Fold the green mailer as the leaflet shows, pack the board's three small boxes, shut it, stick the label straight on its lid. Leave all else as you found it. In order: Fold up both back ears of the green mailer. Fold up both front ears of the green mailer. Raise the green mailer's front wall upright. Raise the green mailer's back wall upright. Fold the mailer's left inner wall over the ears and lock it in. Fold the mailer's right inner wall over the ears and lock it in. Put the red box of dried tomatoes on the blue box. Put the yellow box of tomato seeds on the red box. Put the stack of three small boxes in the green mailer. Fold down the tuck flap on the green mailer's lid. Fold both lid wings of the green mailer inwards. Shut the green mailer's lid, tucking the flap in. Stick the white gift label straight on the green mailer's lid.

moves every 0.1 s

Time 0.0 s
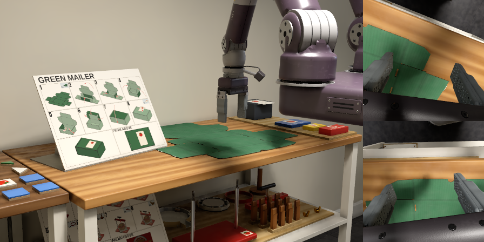C511 R594566641500600500434500425094e605442624 L538568614500600500433500426094e550455574

R500499499 L500499499
L500499499 B499495495
B496482482
B491467466
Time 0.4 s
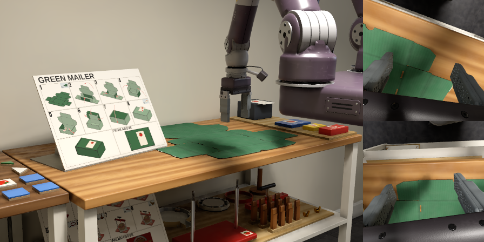C511 R600566643501600500431501427094e610442626 L543568618501600500431501428094e554455578

B487456455
B486452451
B488456455
B491467467
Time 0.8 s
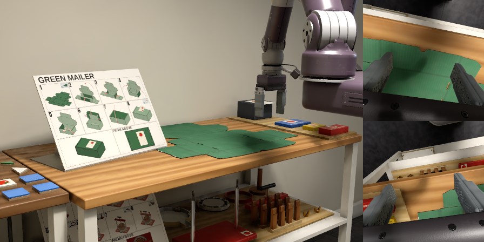C511 R635567655499600499422499438094e639442635 L575568638499600499421499438094e576455595

B496484483
hold
hold
hold
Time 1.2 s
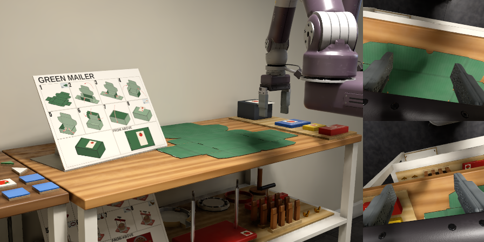C511 R636566655500600500421500439094e644442636 L575568639500600500421500439094e581455598

hold
hold
hold
hold
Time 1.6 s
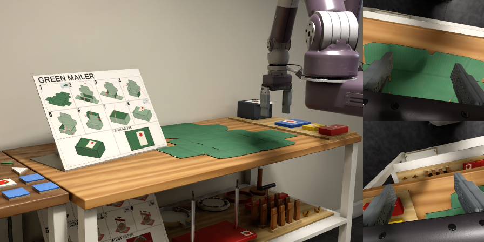C511 R637566656500600499421499439094e645442637 L577568640500600500420500439094e581455598

hold
R481492509502500502500 L481492505503500502500
R463486521505500504500 L463484513505500504500
R454484526506500504500 L454480516506500504500
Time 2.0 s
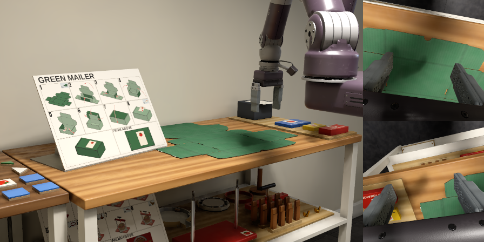C511 R630564660497600503421500439094e642441635 L569565642497600504420500439094e578454597

R454484526506500504500 L453480515506500505500
R454483526505500504500 L454480515507500505500
R456483525505500505500 L456481516507500505500
R455483526506500505500 L455480516506500505500
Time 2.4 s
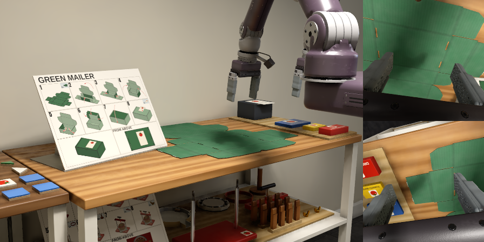C511 R608557673491599511421500439094e636441634 L547556651490599514420501439094e570452594

R455484526506500505500 L455480516506500506500
R454483526506500505500 L454480516507500506500
R455483526506500505500 L454481516507500505500
R456483526506500505500 L455481515506500505500
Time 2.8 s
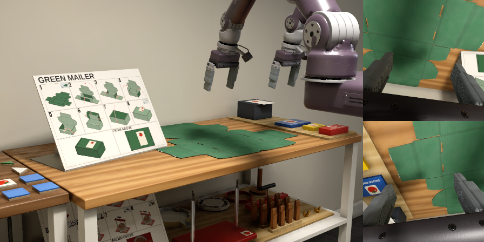C511 R589550685485597519421500439094e629444635 L527548658484596523420501440094e562453593

R456483526506500505500 L455480516506500505500
R456484526506500505500 L456480516507500505500
R456484526506501505500 L459482515507500505500
R456483526507501505500 L474488508504500504500
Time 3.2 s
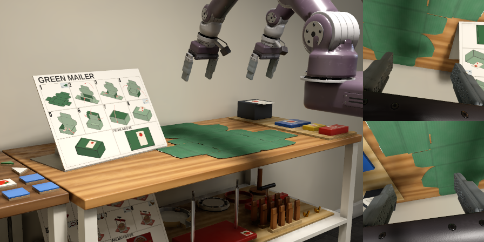C511 R570544697480594527420500440094e622450638 L509541664478592531420501440094e555456593

R459484524506500504500 L491495502
R475489515504500503500
R492496505
hold
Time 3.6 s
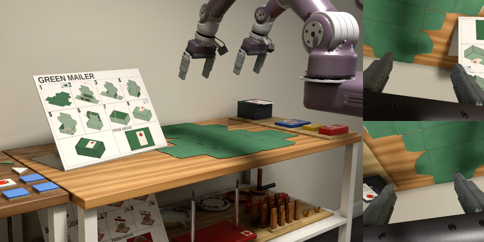C511 R561541702477592531420500440094e618455640 L508540665477592531420500440094e554456593

hold
hold
hold
hold
hold
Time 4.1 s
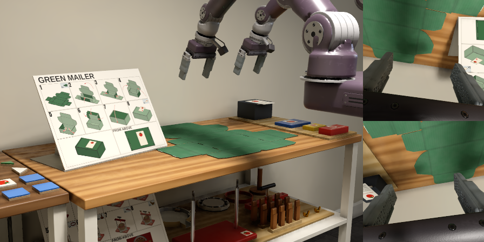C511 R561541702477592531420500440094e618455640 L508540665477592531420500440094e554456593

R501498499
hold
hold
R501499499 L501499499
R501501499 L501500499
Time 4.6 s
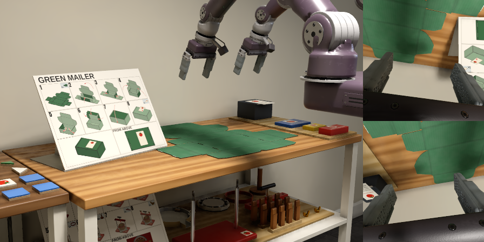C511 R561541702477592531420500440094e618455640 L509540665477592531420500440094e554456593

R501504499e499506501 L501504499e499506501
R501510499e499512501 L501510499e499513501
R501516499e499518501 L501516499e499518501
R501520499e499521501 L501520499e499521501
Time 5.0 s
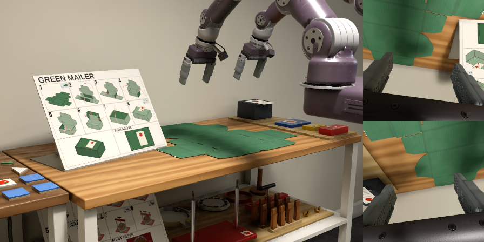C511 R561546702477592531420500440094e618459640 L509546665477592531420500440094e554461593

R500523499e498523502 L501523499e499523502
R500521499e499522502 L500521499e499522502
R501517499e499520501 L500517499e499520501
R501517499e500520501 L501517499e499520501
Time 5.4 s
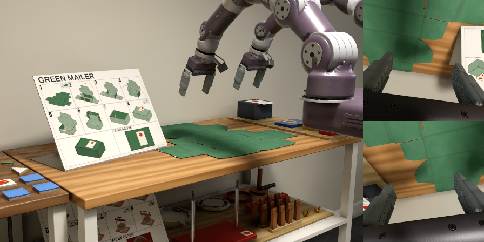C511 R561556702477592531420500440094e617468640 L509555665477592531420500440094e554469593

R501517499e499520501 L501517499e499520501
R501517499e499520501 L501517499e499520501
R501517499e499520501 L500516499e499520501
R501517499e499521501 L501517499e499520501
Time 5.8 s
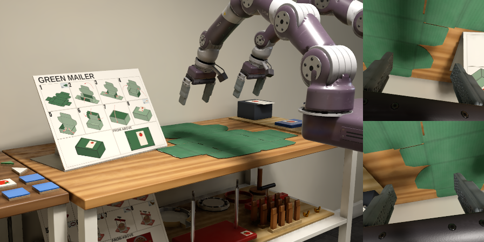C511 R561563702477592531420500440094e617475640 L509562665477592531420500440094e554477593

R500517499e499521501 L501517499e499521501
R500518499e499521501 L501519499e499522501
R501519499e499521501 L500519499e499521501
R501518499e499520501 L500517499e499520501
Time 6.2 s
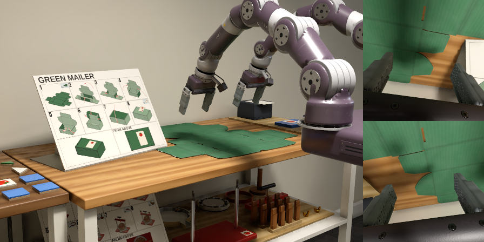C511 R561572702477592531420500440094e617484640 L509571665477592531420500440094e554485593

R501516500e500520501 L501516499e499520501
R501517499e500521501 L501517499e500520501
R501519499e499522501 L501519499e499522501
R500519499e499521501 L501519500e499522501
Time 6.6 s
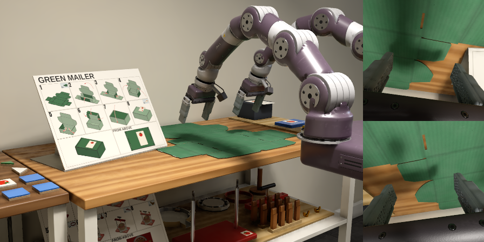C511 R561580702477592531420500440094e617492640 L509579665477592531420500440094e554493593

R500518499e499521501 L501518499e499521501
R500518499e499521501 L500518499e499521501
R501516499e500520501 L500516499e499520501
R501513499e500518500 L501513499e500519500
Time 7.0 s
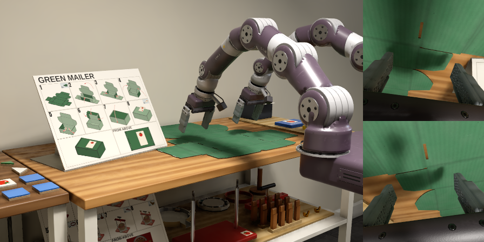C511 R561588702477592531420500440094e617500640 L509587665477592531420500440094e554502593

R501507500e500513500 L501508499e500514500
hold
hold
hold
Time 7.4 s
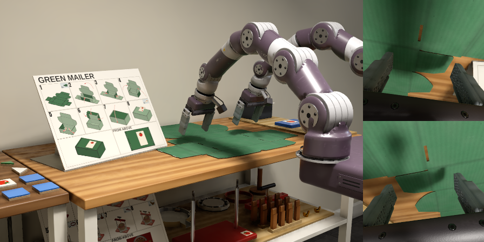C511 R561589702477592531420500440094e618503640 L509588665477592531420500440094e555505593

hold
R500500499
R500504499 L501503499499500499500
R500517498498499498500 L502513498497499498500
R501527498496499497500 L502523498496499497500
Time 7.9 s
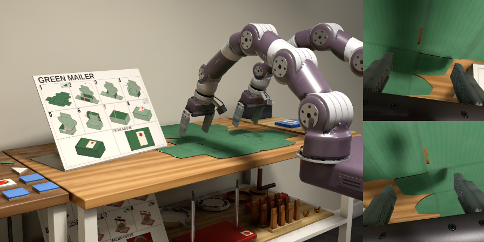C511 R561592702478593530420500439094e617505641 L509591664478593529421500439094e554507594

R500526499 L501524499
R500518500 L501518499
R501508499500500500500 L502508498
R503502496 L503503496
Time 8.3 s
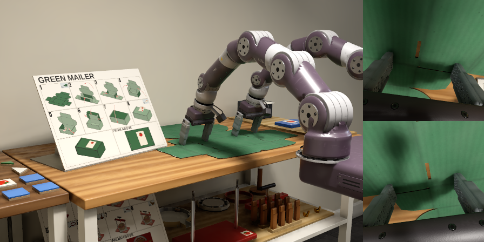C511 R561600702479594528421500439094e615510643 L509598664479594527421500439094e553511596

R508503490 L508503490
R512503485 L512503485
L509503488
R504500494 L504500494
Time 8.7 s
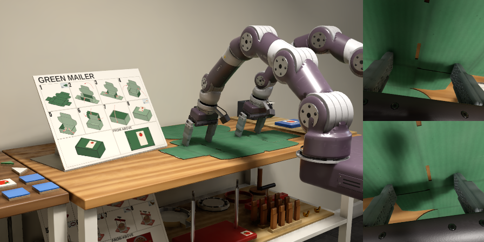C511 R563600698478594528421500439094e616506641 L512598661479594528420500439094e554507594

R501492498 L501492498
R500484505499500500500 L495484501
R497480524498500503500 L478481509502500497500
R495485535497499504500 L467486514503500495500
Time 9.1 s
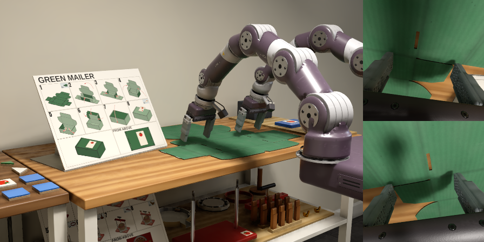C511 R563595702477594526421498439094e618506642 L508593662481594528421502439094e552507593

R496494525 L477495510
L492499503
L501497499
L502497498501500501500
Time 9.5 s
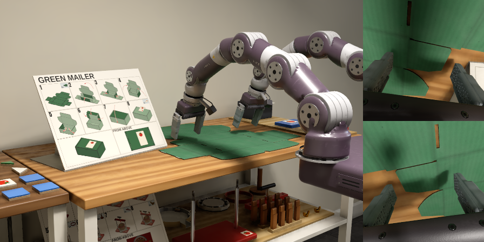C511 R562594709475594524421495439094e618510646 L502592665484594529421505439094e548511594

hold
hold
hold
R500503501 L500503500
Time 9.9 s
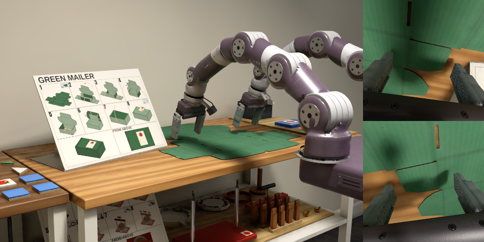C511 R562593709475594524421495439094e618510646 L502592665483594530421505439094e549511594

R498508503 L499507501500499500500
R498513503 L499512502
R498514500 L501513502
R499512498 L502511500
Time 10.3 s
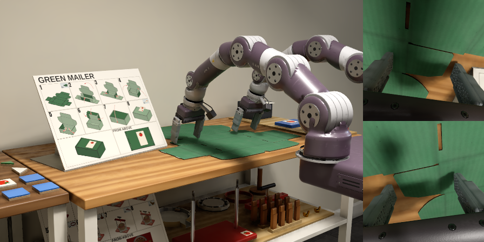C511 R561598710475594524421495439094e616514648 L502596666483594530421505439094e548515596

R500508498 L502508499
R500503498 L502504499
hold
hold
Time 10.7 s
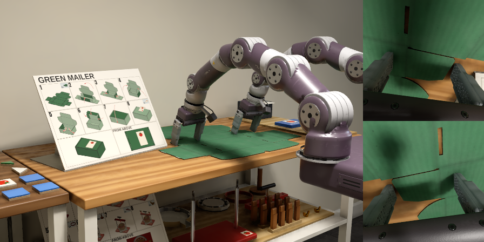C511 R561600710475594525421496439094e616515648 L502598666482594530421504439094e548515596

R498502497 L504502502
R495503495 L506502503
L506502503
R497502497500500500500 L504501503500500500500
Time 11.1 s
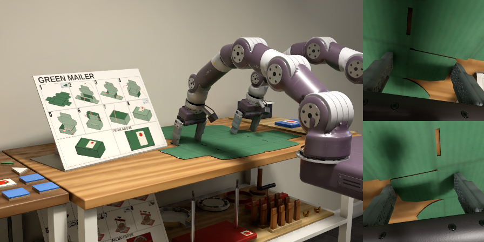C511 R560600709476594526421497439094e615515647 L503598666481594529421503439094e548516597

R497500496502500497500 L504499503498500502500
R497498497504500495500 L504497503496500505500
R497497496505500494500 L505496503495500506500
R497496496504500495500 L505495503496501505500
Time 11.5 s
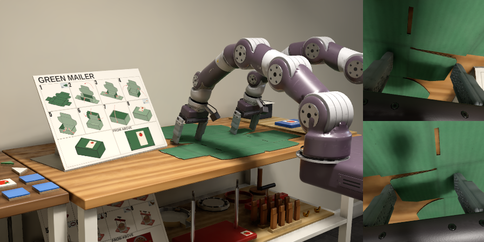C511 R560599709484594531421507439094e613515645 L503597666474594523422493438094e551516599

R496490496499500501500 L506489503502501498500
R494482494493499508500 L507481504507500492500
R491475491490499513500 L510475507510500488500
R491477490490500513500 L511477507510500487500
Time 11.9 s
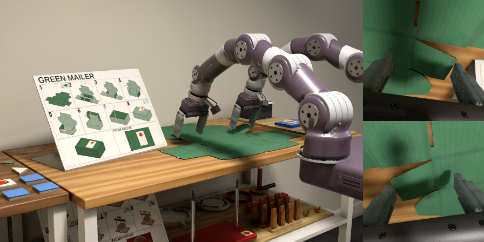C511 R559592708477594526421498439094e615511645 L504590667480594528421502439094e551512596

R500494498 L501493499507500491500
R512512508 L489512491502500497500
R512523509500500500500 L488522491500500500500
R506523504501500499500 L496523495499500501500
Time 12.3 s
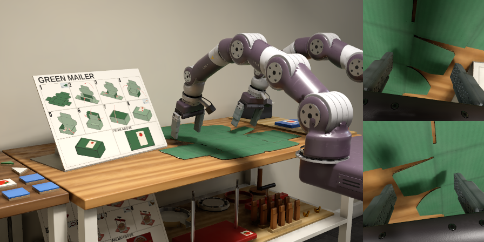C511 R561595710472593521421490439094e618512648 L502592666487594532421510439094e547513594

R502515499 L500515497
L501504499500500501500
hold
L501499499
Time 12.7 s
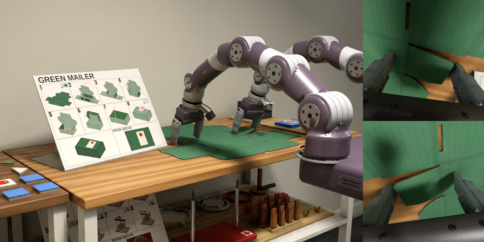C511 R561599710472594522421491439094e617514649 L502596666486594532421509439094e547514595

R500499499
R497499497 L503499502
R494497495 L506497504501500499500
R494489494498500503500 L508489505503500497500
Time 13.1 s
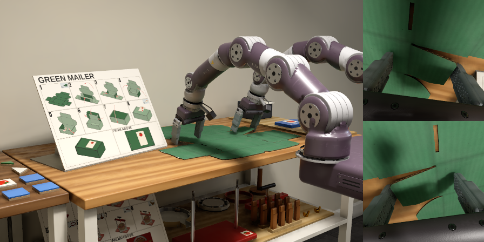C511 R560599709472594522421491439094e617514648 L503596666486594532421510439094e547515595

R494481493496500506500 L508481505505500495500
R491479491495500507500 L511479506505500494500
R490482489494500506486 L512481508505500493486
R488485489495499506500 L513485509504500494500
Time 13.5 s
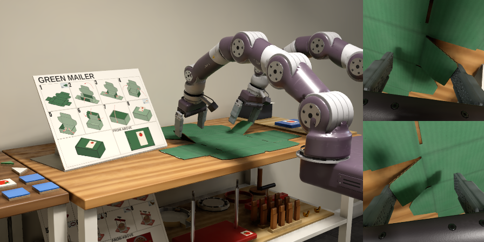C511 R558591707466592518422483440094e618511647 L505589668492592537422517440094e548511594

R488487490496499505477 L512487509504500495479
R488490489497500504500 L513490510504500496500
R486494487497500504483 L516493511503500496484
R484500486497500504500 L518500512503500496500
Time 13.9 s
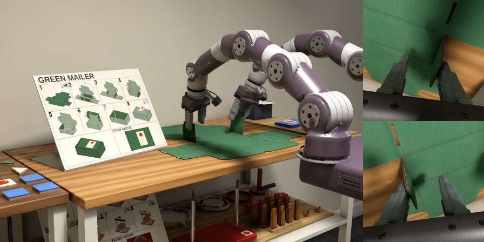C511 R551587702460591512424474441046e618510646 L511584673499591542424527441046e549510594

R484506486497500505488 L517507512503500496488
R486513488496500505500 L515513510504500495500
R488517490496500505500 L513516509504500495500
R490519492497499504500 L510519507503500496500
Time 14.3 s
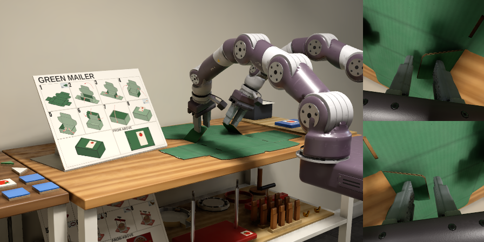C511 R545592697454588508426466443034e615513646 L518589678505588547426534442034e550513596

R493517493498499503500 L508517505503500497500
R496510495499500502500 L505511502
hold
R500501498
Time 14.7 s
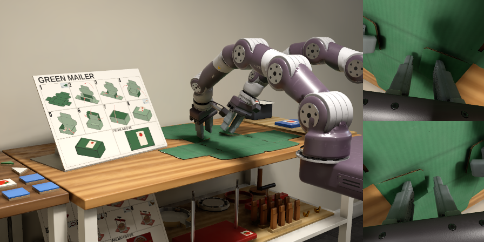C511 R543596696451587506427463443034e614515646 L520594680507587549427538443034e550516598

hold
R502497498 L501496498
R508482494501500498500 L503481491498500502500
R516466489503500495500 L507466482496500505500
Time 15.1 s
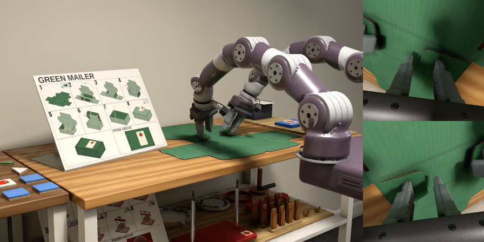C511 R544594695452588507426464443034e615513645 L520592678506588548427536443034e551513596

R528468481505500494500 L512467469496500506500
R537481476505500494540 L515480458495500506540
R542492476504500494540 L514492452495500506540
R545498477504500494540 L512498451495500506539
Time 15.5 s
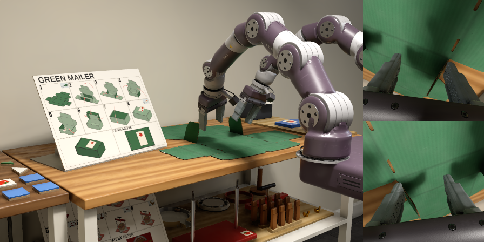C511 R555585687458590512424473441064e623496636 L525583665499590543424527441070e558496586

R547503480505500493520 L509503450494500506500
R547506483505500493500 L507506450494500506500
R548509484504500493500 L505508449494500506500
R547511483504500493500 L505509450495500506500
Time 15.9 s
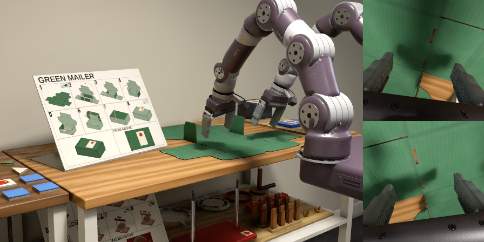C511 R577587678467593519422485439094e631487628 L528585642490593536422515439094e563487576

R543515480504501493500 L509514453495500506500
R537517479504501494500 L513517460495500505500
R522511485503500496500 L510511475496500503500
R508504494 L504503491
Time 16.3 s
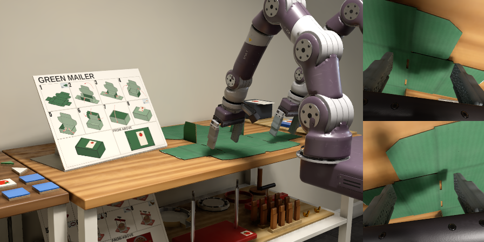C511 R592593670474594524421494439094e635484624 L532591626483594531421506439094e566484570

hold
L500500499
L500500499
R503504498 L501505497500501500500
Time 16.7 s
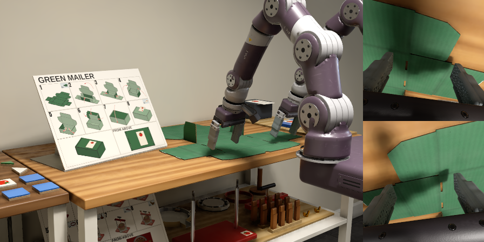C511 R592593670475594524421495439094e635484624 L532591626483594530421506439094e566484570

R503510497500501500500 L501510496
R502514497 L501514498
R500515498 L502515500
R499512498 L502512500
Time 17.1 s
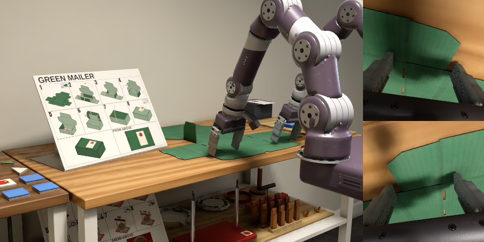C511 R593599669475594524421495439094e633487626 L533597625484594530421506439094e565487573

R499508498 L502508500
R499507498
hold
hold
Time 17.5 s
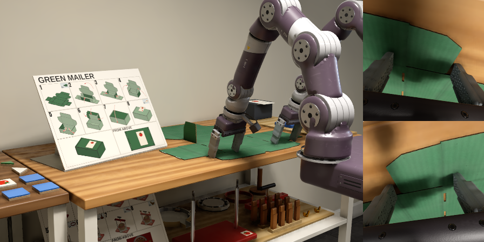C511 R593599669476593526421496439093e632487627 L533598625483594530421505439094e564488574

hold
L501503501
Re503509497 Le499502502
hold
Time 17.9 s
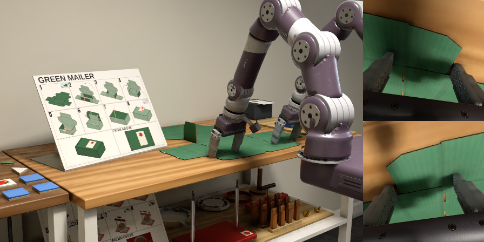C511 R593599669476593526421496439093e633488626 L533598625483594530421505439094e564487574

hold
R497505496 L504503503
R495504494 L506502505
R494503494499500500500 L506502505500500500500
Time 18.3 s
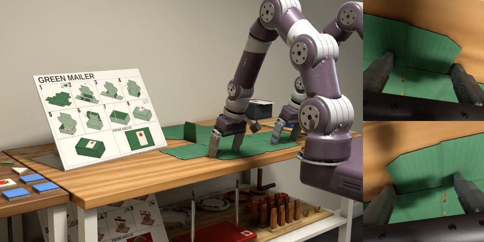C511 R592600669476594526421497439094e633488625 L533598625482594529421504439094e564487574

R495503494500500499500 L507501505500500500500
R496501494501501497500 L507500504498500502500e504498508
R498499497504501494500e501507488 L506498503496500505500e506496510
R499498499506500493500 L505497503495500506500
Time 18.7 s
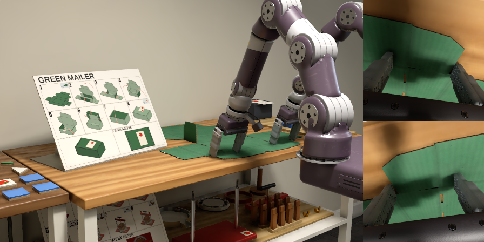C511 R591599668481594528421502439094e632489622 L534598626477594525421497439094e566486577

R499496499505500495500 L505495503497500505500
R498490498500500500500 L505489504501501499500
R497482496494500507500 L505481503506500493500
R494477493491500511500 L506477503509500489500
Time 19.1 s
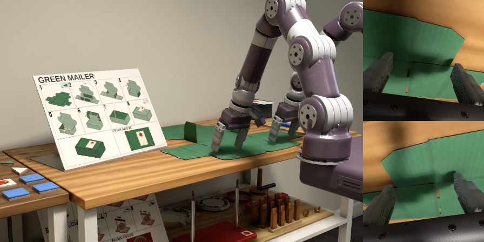C511 R590595667481594528421502439094e634487620 L535593627478594525421498439094e568484575

R493478492491500512500 L507478504510500489500
R502490500494499508500 L498491498506500493500
R513506511498499503500 L486507490
R513520511501500499500 L487520490499500501500
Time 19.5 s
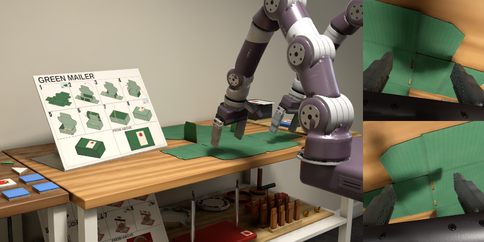C511 R591591668471593521421489439094e639485621 L534590626487593533421511439094e565482571

R505525504 L495524496
R501517499501500499500 L500517498
R501506498
L501500499500500501500
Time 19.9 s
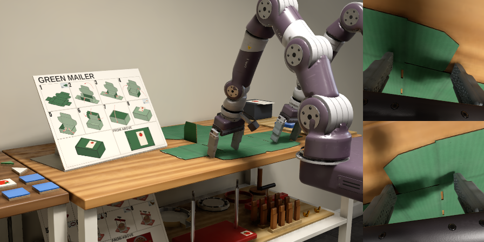C511 R593598669473594522421491440094e636489624 L532597625486594532421510439094e562485574

L501499499
hold
R500500500
R502500501497499497500 L503500501496501497500
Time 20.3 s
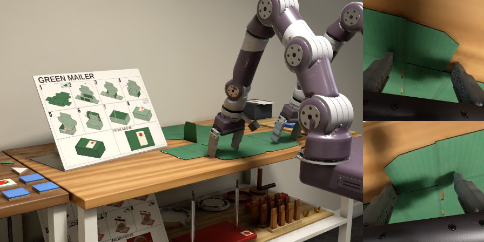C511 R593598669473594522421491440094e636489624 L532597625486594532421509439094e563485574

R503502502494499494500 L504502502493501495500
R503505502495499494500 L503505501494500497500
R501507500 L501506500
R500506499 L501504499499500500500
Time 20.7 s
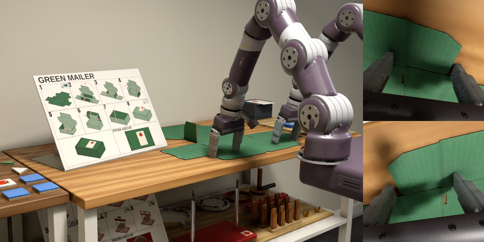C511 R593599670479596517421493439093e634489627 L533598626490596525421507439094e562486577

hold
hold
R499504497499500501500 L503502501
R497503496500500500500 L504501502500500500500
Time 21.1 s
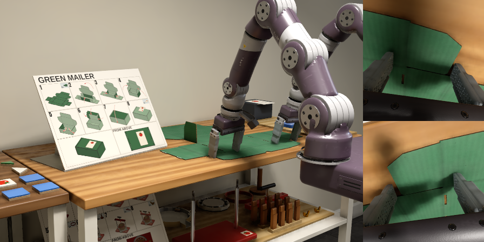C511 R593600670480596518421494439094e633489627 L533598626489596524421506439094e562487577

R496503495 L505501503
R495502495 L506501504
R495502495 L505501503501500499500
hold
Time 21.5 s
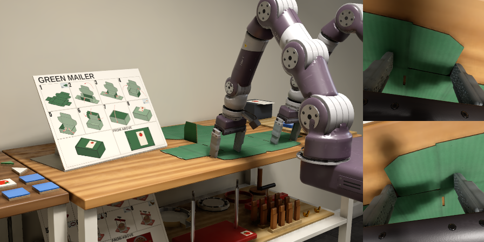C511 R593600669481596518421496439094e632489627 L534598626488596523421505439094e563487578

hold
hold
R498501498502500498500 L503499502498500502500
R498499499505500494500 L504498502495499506500
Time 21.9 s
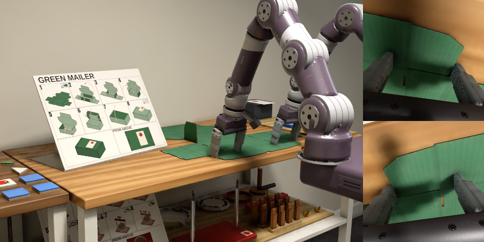C511 R592600669483597520421498439094e632489626 L535599626486597521421502439094e563487579

R498497499506500493500 L505496502495499507500
R498496499505500495500e494499496 L504494502496500505500
R497490498500500501500e501492498 L503488502500500500500e503498501
R496482496494500507500 L503481502506500494500
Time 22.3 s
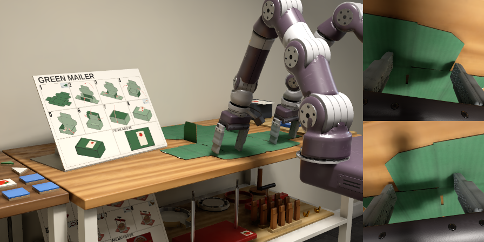C511 R591597669489596524421506439094e630488624 L536596627480597516422493438094e567485579

R495476492491499511500 L507476503509500489500
R494477491491499512500 L507477504510500489500
R503491501497500510500 L497491497508500495500
R513508512503500506500 L486508489506500502500
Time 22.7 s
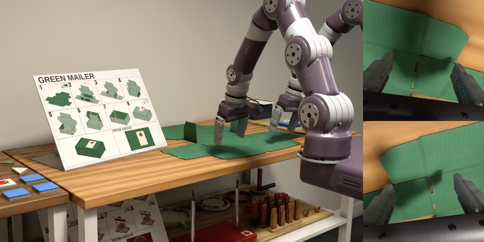C511 R590590668475595516421489439094e636484623 L537588628491596528422511439094e566481572

R511520510505500503500 L488520491504500505500
R504524503505500501500 L495524495503500505500
R501516499 L500516498501500503500
R501506499502500500500
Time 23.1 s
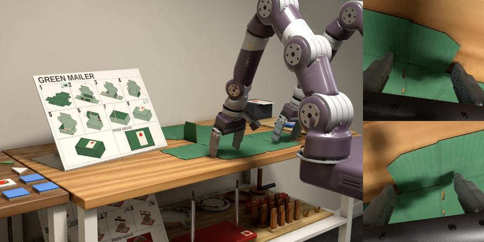C511 R593598670473594521422491439094e635487626 L533597626486594532421509439094e563484575

hold
R501499499
L500500499
hold
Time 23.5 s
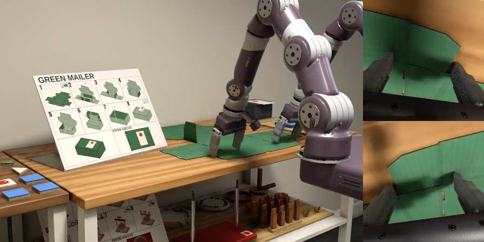C511 R594598670473594522422492439094e635488626 L534596625486594532421509439094e563485575

R500501500498500498500 L501501501498500499500
R499504500495500495500 L502504502494500496500
R499505500495499494500 L502506502493500496500
R498504499498499496500 L502504502496500499500
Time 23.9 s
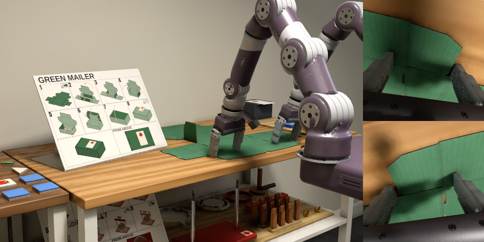C511 R593599670477596518421492439094e633488629 L534598626489596527422508439094e562486578

R496503497 L504503503
R494503496500500500500 L506502504500500500500
R494502496 L506502504
hold
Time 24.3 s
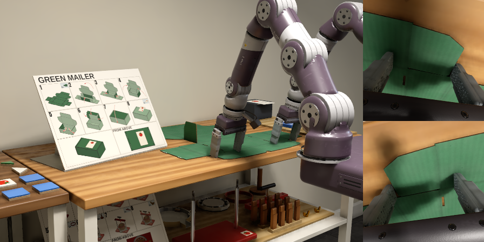C511 R592600670481597518421496439094e631488628 L535598626487597523422505438094e562486579

R497501498500499501500 L504500502500501500500
R497498498501499499500 L504498503499501501500
R498496498502500498500 L504495503499500502500
R498495497503500497500 L504494502498500503500
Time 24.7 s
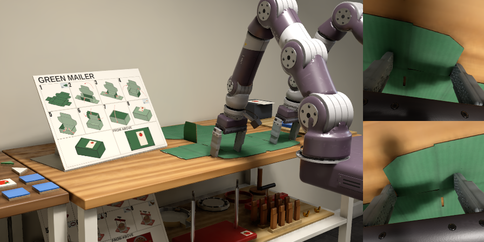C511 R592599670484597520421500438094e631488627 L535598627485597520421500438094e564486579

R498495497504500496500 L504495501497500504500
R498495497504500496500 L504496502497500505500
R498496498503500497500 L503497502498500504500
R498498498502500499500 L503498501
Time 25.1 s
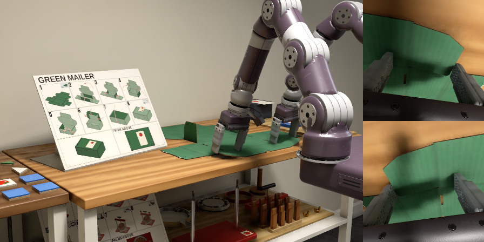C511 R592598670491596525422509438094e629488625 L535596627477596515422491438094e567486581

hold
hold
hold
R498495497498500503500 L503495501502500498500
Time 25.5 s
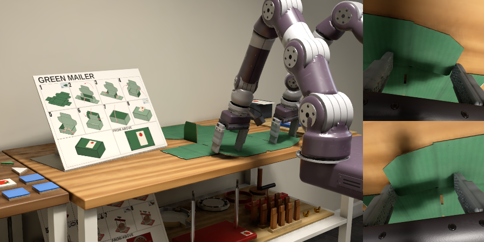C511 R592598670491596526422510438094e629488625 L535596627477596515422491438094e567486581

R497491496497500504500 L504492502503500496500
R496489495496500505500 L505489502504500495500
R495489494495500506500 L506488503505500494500
R493485492493500509500 L508485505507500491500
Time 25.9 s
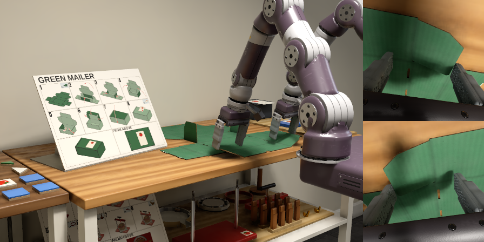C511 R591594669487597523421504438094e632485624 L536593628481597518421496438094e567483577

R492483492492500511500 L508484506509500490500
R501495501496500510500 L498494499509499494500
R511511511501500508500 L488509492507499500500
R510520512504500505500 L488519492505499503500
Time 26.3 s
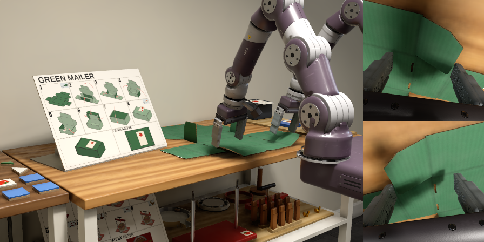C511 R591591669475595517422491438094e636484625 L536589628490595528422510439094e565482573

R505522504504501503500 L496522495503499504500
R501515499503501501500e494507506 L500515497502500503500
Re496502503 L501505499501500502500
L500499499
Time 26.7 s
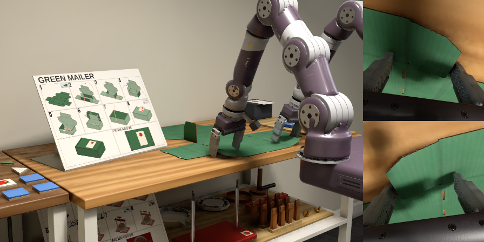C511 R593599671473594522422492438094e635487628 L533597626486594532422509439094e563485576

hold
L501499500
R498499497 L504499502
R495497494500500501500 L507498503
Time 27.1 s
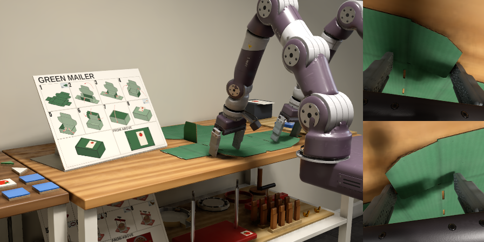C511 R593598671473594522422492439094e634487628 L534597627485594532422509438094e563484576

R494490493498500503500 L508490504502500497500
R494481494495500506500 L508481505505500494500
R492478492494499507500 L510478507506500493500
R490480490495499507486 L511480508505500494486
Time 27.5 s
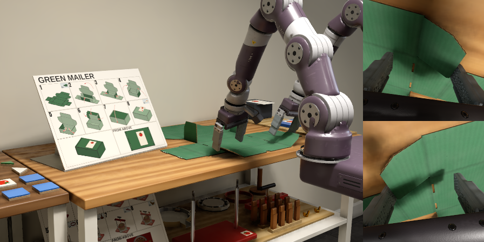C511 R590592669467593518422484439094e638485625 L537590628491593537423517439094e565482572

R489484489496500505500 L512484509504500494500
R488486490496500504479 L512486510504500495468
R487490489496499504500 L514490511504500495500
R485494487497499505484 L515494511503500496484
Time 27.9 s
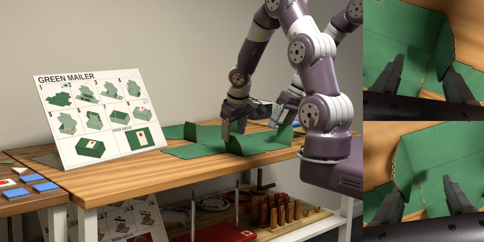C511 R585586665461591512424475440062e639483622 L542585633497591541424525440062e567480570

R484501486497500505500 L517500512503500496500
R484506486497500504488 L517506513504500496488
R486512488496500505500 L515512511504500495500
R487515490496500506500 L512516509504500495500
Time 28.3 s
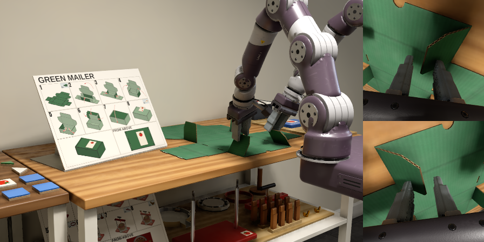C511 R578589660455589508426468441034e636486621 L549588638503589546426532441034e568482573

R490517492497500505500 L510518507503500496500
R493517494498500503500 L508516505503500498500
R497510496 L504509502
R499502498500499500530 L502500500
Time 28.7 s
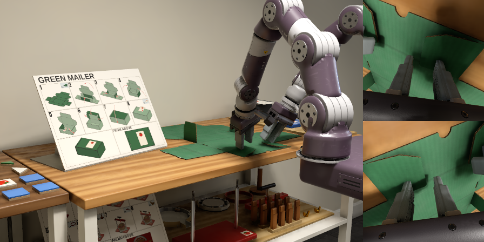C511 R575596658451587506427463443034e634491623 L552594640506587549427537442034e567487577

R500492498502499497500 L502479501500500499500
R502488498504500493540 L502464504499500500540
R506491503508501489526 L494473516496501503540
R512499507510501486472 L485491529493501505540
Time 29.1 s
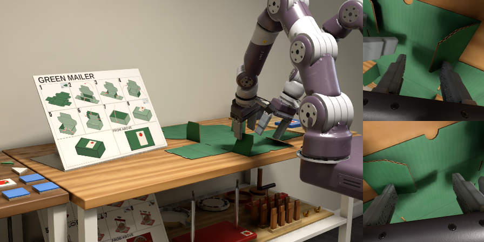C511 R576592657459591511424474440090e632486621 L551584643505588547426535442071e569482575

R518507505508500485500 L480503536490501507523
R524512501504500486500 L480509535488501510500
R529513498502500485500 L482513532488501512500
R530512498502500486470 L484517531488500512500
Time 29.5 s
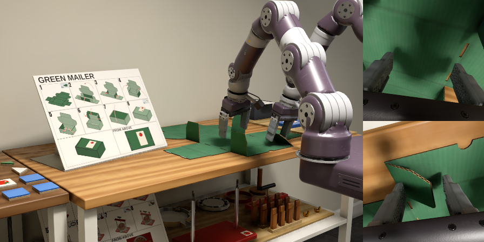C511 R585596658478596517422493438061e629484622 L543588658494595531422515439094e567492588

R524509503501500491500 L484520531490500509500
R520511505499500495490 L484522530493500507500
R512512506498501499490 L490520521
R506505504499501500486 L497515508
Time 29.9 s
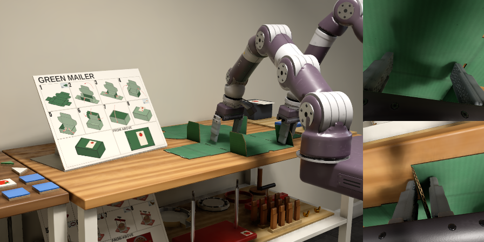C511 R592598660486597519422501438023e629484623 L537596669485597520422500438094e566507601

L500511500
L501510497
L501511497
R499500500500500500484
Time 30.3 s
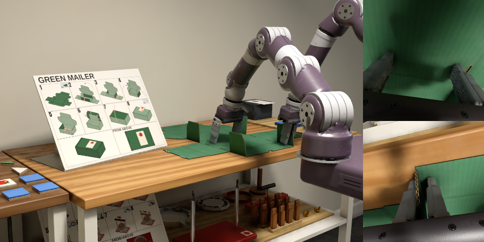C511 R593598660486597518421500438016e629484624 L537598670483596521422500438094e566508602

hold
hold
hold
hold
hold
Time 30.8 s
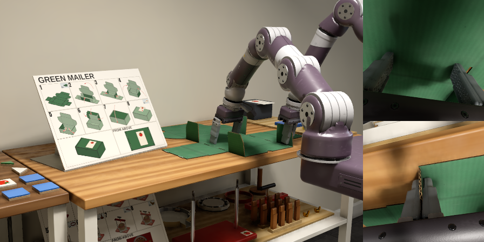C511 R593599660487597518421501439007e629484624 L536598670483596521422500438094e566508602

R493493506501499502507
R488486512502499502500
R482481518504499504500
R480482521504499504507 L502512497
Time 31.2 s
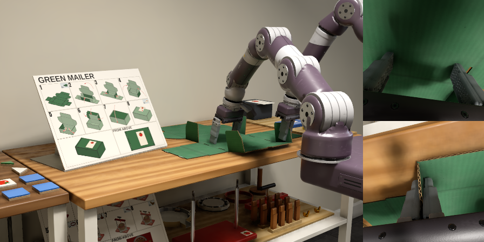C511 R591596663487597519421501439008e630484624 L536598670483596521422500438094e566508602

R478485523504500504500
R477490524504500505500
R476495525504500505500
R477500525504501505500
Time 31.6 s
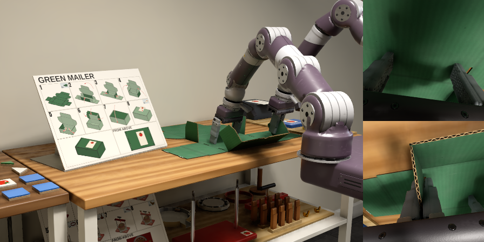C511 R584592672483596523422501438008e628486627 L536598670483596522422500437094e566508602

R478505523504501505500
R479508522504501504500
R480512520503500504500
R483513518504501504500
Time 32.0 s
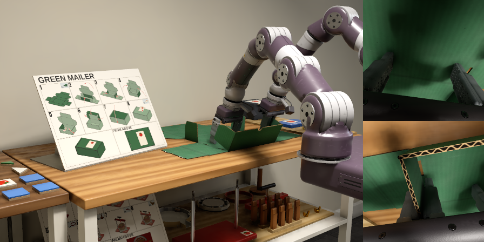C511 R576595681479594527422500437009e623492632 L536598670482596522422500438094e566508602

R489509512503501503507
R495505505
hold
hold
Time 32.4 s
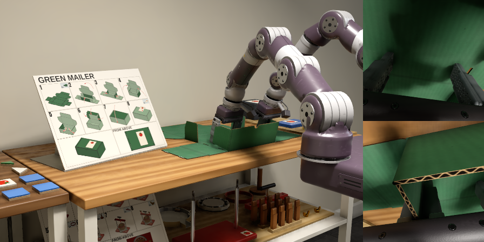C511 R573597685476593529422500437008e622494634 L536598670483596521422500438094e566508602

R499502500500501500507
hold
hold
R496503507504501503510
R494505514506501504540
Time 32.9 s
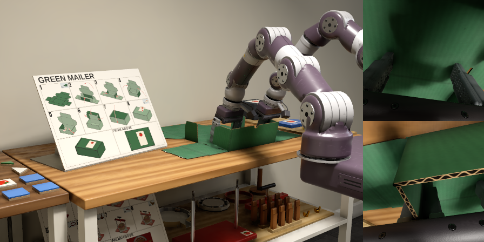C511 R573598686475592531422500437008e622495634 L536598670483596521422500438094e566508602

R494506513503501502540
R497509507499501499540
R499510503497500497540
R501510500496500497517
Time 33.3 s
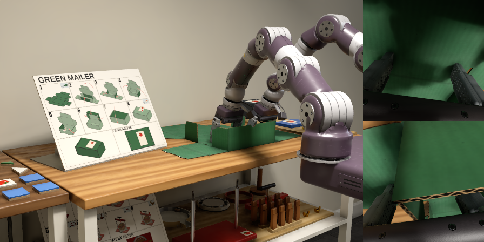C511 R571599689475592531422500438087e620498636 L536598670483596521422500438094e566508602

R502512499496500497500
R502515498496500497500
hold
hold
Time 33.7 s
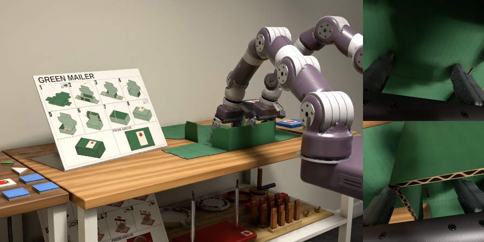C511 R571600690478594527422500438094e619499638 L536598670482596522422500438094e566508602

L492502497
L482493496499501498466
L472489494502501501500
L469488491504501503500
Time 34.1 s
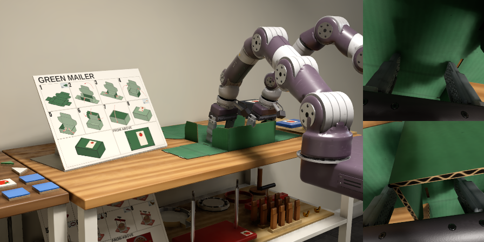C511 R571600690478594527422500438094e620499637 L530596669483596522421500438060e562507600

L468491488505500504500
L469492490505500504485
L472497501504500504500
L475501512504500503500
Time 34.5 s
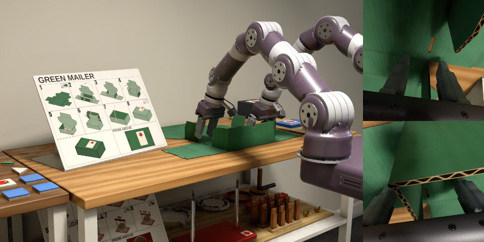C511 R571600690478594527422500438094e619499637 L517593666478593529421500438045e557505596

L477504518503500502500
L478504519503500502479
L479505521503500503500
L482505523503500503500
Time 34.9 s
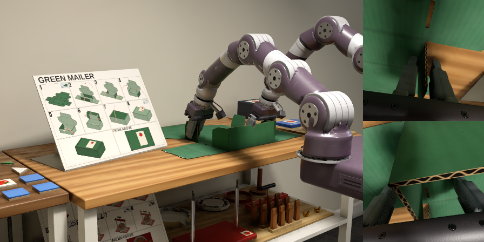C511 R571600690478594527422500438094e620499637 L508594672476592532421501438024e553515600

L483505525503500503500
L484504524503500502500
L490503515
L496501506501500501500
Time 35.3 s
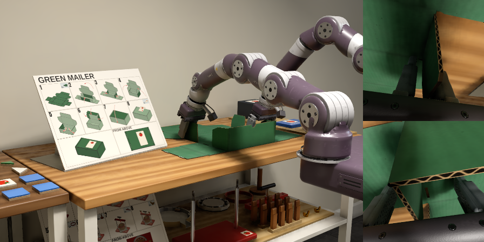C511 R571600690478594527422500438094e620499637 L501596682473590535421500438024e550528604

hold
hold
hold
L501500500500500500477
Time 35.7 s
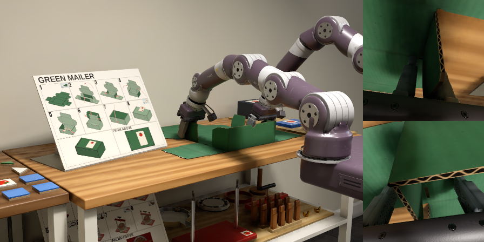C511 R571600690478594527422500438094e619499637 L500596682472589536421500438024e550528604

hold
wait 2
L499500500
hold
hold
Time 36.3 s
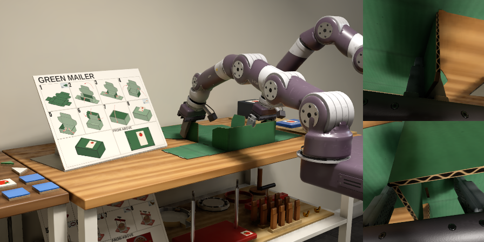C511 R571600690478594527422500438094e619499637 L501596682473589536421501439006e550528604

L505494495497499498507
L511488489495499496500
L518485482493500494500
L522486478492500493507
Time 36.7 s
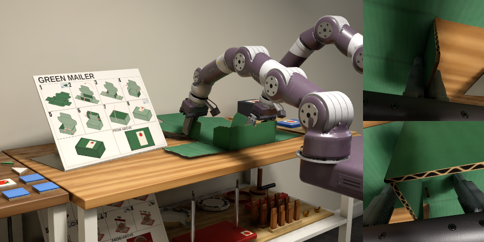C511 R571600689478594526423499437094e620498638 L504592677476592531422500437008e551522603

R502515499500502498500 L523489477493501494500
L523493477494501495500
L523498477495501496500
L524504477495501496500
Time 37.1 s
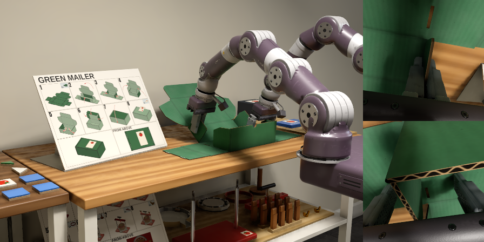C511 R571600689478594526423500436094e620499638 L512589668480595525422500437008e554511598

L523509478495501495500
L521513479495502495500
L519517481495502496500
L517519484495501496500
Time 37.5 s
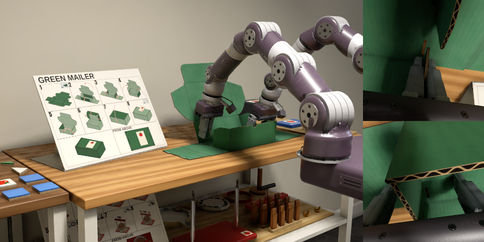C511 R571600689478594526423500436094e619499638 L519593660484597520422500437008e556505595

L511515491
L506510497
hold
hold
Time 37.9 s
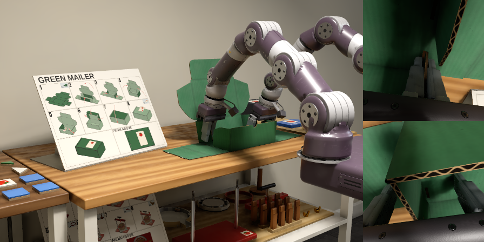C511 R571600689478594526423500436094e619499638 L520595658485597519422500437008e557504595

hold
R500511501502502502500 L502508500505501504490
R498508503506501504500 L502511499511501509500
R496506505508501506500 L502511499512500510500
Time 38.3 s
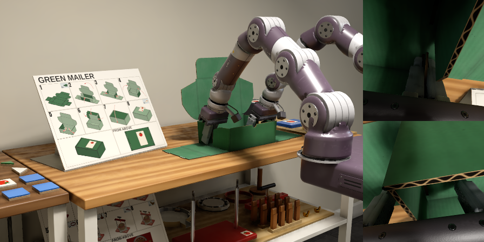C511 R570599690476592529423500436094e620499637 L520596658478594527422500438008e559501593

R497504504508500506500 L501510499511500510500
R499503503506500505460 L502508499508501507500
R501504502504500503460 L502509500
R502505502502501502460
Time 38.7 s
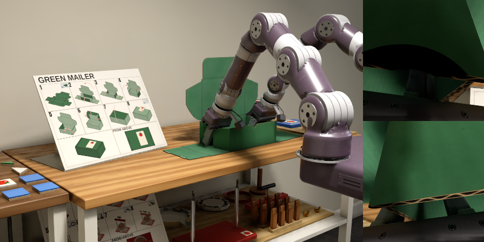C511 R568599690471589535423500436054e620497636 L521597657470588536422499438007e561498592

R502505502502501501463
R502505503502501501460
R502505503502500501481
hold
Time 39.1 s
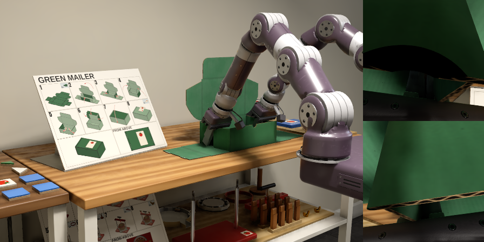C511 R569599691471589536422500437008e620497636 L521597657470588536422499438007e561498592

hold
hold
hold
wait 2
L499510503503500501511
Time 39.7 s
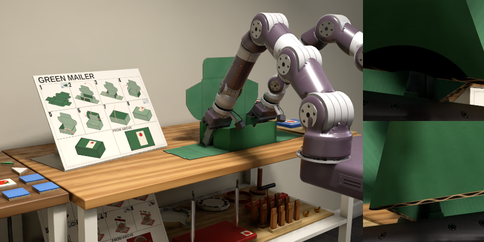C511 R569599691471589536422500438007e620498636 L521597657470588536422499438007e561498592

hold
L499510503
hold
L496501500
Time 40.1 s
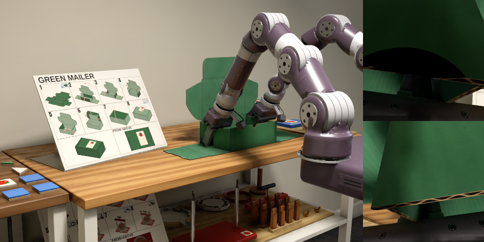C511 R569599691471589536422500437007e620498636 L522597658471588537421500438017e561498592

L497485497
L498468497
L501455497
L503454495
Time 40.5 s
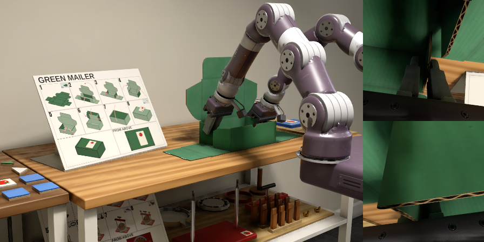C511 R569599690471589535423500436007e620497636 L522584656469587538422500438018e563492586

L504459496
L496468490501500499500
L483482475502500497500
L473492465503500494483
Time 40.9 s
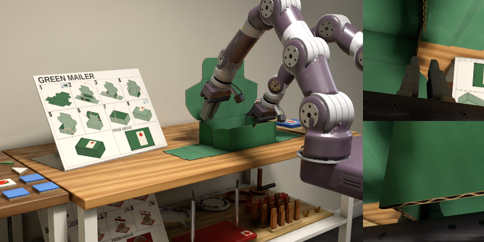C511 R569599690471589536423500436007e620497635 L519573650471587540422502438018e565484577

L471496462505500492500
L469499463506500490500
L467503466506500490500
R501505503500500502500 L464509471506501490500
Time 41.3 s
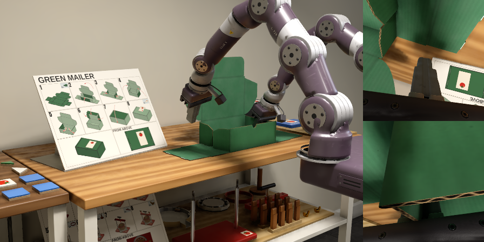C511 R569599690471589535423500436007e620497636 L504573633485586548423520439000e556483568

R501505503498500505500 L463514474506501490500
R501505502496500507500 L462517476507500490500
R501505501495499508500 L462517477507500490500
R500504501496499508500e504502509 L470523483506500490500e477516494
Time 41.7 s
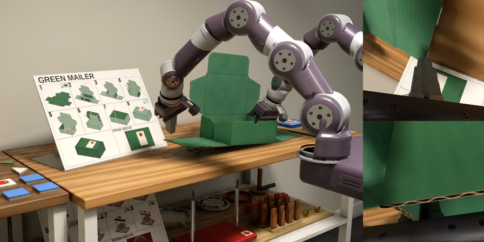C511 R569599691465589530423491437007e622497638 L489580624497583555427536442000e540491564

R499504501497499508500e504503507 L485534492506500491500
R498504501498500507500e502505505 L495532499505500493500
L500517500
hold
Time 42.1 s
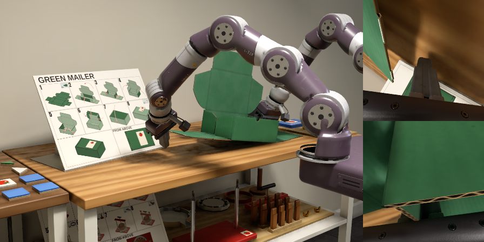C511 R570599691460588526424483438007e624497640 L485591622505579561431547445000e530501564

L503500500500500500500
hold
hold
L501499501
L502495500
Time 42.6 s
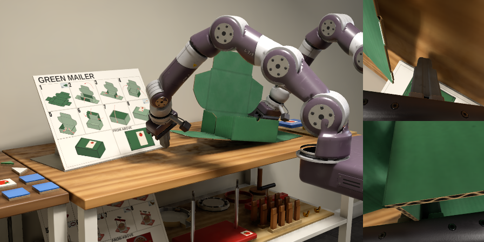C511 R570599691460588526424483437007e624497640 L485591622506579561431547445000e530501564

L506476499498500502500
L512458499496499505500
L523457507495499506500
L534467517495500506500
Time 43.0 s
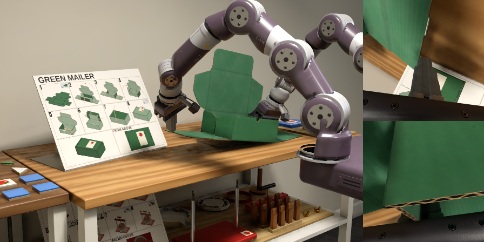C511 R570599691460588526424483437007e624497640 L492576623499582557429539442000e540491562

L542482525495500506500
L546495529495500505500
L548503532496500503500
L547506532498500502500
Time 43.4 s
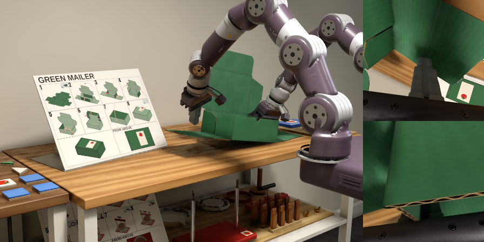C511 R570599691459588526424483437007e624497640 L511575636493586551427531439000e554484567

L546508532
L544508531
L535506526
L525504519
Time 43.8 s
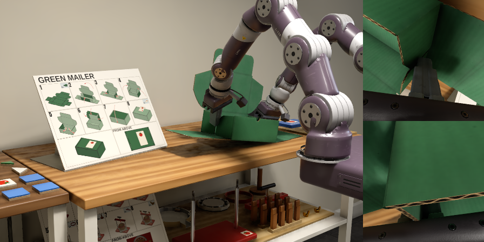C511 R570599691459588526424483437007e624497640 L527578648493586551427530439000e561484574

L513502510
L502500502
L484496487500500500500
L468492474
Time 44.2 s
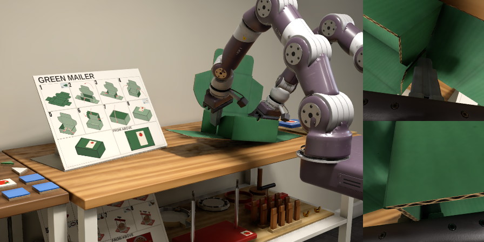C511 R570599691459588526424483437007e624497640 L527578647493586551427530439000e561484574

L460491468
L458491469
L458492470501500499500
L457493470502500497500
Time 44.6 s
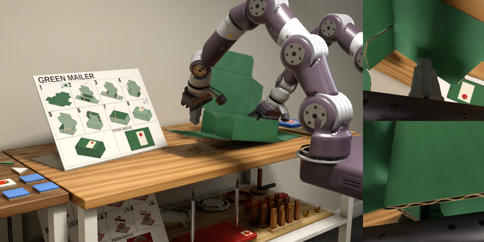C511 R570599691459587526424483437007e624497640 L509574634494585552427531440000e554484567

L458496471503500496500
L458500472504500496500
L464513476504500495500
L471527481504499495500
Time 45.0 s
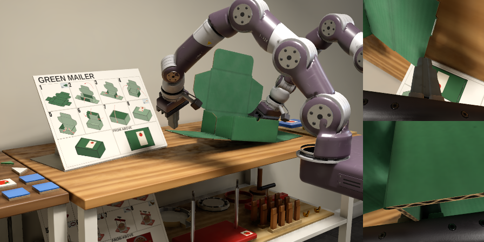C511 R570599691459587526424483437007e624497640 L492575623500583556429540442000e542489562

L481539489504499495500
L492543496504500496500
L498530500
L501511501501499500500
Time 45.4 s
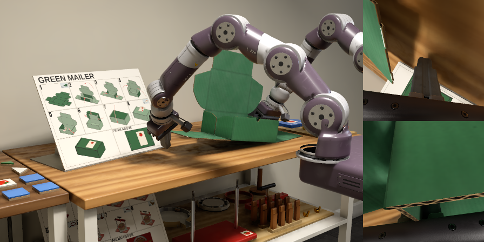C511 R570599691459588526424484437007e624497640 L486591620505579561432547444000e531501563

hold
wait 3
L501499501
hold
L501499501
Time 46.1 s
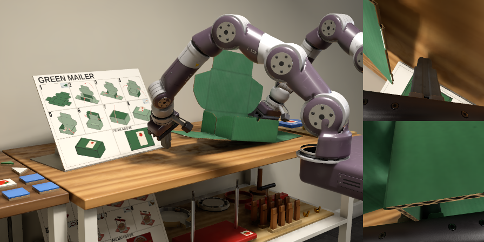C511 R570599691459587526424483437007e624497640 L486591620504579561432547444000e531501563

hold
hold
L516502514502500499500
L529502525504499498500
R496504501501500501500 L525484523507498496500
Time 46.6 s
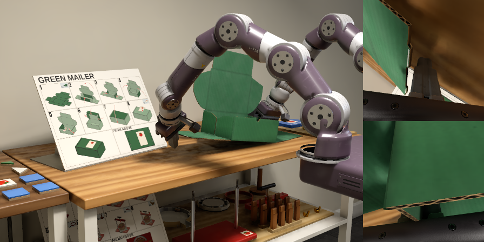C511 R570599691459587526424484437007e624497640 L494591627506577564434551445000e534500565

R496504501502500500500 L516465515511498493540
R496505501502500500500 L513461512513496493540
R496505501502500500500 L514468514513495494540
R497505501503501499500 L519481519512495495537
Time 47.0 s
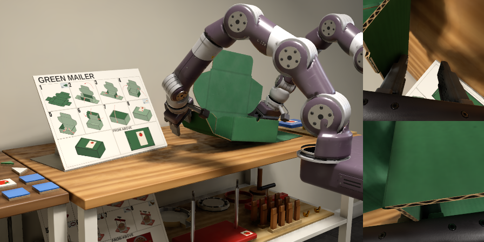C511 R570599691460588527424485437007e624497640 L499577633507563577442566452064e539494563

R497505501504501498500 L523495522511496495500
R498506501504500496500e495504499 L526516524508497495500e498508516
R498506501505500495500e491504496 L527530524505499496500
R498506500505500495500 L523522520502501498500
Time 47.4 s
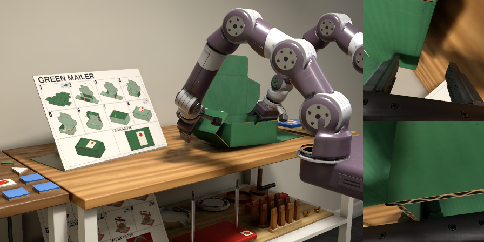C511 R570599691467589533423495437007e622497638 L509583642508554584449575457076e539497569

R498506500505500495500 L518503515499502499495
R497505500504500497500 L518488516495503502500
R498505500 L521479519489504507487
L526485524485504511500
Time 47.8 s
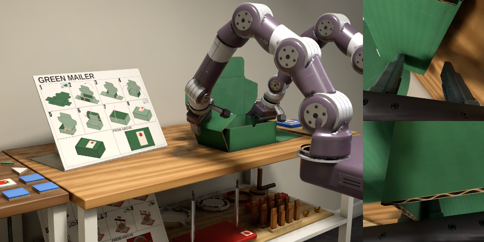C511 R569599690471589535423500436007e620497636 L518578650508563577443566452061e546493572

L530500528484504512495
R501505502502500501500 L524514523484503512500
L511520513484503512489
L501521504485502512500
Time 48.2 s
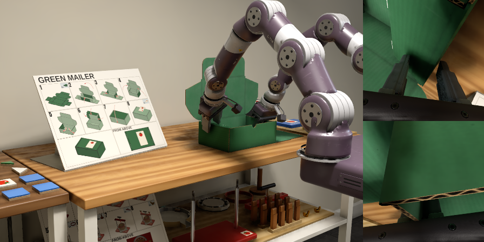C511 R569599690471589535423500437007e620497636 L524582657499578562432545443046e556490580

L500524502485502510490
L498524502485502511500
L499525502487501512497
L497519501489500513500
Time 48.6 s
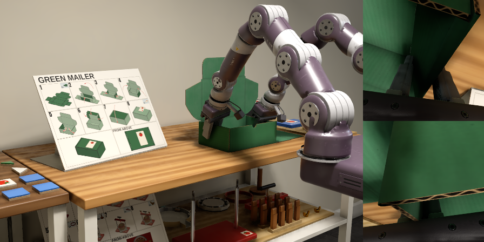C511 R569599690471589536422500437007e620497636 L524591657482589543424515437034e559493587

L496513499491500514500
L494508497494499512500
L494507496497499507500
L495508496
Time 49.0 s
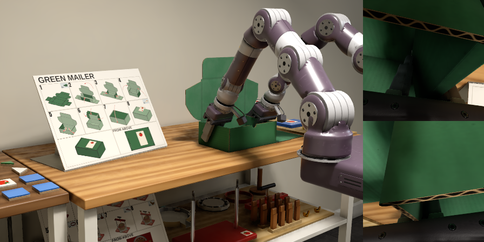C511 R569599690471589536422500437007e620497636 L522593657470588537423501436034e562496590

L496509496
L496509496
L496508496
L496507496498500500466
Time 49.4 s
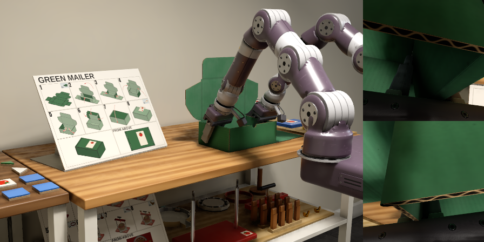C511 R569599690471589536422500437007e620497636 L523594657471588538423502436034e561496591

L496505496
hold
L497503497
hold
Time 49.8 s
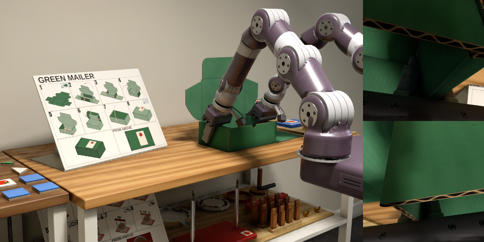C511 R569599690470589535423500436007e620496636 L522594657472588539423504436021e561496590

hold
hold
hold
hold
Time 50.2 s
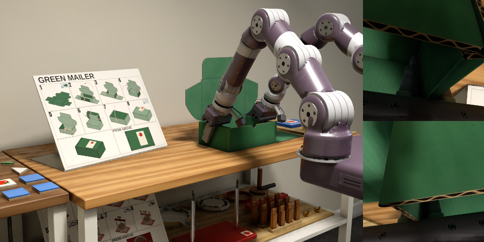C511 R569599690471589536423500437007e620497636 L522594656472588539423504436018e561496590

hold
hold
hold
L498501499492500507500
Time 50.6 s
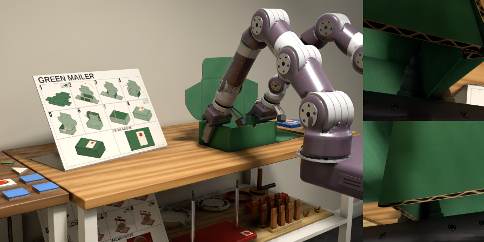C511 R569599690471589536423500437007e620497636 L522594656471588539423503436017e561496590

L496499499489501511500
L496499499490500510500
hold
hold
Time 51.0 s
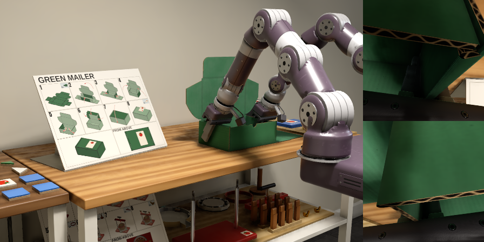C511 R569599690470589535422499437007e620496636 L521594656466588534422494438015e562496591

hold
hold
hold
L500505501495499504507
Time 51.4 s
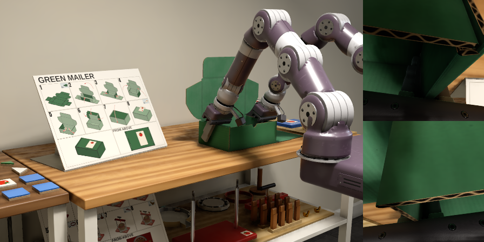C511 R569599690470589535422499437007e620496636 L520594656466588533422493438015e562496591

L501508501
L501510502497499503507
L501512502497499503507
L501513502497499503507
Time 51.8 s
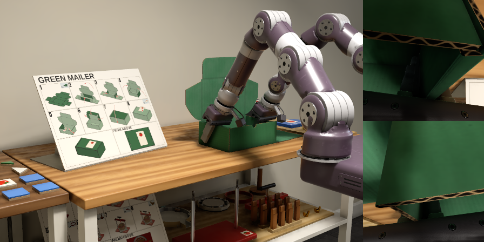C511 R569599690471589536422500437007e620497636 L520595656464588532422491438017e562497592

hold
L501512502498499502507
L501511502498499502510
L501510502499499501508
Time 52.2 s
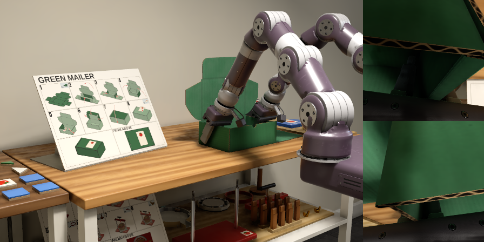C511 R569599690471589536422500437007e620497636 L521595656466588532422491439027e562497592

L499508501501498501500
hold
hold
hold
R500505503501499501510 L499504502503499498500
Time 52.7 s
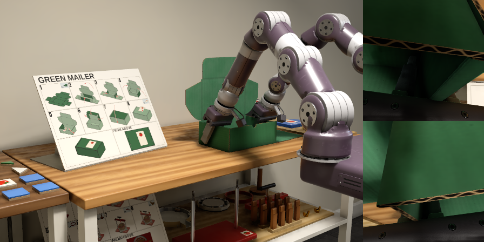C511 R569599690471589536422500437007e620497636 L521595656466589532422493438025e562497592

R500501502 L500500503505499495500
R501482501 L498499502505499498500
R502459499 L496499501504499501475
R503443497 L498500499
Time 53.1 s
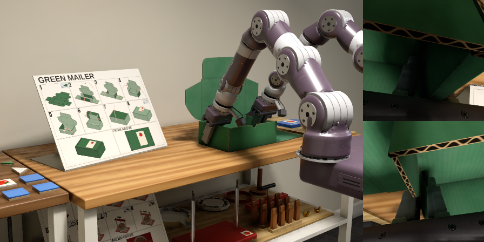C511 R569591691470588536422500437017e623492633 L522595657471589536422500437014e561496591

R506445496
R520464505498499502500 L498502499
R535483515496499504483
R542494520494499506500
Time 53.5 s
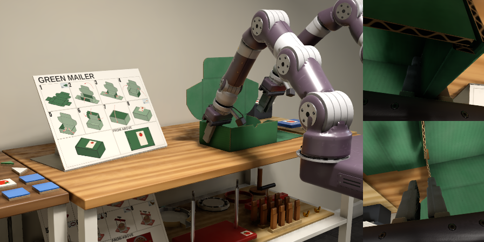C511 R577575693467588534423496436011e633484629 L522595657471589536422500437013e561496591

R543496521492499508500
R540501523492499509500
R537505527492500509500
R533511530492500508500 L498502499502500498500
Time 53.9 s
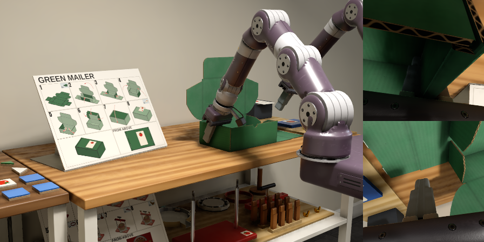C511 R595575703457587524424479438000e643485638 L522595657471588536422500437013e561496591

R532515532492500508500 L498502498504500495500
R530516533492500508500 L498502497505499493500
R527518530493500509500 L497502497506499493500
R517528519493500509500 L497502497505500494500
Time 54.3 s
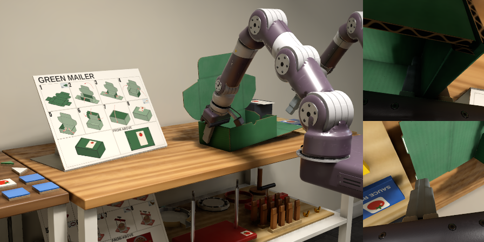C511 R608583717446583513428462441000e651496653 L522595657478588543423511438013e559496589

R506535507493500508500 L497501497504500495500
R500524501496500504500 L497501497503499497500
hold
hold
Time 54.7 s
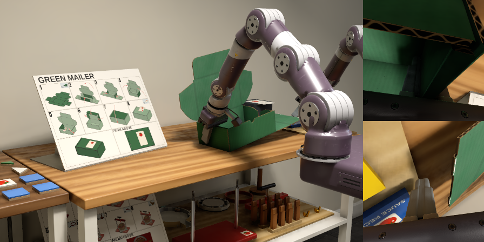C511 R610593720440579507432453444000e653505660 L521595657482587546424517438013e557495588

hold
hold
L500501499
hold
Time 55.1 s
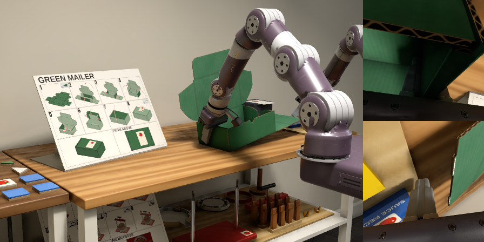C511 R610593719440579508431453444000e653505660 L521595657482587546424517438013e557495588

R499499498
hold
hold
hold
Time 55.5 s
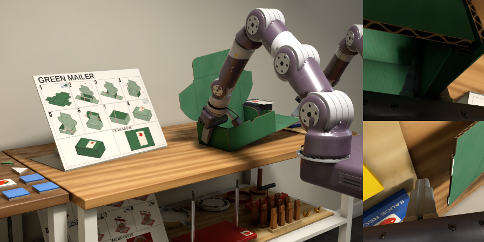C511 R609592719440579508431454444000e653505659 L521595657482587546423517438013e557495588

R483506493499500503500 L500502499
R468509487499500506500
R471490486498501510500 L499502500500500500500
R482466488498502514540 L499502500499500501500
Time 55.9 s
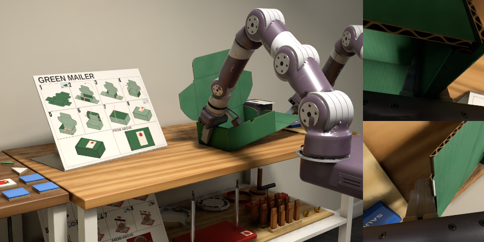C511 R600593715434575507435447445000e650505659 L521595657482587546423517438013e557495588

R486459489497504514540
R483467487495505512540 L501502499499500501500
R478479484495504512536 L501502499498500502500
R474493481496504512500 L500502498498500502500
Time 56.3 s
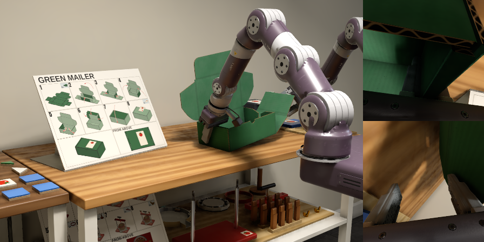C511 R592579710420560508444431454076e650499654 L521595657479587544423513438013e558496589

R471513478497502510500 L501502499497500503500
R471526478497501506500 L502502499496500504500
R475516481498499502500 L502502500495500505500
R480496484499498499495 L503502500495500505500
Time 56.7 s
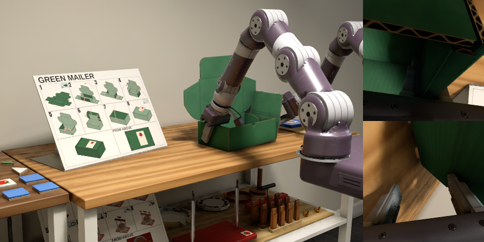C511 R582586702416554507449426457076e644502655 L521595657473588539422504437013e560496590

R479481483503497492500 L503502499497500503500
R475476480507497486490
R469488476509497483500
R464507473508496483496
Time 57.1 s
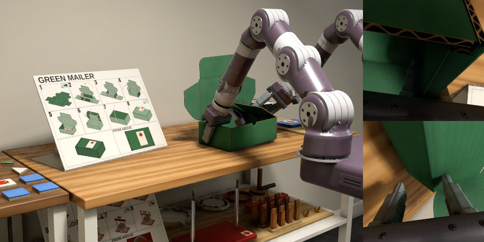C511 R572579695426567509438439450059e638493644 L521595657472588539423503437013e560496590

R472520480507496483500
R488523494508497482489
R497523500509498482500
R497526500508498483490
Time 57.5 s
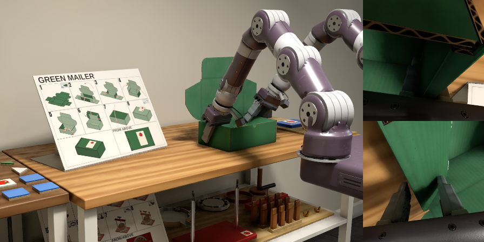C511 R566587692448584518427468440037e629493640 L521595657469588536423499437013e561496591

R499525502508499484500
R499525502509500485500
R500519504511501487500
R503510506513501489500
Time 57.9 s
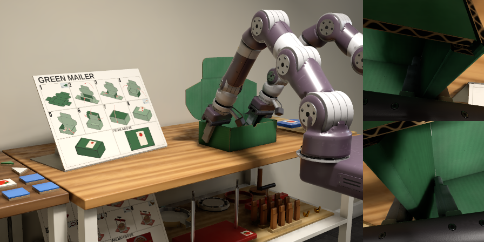C511 R566594693465589528423490437035e622496638 L521595657470588536422500437013e561496591

R504505506510501493500
R504506504505501498500
R504508503
R504509503
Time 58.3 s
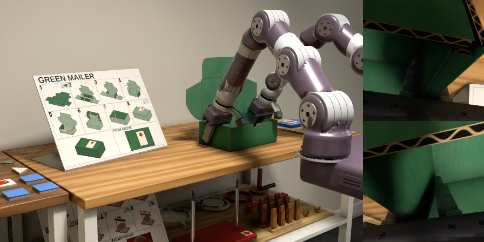C511 R566596694469588537423499437036e620497637 L521595658470588537423500437013e561496591

R504508502
R504507502500500498464
hold
R504506502
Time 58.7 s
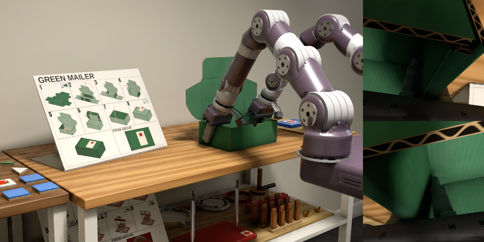C511 R566596694468588536423498437027e620497637 L521595657470588537422500437013e561496591

R504505502
R503504501
hold
R502504501
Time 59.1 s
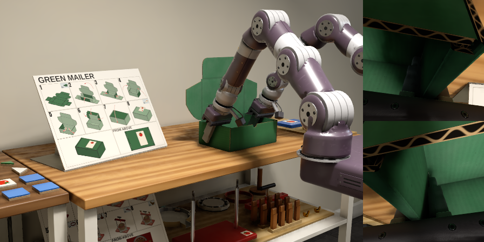C511 R567596694468588535423497436019e620497637 L521595657470588536422499437013e561496591

hold
hold
hold
R503502502506500493500
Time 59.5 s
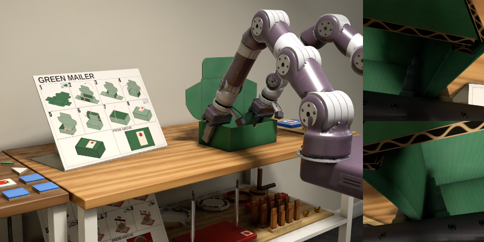C511 R567596694469588536423499437017e620497637 L521595657470588536422499437013e561496591

R504500504510500489500
R503499504509501490500
R500499503506501493500
hold
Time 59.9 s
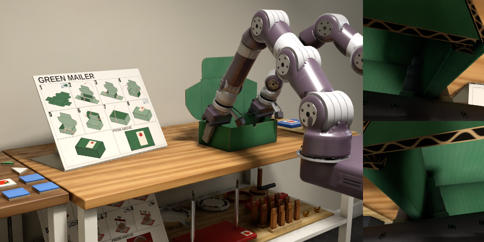C511 R568596694475588540424508436015e619497636 L521595657470588536422500437013e561496591

hold
hold
R499505501504501496507
R498509501
R497510500504500496507
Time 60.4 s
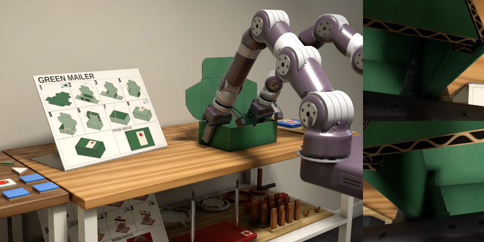C511 R568596694476588541424509436017e618497636 L521595657470588536422499437013e561496591

R498513501503501497507
R498514501502501498507
R498513500502501497507
hold
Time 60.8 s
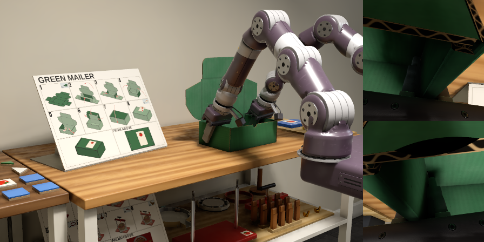C511 R568597694476588542424509436018e618498636 L521595657470588536422499437013e561497591

R498512500502500497510
R498512500501500499508
R498510501500501501500
hold
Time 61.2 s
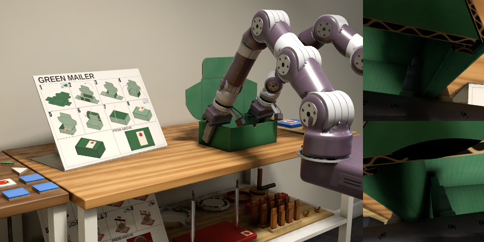C511 R568597694475588540424508436026e618498636 L521595657470588536422499437013e561496591

hold
hold
R499505500502500500509 L501500500501500499521
R500497498 L501495500
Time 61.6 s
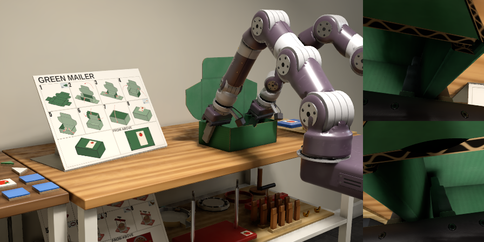C511 R568597694475588540424508436026e618498636 L521595657470588536422499437013e561496591

R503479496 L503477496
R506458496 L506457491500500500500
R510446492502501501500 L509447487
R513449489 L509449484
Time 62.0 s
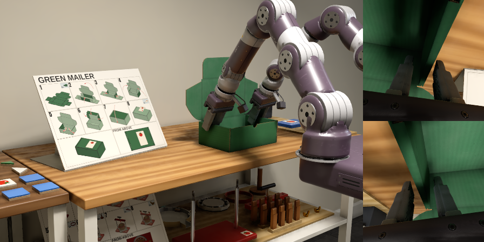C511 R570583691475588541424509436035e624489630 L523580654470588537422500437034e565488583

R524464488500502500500 L505464472
R537479486499504500500 L501480458
R545489484497507500500 L500491449499500499500
R548494483495510499538 L500495446497500498500
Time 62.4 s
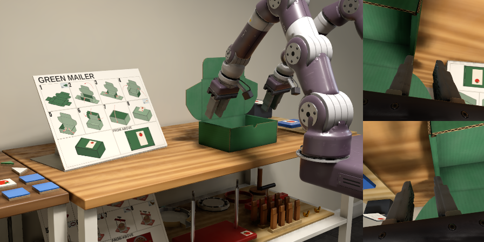C511 R580573686476588541421508439035e635479622 L525570642471588537422500437034e569478569

R549497484494512499500 L499497445496500497500
R548498484494513500500 L499498447496501497466
R549498484494513500500 L499498446496501497500
R549498483494513499500 L499498445496500497500
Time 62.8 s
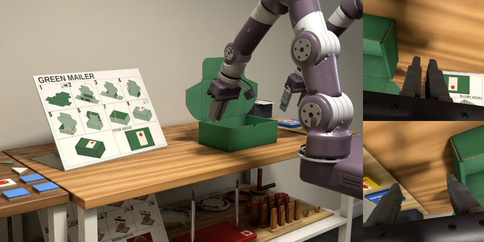C511 R603571679484591538411503455073e646474615 L524569617475591533421501438000e572472556

R549497483494513499500 L499498446496500498500
R548497484494513499500 L499498447496500498500
R549497484494513499500 L499498446496500497500
R546498484495512499500 L499498445496500497500
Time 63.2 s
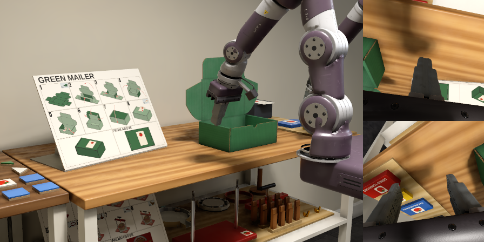C511 R623570672490594533404500472073e655470607 L524568595478593529421501439000e577470544

R529499489497508499500 L499498445496501497500
R512499495 L500498449496501498500
R502500500499501500500 L500499469497500499500
L500500488
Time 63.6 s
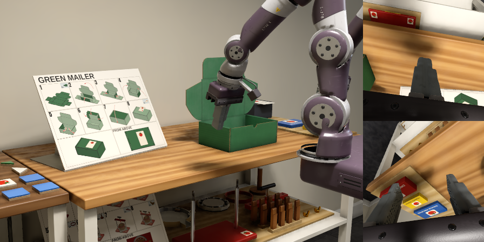C511 R630569669493595531402500478073e658470604 L523567576481595526420501440000e583469538

hold
hold
R501499499
hold
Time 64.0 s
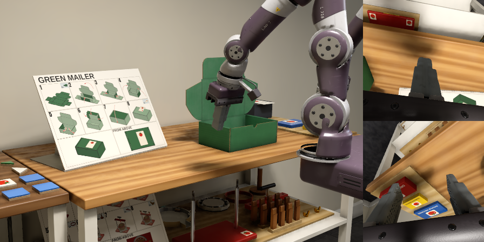C511 R630569669493595531402500479073e658470604 L523567575481595525420500439000e583469538

L499500499
L499500498
hold
L500499499
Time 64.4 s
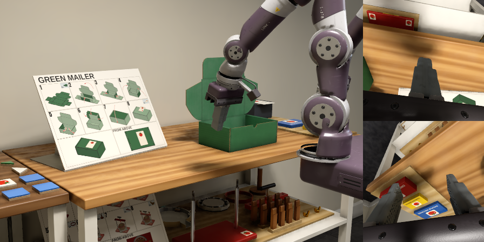C511 R630569669493595531402500479073e658470604 L523567575481595525420500439000e583469538

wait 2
R500498500 L500498500
R500495500e499495501 L500495500e500496500
R500490499e499489501 L500490500e499490500
R501485499e499484501 L501485500e499484501
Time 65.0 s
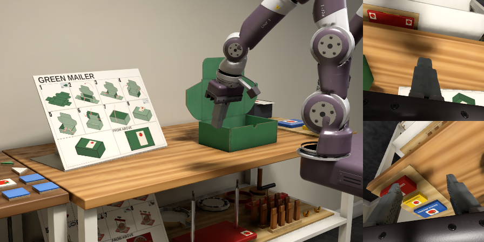C511 R630568669493595531402500479073e658467604 L523566575481595525420500439000e583467538

R501480500e500481500 L501480499e500481500
R500476500e501479499 L501476499e502479499
R500473499e501478497 L500473500e503479499
R501476499e501479499 L500476500e501479500
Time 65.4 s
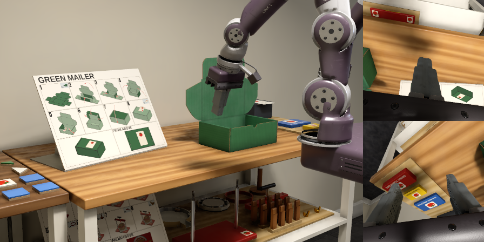C511 R630559669493595531402500479073e658459603 L523556575481595525421500439000e584458538

R501477500e500479500 L501477499e500479500
R500478500e500479500 L501478499e500479500
R500479500e499479501 L500479500e499479501
R500480499e499479501 L500480500e498480501
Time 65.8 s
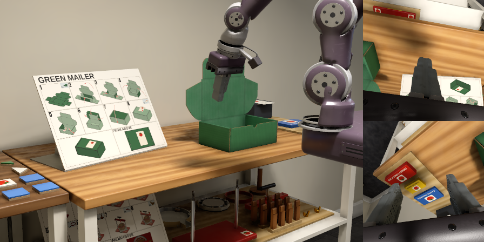C511 R630549669493595531402500479073e658450603 L523547575481595525420500439000e584449538

R500478500e500479500 L500478500e500479500
R500479500e500479500 L501479499e499479500
R501479500e500479500 L501479499e499479500
R501478499e500479500 L500478500e500480500
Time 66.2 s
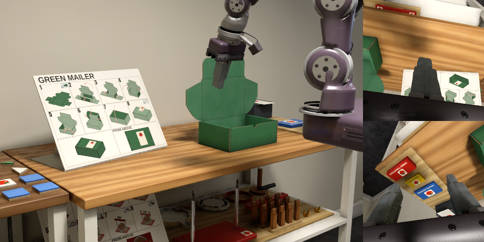C511 R630539669493595531402500479073e658440603 L523537575481595525420500439000e584440538

R500479499e500479501 L500479500e499480500
R500479500e499479501 L500479500e499479501
R500479500e500480501 L501479499e499479500
R501478500e500479500 L501478499e500479500
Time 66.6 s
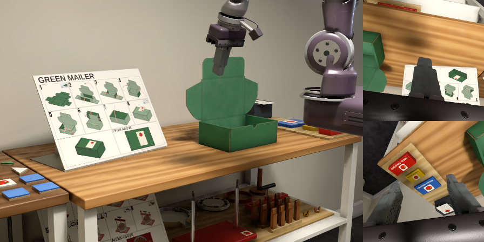C511 R630530669493595531402500479073e658431603 L523528575481595525420500439000e584431538

R501478499e500479500 L500478500e499479500
R501479499e500479501 L500479500e499479501
R500479500e500479501 L500479500e499479500
R500479500e500479501 L501478499e500479500
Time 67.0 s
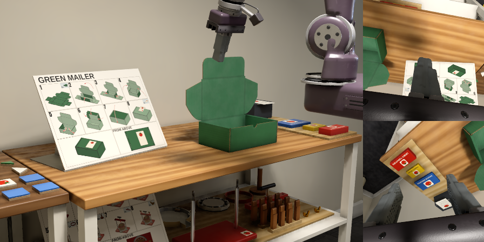C511 R630521669493595531402500479073e658422603 L523518575481595525420500439000e584422538

R500481500e499479501 L501481499e498479501
R501485499e498480504 L501485500e495480502
R501490499e499487503 L500490500e496487502
hold
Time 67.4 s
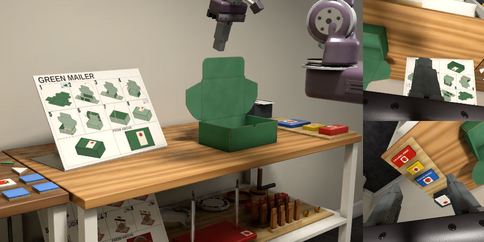C511 R630515669493595530402500479073e657414604 L523512575481595525420500439000e582414539

R500498500
hold
hold
hold
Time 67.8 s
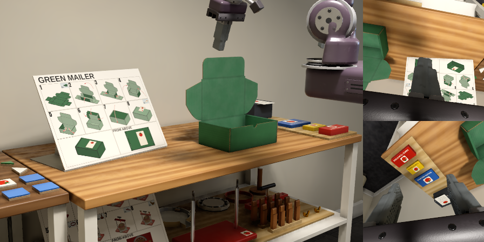C511 R630514669493595531402500479073e658414604 L523512575481595525420500439000e583414538

B504498500
B515493501
B529485503
B540480505
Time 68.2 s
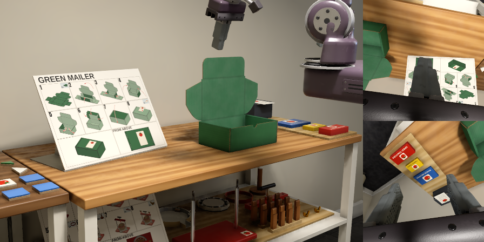C511 R630513672493595531402500478073e656414610 L522512577481595526421500439000e582414545

B545477505
L500500505 B542479504
B533484504
B518491502
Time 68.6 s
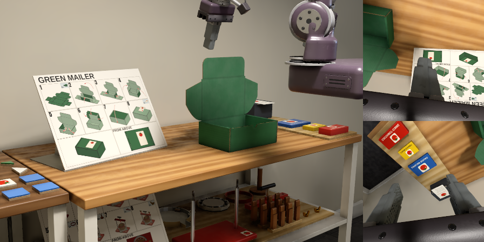C511 R624515695493595530403500477073e652414630 L518512599481595524421500438000e578414563

hold
hold
hold
hold
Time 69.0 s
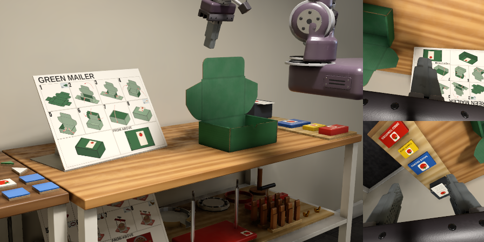C511 R624513695492595531403499477073e652414631 L518511598480595525422500438000e578414564

hold
hold
hold
hold
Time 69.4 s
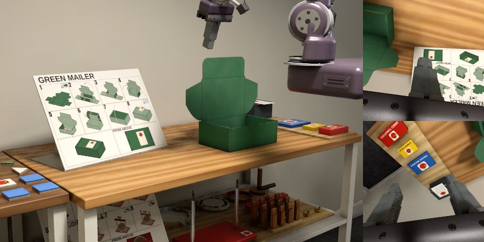C511 R623514697492595530403500477073e651414631 L517512600481595524422500438000e578414565

hold
R502502500500501500503
R506517503500508500500
R512533505500515500500
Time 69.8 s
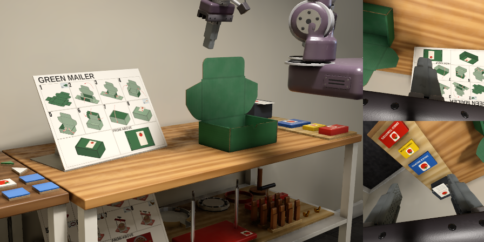C511 R624515696493595531402500479076e650415633 L517512600481595525422500438000e578414564

R516541506501519500500
R517543506501520500500e486517531 Le500499500
R516542506501519500500e488523528 Le499499500
R516541505502519500500
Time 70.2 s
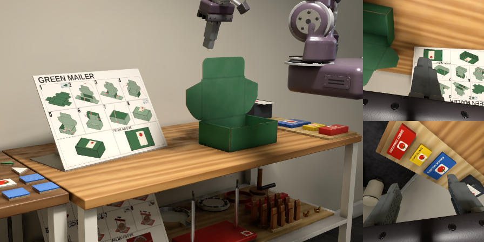C511 R630535699502595531400500509076e645422647 L517512600481595525422500438000e578413565

R516540505502519500500
R516541505501519500500
R516541505501520500500
R516540505501520500500
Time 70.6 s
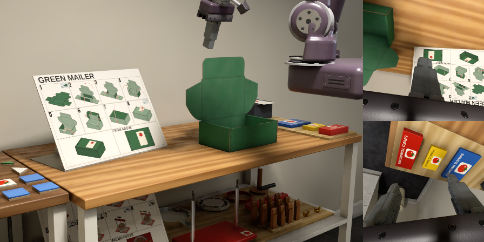C511 R637553701511595529407500537076e642436655 L517512600481595525422500438000e578413565

R516541504501519500500
R516542504501519500500
R516541505501519500500
R516541505501519500500
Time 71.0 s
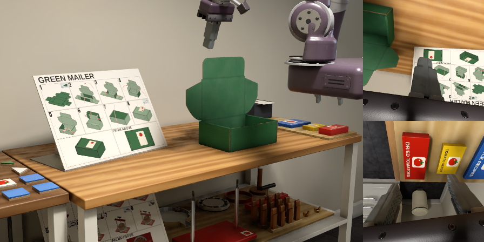C511 R644571703520595525421501561076e642453662 L517512600481595525422500438000e578413565

R516540504502519500500
R515538504502518500500
R510524502501511500500
hold
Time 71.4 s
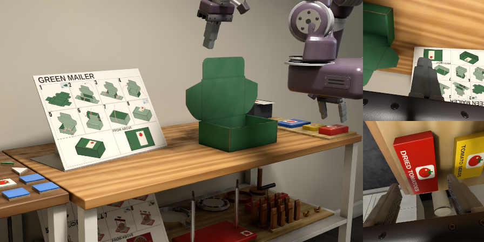C511 R649586705526595520437500578076e642467668 L517512600481595525422500438000e578413565

hold
hold
R498507497
R496516496
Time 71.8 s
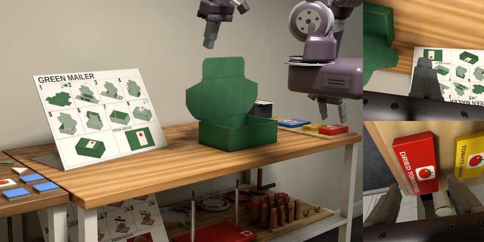C511 R649587704526594520437500578076e642468668 L517512600481595525422500438000e578413565

R497518497
R499516499
R500512500
R500509499
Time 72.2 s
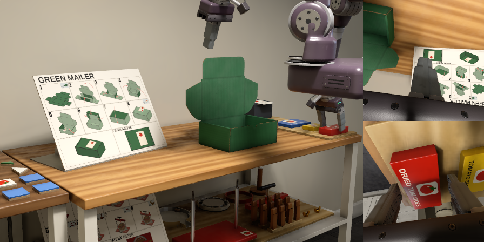C511 R648594704526594520437500578076e641475669 L517512600481595525422500438000e578413565

R500504499
hold
hold
R501499499500499500497
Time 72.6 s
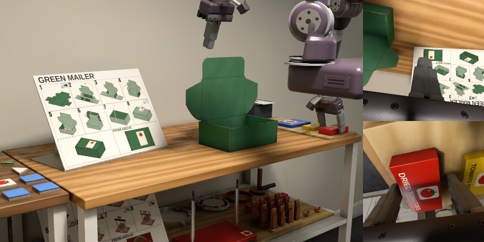C511 R648596704526595520437500578076e641476669 L517512600481595525422500438000e578413565

R501500499500499500496
hold
R500499500500501500497
hold
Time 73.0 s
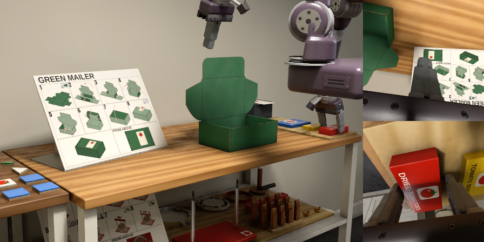C511 R648596704526595520437500578069e641476669 L517512600481595525422500438000e578413565

R500499499500500500497
hold
R500499499500500500497
hold
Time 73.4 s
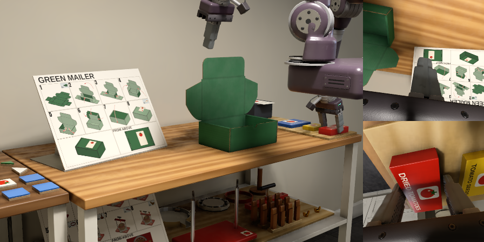C511 R648596704526595520437500578063e641476669 L517512600481595525422500438000e578413565

R501500500500500500497
hold
R500499499501500501497
R500499499
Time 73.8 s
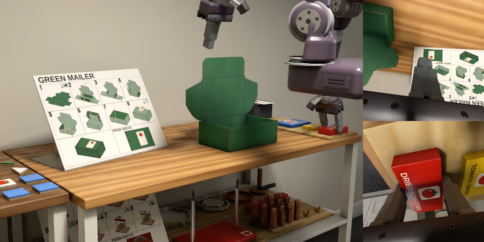C511 R648596704525595521437500578057e641476668 L517512600481595525422500438000e578413565

R501499499500500500497
hold
hold
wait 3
R500499500
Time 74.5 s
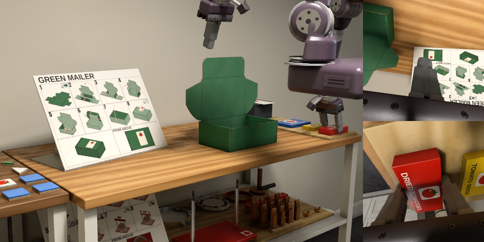C511 R648596704525595520437500578055e641476668 L517512600481595525422500438000e578413565

hold
R501499500
hold
hold
hold
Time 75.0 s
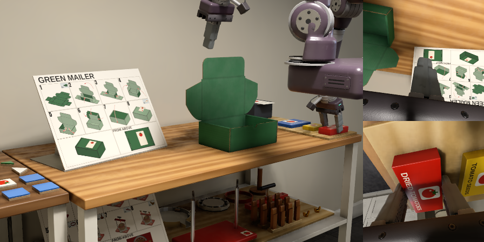C511 R648596704525595520437500578055e641476669 L517512600481595525422500438000e578413565

R496479505
R490463512
R480469524e487476516 Le500500500
R471487536
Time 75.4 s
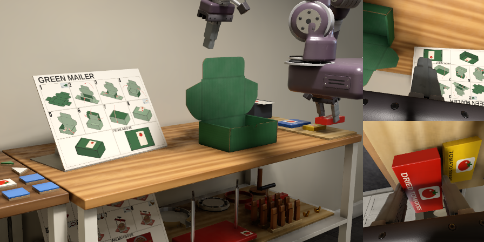C511 R645587708525595521437499578055e639468671 L517512600481595525422500438000e578413565

R466497543499500500500
R464499544
R464499543
R466498542
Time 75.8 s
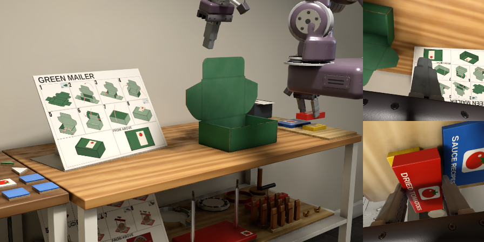C511 R629586729526595520437501578055e630473682 L517512600481595525422500438000e578413565

R466497543
R468497541
R480498525
R493498509
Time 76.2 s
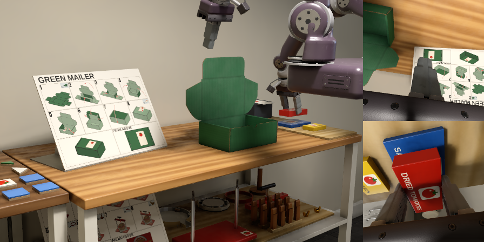C511 R617586744526595520437501578055e624483687 L517512600481595525422500438000e578413564

R500497501501500501500
R501497499
hold
R500501499
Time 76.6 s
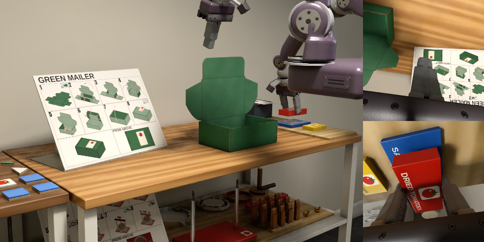C511 R617585745525595521437500578055e624483687 L517512600481595525422500438000e578413564

R500511500
R500520500
R501519499
R501511499
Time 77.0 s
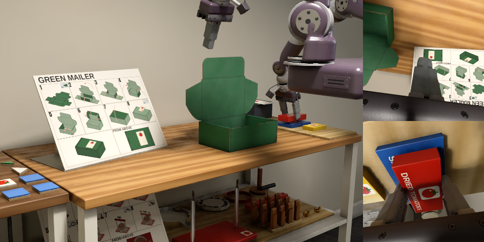C511 R617592745525595520437500578055e624489688 L517512600481595525422500438000e578413564

R501504499
R500500499500500500520
hold
hold
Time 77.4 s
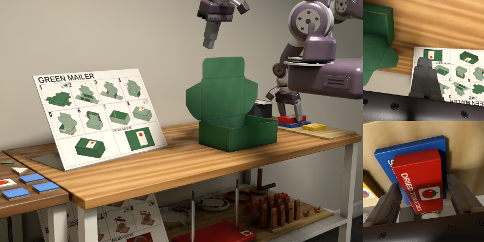C511 R617594745525595520437500578075e624490688 L517512600481595525422500438000e578413564

hold
hold
hold
R501483499
R503470497
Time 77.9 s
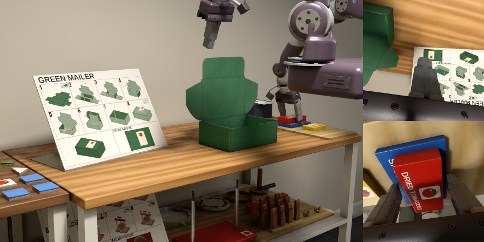C511 R617591745525595520437500578075e624488688 L517512600481595525422500438000e578413564

R512477486
R523493473
R528502467
R529503466
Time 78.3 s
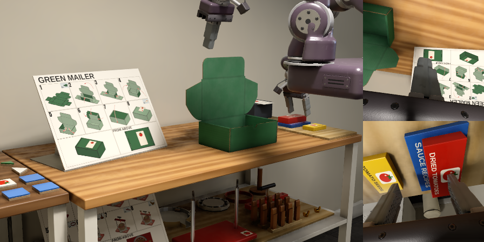C511 R624586736525595521437499578075e628477684 L517512600481595525422500438000e578413564

R530503467500500499500
R527503469
R517502480
R506500492500500500500
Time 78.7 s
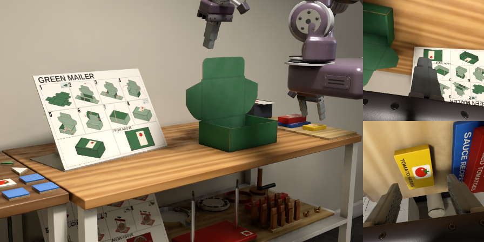C511 R635587723525595521437500578075e633472680 L517512600481595525422500438000e578413565

hold
hold
hold
hold
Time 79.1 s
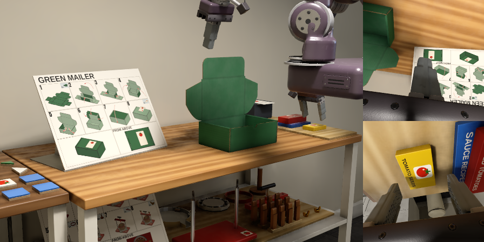C511 R635588723525595521437500578075e633472680 L517512600481595525422500438000e578413565

R501507497
R501516496
R501518497
R501516498
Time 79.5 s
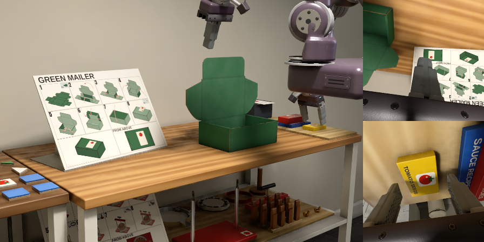C511 R635593722525595521437500578075e632477680 L517512600481595525422500438000e578413565

R500513499
R500509499
R500504499
hold
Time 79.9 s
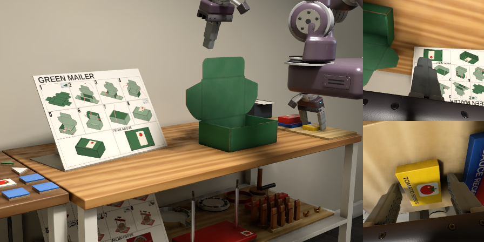C511 R635597722525595521437500578075e632481681 L517512600481595525422500438000e578413564

hold
R501499499500500500497
R501499499500500500496
R500499500500500500497
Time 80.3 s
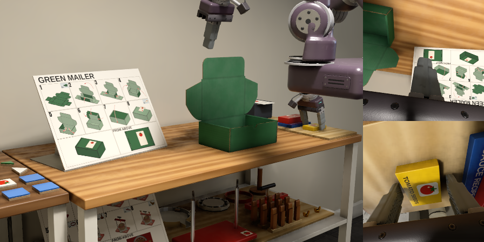C511 R635597722525595521437500578069e632481681 L517512600481595525422500438000e578413565

R500499500
R500499499500500500497
hold
R501499499500500500497
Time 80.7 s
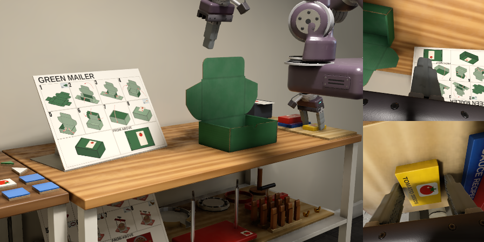C511 R635597722525595520437500578063e632481681 L517512600481595525422500438000e578413565

hold
R500499499500500500497
hold
R500499500500500500497
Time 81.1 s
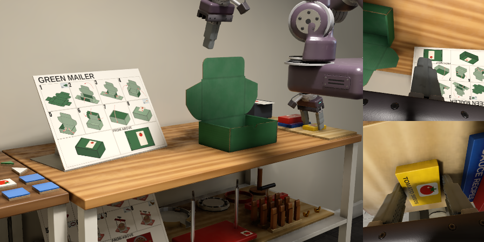C511 R635597722525595520437500578057e632481681 L517512600481595525422500438000e578413565

R501499500
R501500499501500500497
hold
R500500499500500500497
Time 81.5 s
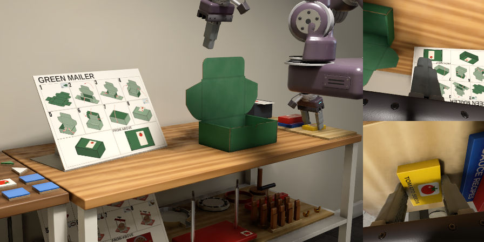C511 R635597722525594521437500578054e632481681 L517512600481595525422500438000e578413565

hold
hold
hold
R501480499
R499463501
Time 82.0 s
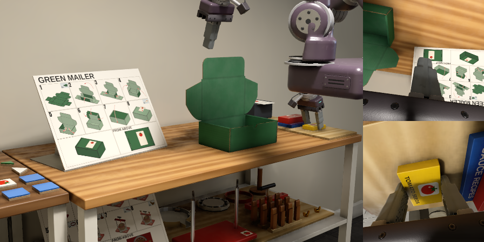C511 R635595722525594521437500578053e632478680 L517512600481595524422500438000e578413565

R490463511500501501500
R481475522
R474488531499501500500
R471496535
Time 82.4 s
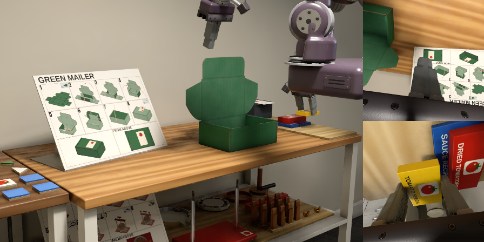C511 R629584729525595521438499578053e630472682 L517512600481595525422500438000e578413565

R470498535
R473498533
R484498519
R495498506
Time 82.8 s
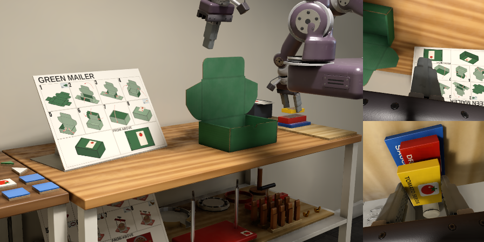C511 R618584744526595520438501578053e625481687 L517512600481595525422500438000e578413564

R500498500
hold
R500500499
R500506500
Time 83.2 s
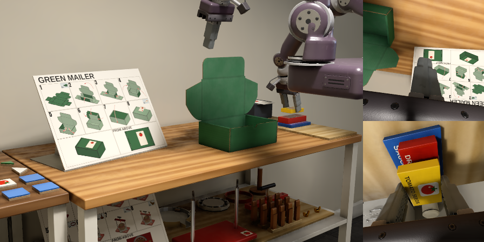C511 R617584744525595520438500578053e625481687 L517512600481595525422500438000e578413564

R501512500
R501512500
R500508500
R500504499
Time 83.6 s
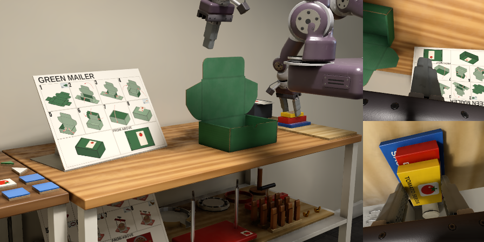C511 R617588744525595520438500578054e624485687 L517512600481595525422500438000e578413564

R500501499500501500540
hold
R501501499500500500500
hold
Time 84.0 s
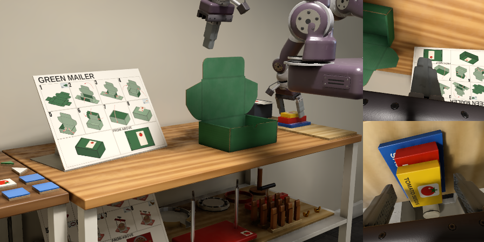C511 R617589744526595520438500579094e624486688 L517512600481595525422500438000e578413564

hold
hold
hold
R503505497507499505500
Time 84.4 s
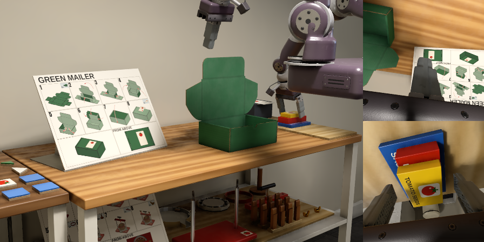C511 R617589744526595520438500579094e624486688 L517512600481595525422500438000e578413564

R506512495512499509500
R505515495508499507500
R501514497
R497509502
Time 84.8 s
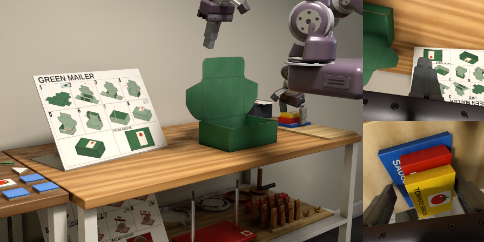C511 R619595743517594530438486577094e627487685 L517512600481595525422500438000e578413564

R495503506
R497503505495500495500
R499505501490500492500
R499504498492500494500
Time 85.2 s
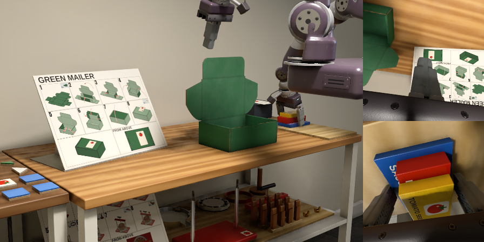C511 R617597745522594525438494578094e624492688 L517512600481595525422500438000e578413564

hold
hold
R501499499500500500500
hold
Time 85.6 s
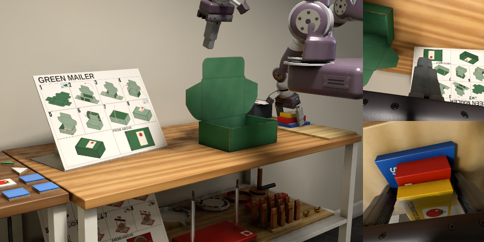C511 R617598745525595521437500578094e624494688 L517512600481595525422500438000e578413564

hold
R500499499500500500497
R500499499500500500496
R501499499500500500497
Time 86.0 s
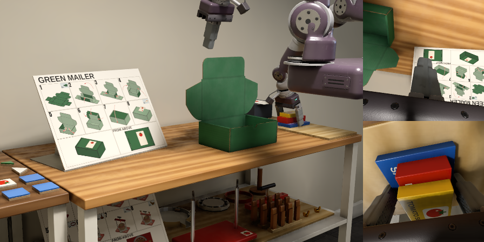C511 R617598745525595520437500578090e624494688 L517512600481595525422500438000e578413564

hold
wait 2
R500481499500499500500
R500465498500497500500
R500462494500491500500
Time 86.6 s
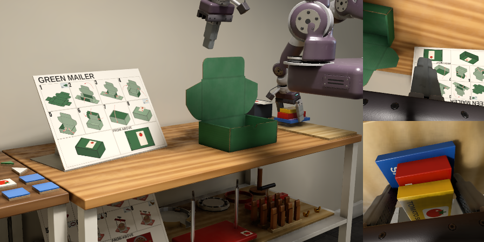C511 R617591745525595521436500577089e624487688 L517512600481595524422500438000e578413564

R501471488500485500500
R500478483500482500500
R499484479500481500500e502470489 Le499500500
R499488476500481499500
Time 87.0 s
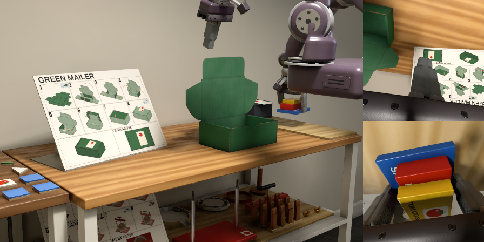C511 R617582738519595527419499558089e626473683 L517512600481595524422500438000e578413564

R500489475500481499500
R500490475500482500500
R499490475500482500500
R500490475500482499500
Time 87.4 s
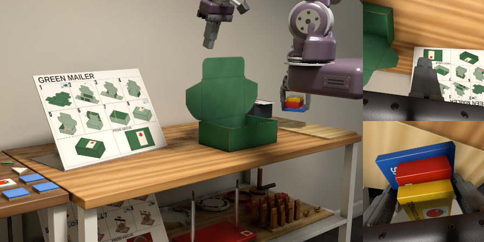C511 R616578729511594531407499537089e628464676 L517512600481595524422500438000e578413564

R500490475499482499500
R500491475499481500500
R500491475500481500500
R500490475500481499500
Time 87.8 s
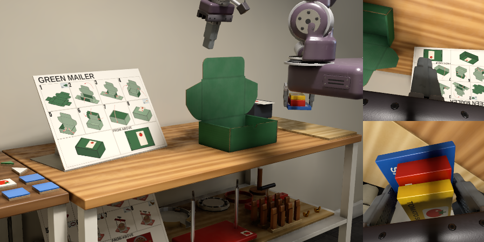C511 R616574717502594533400500506089e631458668 L517512600481595524422500438000e578413565

R500490475500482499500
R500491475500482500500
R500491475500482500500
R500490475500481500500
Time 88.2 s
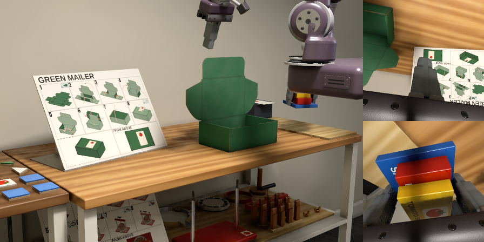C511 R616571707494594532402500482089e635454659 L517512600481595524422500438000e578413565

R500490475500481499500
R500490476500481499500
R499490476500481500500
R500491476499482500500
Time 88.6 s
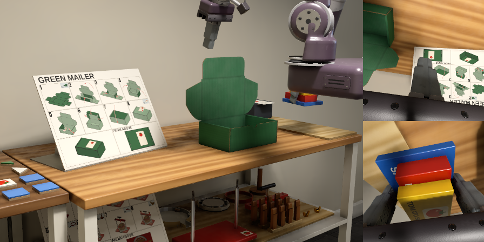C511 R615566695484594529412500452089e640450651 L517512600481595525422500438000e578413565

R500491477499483500500
R500494486500489500500
hold
R500499500
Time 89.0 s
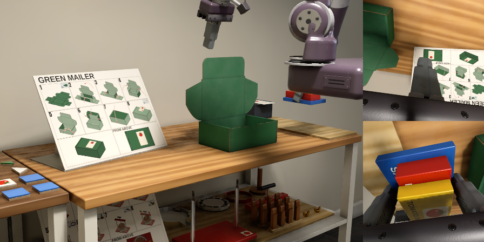C511 R615564689479594526422500438089e642447647 L517512600481595525422500438000e578413565

hold
hold
hold
B496501500
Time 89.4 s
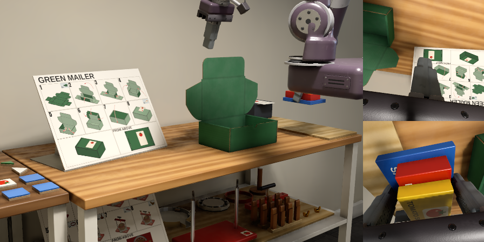C511 R615564689479594526421500438089e642447647 L517512600481595525422500438000e578413565

B485502501
B469505503
B455507505
B448508505
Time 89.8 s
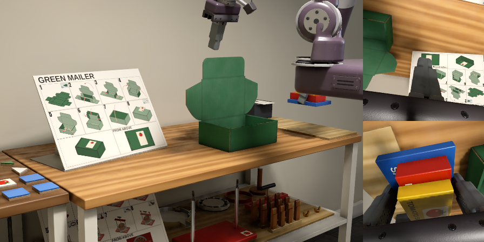C511 R619564680479595525422500438089e648447637 L522512590481595524422500437000e584413554

B446508505
B451508504
B462506504
B479503502
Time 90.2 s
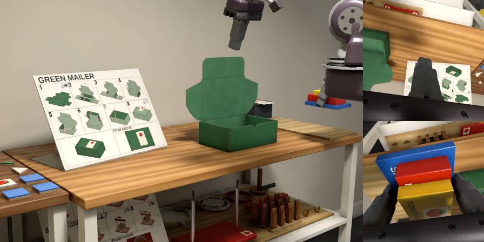C511 R629564661479594526423500437089e657447620 L533511570480595525423500436000e594413535

hold
hold
hold
hold
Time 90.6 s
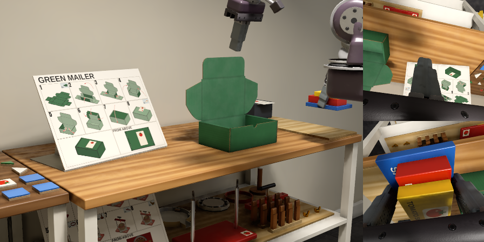C511 R629564660479594525423500436089e657447618 L533512568480595524423500436000e595413534

hold
hold
hold
hold
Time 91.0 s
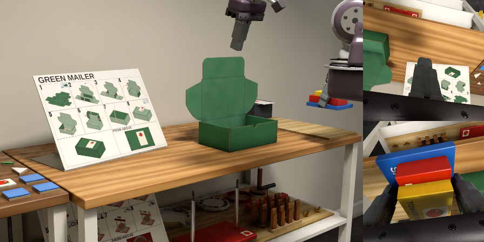C511 R630564659479594525423500436089e657447618 L534512568480595524423500436000e595413534

hold
hold
R479501499
R458503499
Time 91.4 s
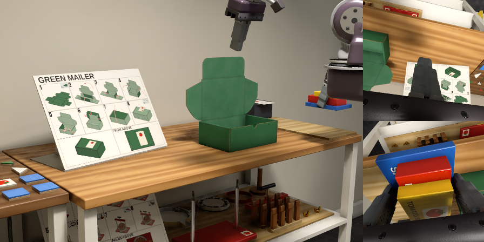C511 R627564659479594525423500437089e655448619 L534512568480595524423500436000e595413534

R447505499
R447505499500500501500
R448505499
R449504499
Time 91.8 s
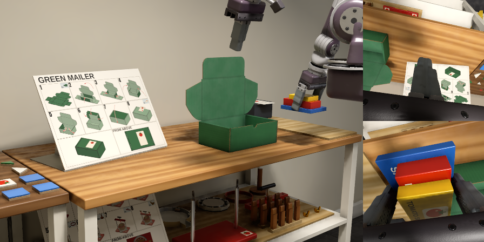C511 R607567660480595525422500437089e640451623 L534512568480595524423500436000e595413534

R448503499
R448503499
R448504499
R449504499
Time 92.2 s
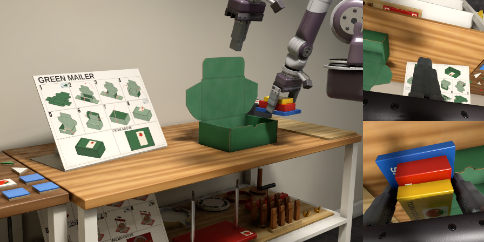C511 R586570660480595526422501437089e622454626 L534512568480595524423500436000e595413534

R449504500499500501500
R450505502
R453507506
R457506511
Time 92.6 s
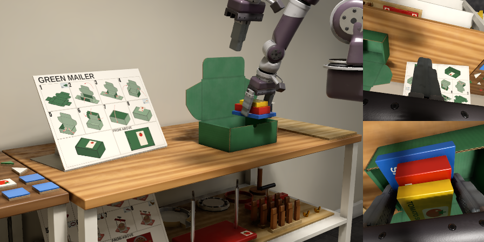C511 R562573662480595525422501437089e609462627 L533512568480595524423500436000e595413534

R466505512
R475504511500500501500
R487501507
hold
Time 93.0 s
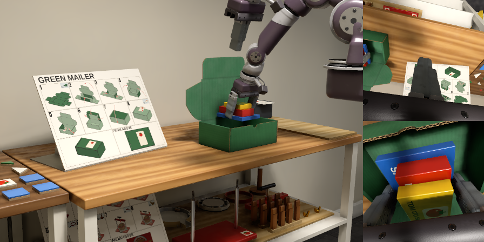C511 R550576666480595525422501437089e605471628 L533512568480595524423500436000e595413534

hold
hold
hold
hold
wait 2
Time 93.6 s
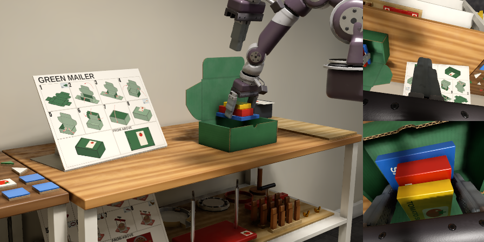C511 R550576666480594526422500437089e605471628 L534512568480595524423500436000e595413534

R502498500
hold
hold
hold
R502504501
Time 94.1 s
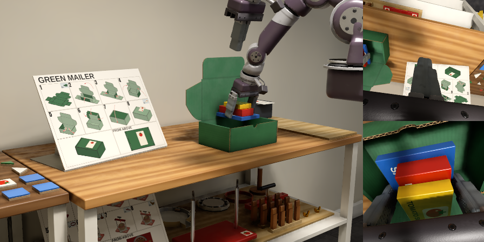C511 R550576666479594526422500437089e605471628 L534512568480595524423500436000e595413534

R502511502
R502523502
R502533501
R502538500
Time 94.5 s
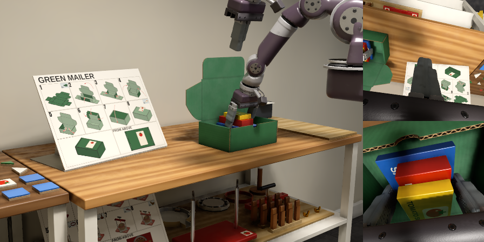C511 R551587667480595525422500437089e604479630 L534512568480595524423500436000e595413534

R501537499
R501527499
R501516499
R501508499
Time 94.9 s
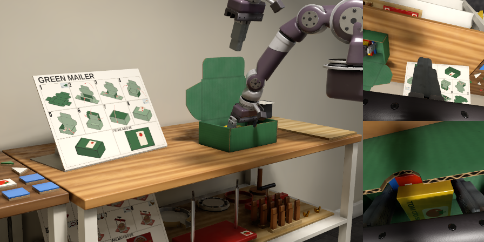C511 R551598667480595526422500437089e603490630 L534512568480595524423500436000e595413534

R501505500
hold
R501500500
hold
hold
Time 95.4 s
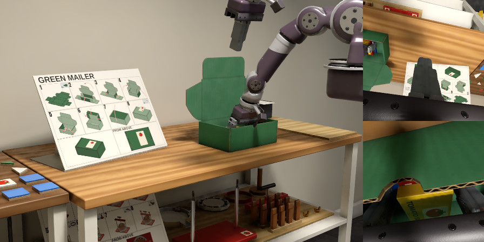C511 R551599667479594525422500437089e603492631 L534512568480595524423500436000e595413534

R501501500500499500505
hold
hold
hold
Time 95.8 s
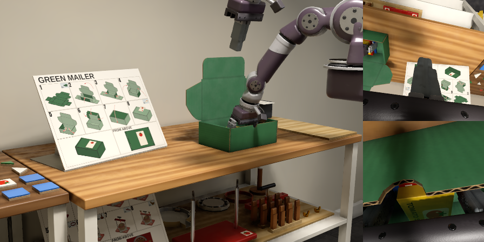C511 R551600667479595525423500437094e603492631 L534512568480595524423500436000e595413534

hold
hold
R501475499 L497506510501501501500
R502453499501500500500 L492514521501503501500
R502449499504497498500 L490518526502504501500
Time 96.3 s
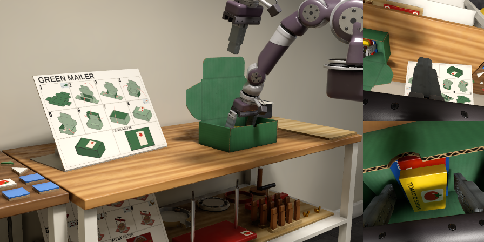C511 R551590667479594526423500437094e603483630 L532515572480595525422500438000e590414536

R503460498507494496500 L490517526502504501500
R503468499510491496500 L490516526502504502500
R503473499513489495500 L491517526502504502500
R503475498514488494500 L491517526503504502500
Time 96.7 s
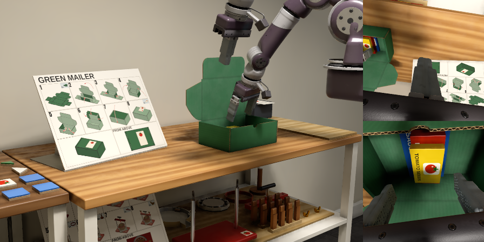C511 R551576666480591536432513428094e604471625 L527523583481594528418500442000e579417544

R503475498514488494500e498480488 L491516526503503502500e479513517
R503475497514488495500e498480488 L491516526502503502500e480515518
R504477497514488495500e501484487 L491516526502504502500e480515518
R503476497515487495500e503486487 L490516527502504502500
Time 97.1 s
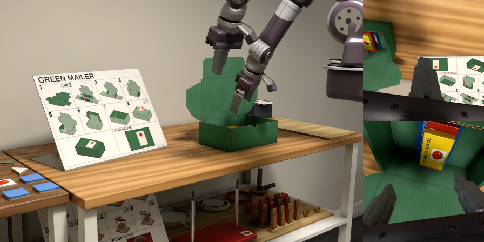C511 R552567665480585548446531422094e604462620 L523530593480593531416500446000e570423552

R504477496514487494500 L490516527503504501500
R504476496514488494500 L490516526503504501500
R504476496514488495500 L490516526502504502500
R503477496514488495500 L490517527502504502500
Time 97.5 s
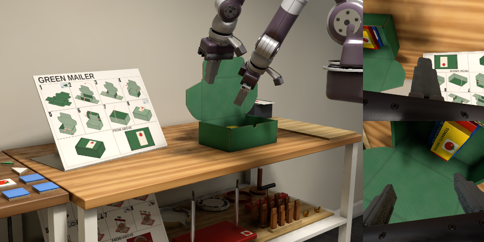C511 R553558664476576560465551422094e606456615 L518537604481592535413501451000e563430560

R503477497514488495500 L490516527503504502500
R502477499514488494500 L491516527503504502500
R500476501514488494500 L491516527502503502500
R497477504514488495500 L490516526502503502500
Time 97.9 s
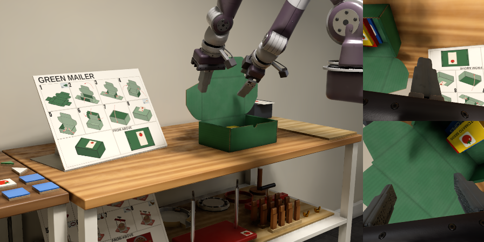C511 R554547663469564571486570430094e608451611 L513546617481590539410500456000e557439567

R495479506514488495500 L491515525502504501500
R493481509514488495500 L494509516
R491482511514488495500 L499502506501501501500
R490483512514487495500 L501498501
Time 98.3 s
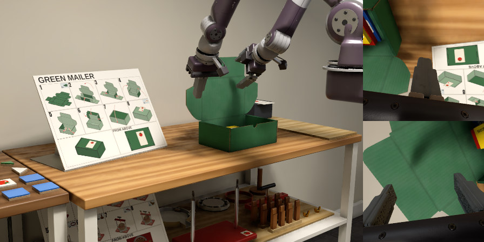C511 R551540667461553575502582443094e609450612 L510551623482590541409500459000e554445572

R490485513514487495500
R489486514514488495500
R487488516513489495500
R482494522510491496500
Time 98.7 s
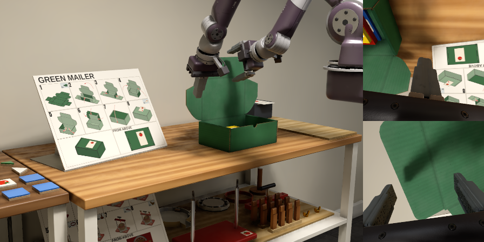C511 R545534673450542576518591462094e610452616 L510551623481589541409500459000e554445571

R478500527506494498500
R485502520
hold
hold
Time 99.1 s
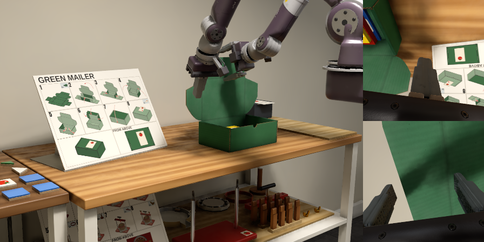C511 R538534682446538575524592470094e608457621 L510551624481589541409500459000e554445571

R502498498501500500500
hold
hold
hold
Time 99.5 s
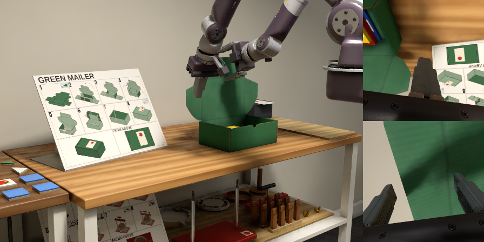C511 R538534681446537575524593471094e608457620 L510551623481589541409500459000e554445571

hold
hold
L503498499
hold
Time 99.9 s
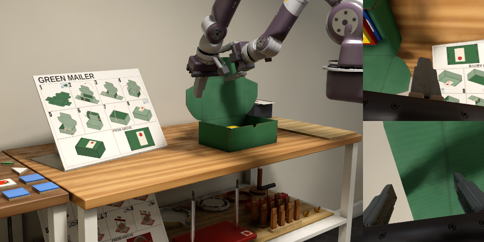C511 R538534681446537575524593471094e608457620 L511550623481589541409500459000e555445571

L502499500
hold
hold
R503509500
R506517498
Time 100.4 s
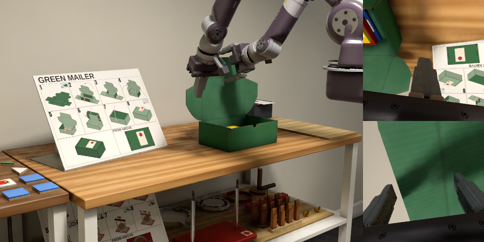C511 R539537681446538575524593471094e608458621 L511550624481589541409500459000e555445571

R514514488
R520507477500500501500
R521509475
R517512481
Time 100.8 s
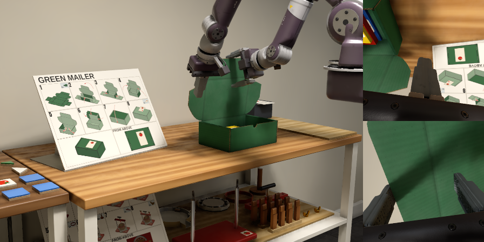C511 R546539673445535576522594473094e607457618 L511550623481589541409500459000e555445572

R512516487498499498500
R508520491
R507525492495500496500
R505524494495500496500
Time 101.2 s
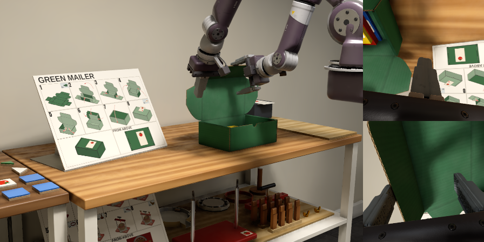C511 R549545669446537575523593471094e606460616 L511551623481589541409500459000e554445572

R505520494495499496500
R507519492494499496500
R507519493494500496500
R505518495495500496500
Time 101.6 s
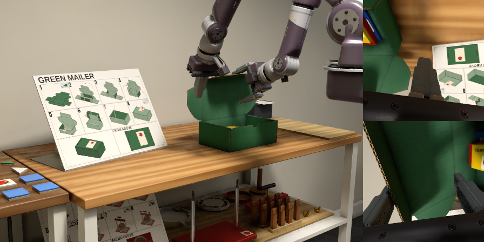C511 R551552666447544573527590466094e605462616 L511550623481589541409500459000e555445572

R502519499496500496500
R500520501495500496500
R499519503495500496500
R498517504496500496500
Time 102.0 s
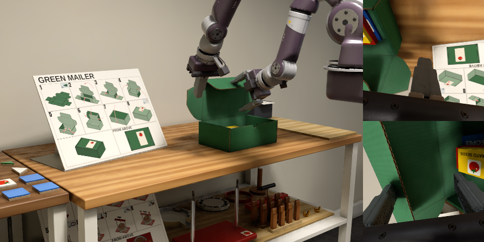C511 R551561667450551570532586461094e603466617 L511551624481589541409500459000e555445572

R497515506496500496500
R496513507496500496500
R498508505
hold
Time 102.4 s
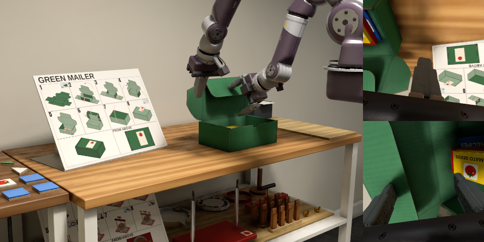C511 R549565669451555568535584458094e603469619 L511550624481589541409500459000e555445572

R501502500498500499500
hold
hold
R509498492496504499500 L492501515
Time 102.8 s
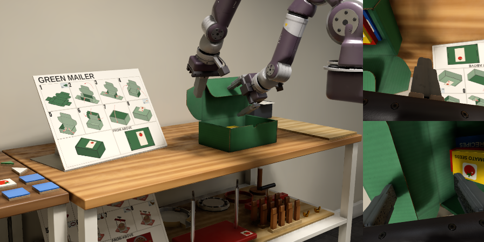C511 R549565668451555568535583457094e603469619 L511550623481589541409500459000e555445572

R516496484491508498460 L483503531
R517496484488511496460 L479504537
R517497488487513496460 L478504538
R519497492486513496460 L479505538
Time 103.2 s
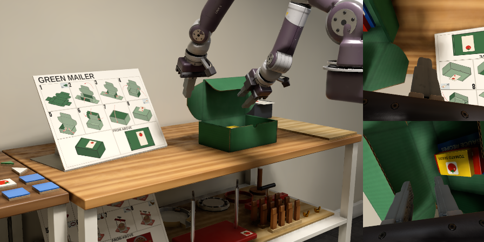C511 R556563662465568564529573438021e604461615 L501553640482590541409500459000e550454579

R520496496486514496464 L480506537
R520495502486514496500 L488506536
R520495506486514497500 L496505533
R520496508486514497500 L501503521
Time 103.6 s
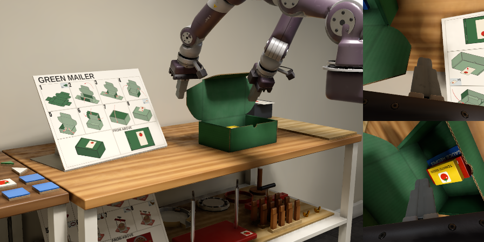C511 R563561663481581555518558420000e608455617 L496556654482590541409500459000e548467587

R520496508486514496500
R519496508486513496500
R519497508486513497500
R519497508486513497500
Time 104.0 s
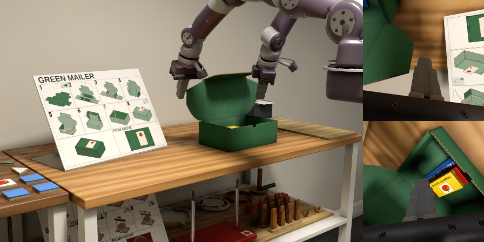C511 R570560666494591540503541409000e612452622 L496556655481589541409500459000e548468588

R520497510487513498500
R524496519489513504500
R530495529493512510500
R534494535495512513500
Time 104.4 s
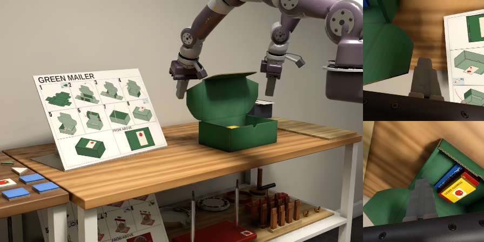C511 R581558676492595529483527405000e619449631 L496556655481589541409500459000e548468588

R533495536496513514500
R525496539496513513500
R515496543496512513500
R505496545496511514500 L500499499
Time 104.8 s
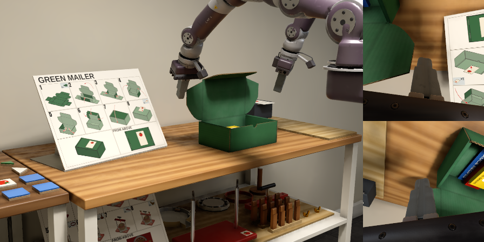C511 R590556695478594526460516410000e630448642 L497556655481589541409500459000e548468588

R497497546496512514500
R489499545496512514500
R481502540496511514500
R471506529498508510500
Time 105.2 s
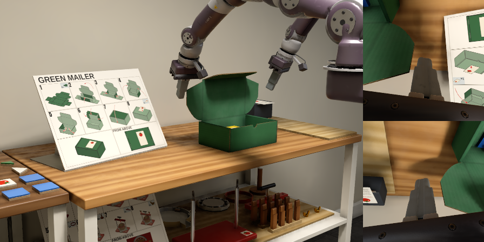C511 R586557712466591526445503416000e634458652 L496556655481589541409500459000e548468588

R465507517499505505500
R475504506500502502500
hold
hold
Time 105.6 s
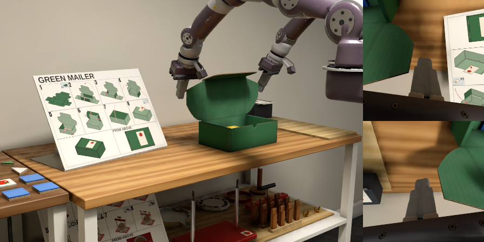C511 R576559717463589526441500419000e630467654 L496556655481589541409500459000e548468588

R500498498
hold
hold
hold
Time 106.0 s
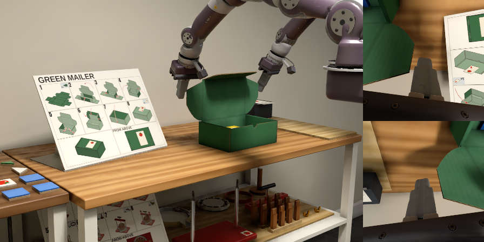C511 R576559717463589526442500419000e630467654 L496556655481589541409500459000e548468588

hold
R501499497
L500499498
R500499498
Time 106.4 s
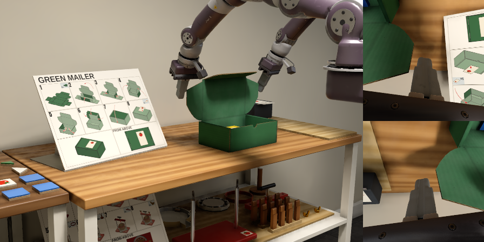C511 R576559716463589526441500419000e630467654 L496556655481589541409500459000e548468588

L500499499
hold
hold
R495497496 L505499502
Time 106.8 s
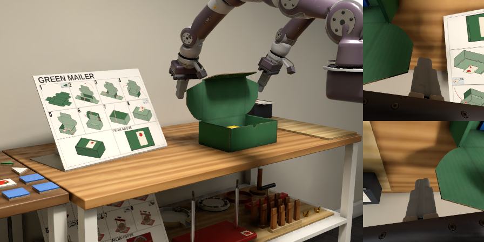C511 R576559716463589526441500419000e630467654 L496556655481589541409500459000e548468588

R490495493 L509500503
R495496489 L512500498
R503498485 L514500491
R507499479 L519499489
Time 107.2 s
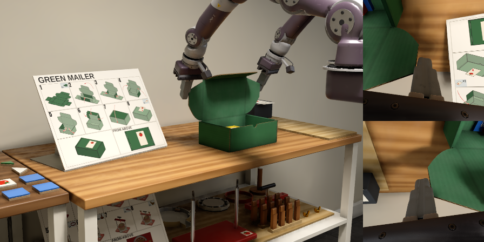C511 R575558712463589527441500419000e629464652 L501556653481589541409499459000e550465587

R507499475 L523499488
R504499474 L525501490
R502500474 L525500494
R499499475500499501500 L525500496
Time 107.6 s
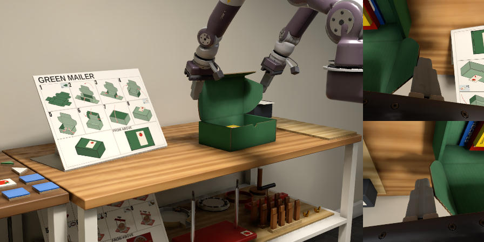C511 R576558702463589527441500419000e629458648 L510556650481589541409499459000e554458586

R498499476 L524500498
R496499480 L521500500
R495500483 L518500502
R497500490 L511499502
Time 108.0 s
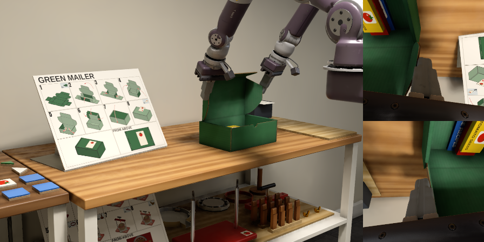C511 R575558695463589527442500419000e627454644 L517556650481589541409499459000e558455587

hold
hold
R501499498
hold
R501499499500499500516 L500499500501500500516
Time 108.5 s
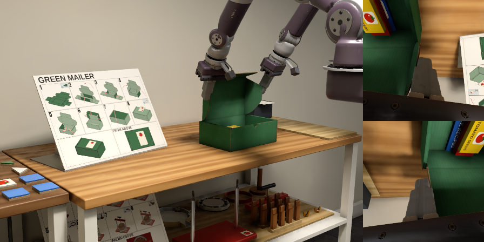C511 R574558694463589527442500419000e627454644 L518556650481589541409500459000e559455588

R502499503501496500500 L499498502500505502500
R503498507502493499500 L497498504500512505524
R504498509503491499500 L495497504500516506500
R503498510503490500515 L495497502500516506516
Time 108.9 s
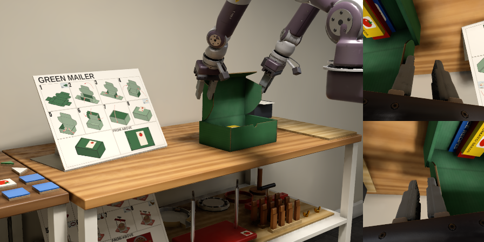C511 R575558698461589525451504413029e628455646 L516556652483588544403493476044e558456587

R502497508504487500500 L494496503499516506500
R500496507506485499516 L494496504499517506516
R498496507506483499500 L493495505500517506500
R497495507506483499516 L493496505500517506500
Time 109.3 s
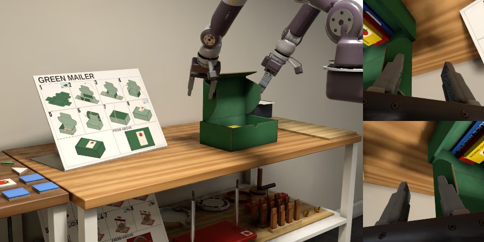C511 R575557701457588522472511405060e630457648 L513554654486587547401484500062e555458586

R497495507506483499500 L496496505500517506500
R496495507506484498500 L500496506500517505500
R495495504506484498500 L503496506500516505500
R494496501506483499500 L504496507500516506500
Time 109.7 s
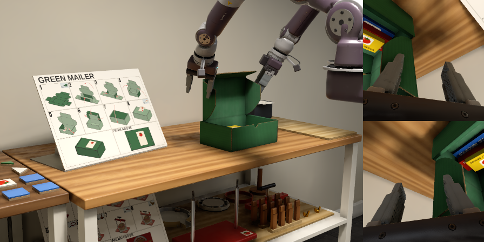C511 R573556704455587519494519402063e630459650 L513553656491587549405478522062e554460586

R494496498506483499500 L504496507500517506500
R493496497506483499500 L505496507499517506500
R493496496506484499500 L505497506499517506500
R493497496505484499500 L505497506500517506500
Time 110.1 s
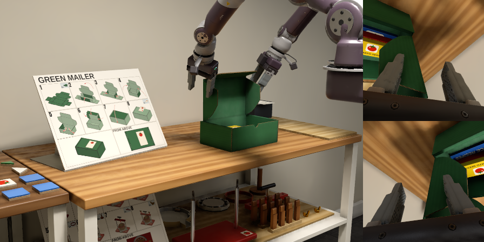C511 R569554703452587515522528406063e630460651 L514552660496587549418469548062e554462588

R493496496505483499500 L505496505500516505500
R493496496506483499500 L505496504500516505500
R494496496506484499500 L504497504500517506500
R495497496506484499500 L504498503500517506500
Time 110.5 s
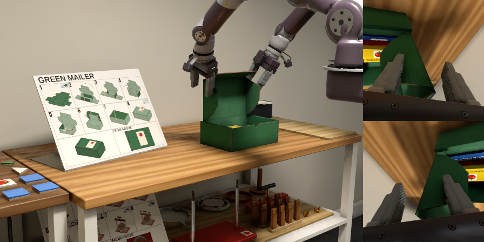C511 R566553702451587510545535418063e629462651 L516551662501587549436463567062e554463588

R496497496505484499500 L504497503500516505500
R496497496505484499500 L505497503500516505500
R496497495506483499500 L505498503500516506500
R496498495506483499500 L506499502500515505500
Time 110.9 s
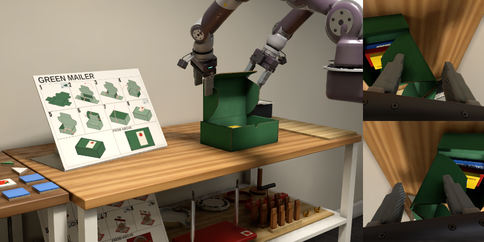C511 R564553701451587505565540435063e628464651 L518550664505588548457459580062e553465589

R497498495505484499500 L510500497500510503500
R498498495505485499500 L514503491
R501499490504491499500 L517507486
R505502484501497500500 L518512483
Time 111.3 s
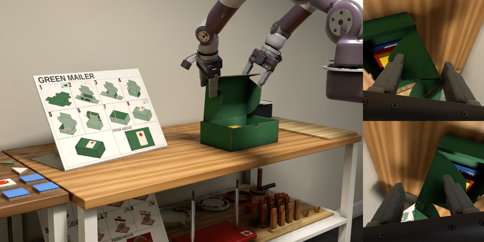C511 R564553698453588502576542450063e628464651 L523552660506587548463457582063e555462588

R509507481 L520519481
R512512480499500501500e501496499 L520526482e502499502
R513517481 L517533485497500499500
R512521482 L514539489
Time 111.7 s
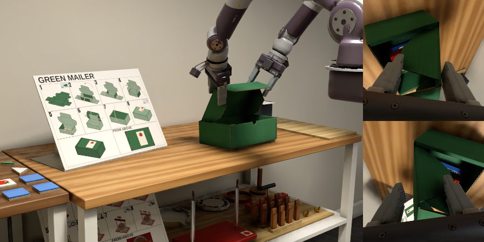C511 R570558689452588502576542450063e629461649 L530559653506587549463456582063e556459587

R510523486 L508536494
R509521488 L506526493
R508520490 L504520493
R506519493 L502514494499500500497
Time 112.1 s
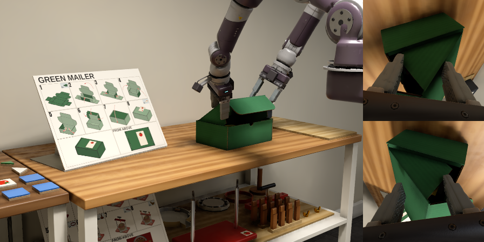C511 R573568685453588501576542450063e629463649 L531569651507587548463457583063e556465589

R504518496500500501500 L501509496499500500490
R503515499 L500505498
R502508500 L501502500500499500509
L501500500
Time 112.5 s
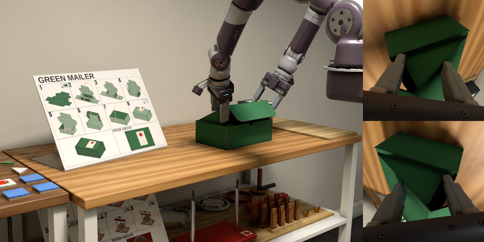C511 R574573685452588501576542450063e628467650 L531571651506588548463458583062e555467589

hold
R501499498
hold
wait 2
R512484505497503497526
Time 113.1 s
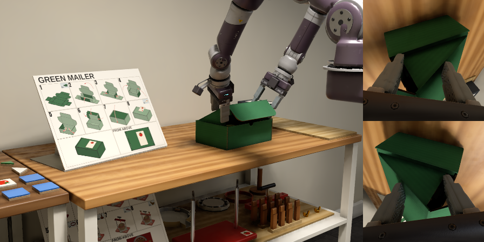C511 R574573685452588501575542450063e628467650 L531571651506588548462458583062e555467589

R520471508493506493500
R511474499490508490500
R494486484488509489500
R479495474488510488500
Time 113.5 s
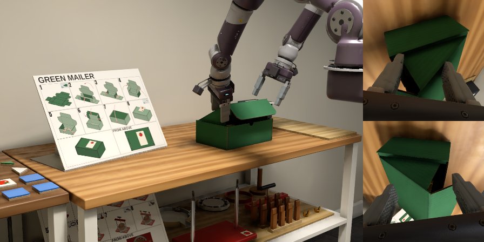C511 R578564685460592495574529439089e629460649 L531571651506588548463458583063e555466589

R472500470488510488500
R468504468489508490500
R470507469491507493500
R482505481495504496500
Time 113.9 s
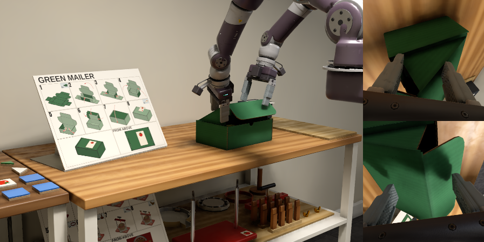C511 R563566671474595483567505426089e618467644 L531571651506588548462458582063e555466589

R494501493
hold
hold
L501500499
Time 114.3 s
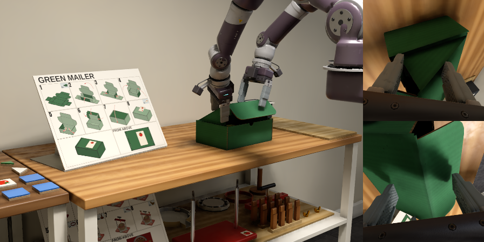C511 R562566669475595482566503425089e617468643 L531571651506588548462458582063e555466589

hold
R501499500
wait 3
R500502499
R499504499500501500500 L501500498499500499500
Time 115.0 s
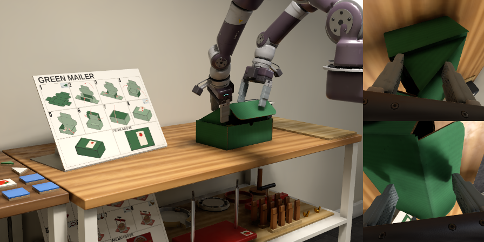C511 R562567670475595482566503425089e617469643 L531571651506588548462458582063e555467589

R498505499 L497500496497498496500
R498505500 L494500492495495493500
R499503499499500499500 L491500490493494492500
R500501499 L491499491493494492522
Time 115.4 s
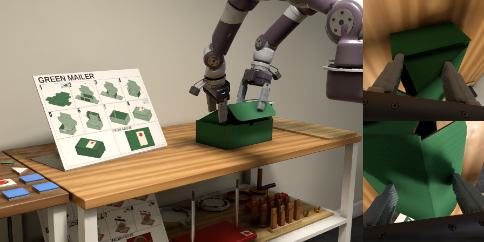C511 R561569670475595481566502425089e616471644 L529571648511590542455467583063e552467589

R500499499500500500500 L493501497493494491500
R501499499 L494502503492493490500
L495503505491492490500
L495503506492492490500
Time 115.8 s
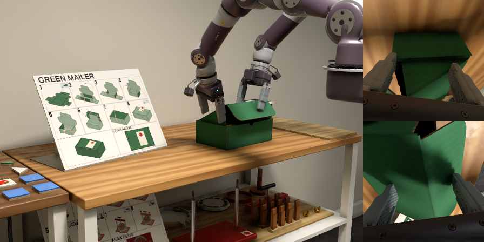C511 R560569670476595481566502425089e616471644 L525572649520592533443484580085e549474590

L495503506492493490500
L497504504494494492500
L500508503497496496500
L504512503
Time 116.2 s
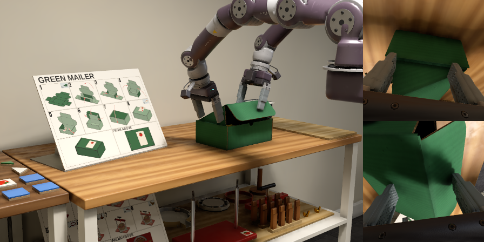C511 R560569670476595481566502425089e616471644 L524575651528592526435498576085e547485592

L505513502
R501500500501500501500 L503512501
R499500501504500504500 L502511501
R497500503507500507490 L502509501
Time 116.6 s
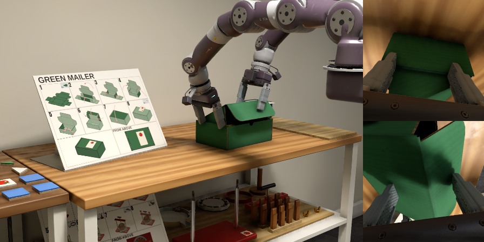C511 R560569670475595482566503425089e616470643 L525580652528592527435498576085e547490592

R495499506507500507500 L502509501
R494498508506500505485
R493496508504500503500
R494496506503500503492
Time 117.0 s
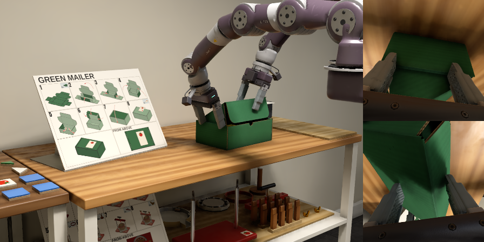C511 R558568672466594491565516426069e617468643 L525580652530592526435499576085e547492592

R495497505503500503500
R497498504
R498499502501500501500
R499500501501500501500
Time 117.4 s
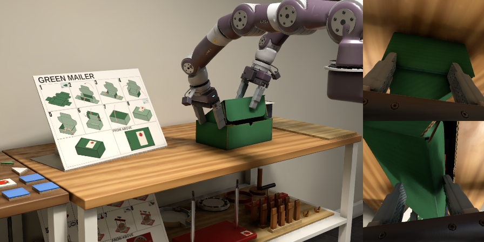C511 R557567674464593494564520426061e617468643 L525580652530592526435499576085e547492592

hold
R500500500500500500494
hold
hold
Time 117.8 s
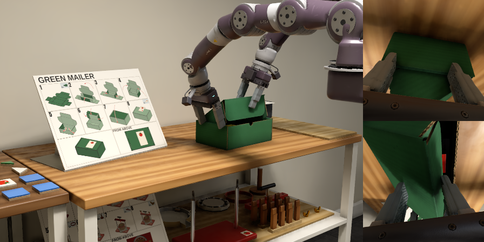C511 R557567674464593494564520426055e617468643 L525580652530592526435499576085e547492592

R499501501
hold
hold
hold
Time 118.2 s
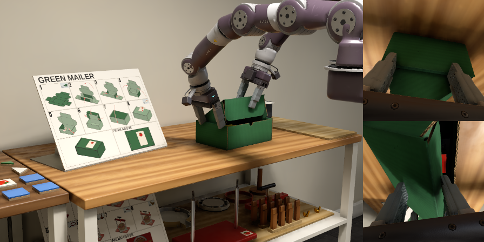C511 R557567674464593494564520426055e617468643 L525580652530592526435499576085e547492592

R500505498504500505500
R500510495508499510500
R501513495510500510500
R503513495508500507503
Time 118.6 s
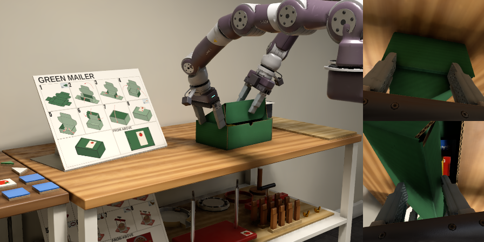C511 R558571673454589505561536429057e618466641 L525580652530592526435499576085e547492592

R505510494502500501500
R505508494495500496513
R506507494492500493500
R507506495492500492500
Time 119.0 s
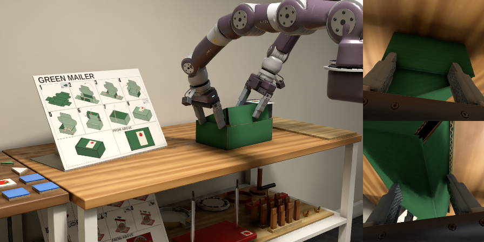C511 R559574671458591501563529428072e617467641 L525580652530592527435499576085e547492592

R508509493492500493500
R508512493493500494510 L501505499
R507513494495500495500 L500488493500500502500
R504513497497500497500 L499469483
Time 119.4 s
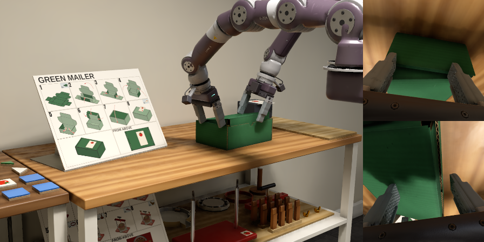C511 R561578669464593494564520426083e616471642 L525579651530592526435499576085e547489592

R503511497 L501465467
R503508498 L507476452500500501460
R502507498 L510485445498498503460
R502506498499500499500 L510488444496497506460
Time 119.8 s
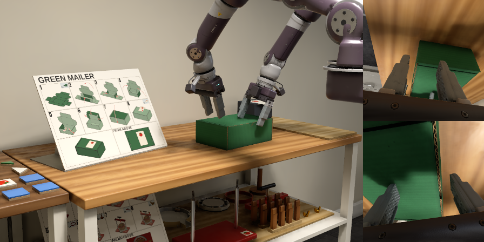C511 R561582668465593493565519426083e616474643 L527568631525593526433497574033e547466584

R502504498 L510489444495496508460
R503499498 L510489444495496508468
R505482497 L510489445495496507500
R510464496 L510490445495496507500
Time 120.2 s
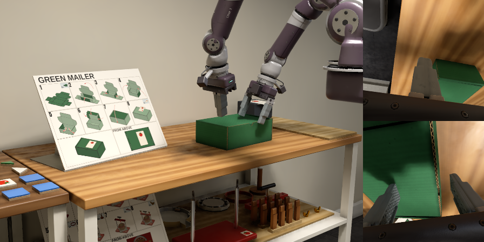C511 R563577668465593492565518426082e616472643 L530563608513597522429493570000e551450573

R524463496 L511489445495496508500
R538475495500500499460 L511489445494496508500
R546484496500502498460 L511490445494495508500
R548489497501505495460 L510491448495496507500
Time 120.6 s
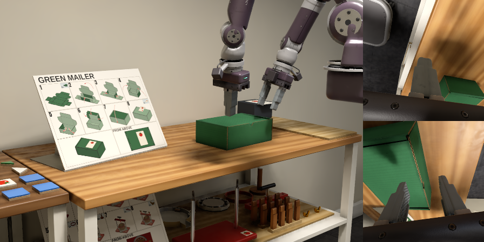C511 R578567666467594493563517425043e624457641 L534559585500599516425489566000e556439562

R548492496501506494487 L507494467496498505500
R549492496502506493500 L504498486498499502500
R549492496502506493500
R550492497501506493500
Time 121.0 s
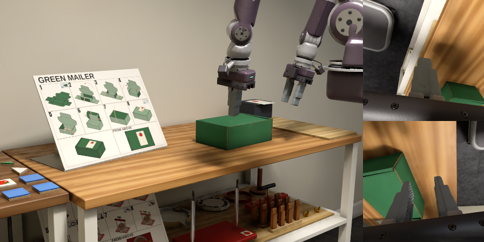C511 R598564664475597499558514419036e633447640 L535558580497599514425489565000e559437558

R551492496501507492500
R550492495502507492500
R550492495502506493500
R546492496502506494500
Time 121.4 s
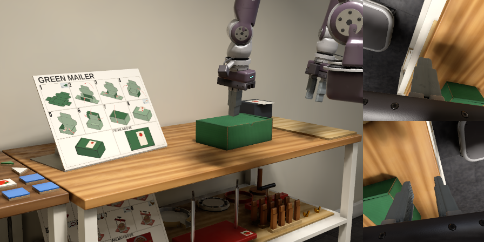C511 R617560662484599502552511415036e642439638 L535558579497599514425489565000e558437558

R530495497501504495500
hold
hold
hold
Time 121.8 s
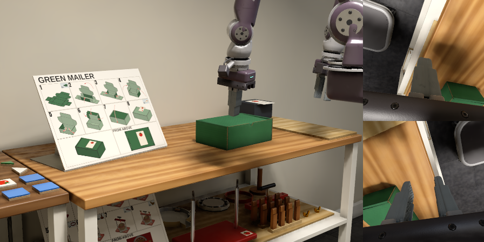C511 R624559662488599504549509414036e645437638 L535558580497599514425489565000e558437558

hold
hold
R502500500
R502500500
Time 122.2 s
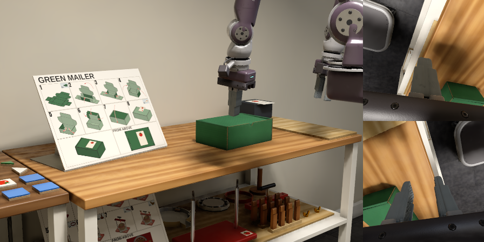C511 R624559662488599504549509414036e645437638 L535558579497599514425489565000e558437558

hold
hold
B502498500
B510490499
B521480497
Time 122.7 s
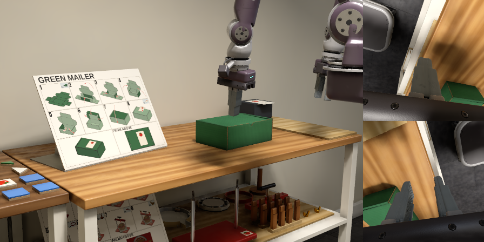C511 R624559663488599504549510414036e645437640 L535558581497599514425489565000e559437560

B531470496
B537463496
B541459495
B542458495
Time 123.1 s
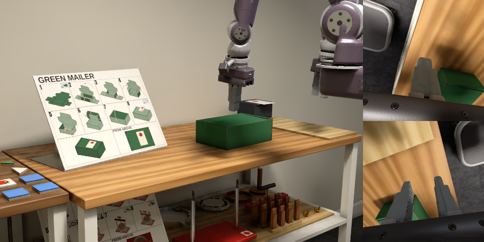C511 R628560686488599504548509413036e648437661 L538558604498599514426489566000e561437582

B539461495
B533468496
B524476497
B514486498
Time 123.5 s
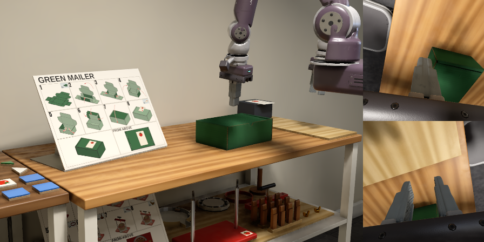C511 R631560705488599503547509412036e652437681 L541558625498599514426489567000e563436603

hold
hold
hold
hold
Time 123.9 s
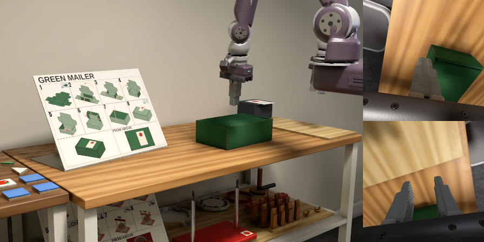C511 R632559706488599504547509412036e652437682 L541558626498599514426489567000e563436605

hold
hold
hold
hold
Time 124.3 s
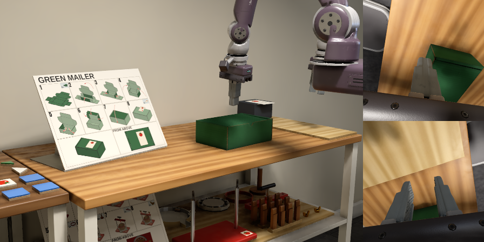C511 R632560707488599504547509412036e652437682 L541558628498599514427489567000e563437605

hold
hold
R501500501
R501503509503500500500
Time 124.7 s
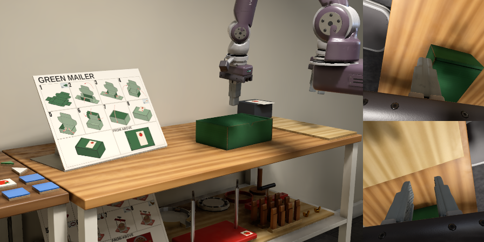C511 R632559707488599504547509412036e652437683 L541558627498599514427489567000e563437605

R500509524509500499500
R499515540516500499500
R496519556522500501500
R492519567527499503500
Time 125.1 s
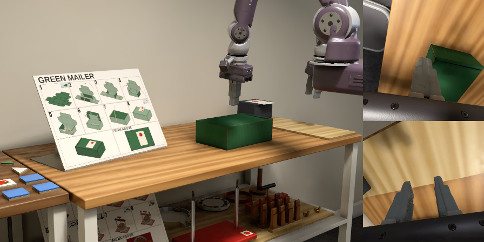C511 R631564720489597520547523415036e650445688 L541558627498599514427489567000e563437605

R486516571531498506500
R479512569533497510500
R472506561533495515500
R468500549532493519500
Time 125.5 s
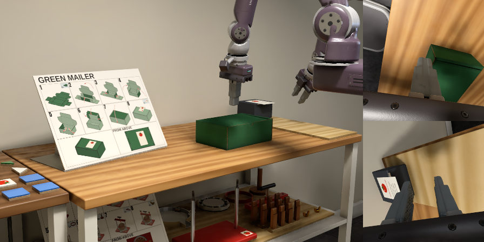C511 R622572753475574562544566439036e647462697 L541558627498599514427489567000e563437605

R467496533529491522500
R468493517525490523500
R474491505520490522500
R481491497515491519500
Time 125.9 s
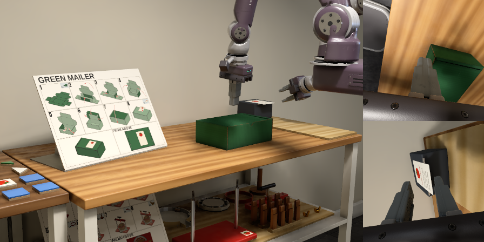C511 R609570762449537577525593472036e647481702 L541558627498599514427489567000e563436605

R487492494511493515500
R492495495506496509500
R497497497
R499498498501499501500
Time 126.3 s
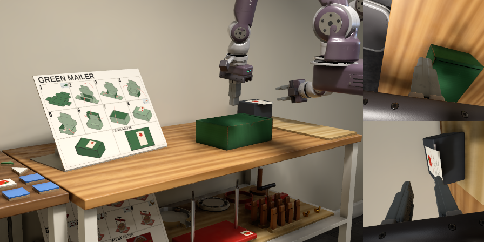C511 R605568761440521577513598483036e647488703 L541558627498599514427489567000e563436605

hold
hold
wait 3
R500499500
hold
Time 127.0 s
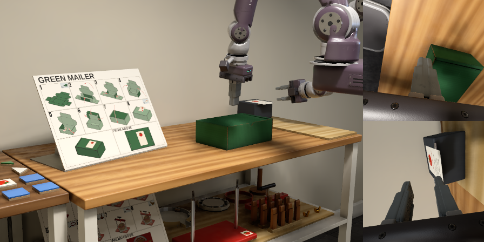C511 R605568761439521577513598484036e647488703 L541558627498599514427489567000e563437605

hold
hold
R497508504505500504500
R493518509509500508500
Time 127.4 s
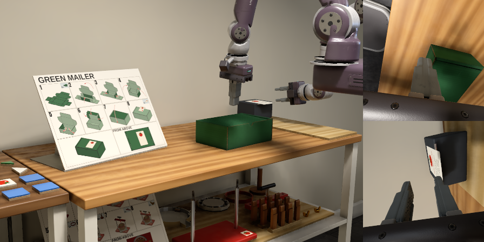C511 R604570762439515577509599488036e647491703 L541558627498599514427489567000e563436605

R492524511511500509500
R492523512510500508500
R491517513507500505500
R489509514
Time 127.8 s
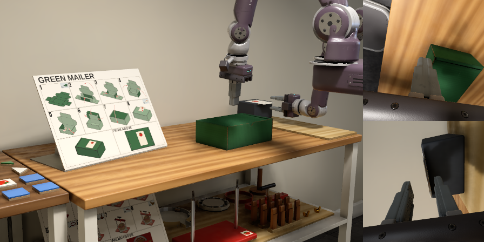C511 R600579769438500578500600500036e647513702 L541558627498599514427489567000e563436605

R488503513
R490501511
R495500507
hold
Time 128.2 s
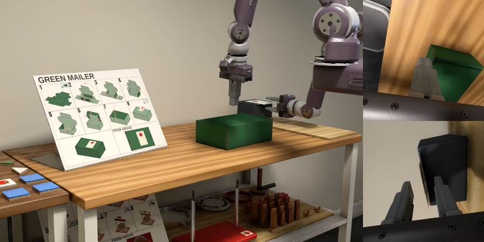C511 R596580773438500578500600500036e646517702 L541558627498599514427489567000e563436605

hold
R500498499500501500497
hold
R500499499500500500497
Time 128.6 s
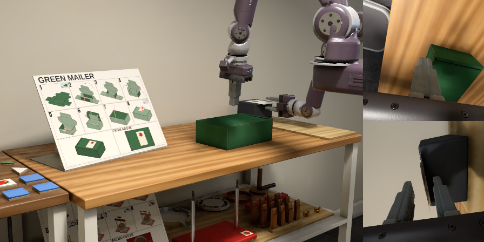C511 R596580773438500579500600500030e645517702 L541558627498599514427489567000e563436605

hold
R501499500500500500497
hold
R501499499500500500497
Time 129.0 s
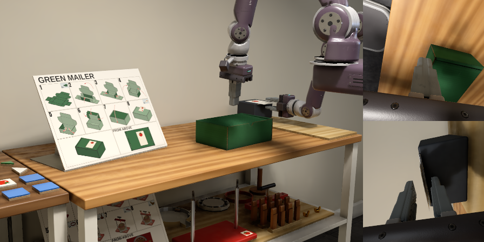C511 R596580773438500579500600500024e645517702 L541558627498599514427489567000e563436605

hold
R501498499500500501497
hold
R500499499500500500497
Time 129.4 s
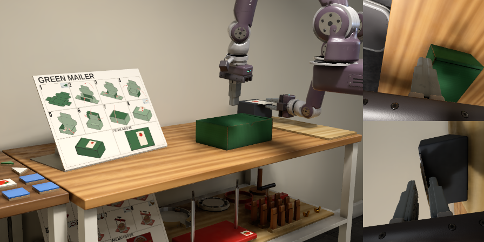C511 R596580773438500579500600500021e646517702 L541558627498599514427489567000e563436605

hold
R501499499500500500497
hold
R501499500500500500497
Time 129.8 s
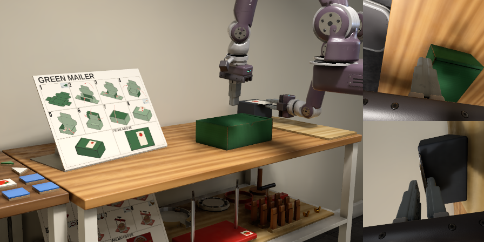C511 R596580773438500579500600500012e645517702 L541558627498599514427489567000e563436605

hold
R500499499500500500497
hold
R500498499500500500497
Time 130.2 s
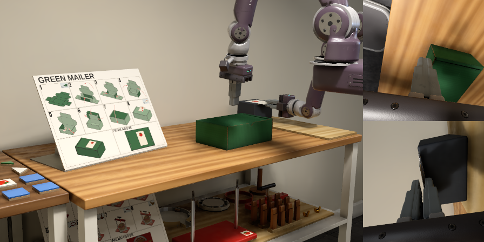C511 R596580773438500579500600500001e645517702 L541558627498599514427489567000e563436605

hold
hold
hold
R502493498
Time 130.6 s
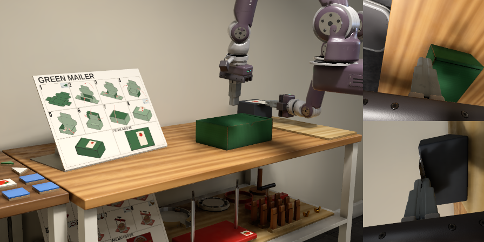C511 R596580773438500579500600500001e645516702 L541558627498599514427489567000e563436605

R503485497
R505477493
R507469490
R512466481
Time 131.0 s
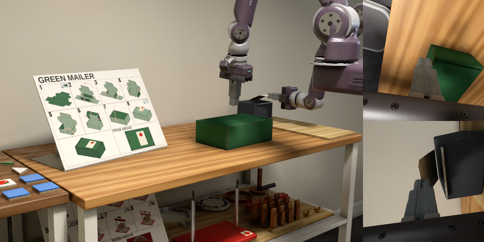C511 R599569769438500579500600500000e645506703 L541558627498599514427489567000e563436605

R514468471
R508480460
R500493452
R495500448
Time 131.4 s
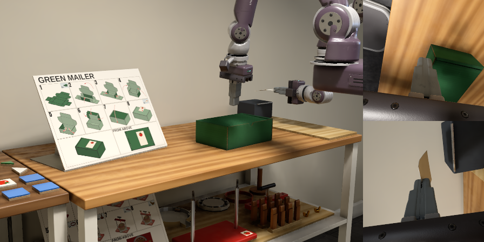C511 R601562752438501579501600499000e643494700 L541558627498599514427489567000e563437605

R494502447
R495503447501500501500
R495503451
R497501469
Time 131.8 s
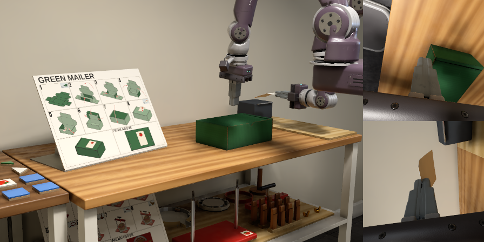C511 R599563733439500579501600500000e633494690 L541558627498599514427489567000e563437605

R499500488
hold
hold
hold
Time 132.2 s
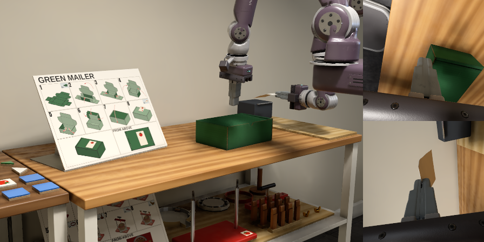C511 R599564731438500579500600500000e631495688 L541558627498599514427489567000e563437605

hold
B497503501
R501499499 B489511503
R501498498 B478521506
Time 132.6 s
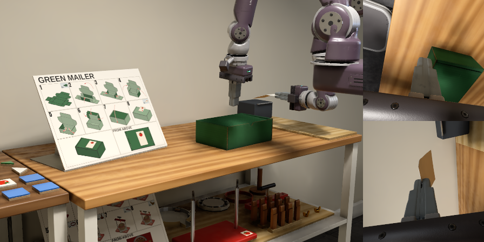C511 R598564727438500578500600500000e631495686 L540558624498599513426489567000e563436602

B467531509
B461536511
B460538512
B464534511
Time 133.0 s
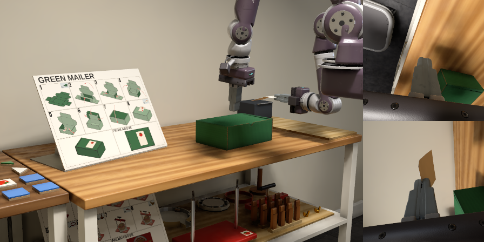C511 R591563701435499576500600501000e626495664 L537558596497599514424489564000e561436579

B471528508
B482517505
hold
hold
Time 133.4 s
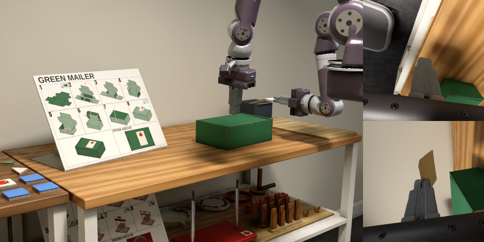C511 R589563692435500576500600501000e624495652 L536558586497599514423489563000e560436566

hold
hold
hold
hold
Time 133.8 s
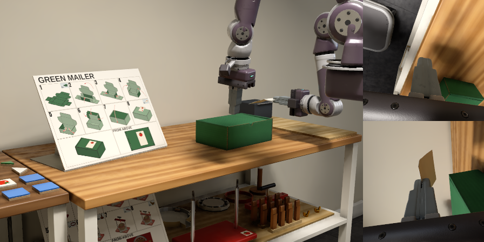C511 R589563693434500576500600501000e624495652 L536558587497599514423489563000e560437566

hold
hold
R486501489499500500500 L502500522501501500500
R471502476 L503500541503502501500
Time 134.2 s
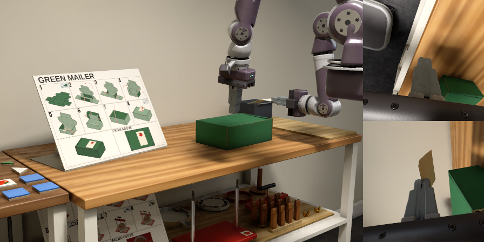C511 R587564691434500576500600500000e622495650 L537558590497599514424489563000e560437568

R464502470498500499500 L502500549503503501500
R464502469 L502499549503503501500
R465502469498500499500 L503498551504503501500
R466503470498500499500 L503498552504503501500
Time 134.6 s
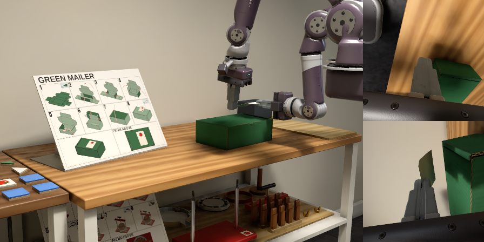C511 R571565679435503576502600498000e610495634 L537559611496598518427485566000e562440579

R469507473498500499500 L503498552504503501500
R474512478498500499500 L503499552504503501500
R485508487 L503499551504503501500
R496502495 L503499551504503501500
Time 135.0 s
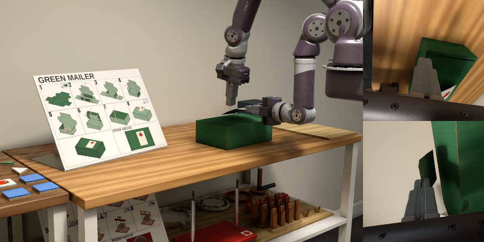C511 R560569670435505576503600496000e605497624 L538559633496597523430481569000e565445589

L503498552505503501500
L503498553505503501500
R501499500 L503499551504503501500
L503500551504503501500
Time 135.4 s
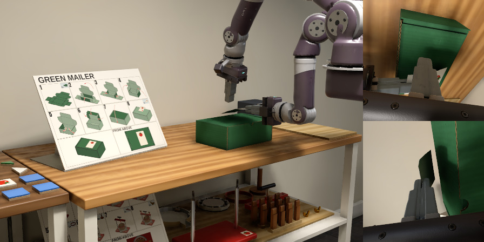C511 R560569670435505576503600496000e604497624 L539559655496596528433477571000e567453598

L501502550504503501500
L499505550504503501500
L496511548504503501500
L494515544505502501500
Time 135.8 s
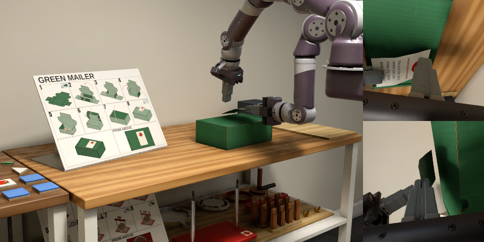C511 R560569670435505576503600496000e604497624 L539562675497595532436474573000e568467607

L496511527
L499503510
hold
hold
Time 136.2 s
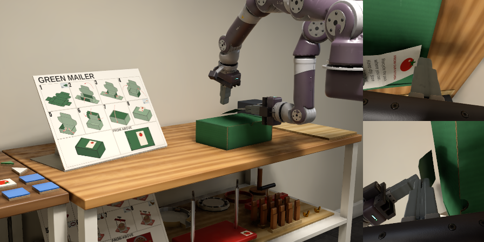C511 R560569670435505576503600496000e604497624 L538565683496594534437471572000e567475610

R502507499499500499500
R502515500497500497500 L501501501
R502515500495500495500 L508506507
R501512500494500494500 L515511513
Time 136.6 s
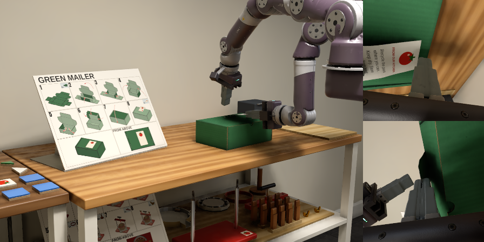C511 R561574670435511575507599492000e604499624 L539566684496594535437471572000e568476611

R501508500493500494500 L519514516
R501506500493500494500 L519514516
L512515509
L505517503
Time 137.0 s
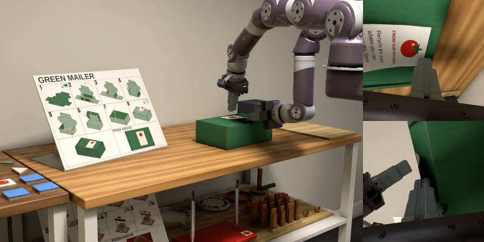C511 R561577670437522574514598483000e604495625 L546574690496594534437471572000e572485614

L500516499
L500512499
L500506498
L501502499
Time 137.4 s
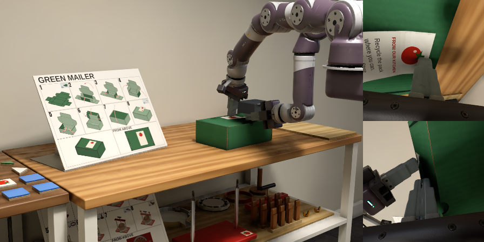C511 R561577670437522574514598483000e604495625 L545578690496594535437471572000e572489615

R501500499499500500500
hold
hold
R501495499500500500513
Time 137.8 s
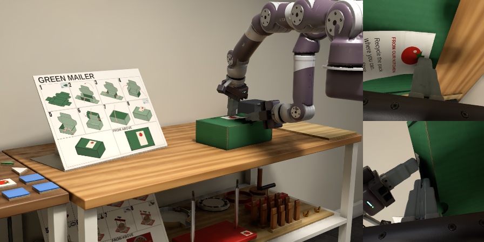C511 R561577670437523574515597483001e604495625 L545578690496594535437471572000e572489615

R501492499
L501502499
R502497498
R511496488
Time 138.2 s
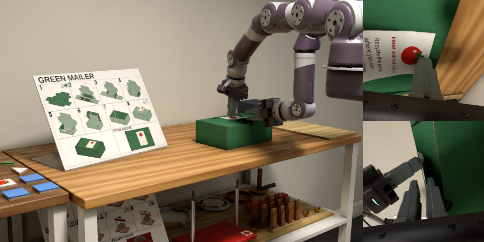C511 R561575670437523574515597483014e604493625 L545578690496594535437471572000e572490615

R521493476 L501501499
R528489466 L501494498
R532488466500500501540 L504487496
R534485483500500501540 L513487486
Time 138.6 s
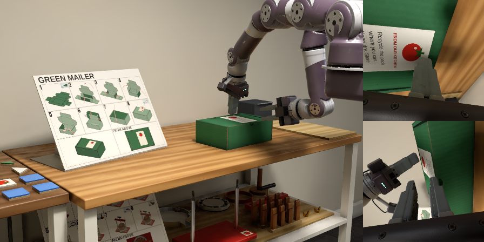C511 R572571658436523574515597482023e605489615 L546576690496594535437471572000e572486615

R534483504501501500537 L522495476
R534482516 L517507481
R534482519 L507514492
R533482518 L501512498
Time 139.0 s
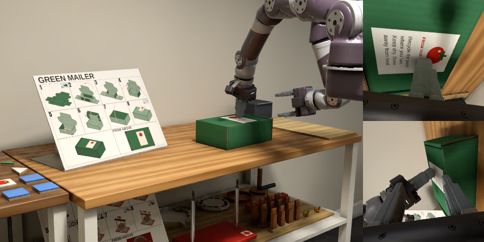C511 R588563663437523574515597482060e609483623 L552578683496594535437471572000e574479614

R532482517 L500502499
R532482517 L501493498
R531483516 L504486496
R520488510501500501500 L513487486
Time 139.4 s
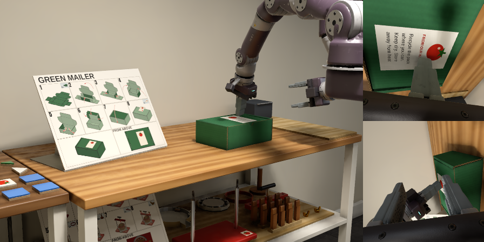C511 R600556669437524574515597482060e618478636 L553575682496594535437471572000e574476613

L521496476
L516507480
L505514491
L500511498
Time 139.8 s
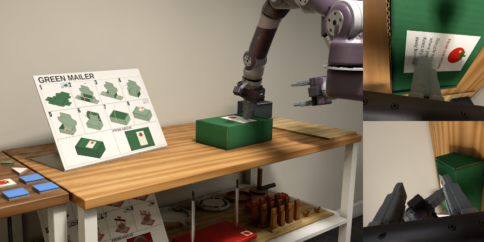C511 R601556670437523574514597483060e620477638 L558578676496594535437471572000e577472612

L500504500
hold
hold
L499481495
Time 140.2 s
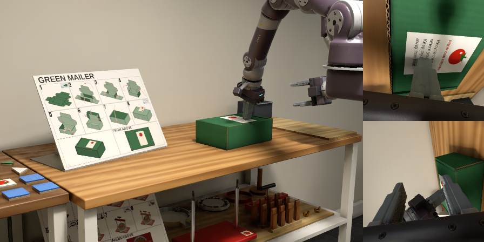C511 R601556670437523574514597483060e620477638 L558578676496594535437471572000e577473612

L497463488500500500540
L493463474500500500540
L490475459500500500540
L488481452500500500523
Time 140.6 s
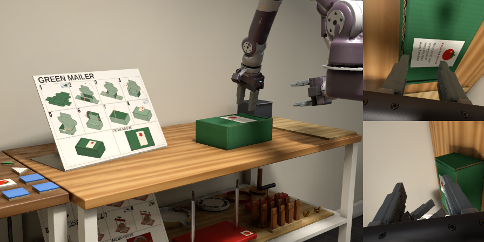C511 R601556670437522574514597483060e620478638 L555566666496594535437470572047e575458605

L487483450e490473473
L486484449e490474472
L487484450
L487485449
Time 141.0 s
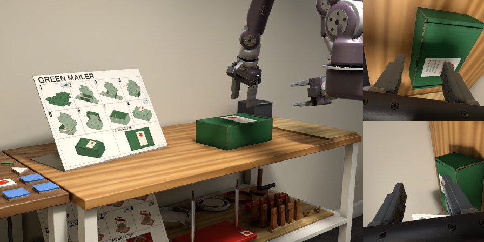C511 R601556670437523574514597483060e620478638 L549559645496593535437470572060e572447592

L489486453
L494491469
L498497488
L500500498
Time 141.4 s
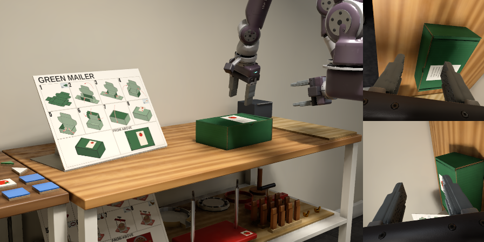C511 R601556669437522574514597483060e620477638 L546555632496594535437470572060e571443582

hold
L501499499
hold
hold
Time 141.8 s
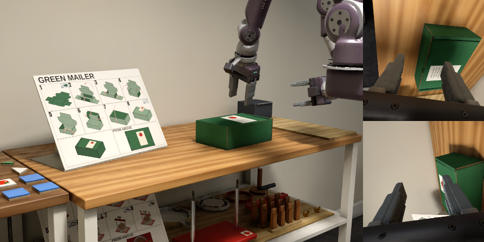C511 R601556670437523574514597483060e620477638 L546555632496594535437471572060e571442583

hold
hold
hold
hold
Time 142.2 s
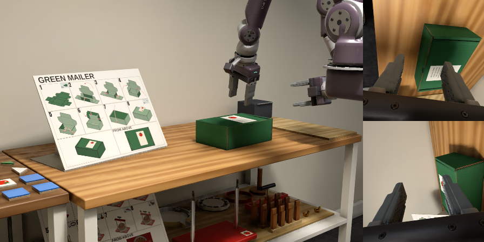C511 R601556670437523574514597483060e620477638 L546555632496594535437471572060e571442583

hold
hold
hold
hold
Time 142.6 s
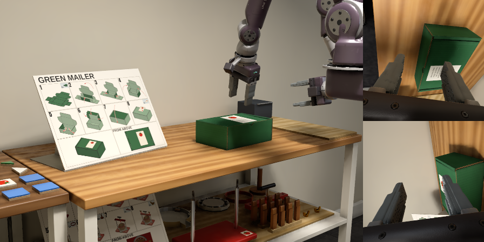C511 R601556670437523574514597483060e620477638 L546555632496594535437471572060e571442583

done
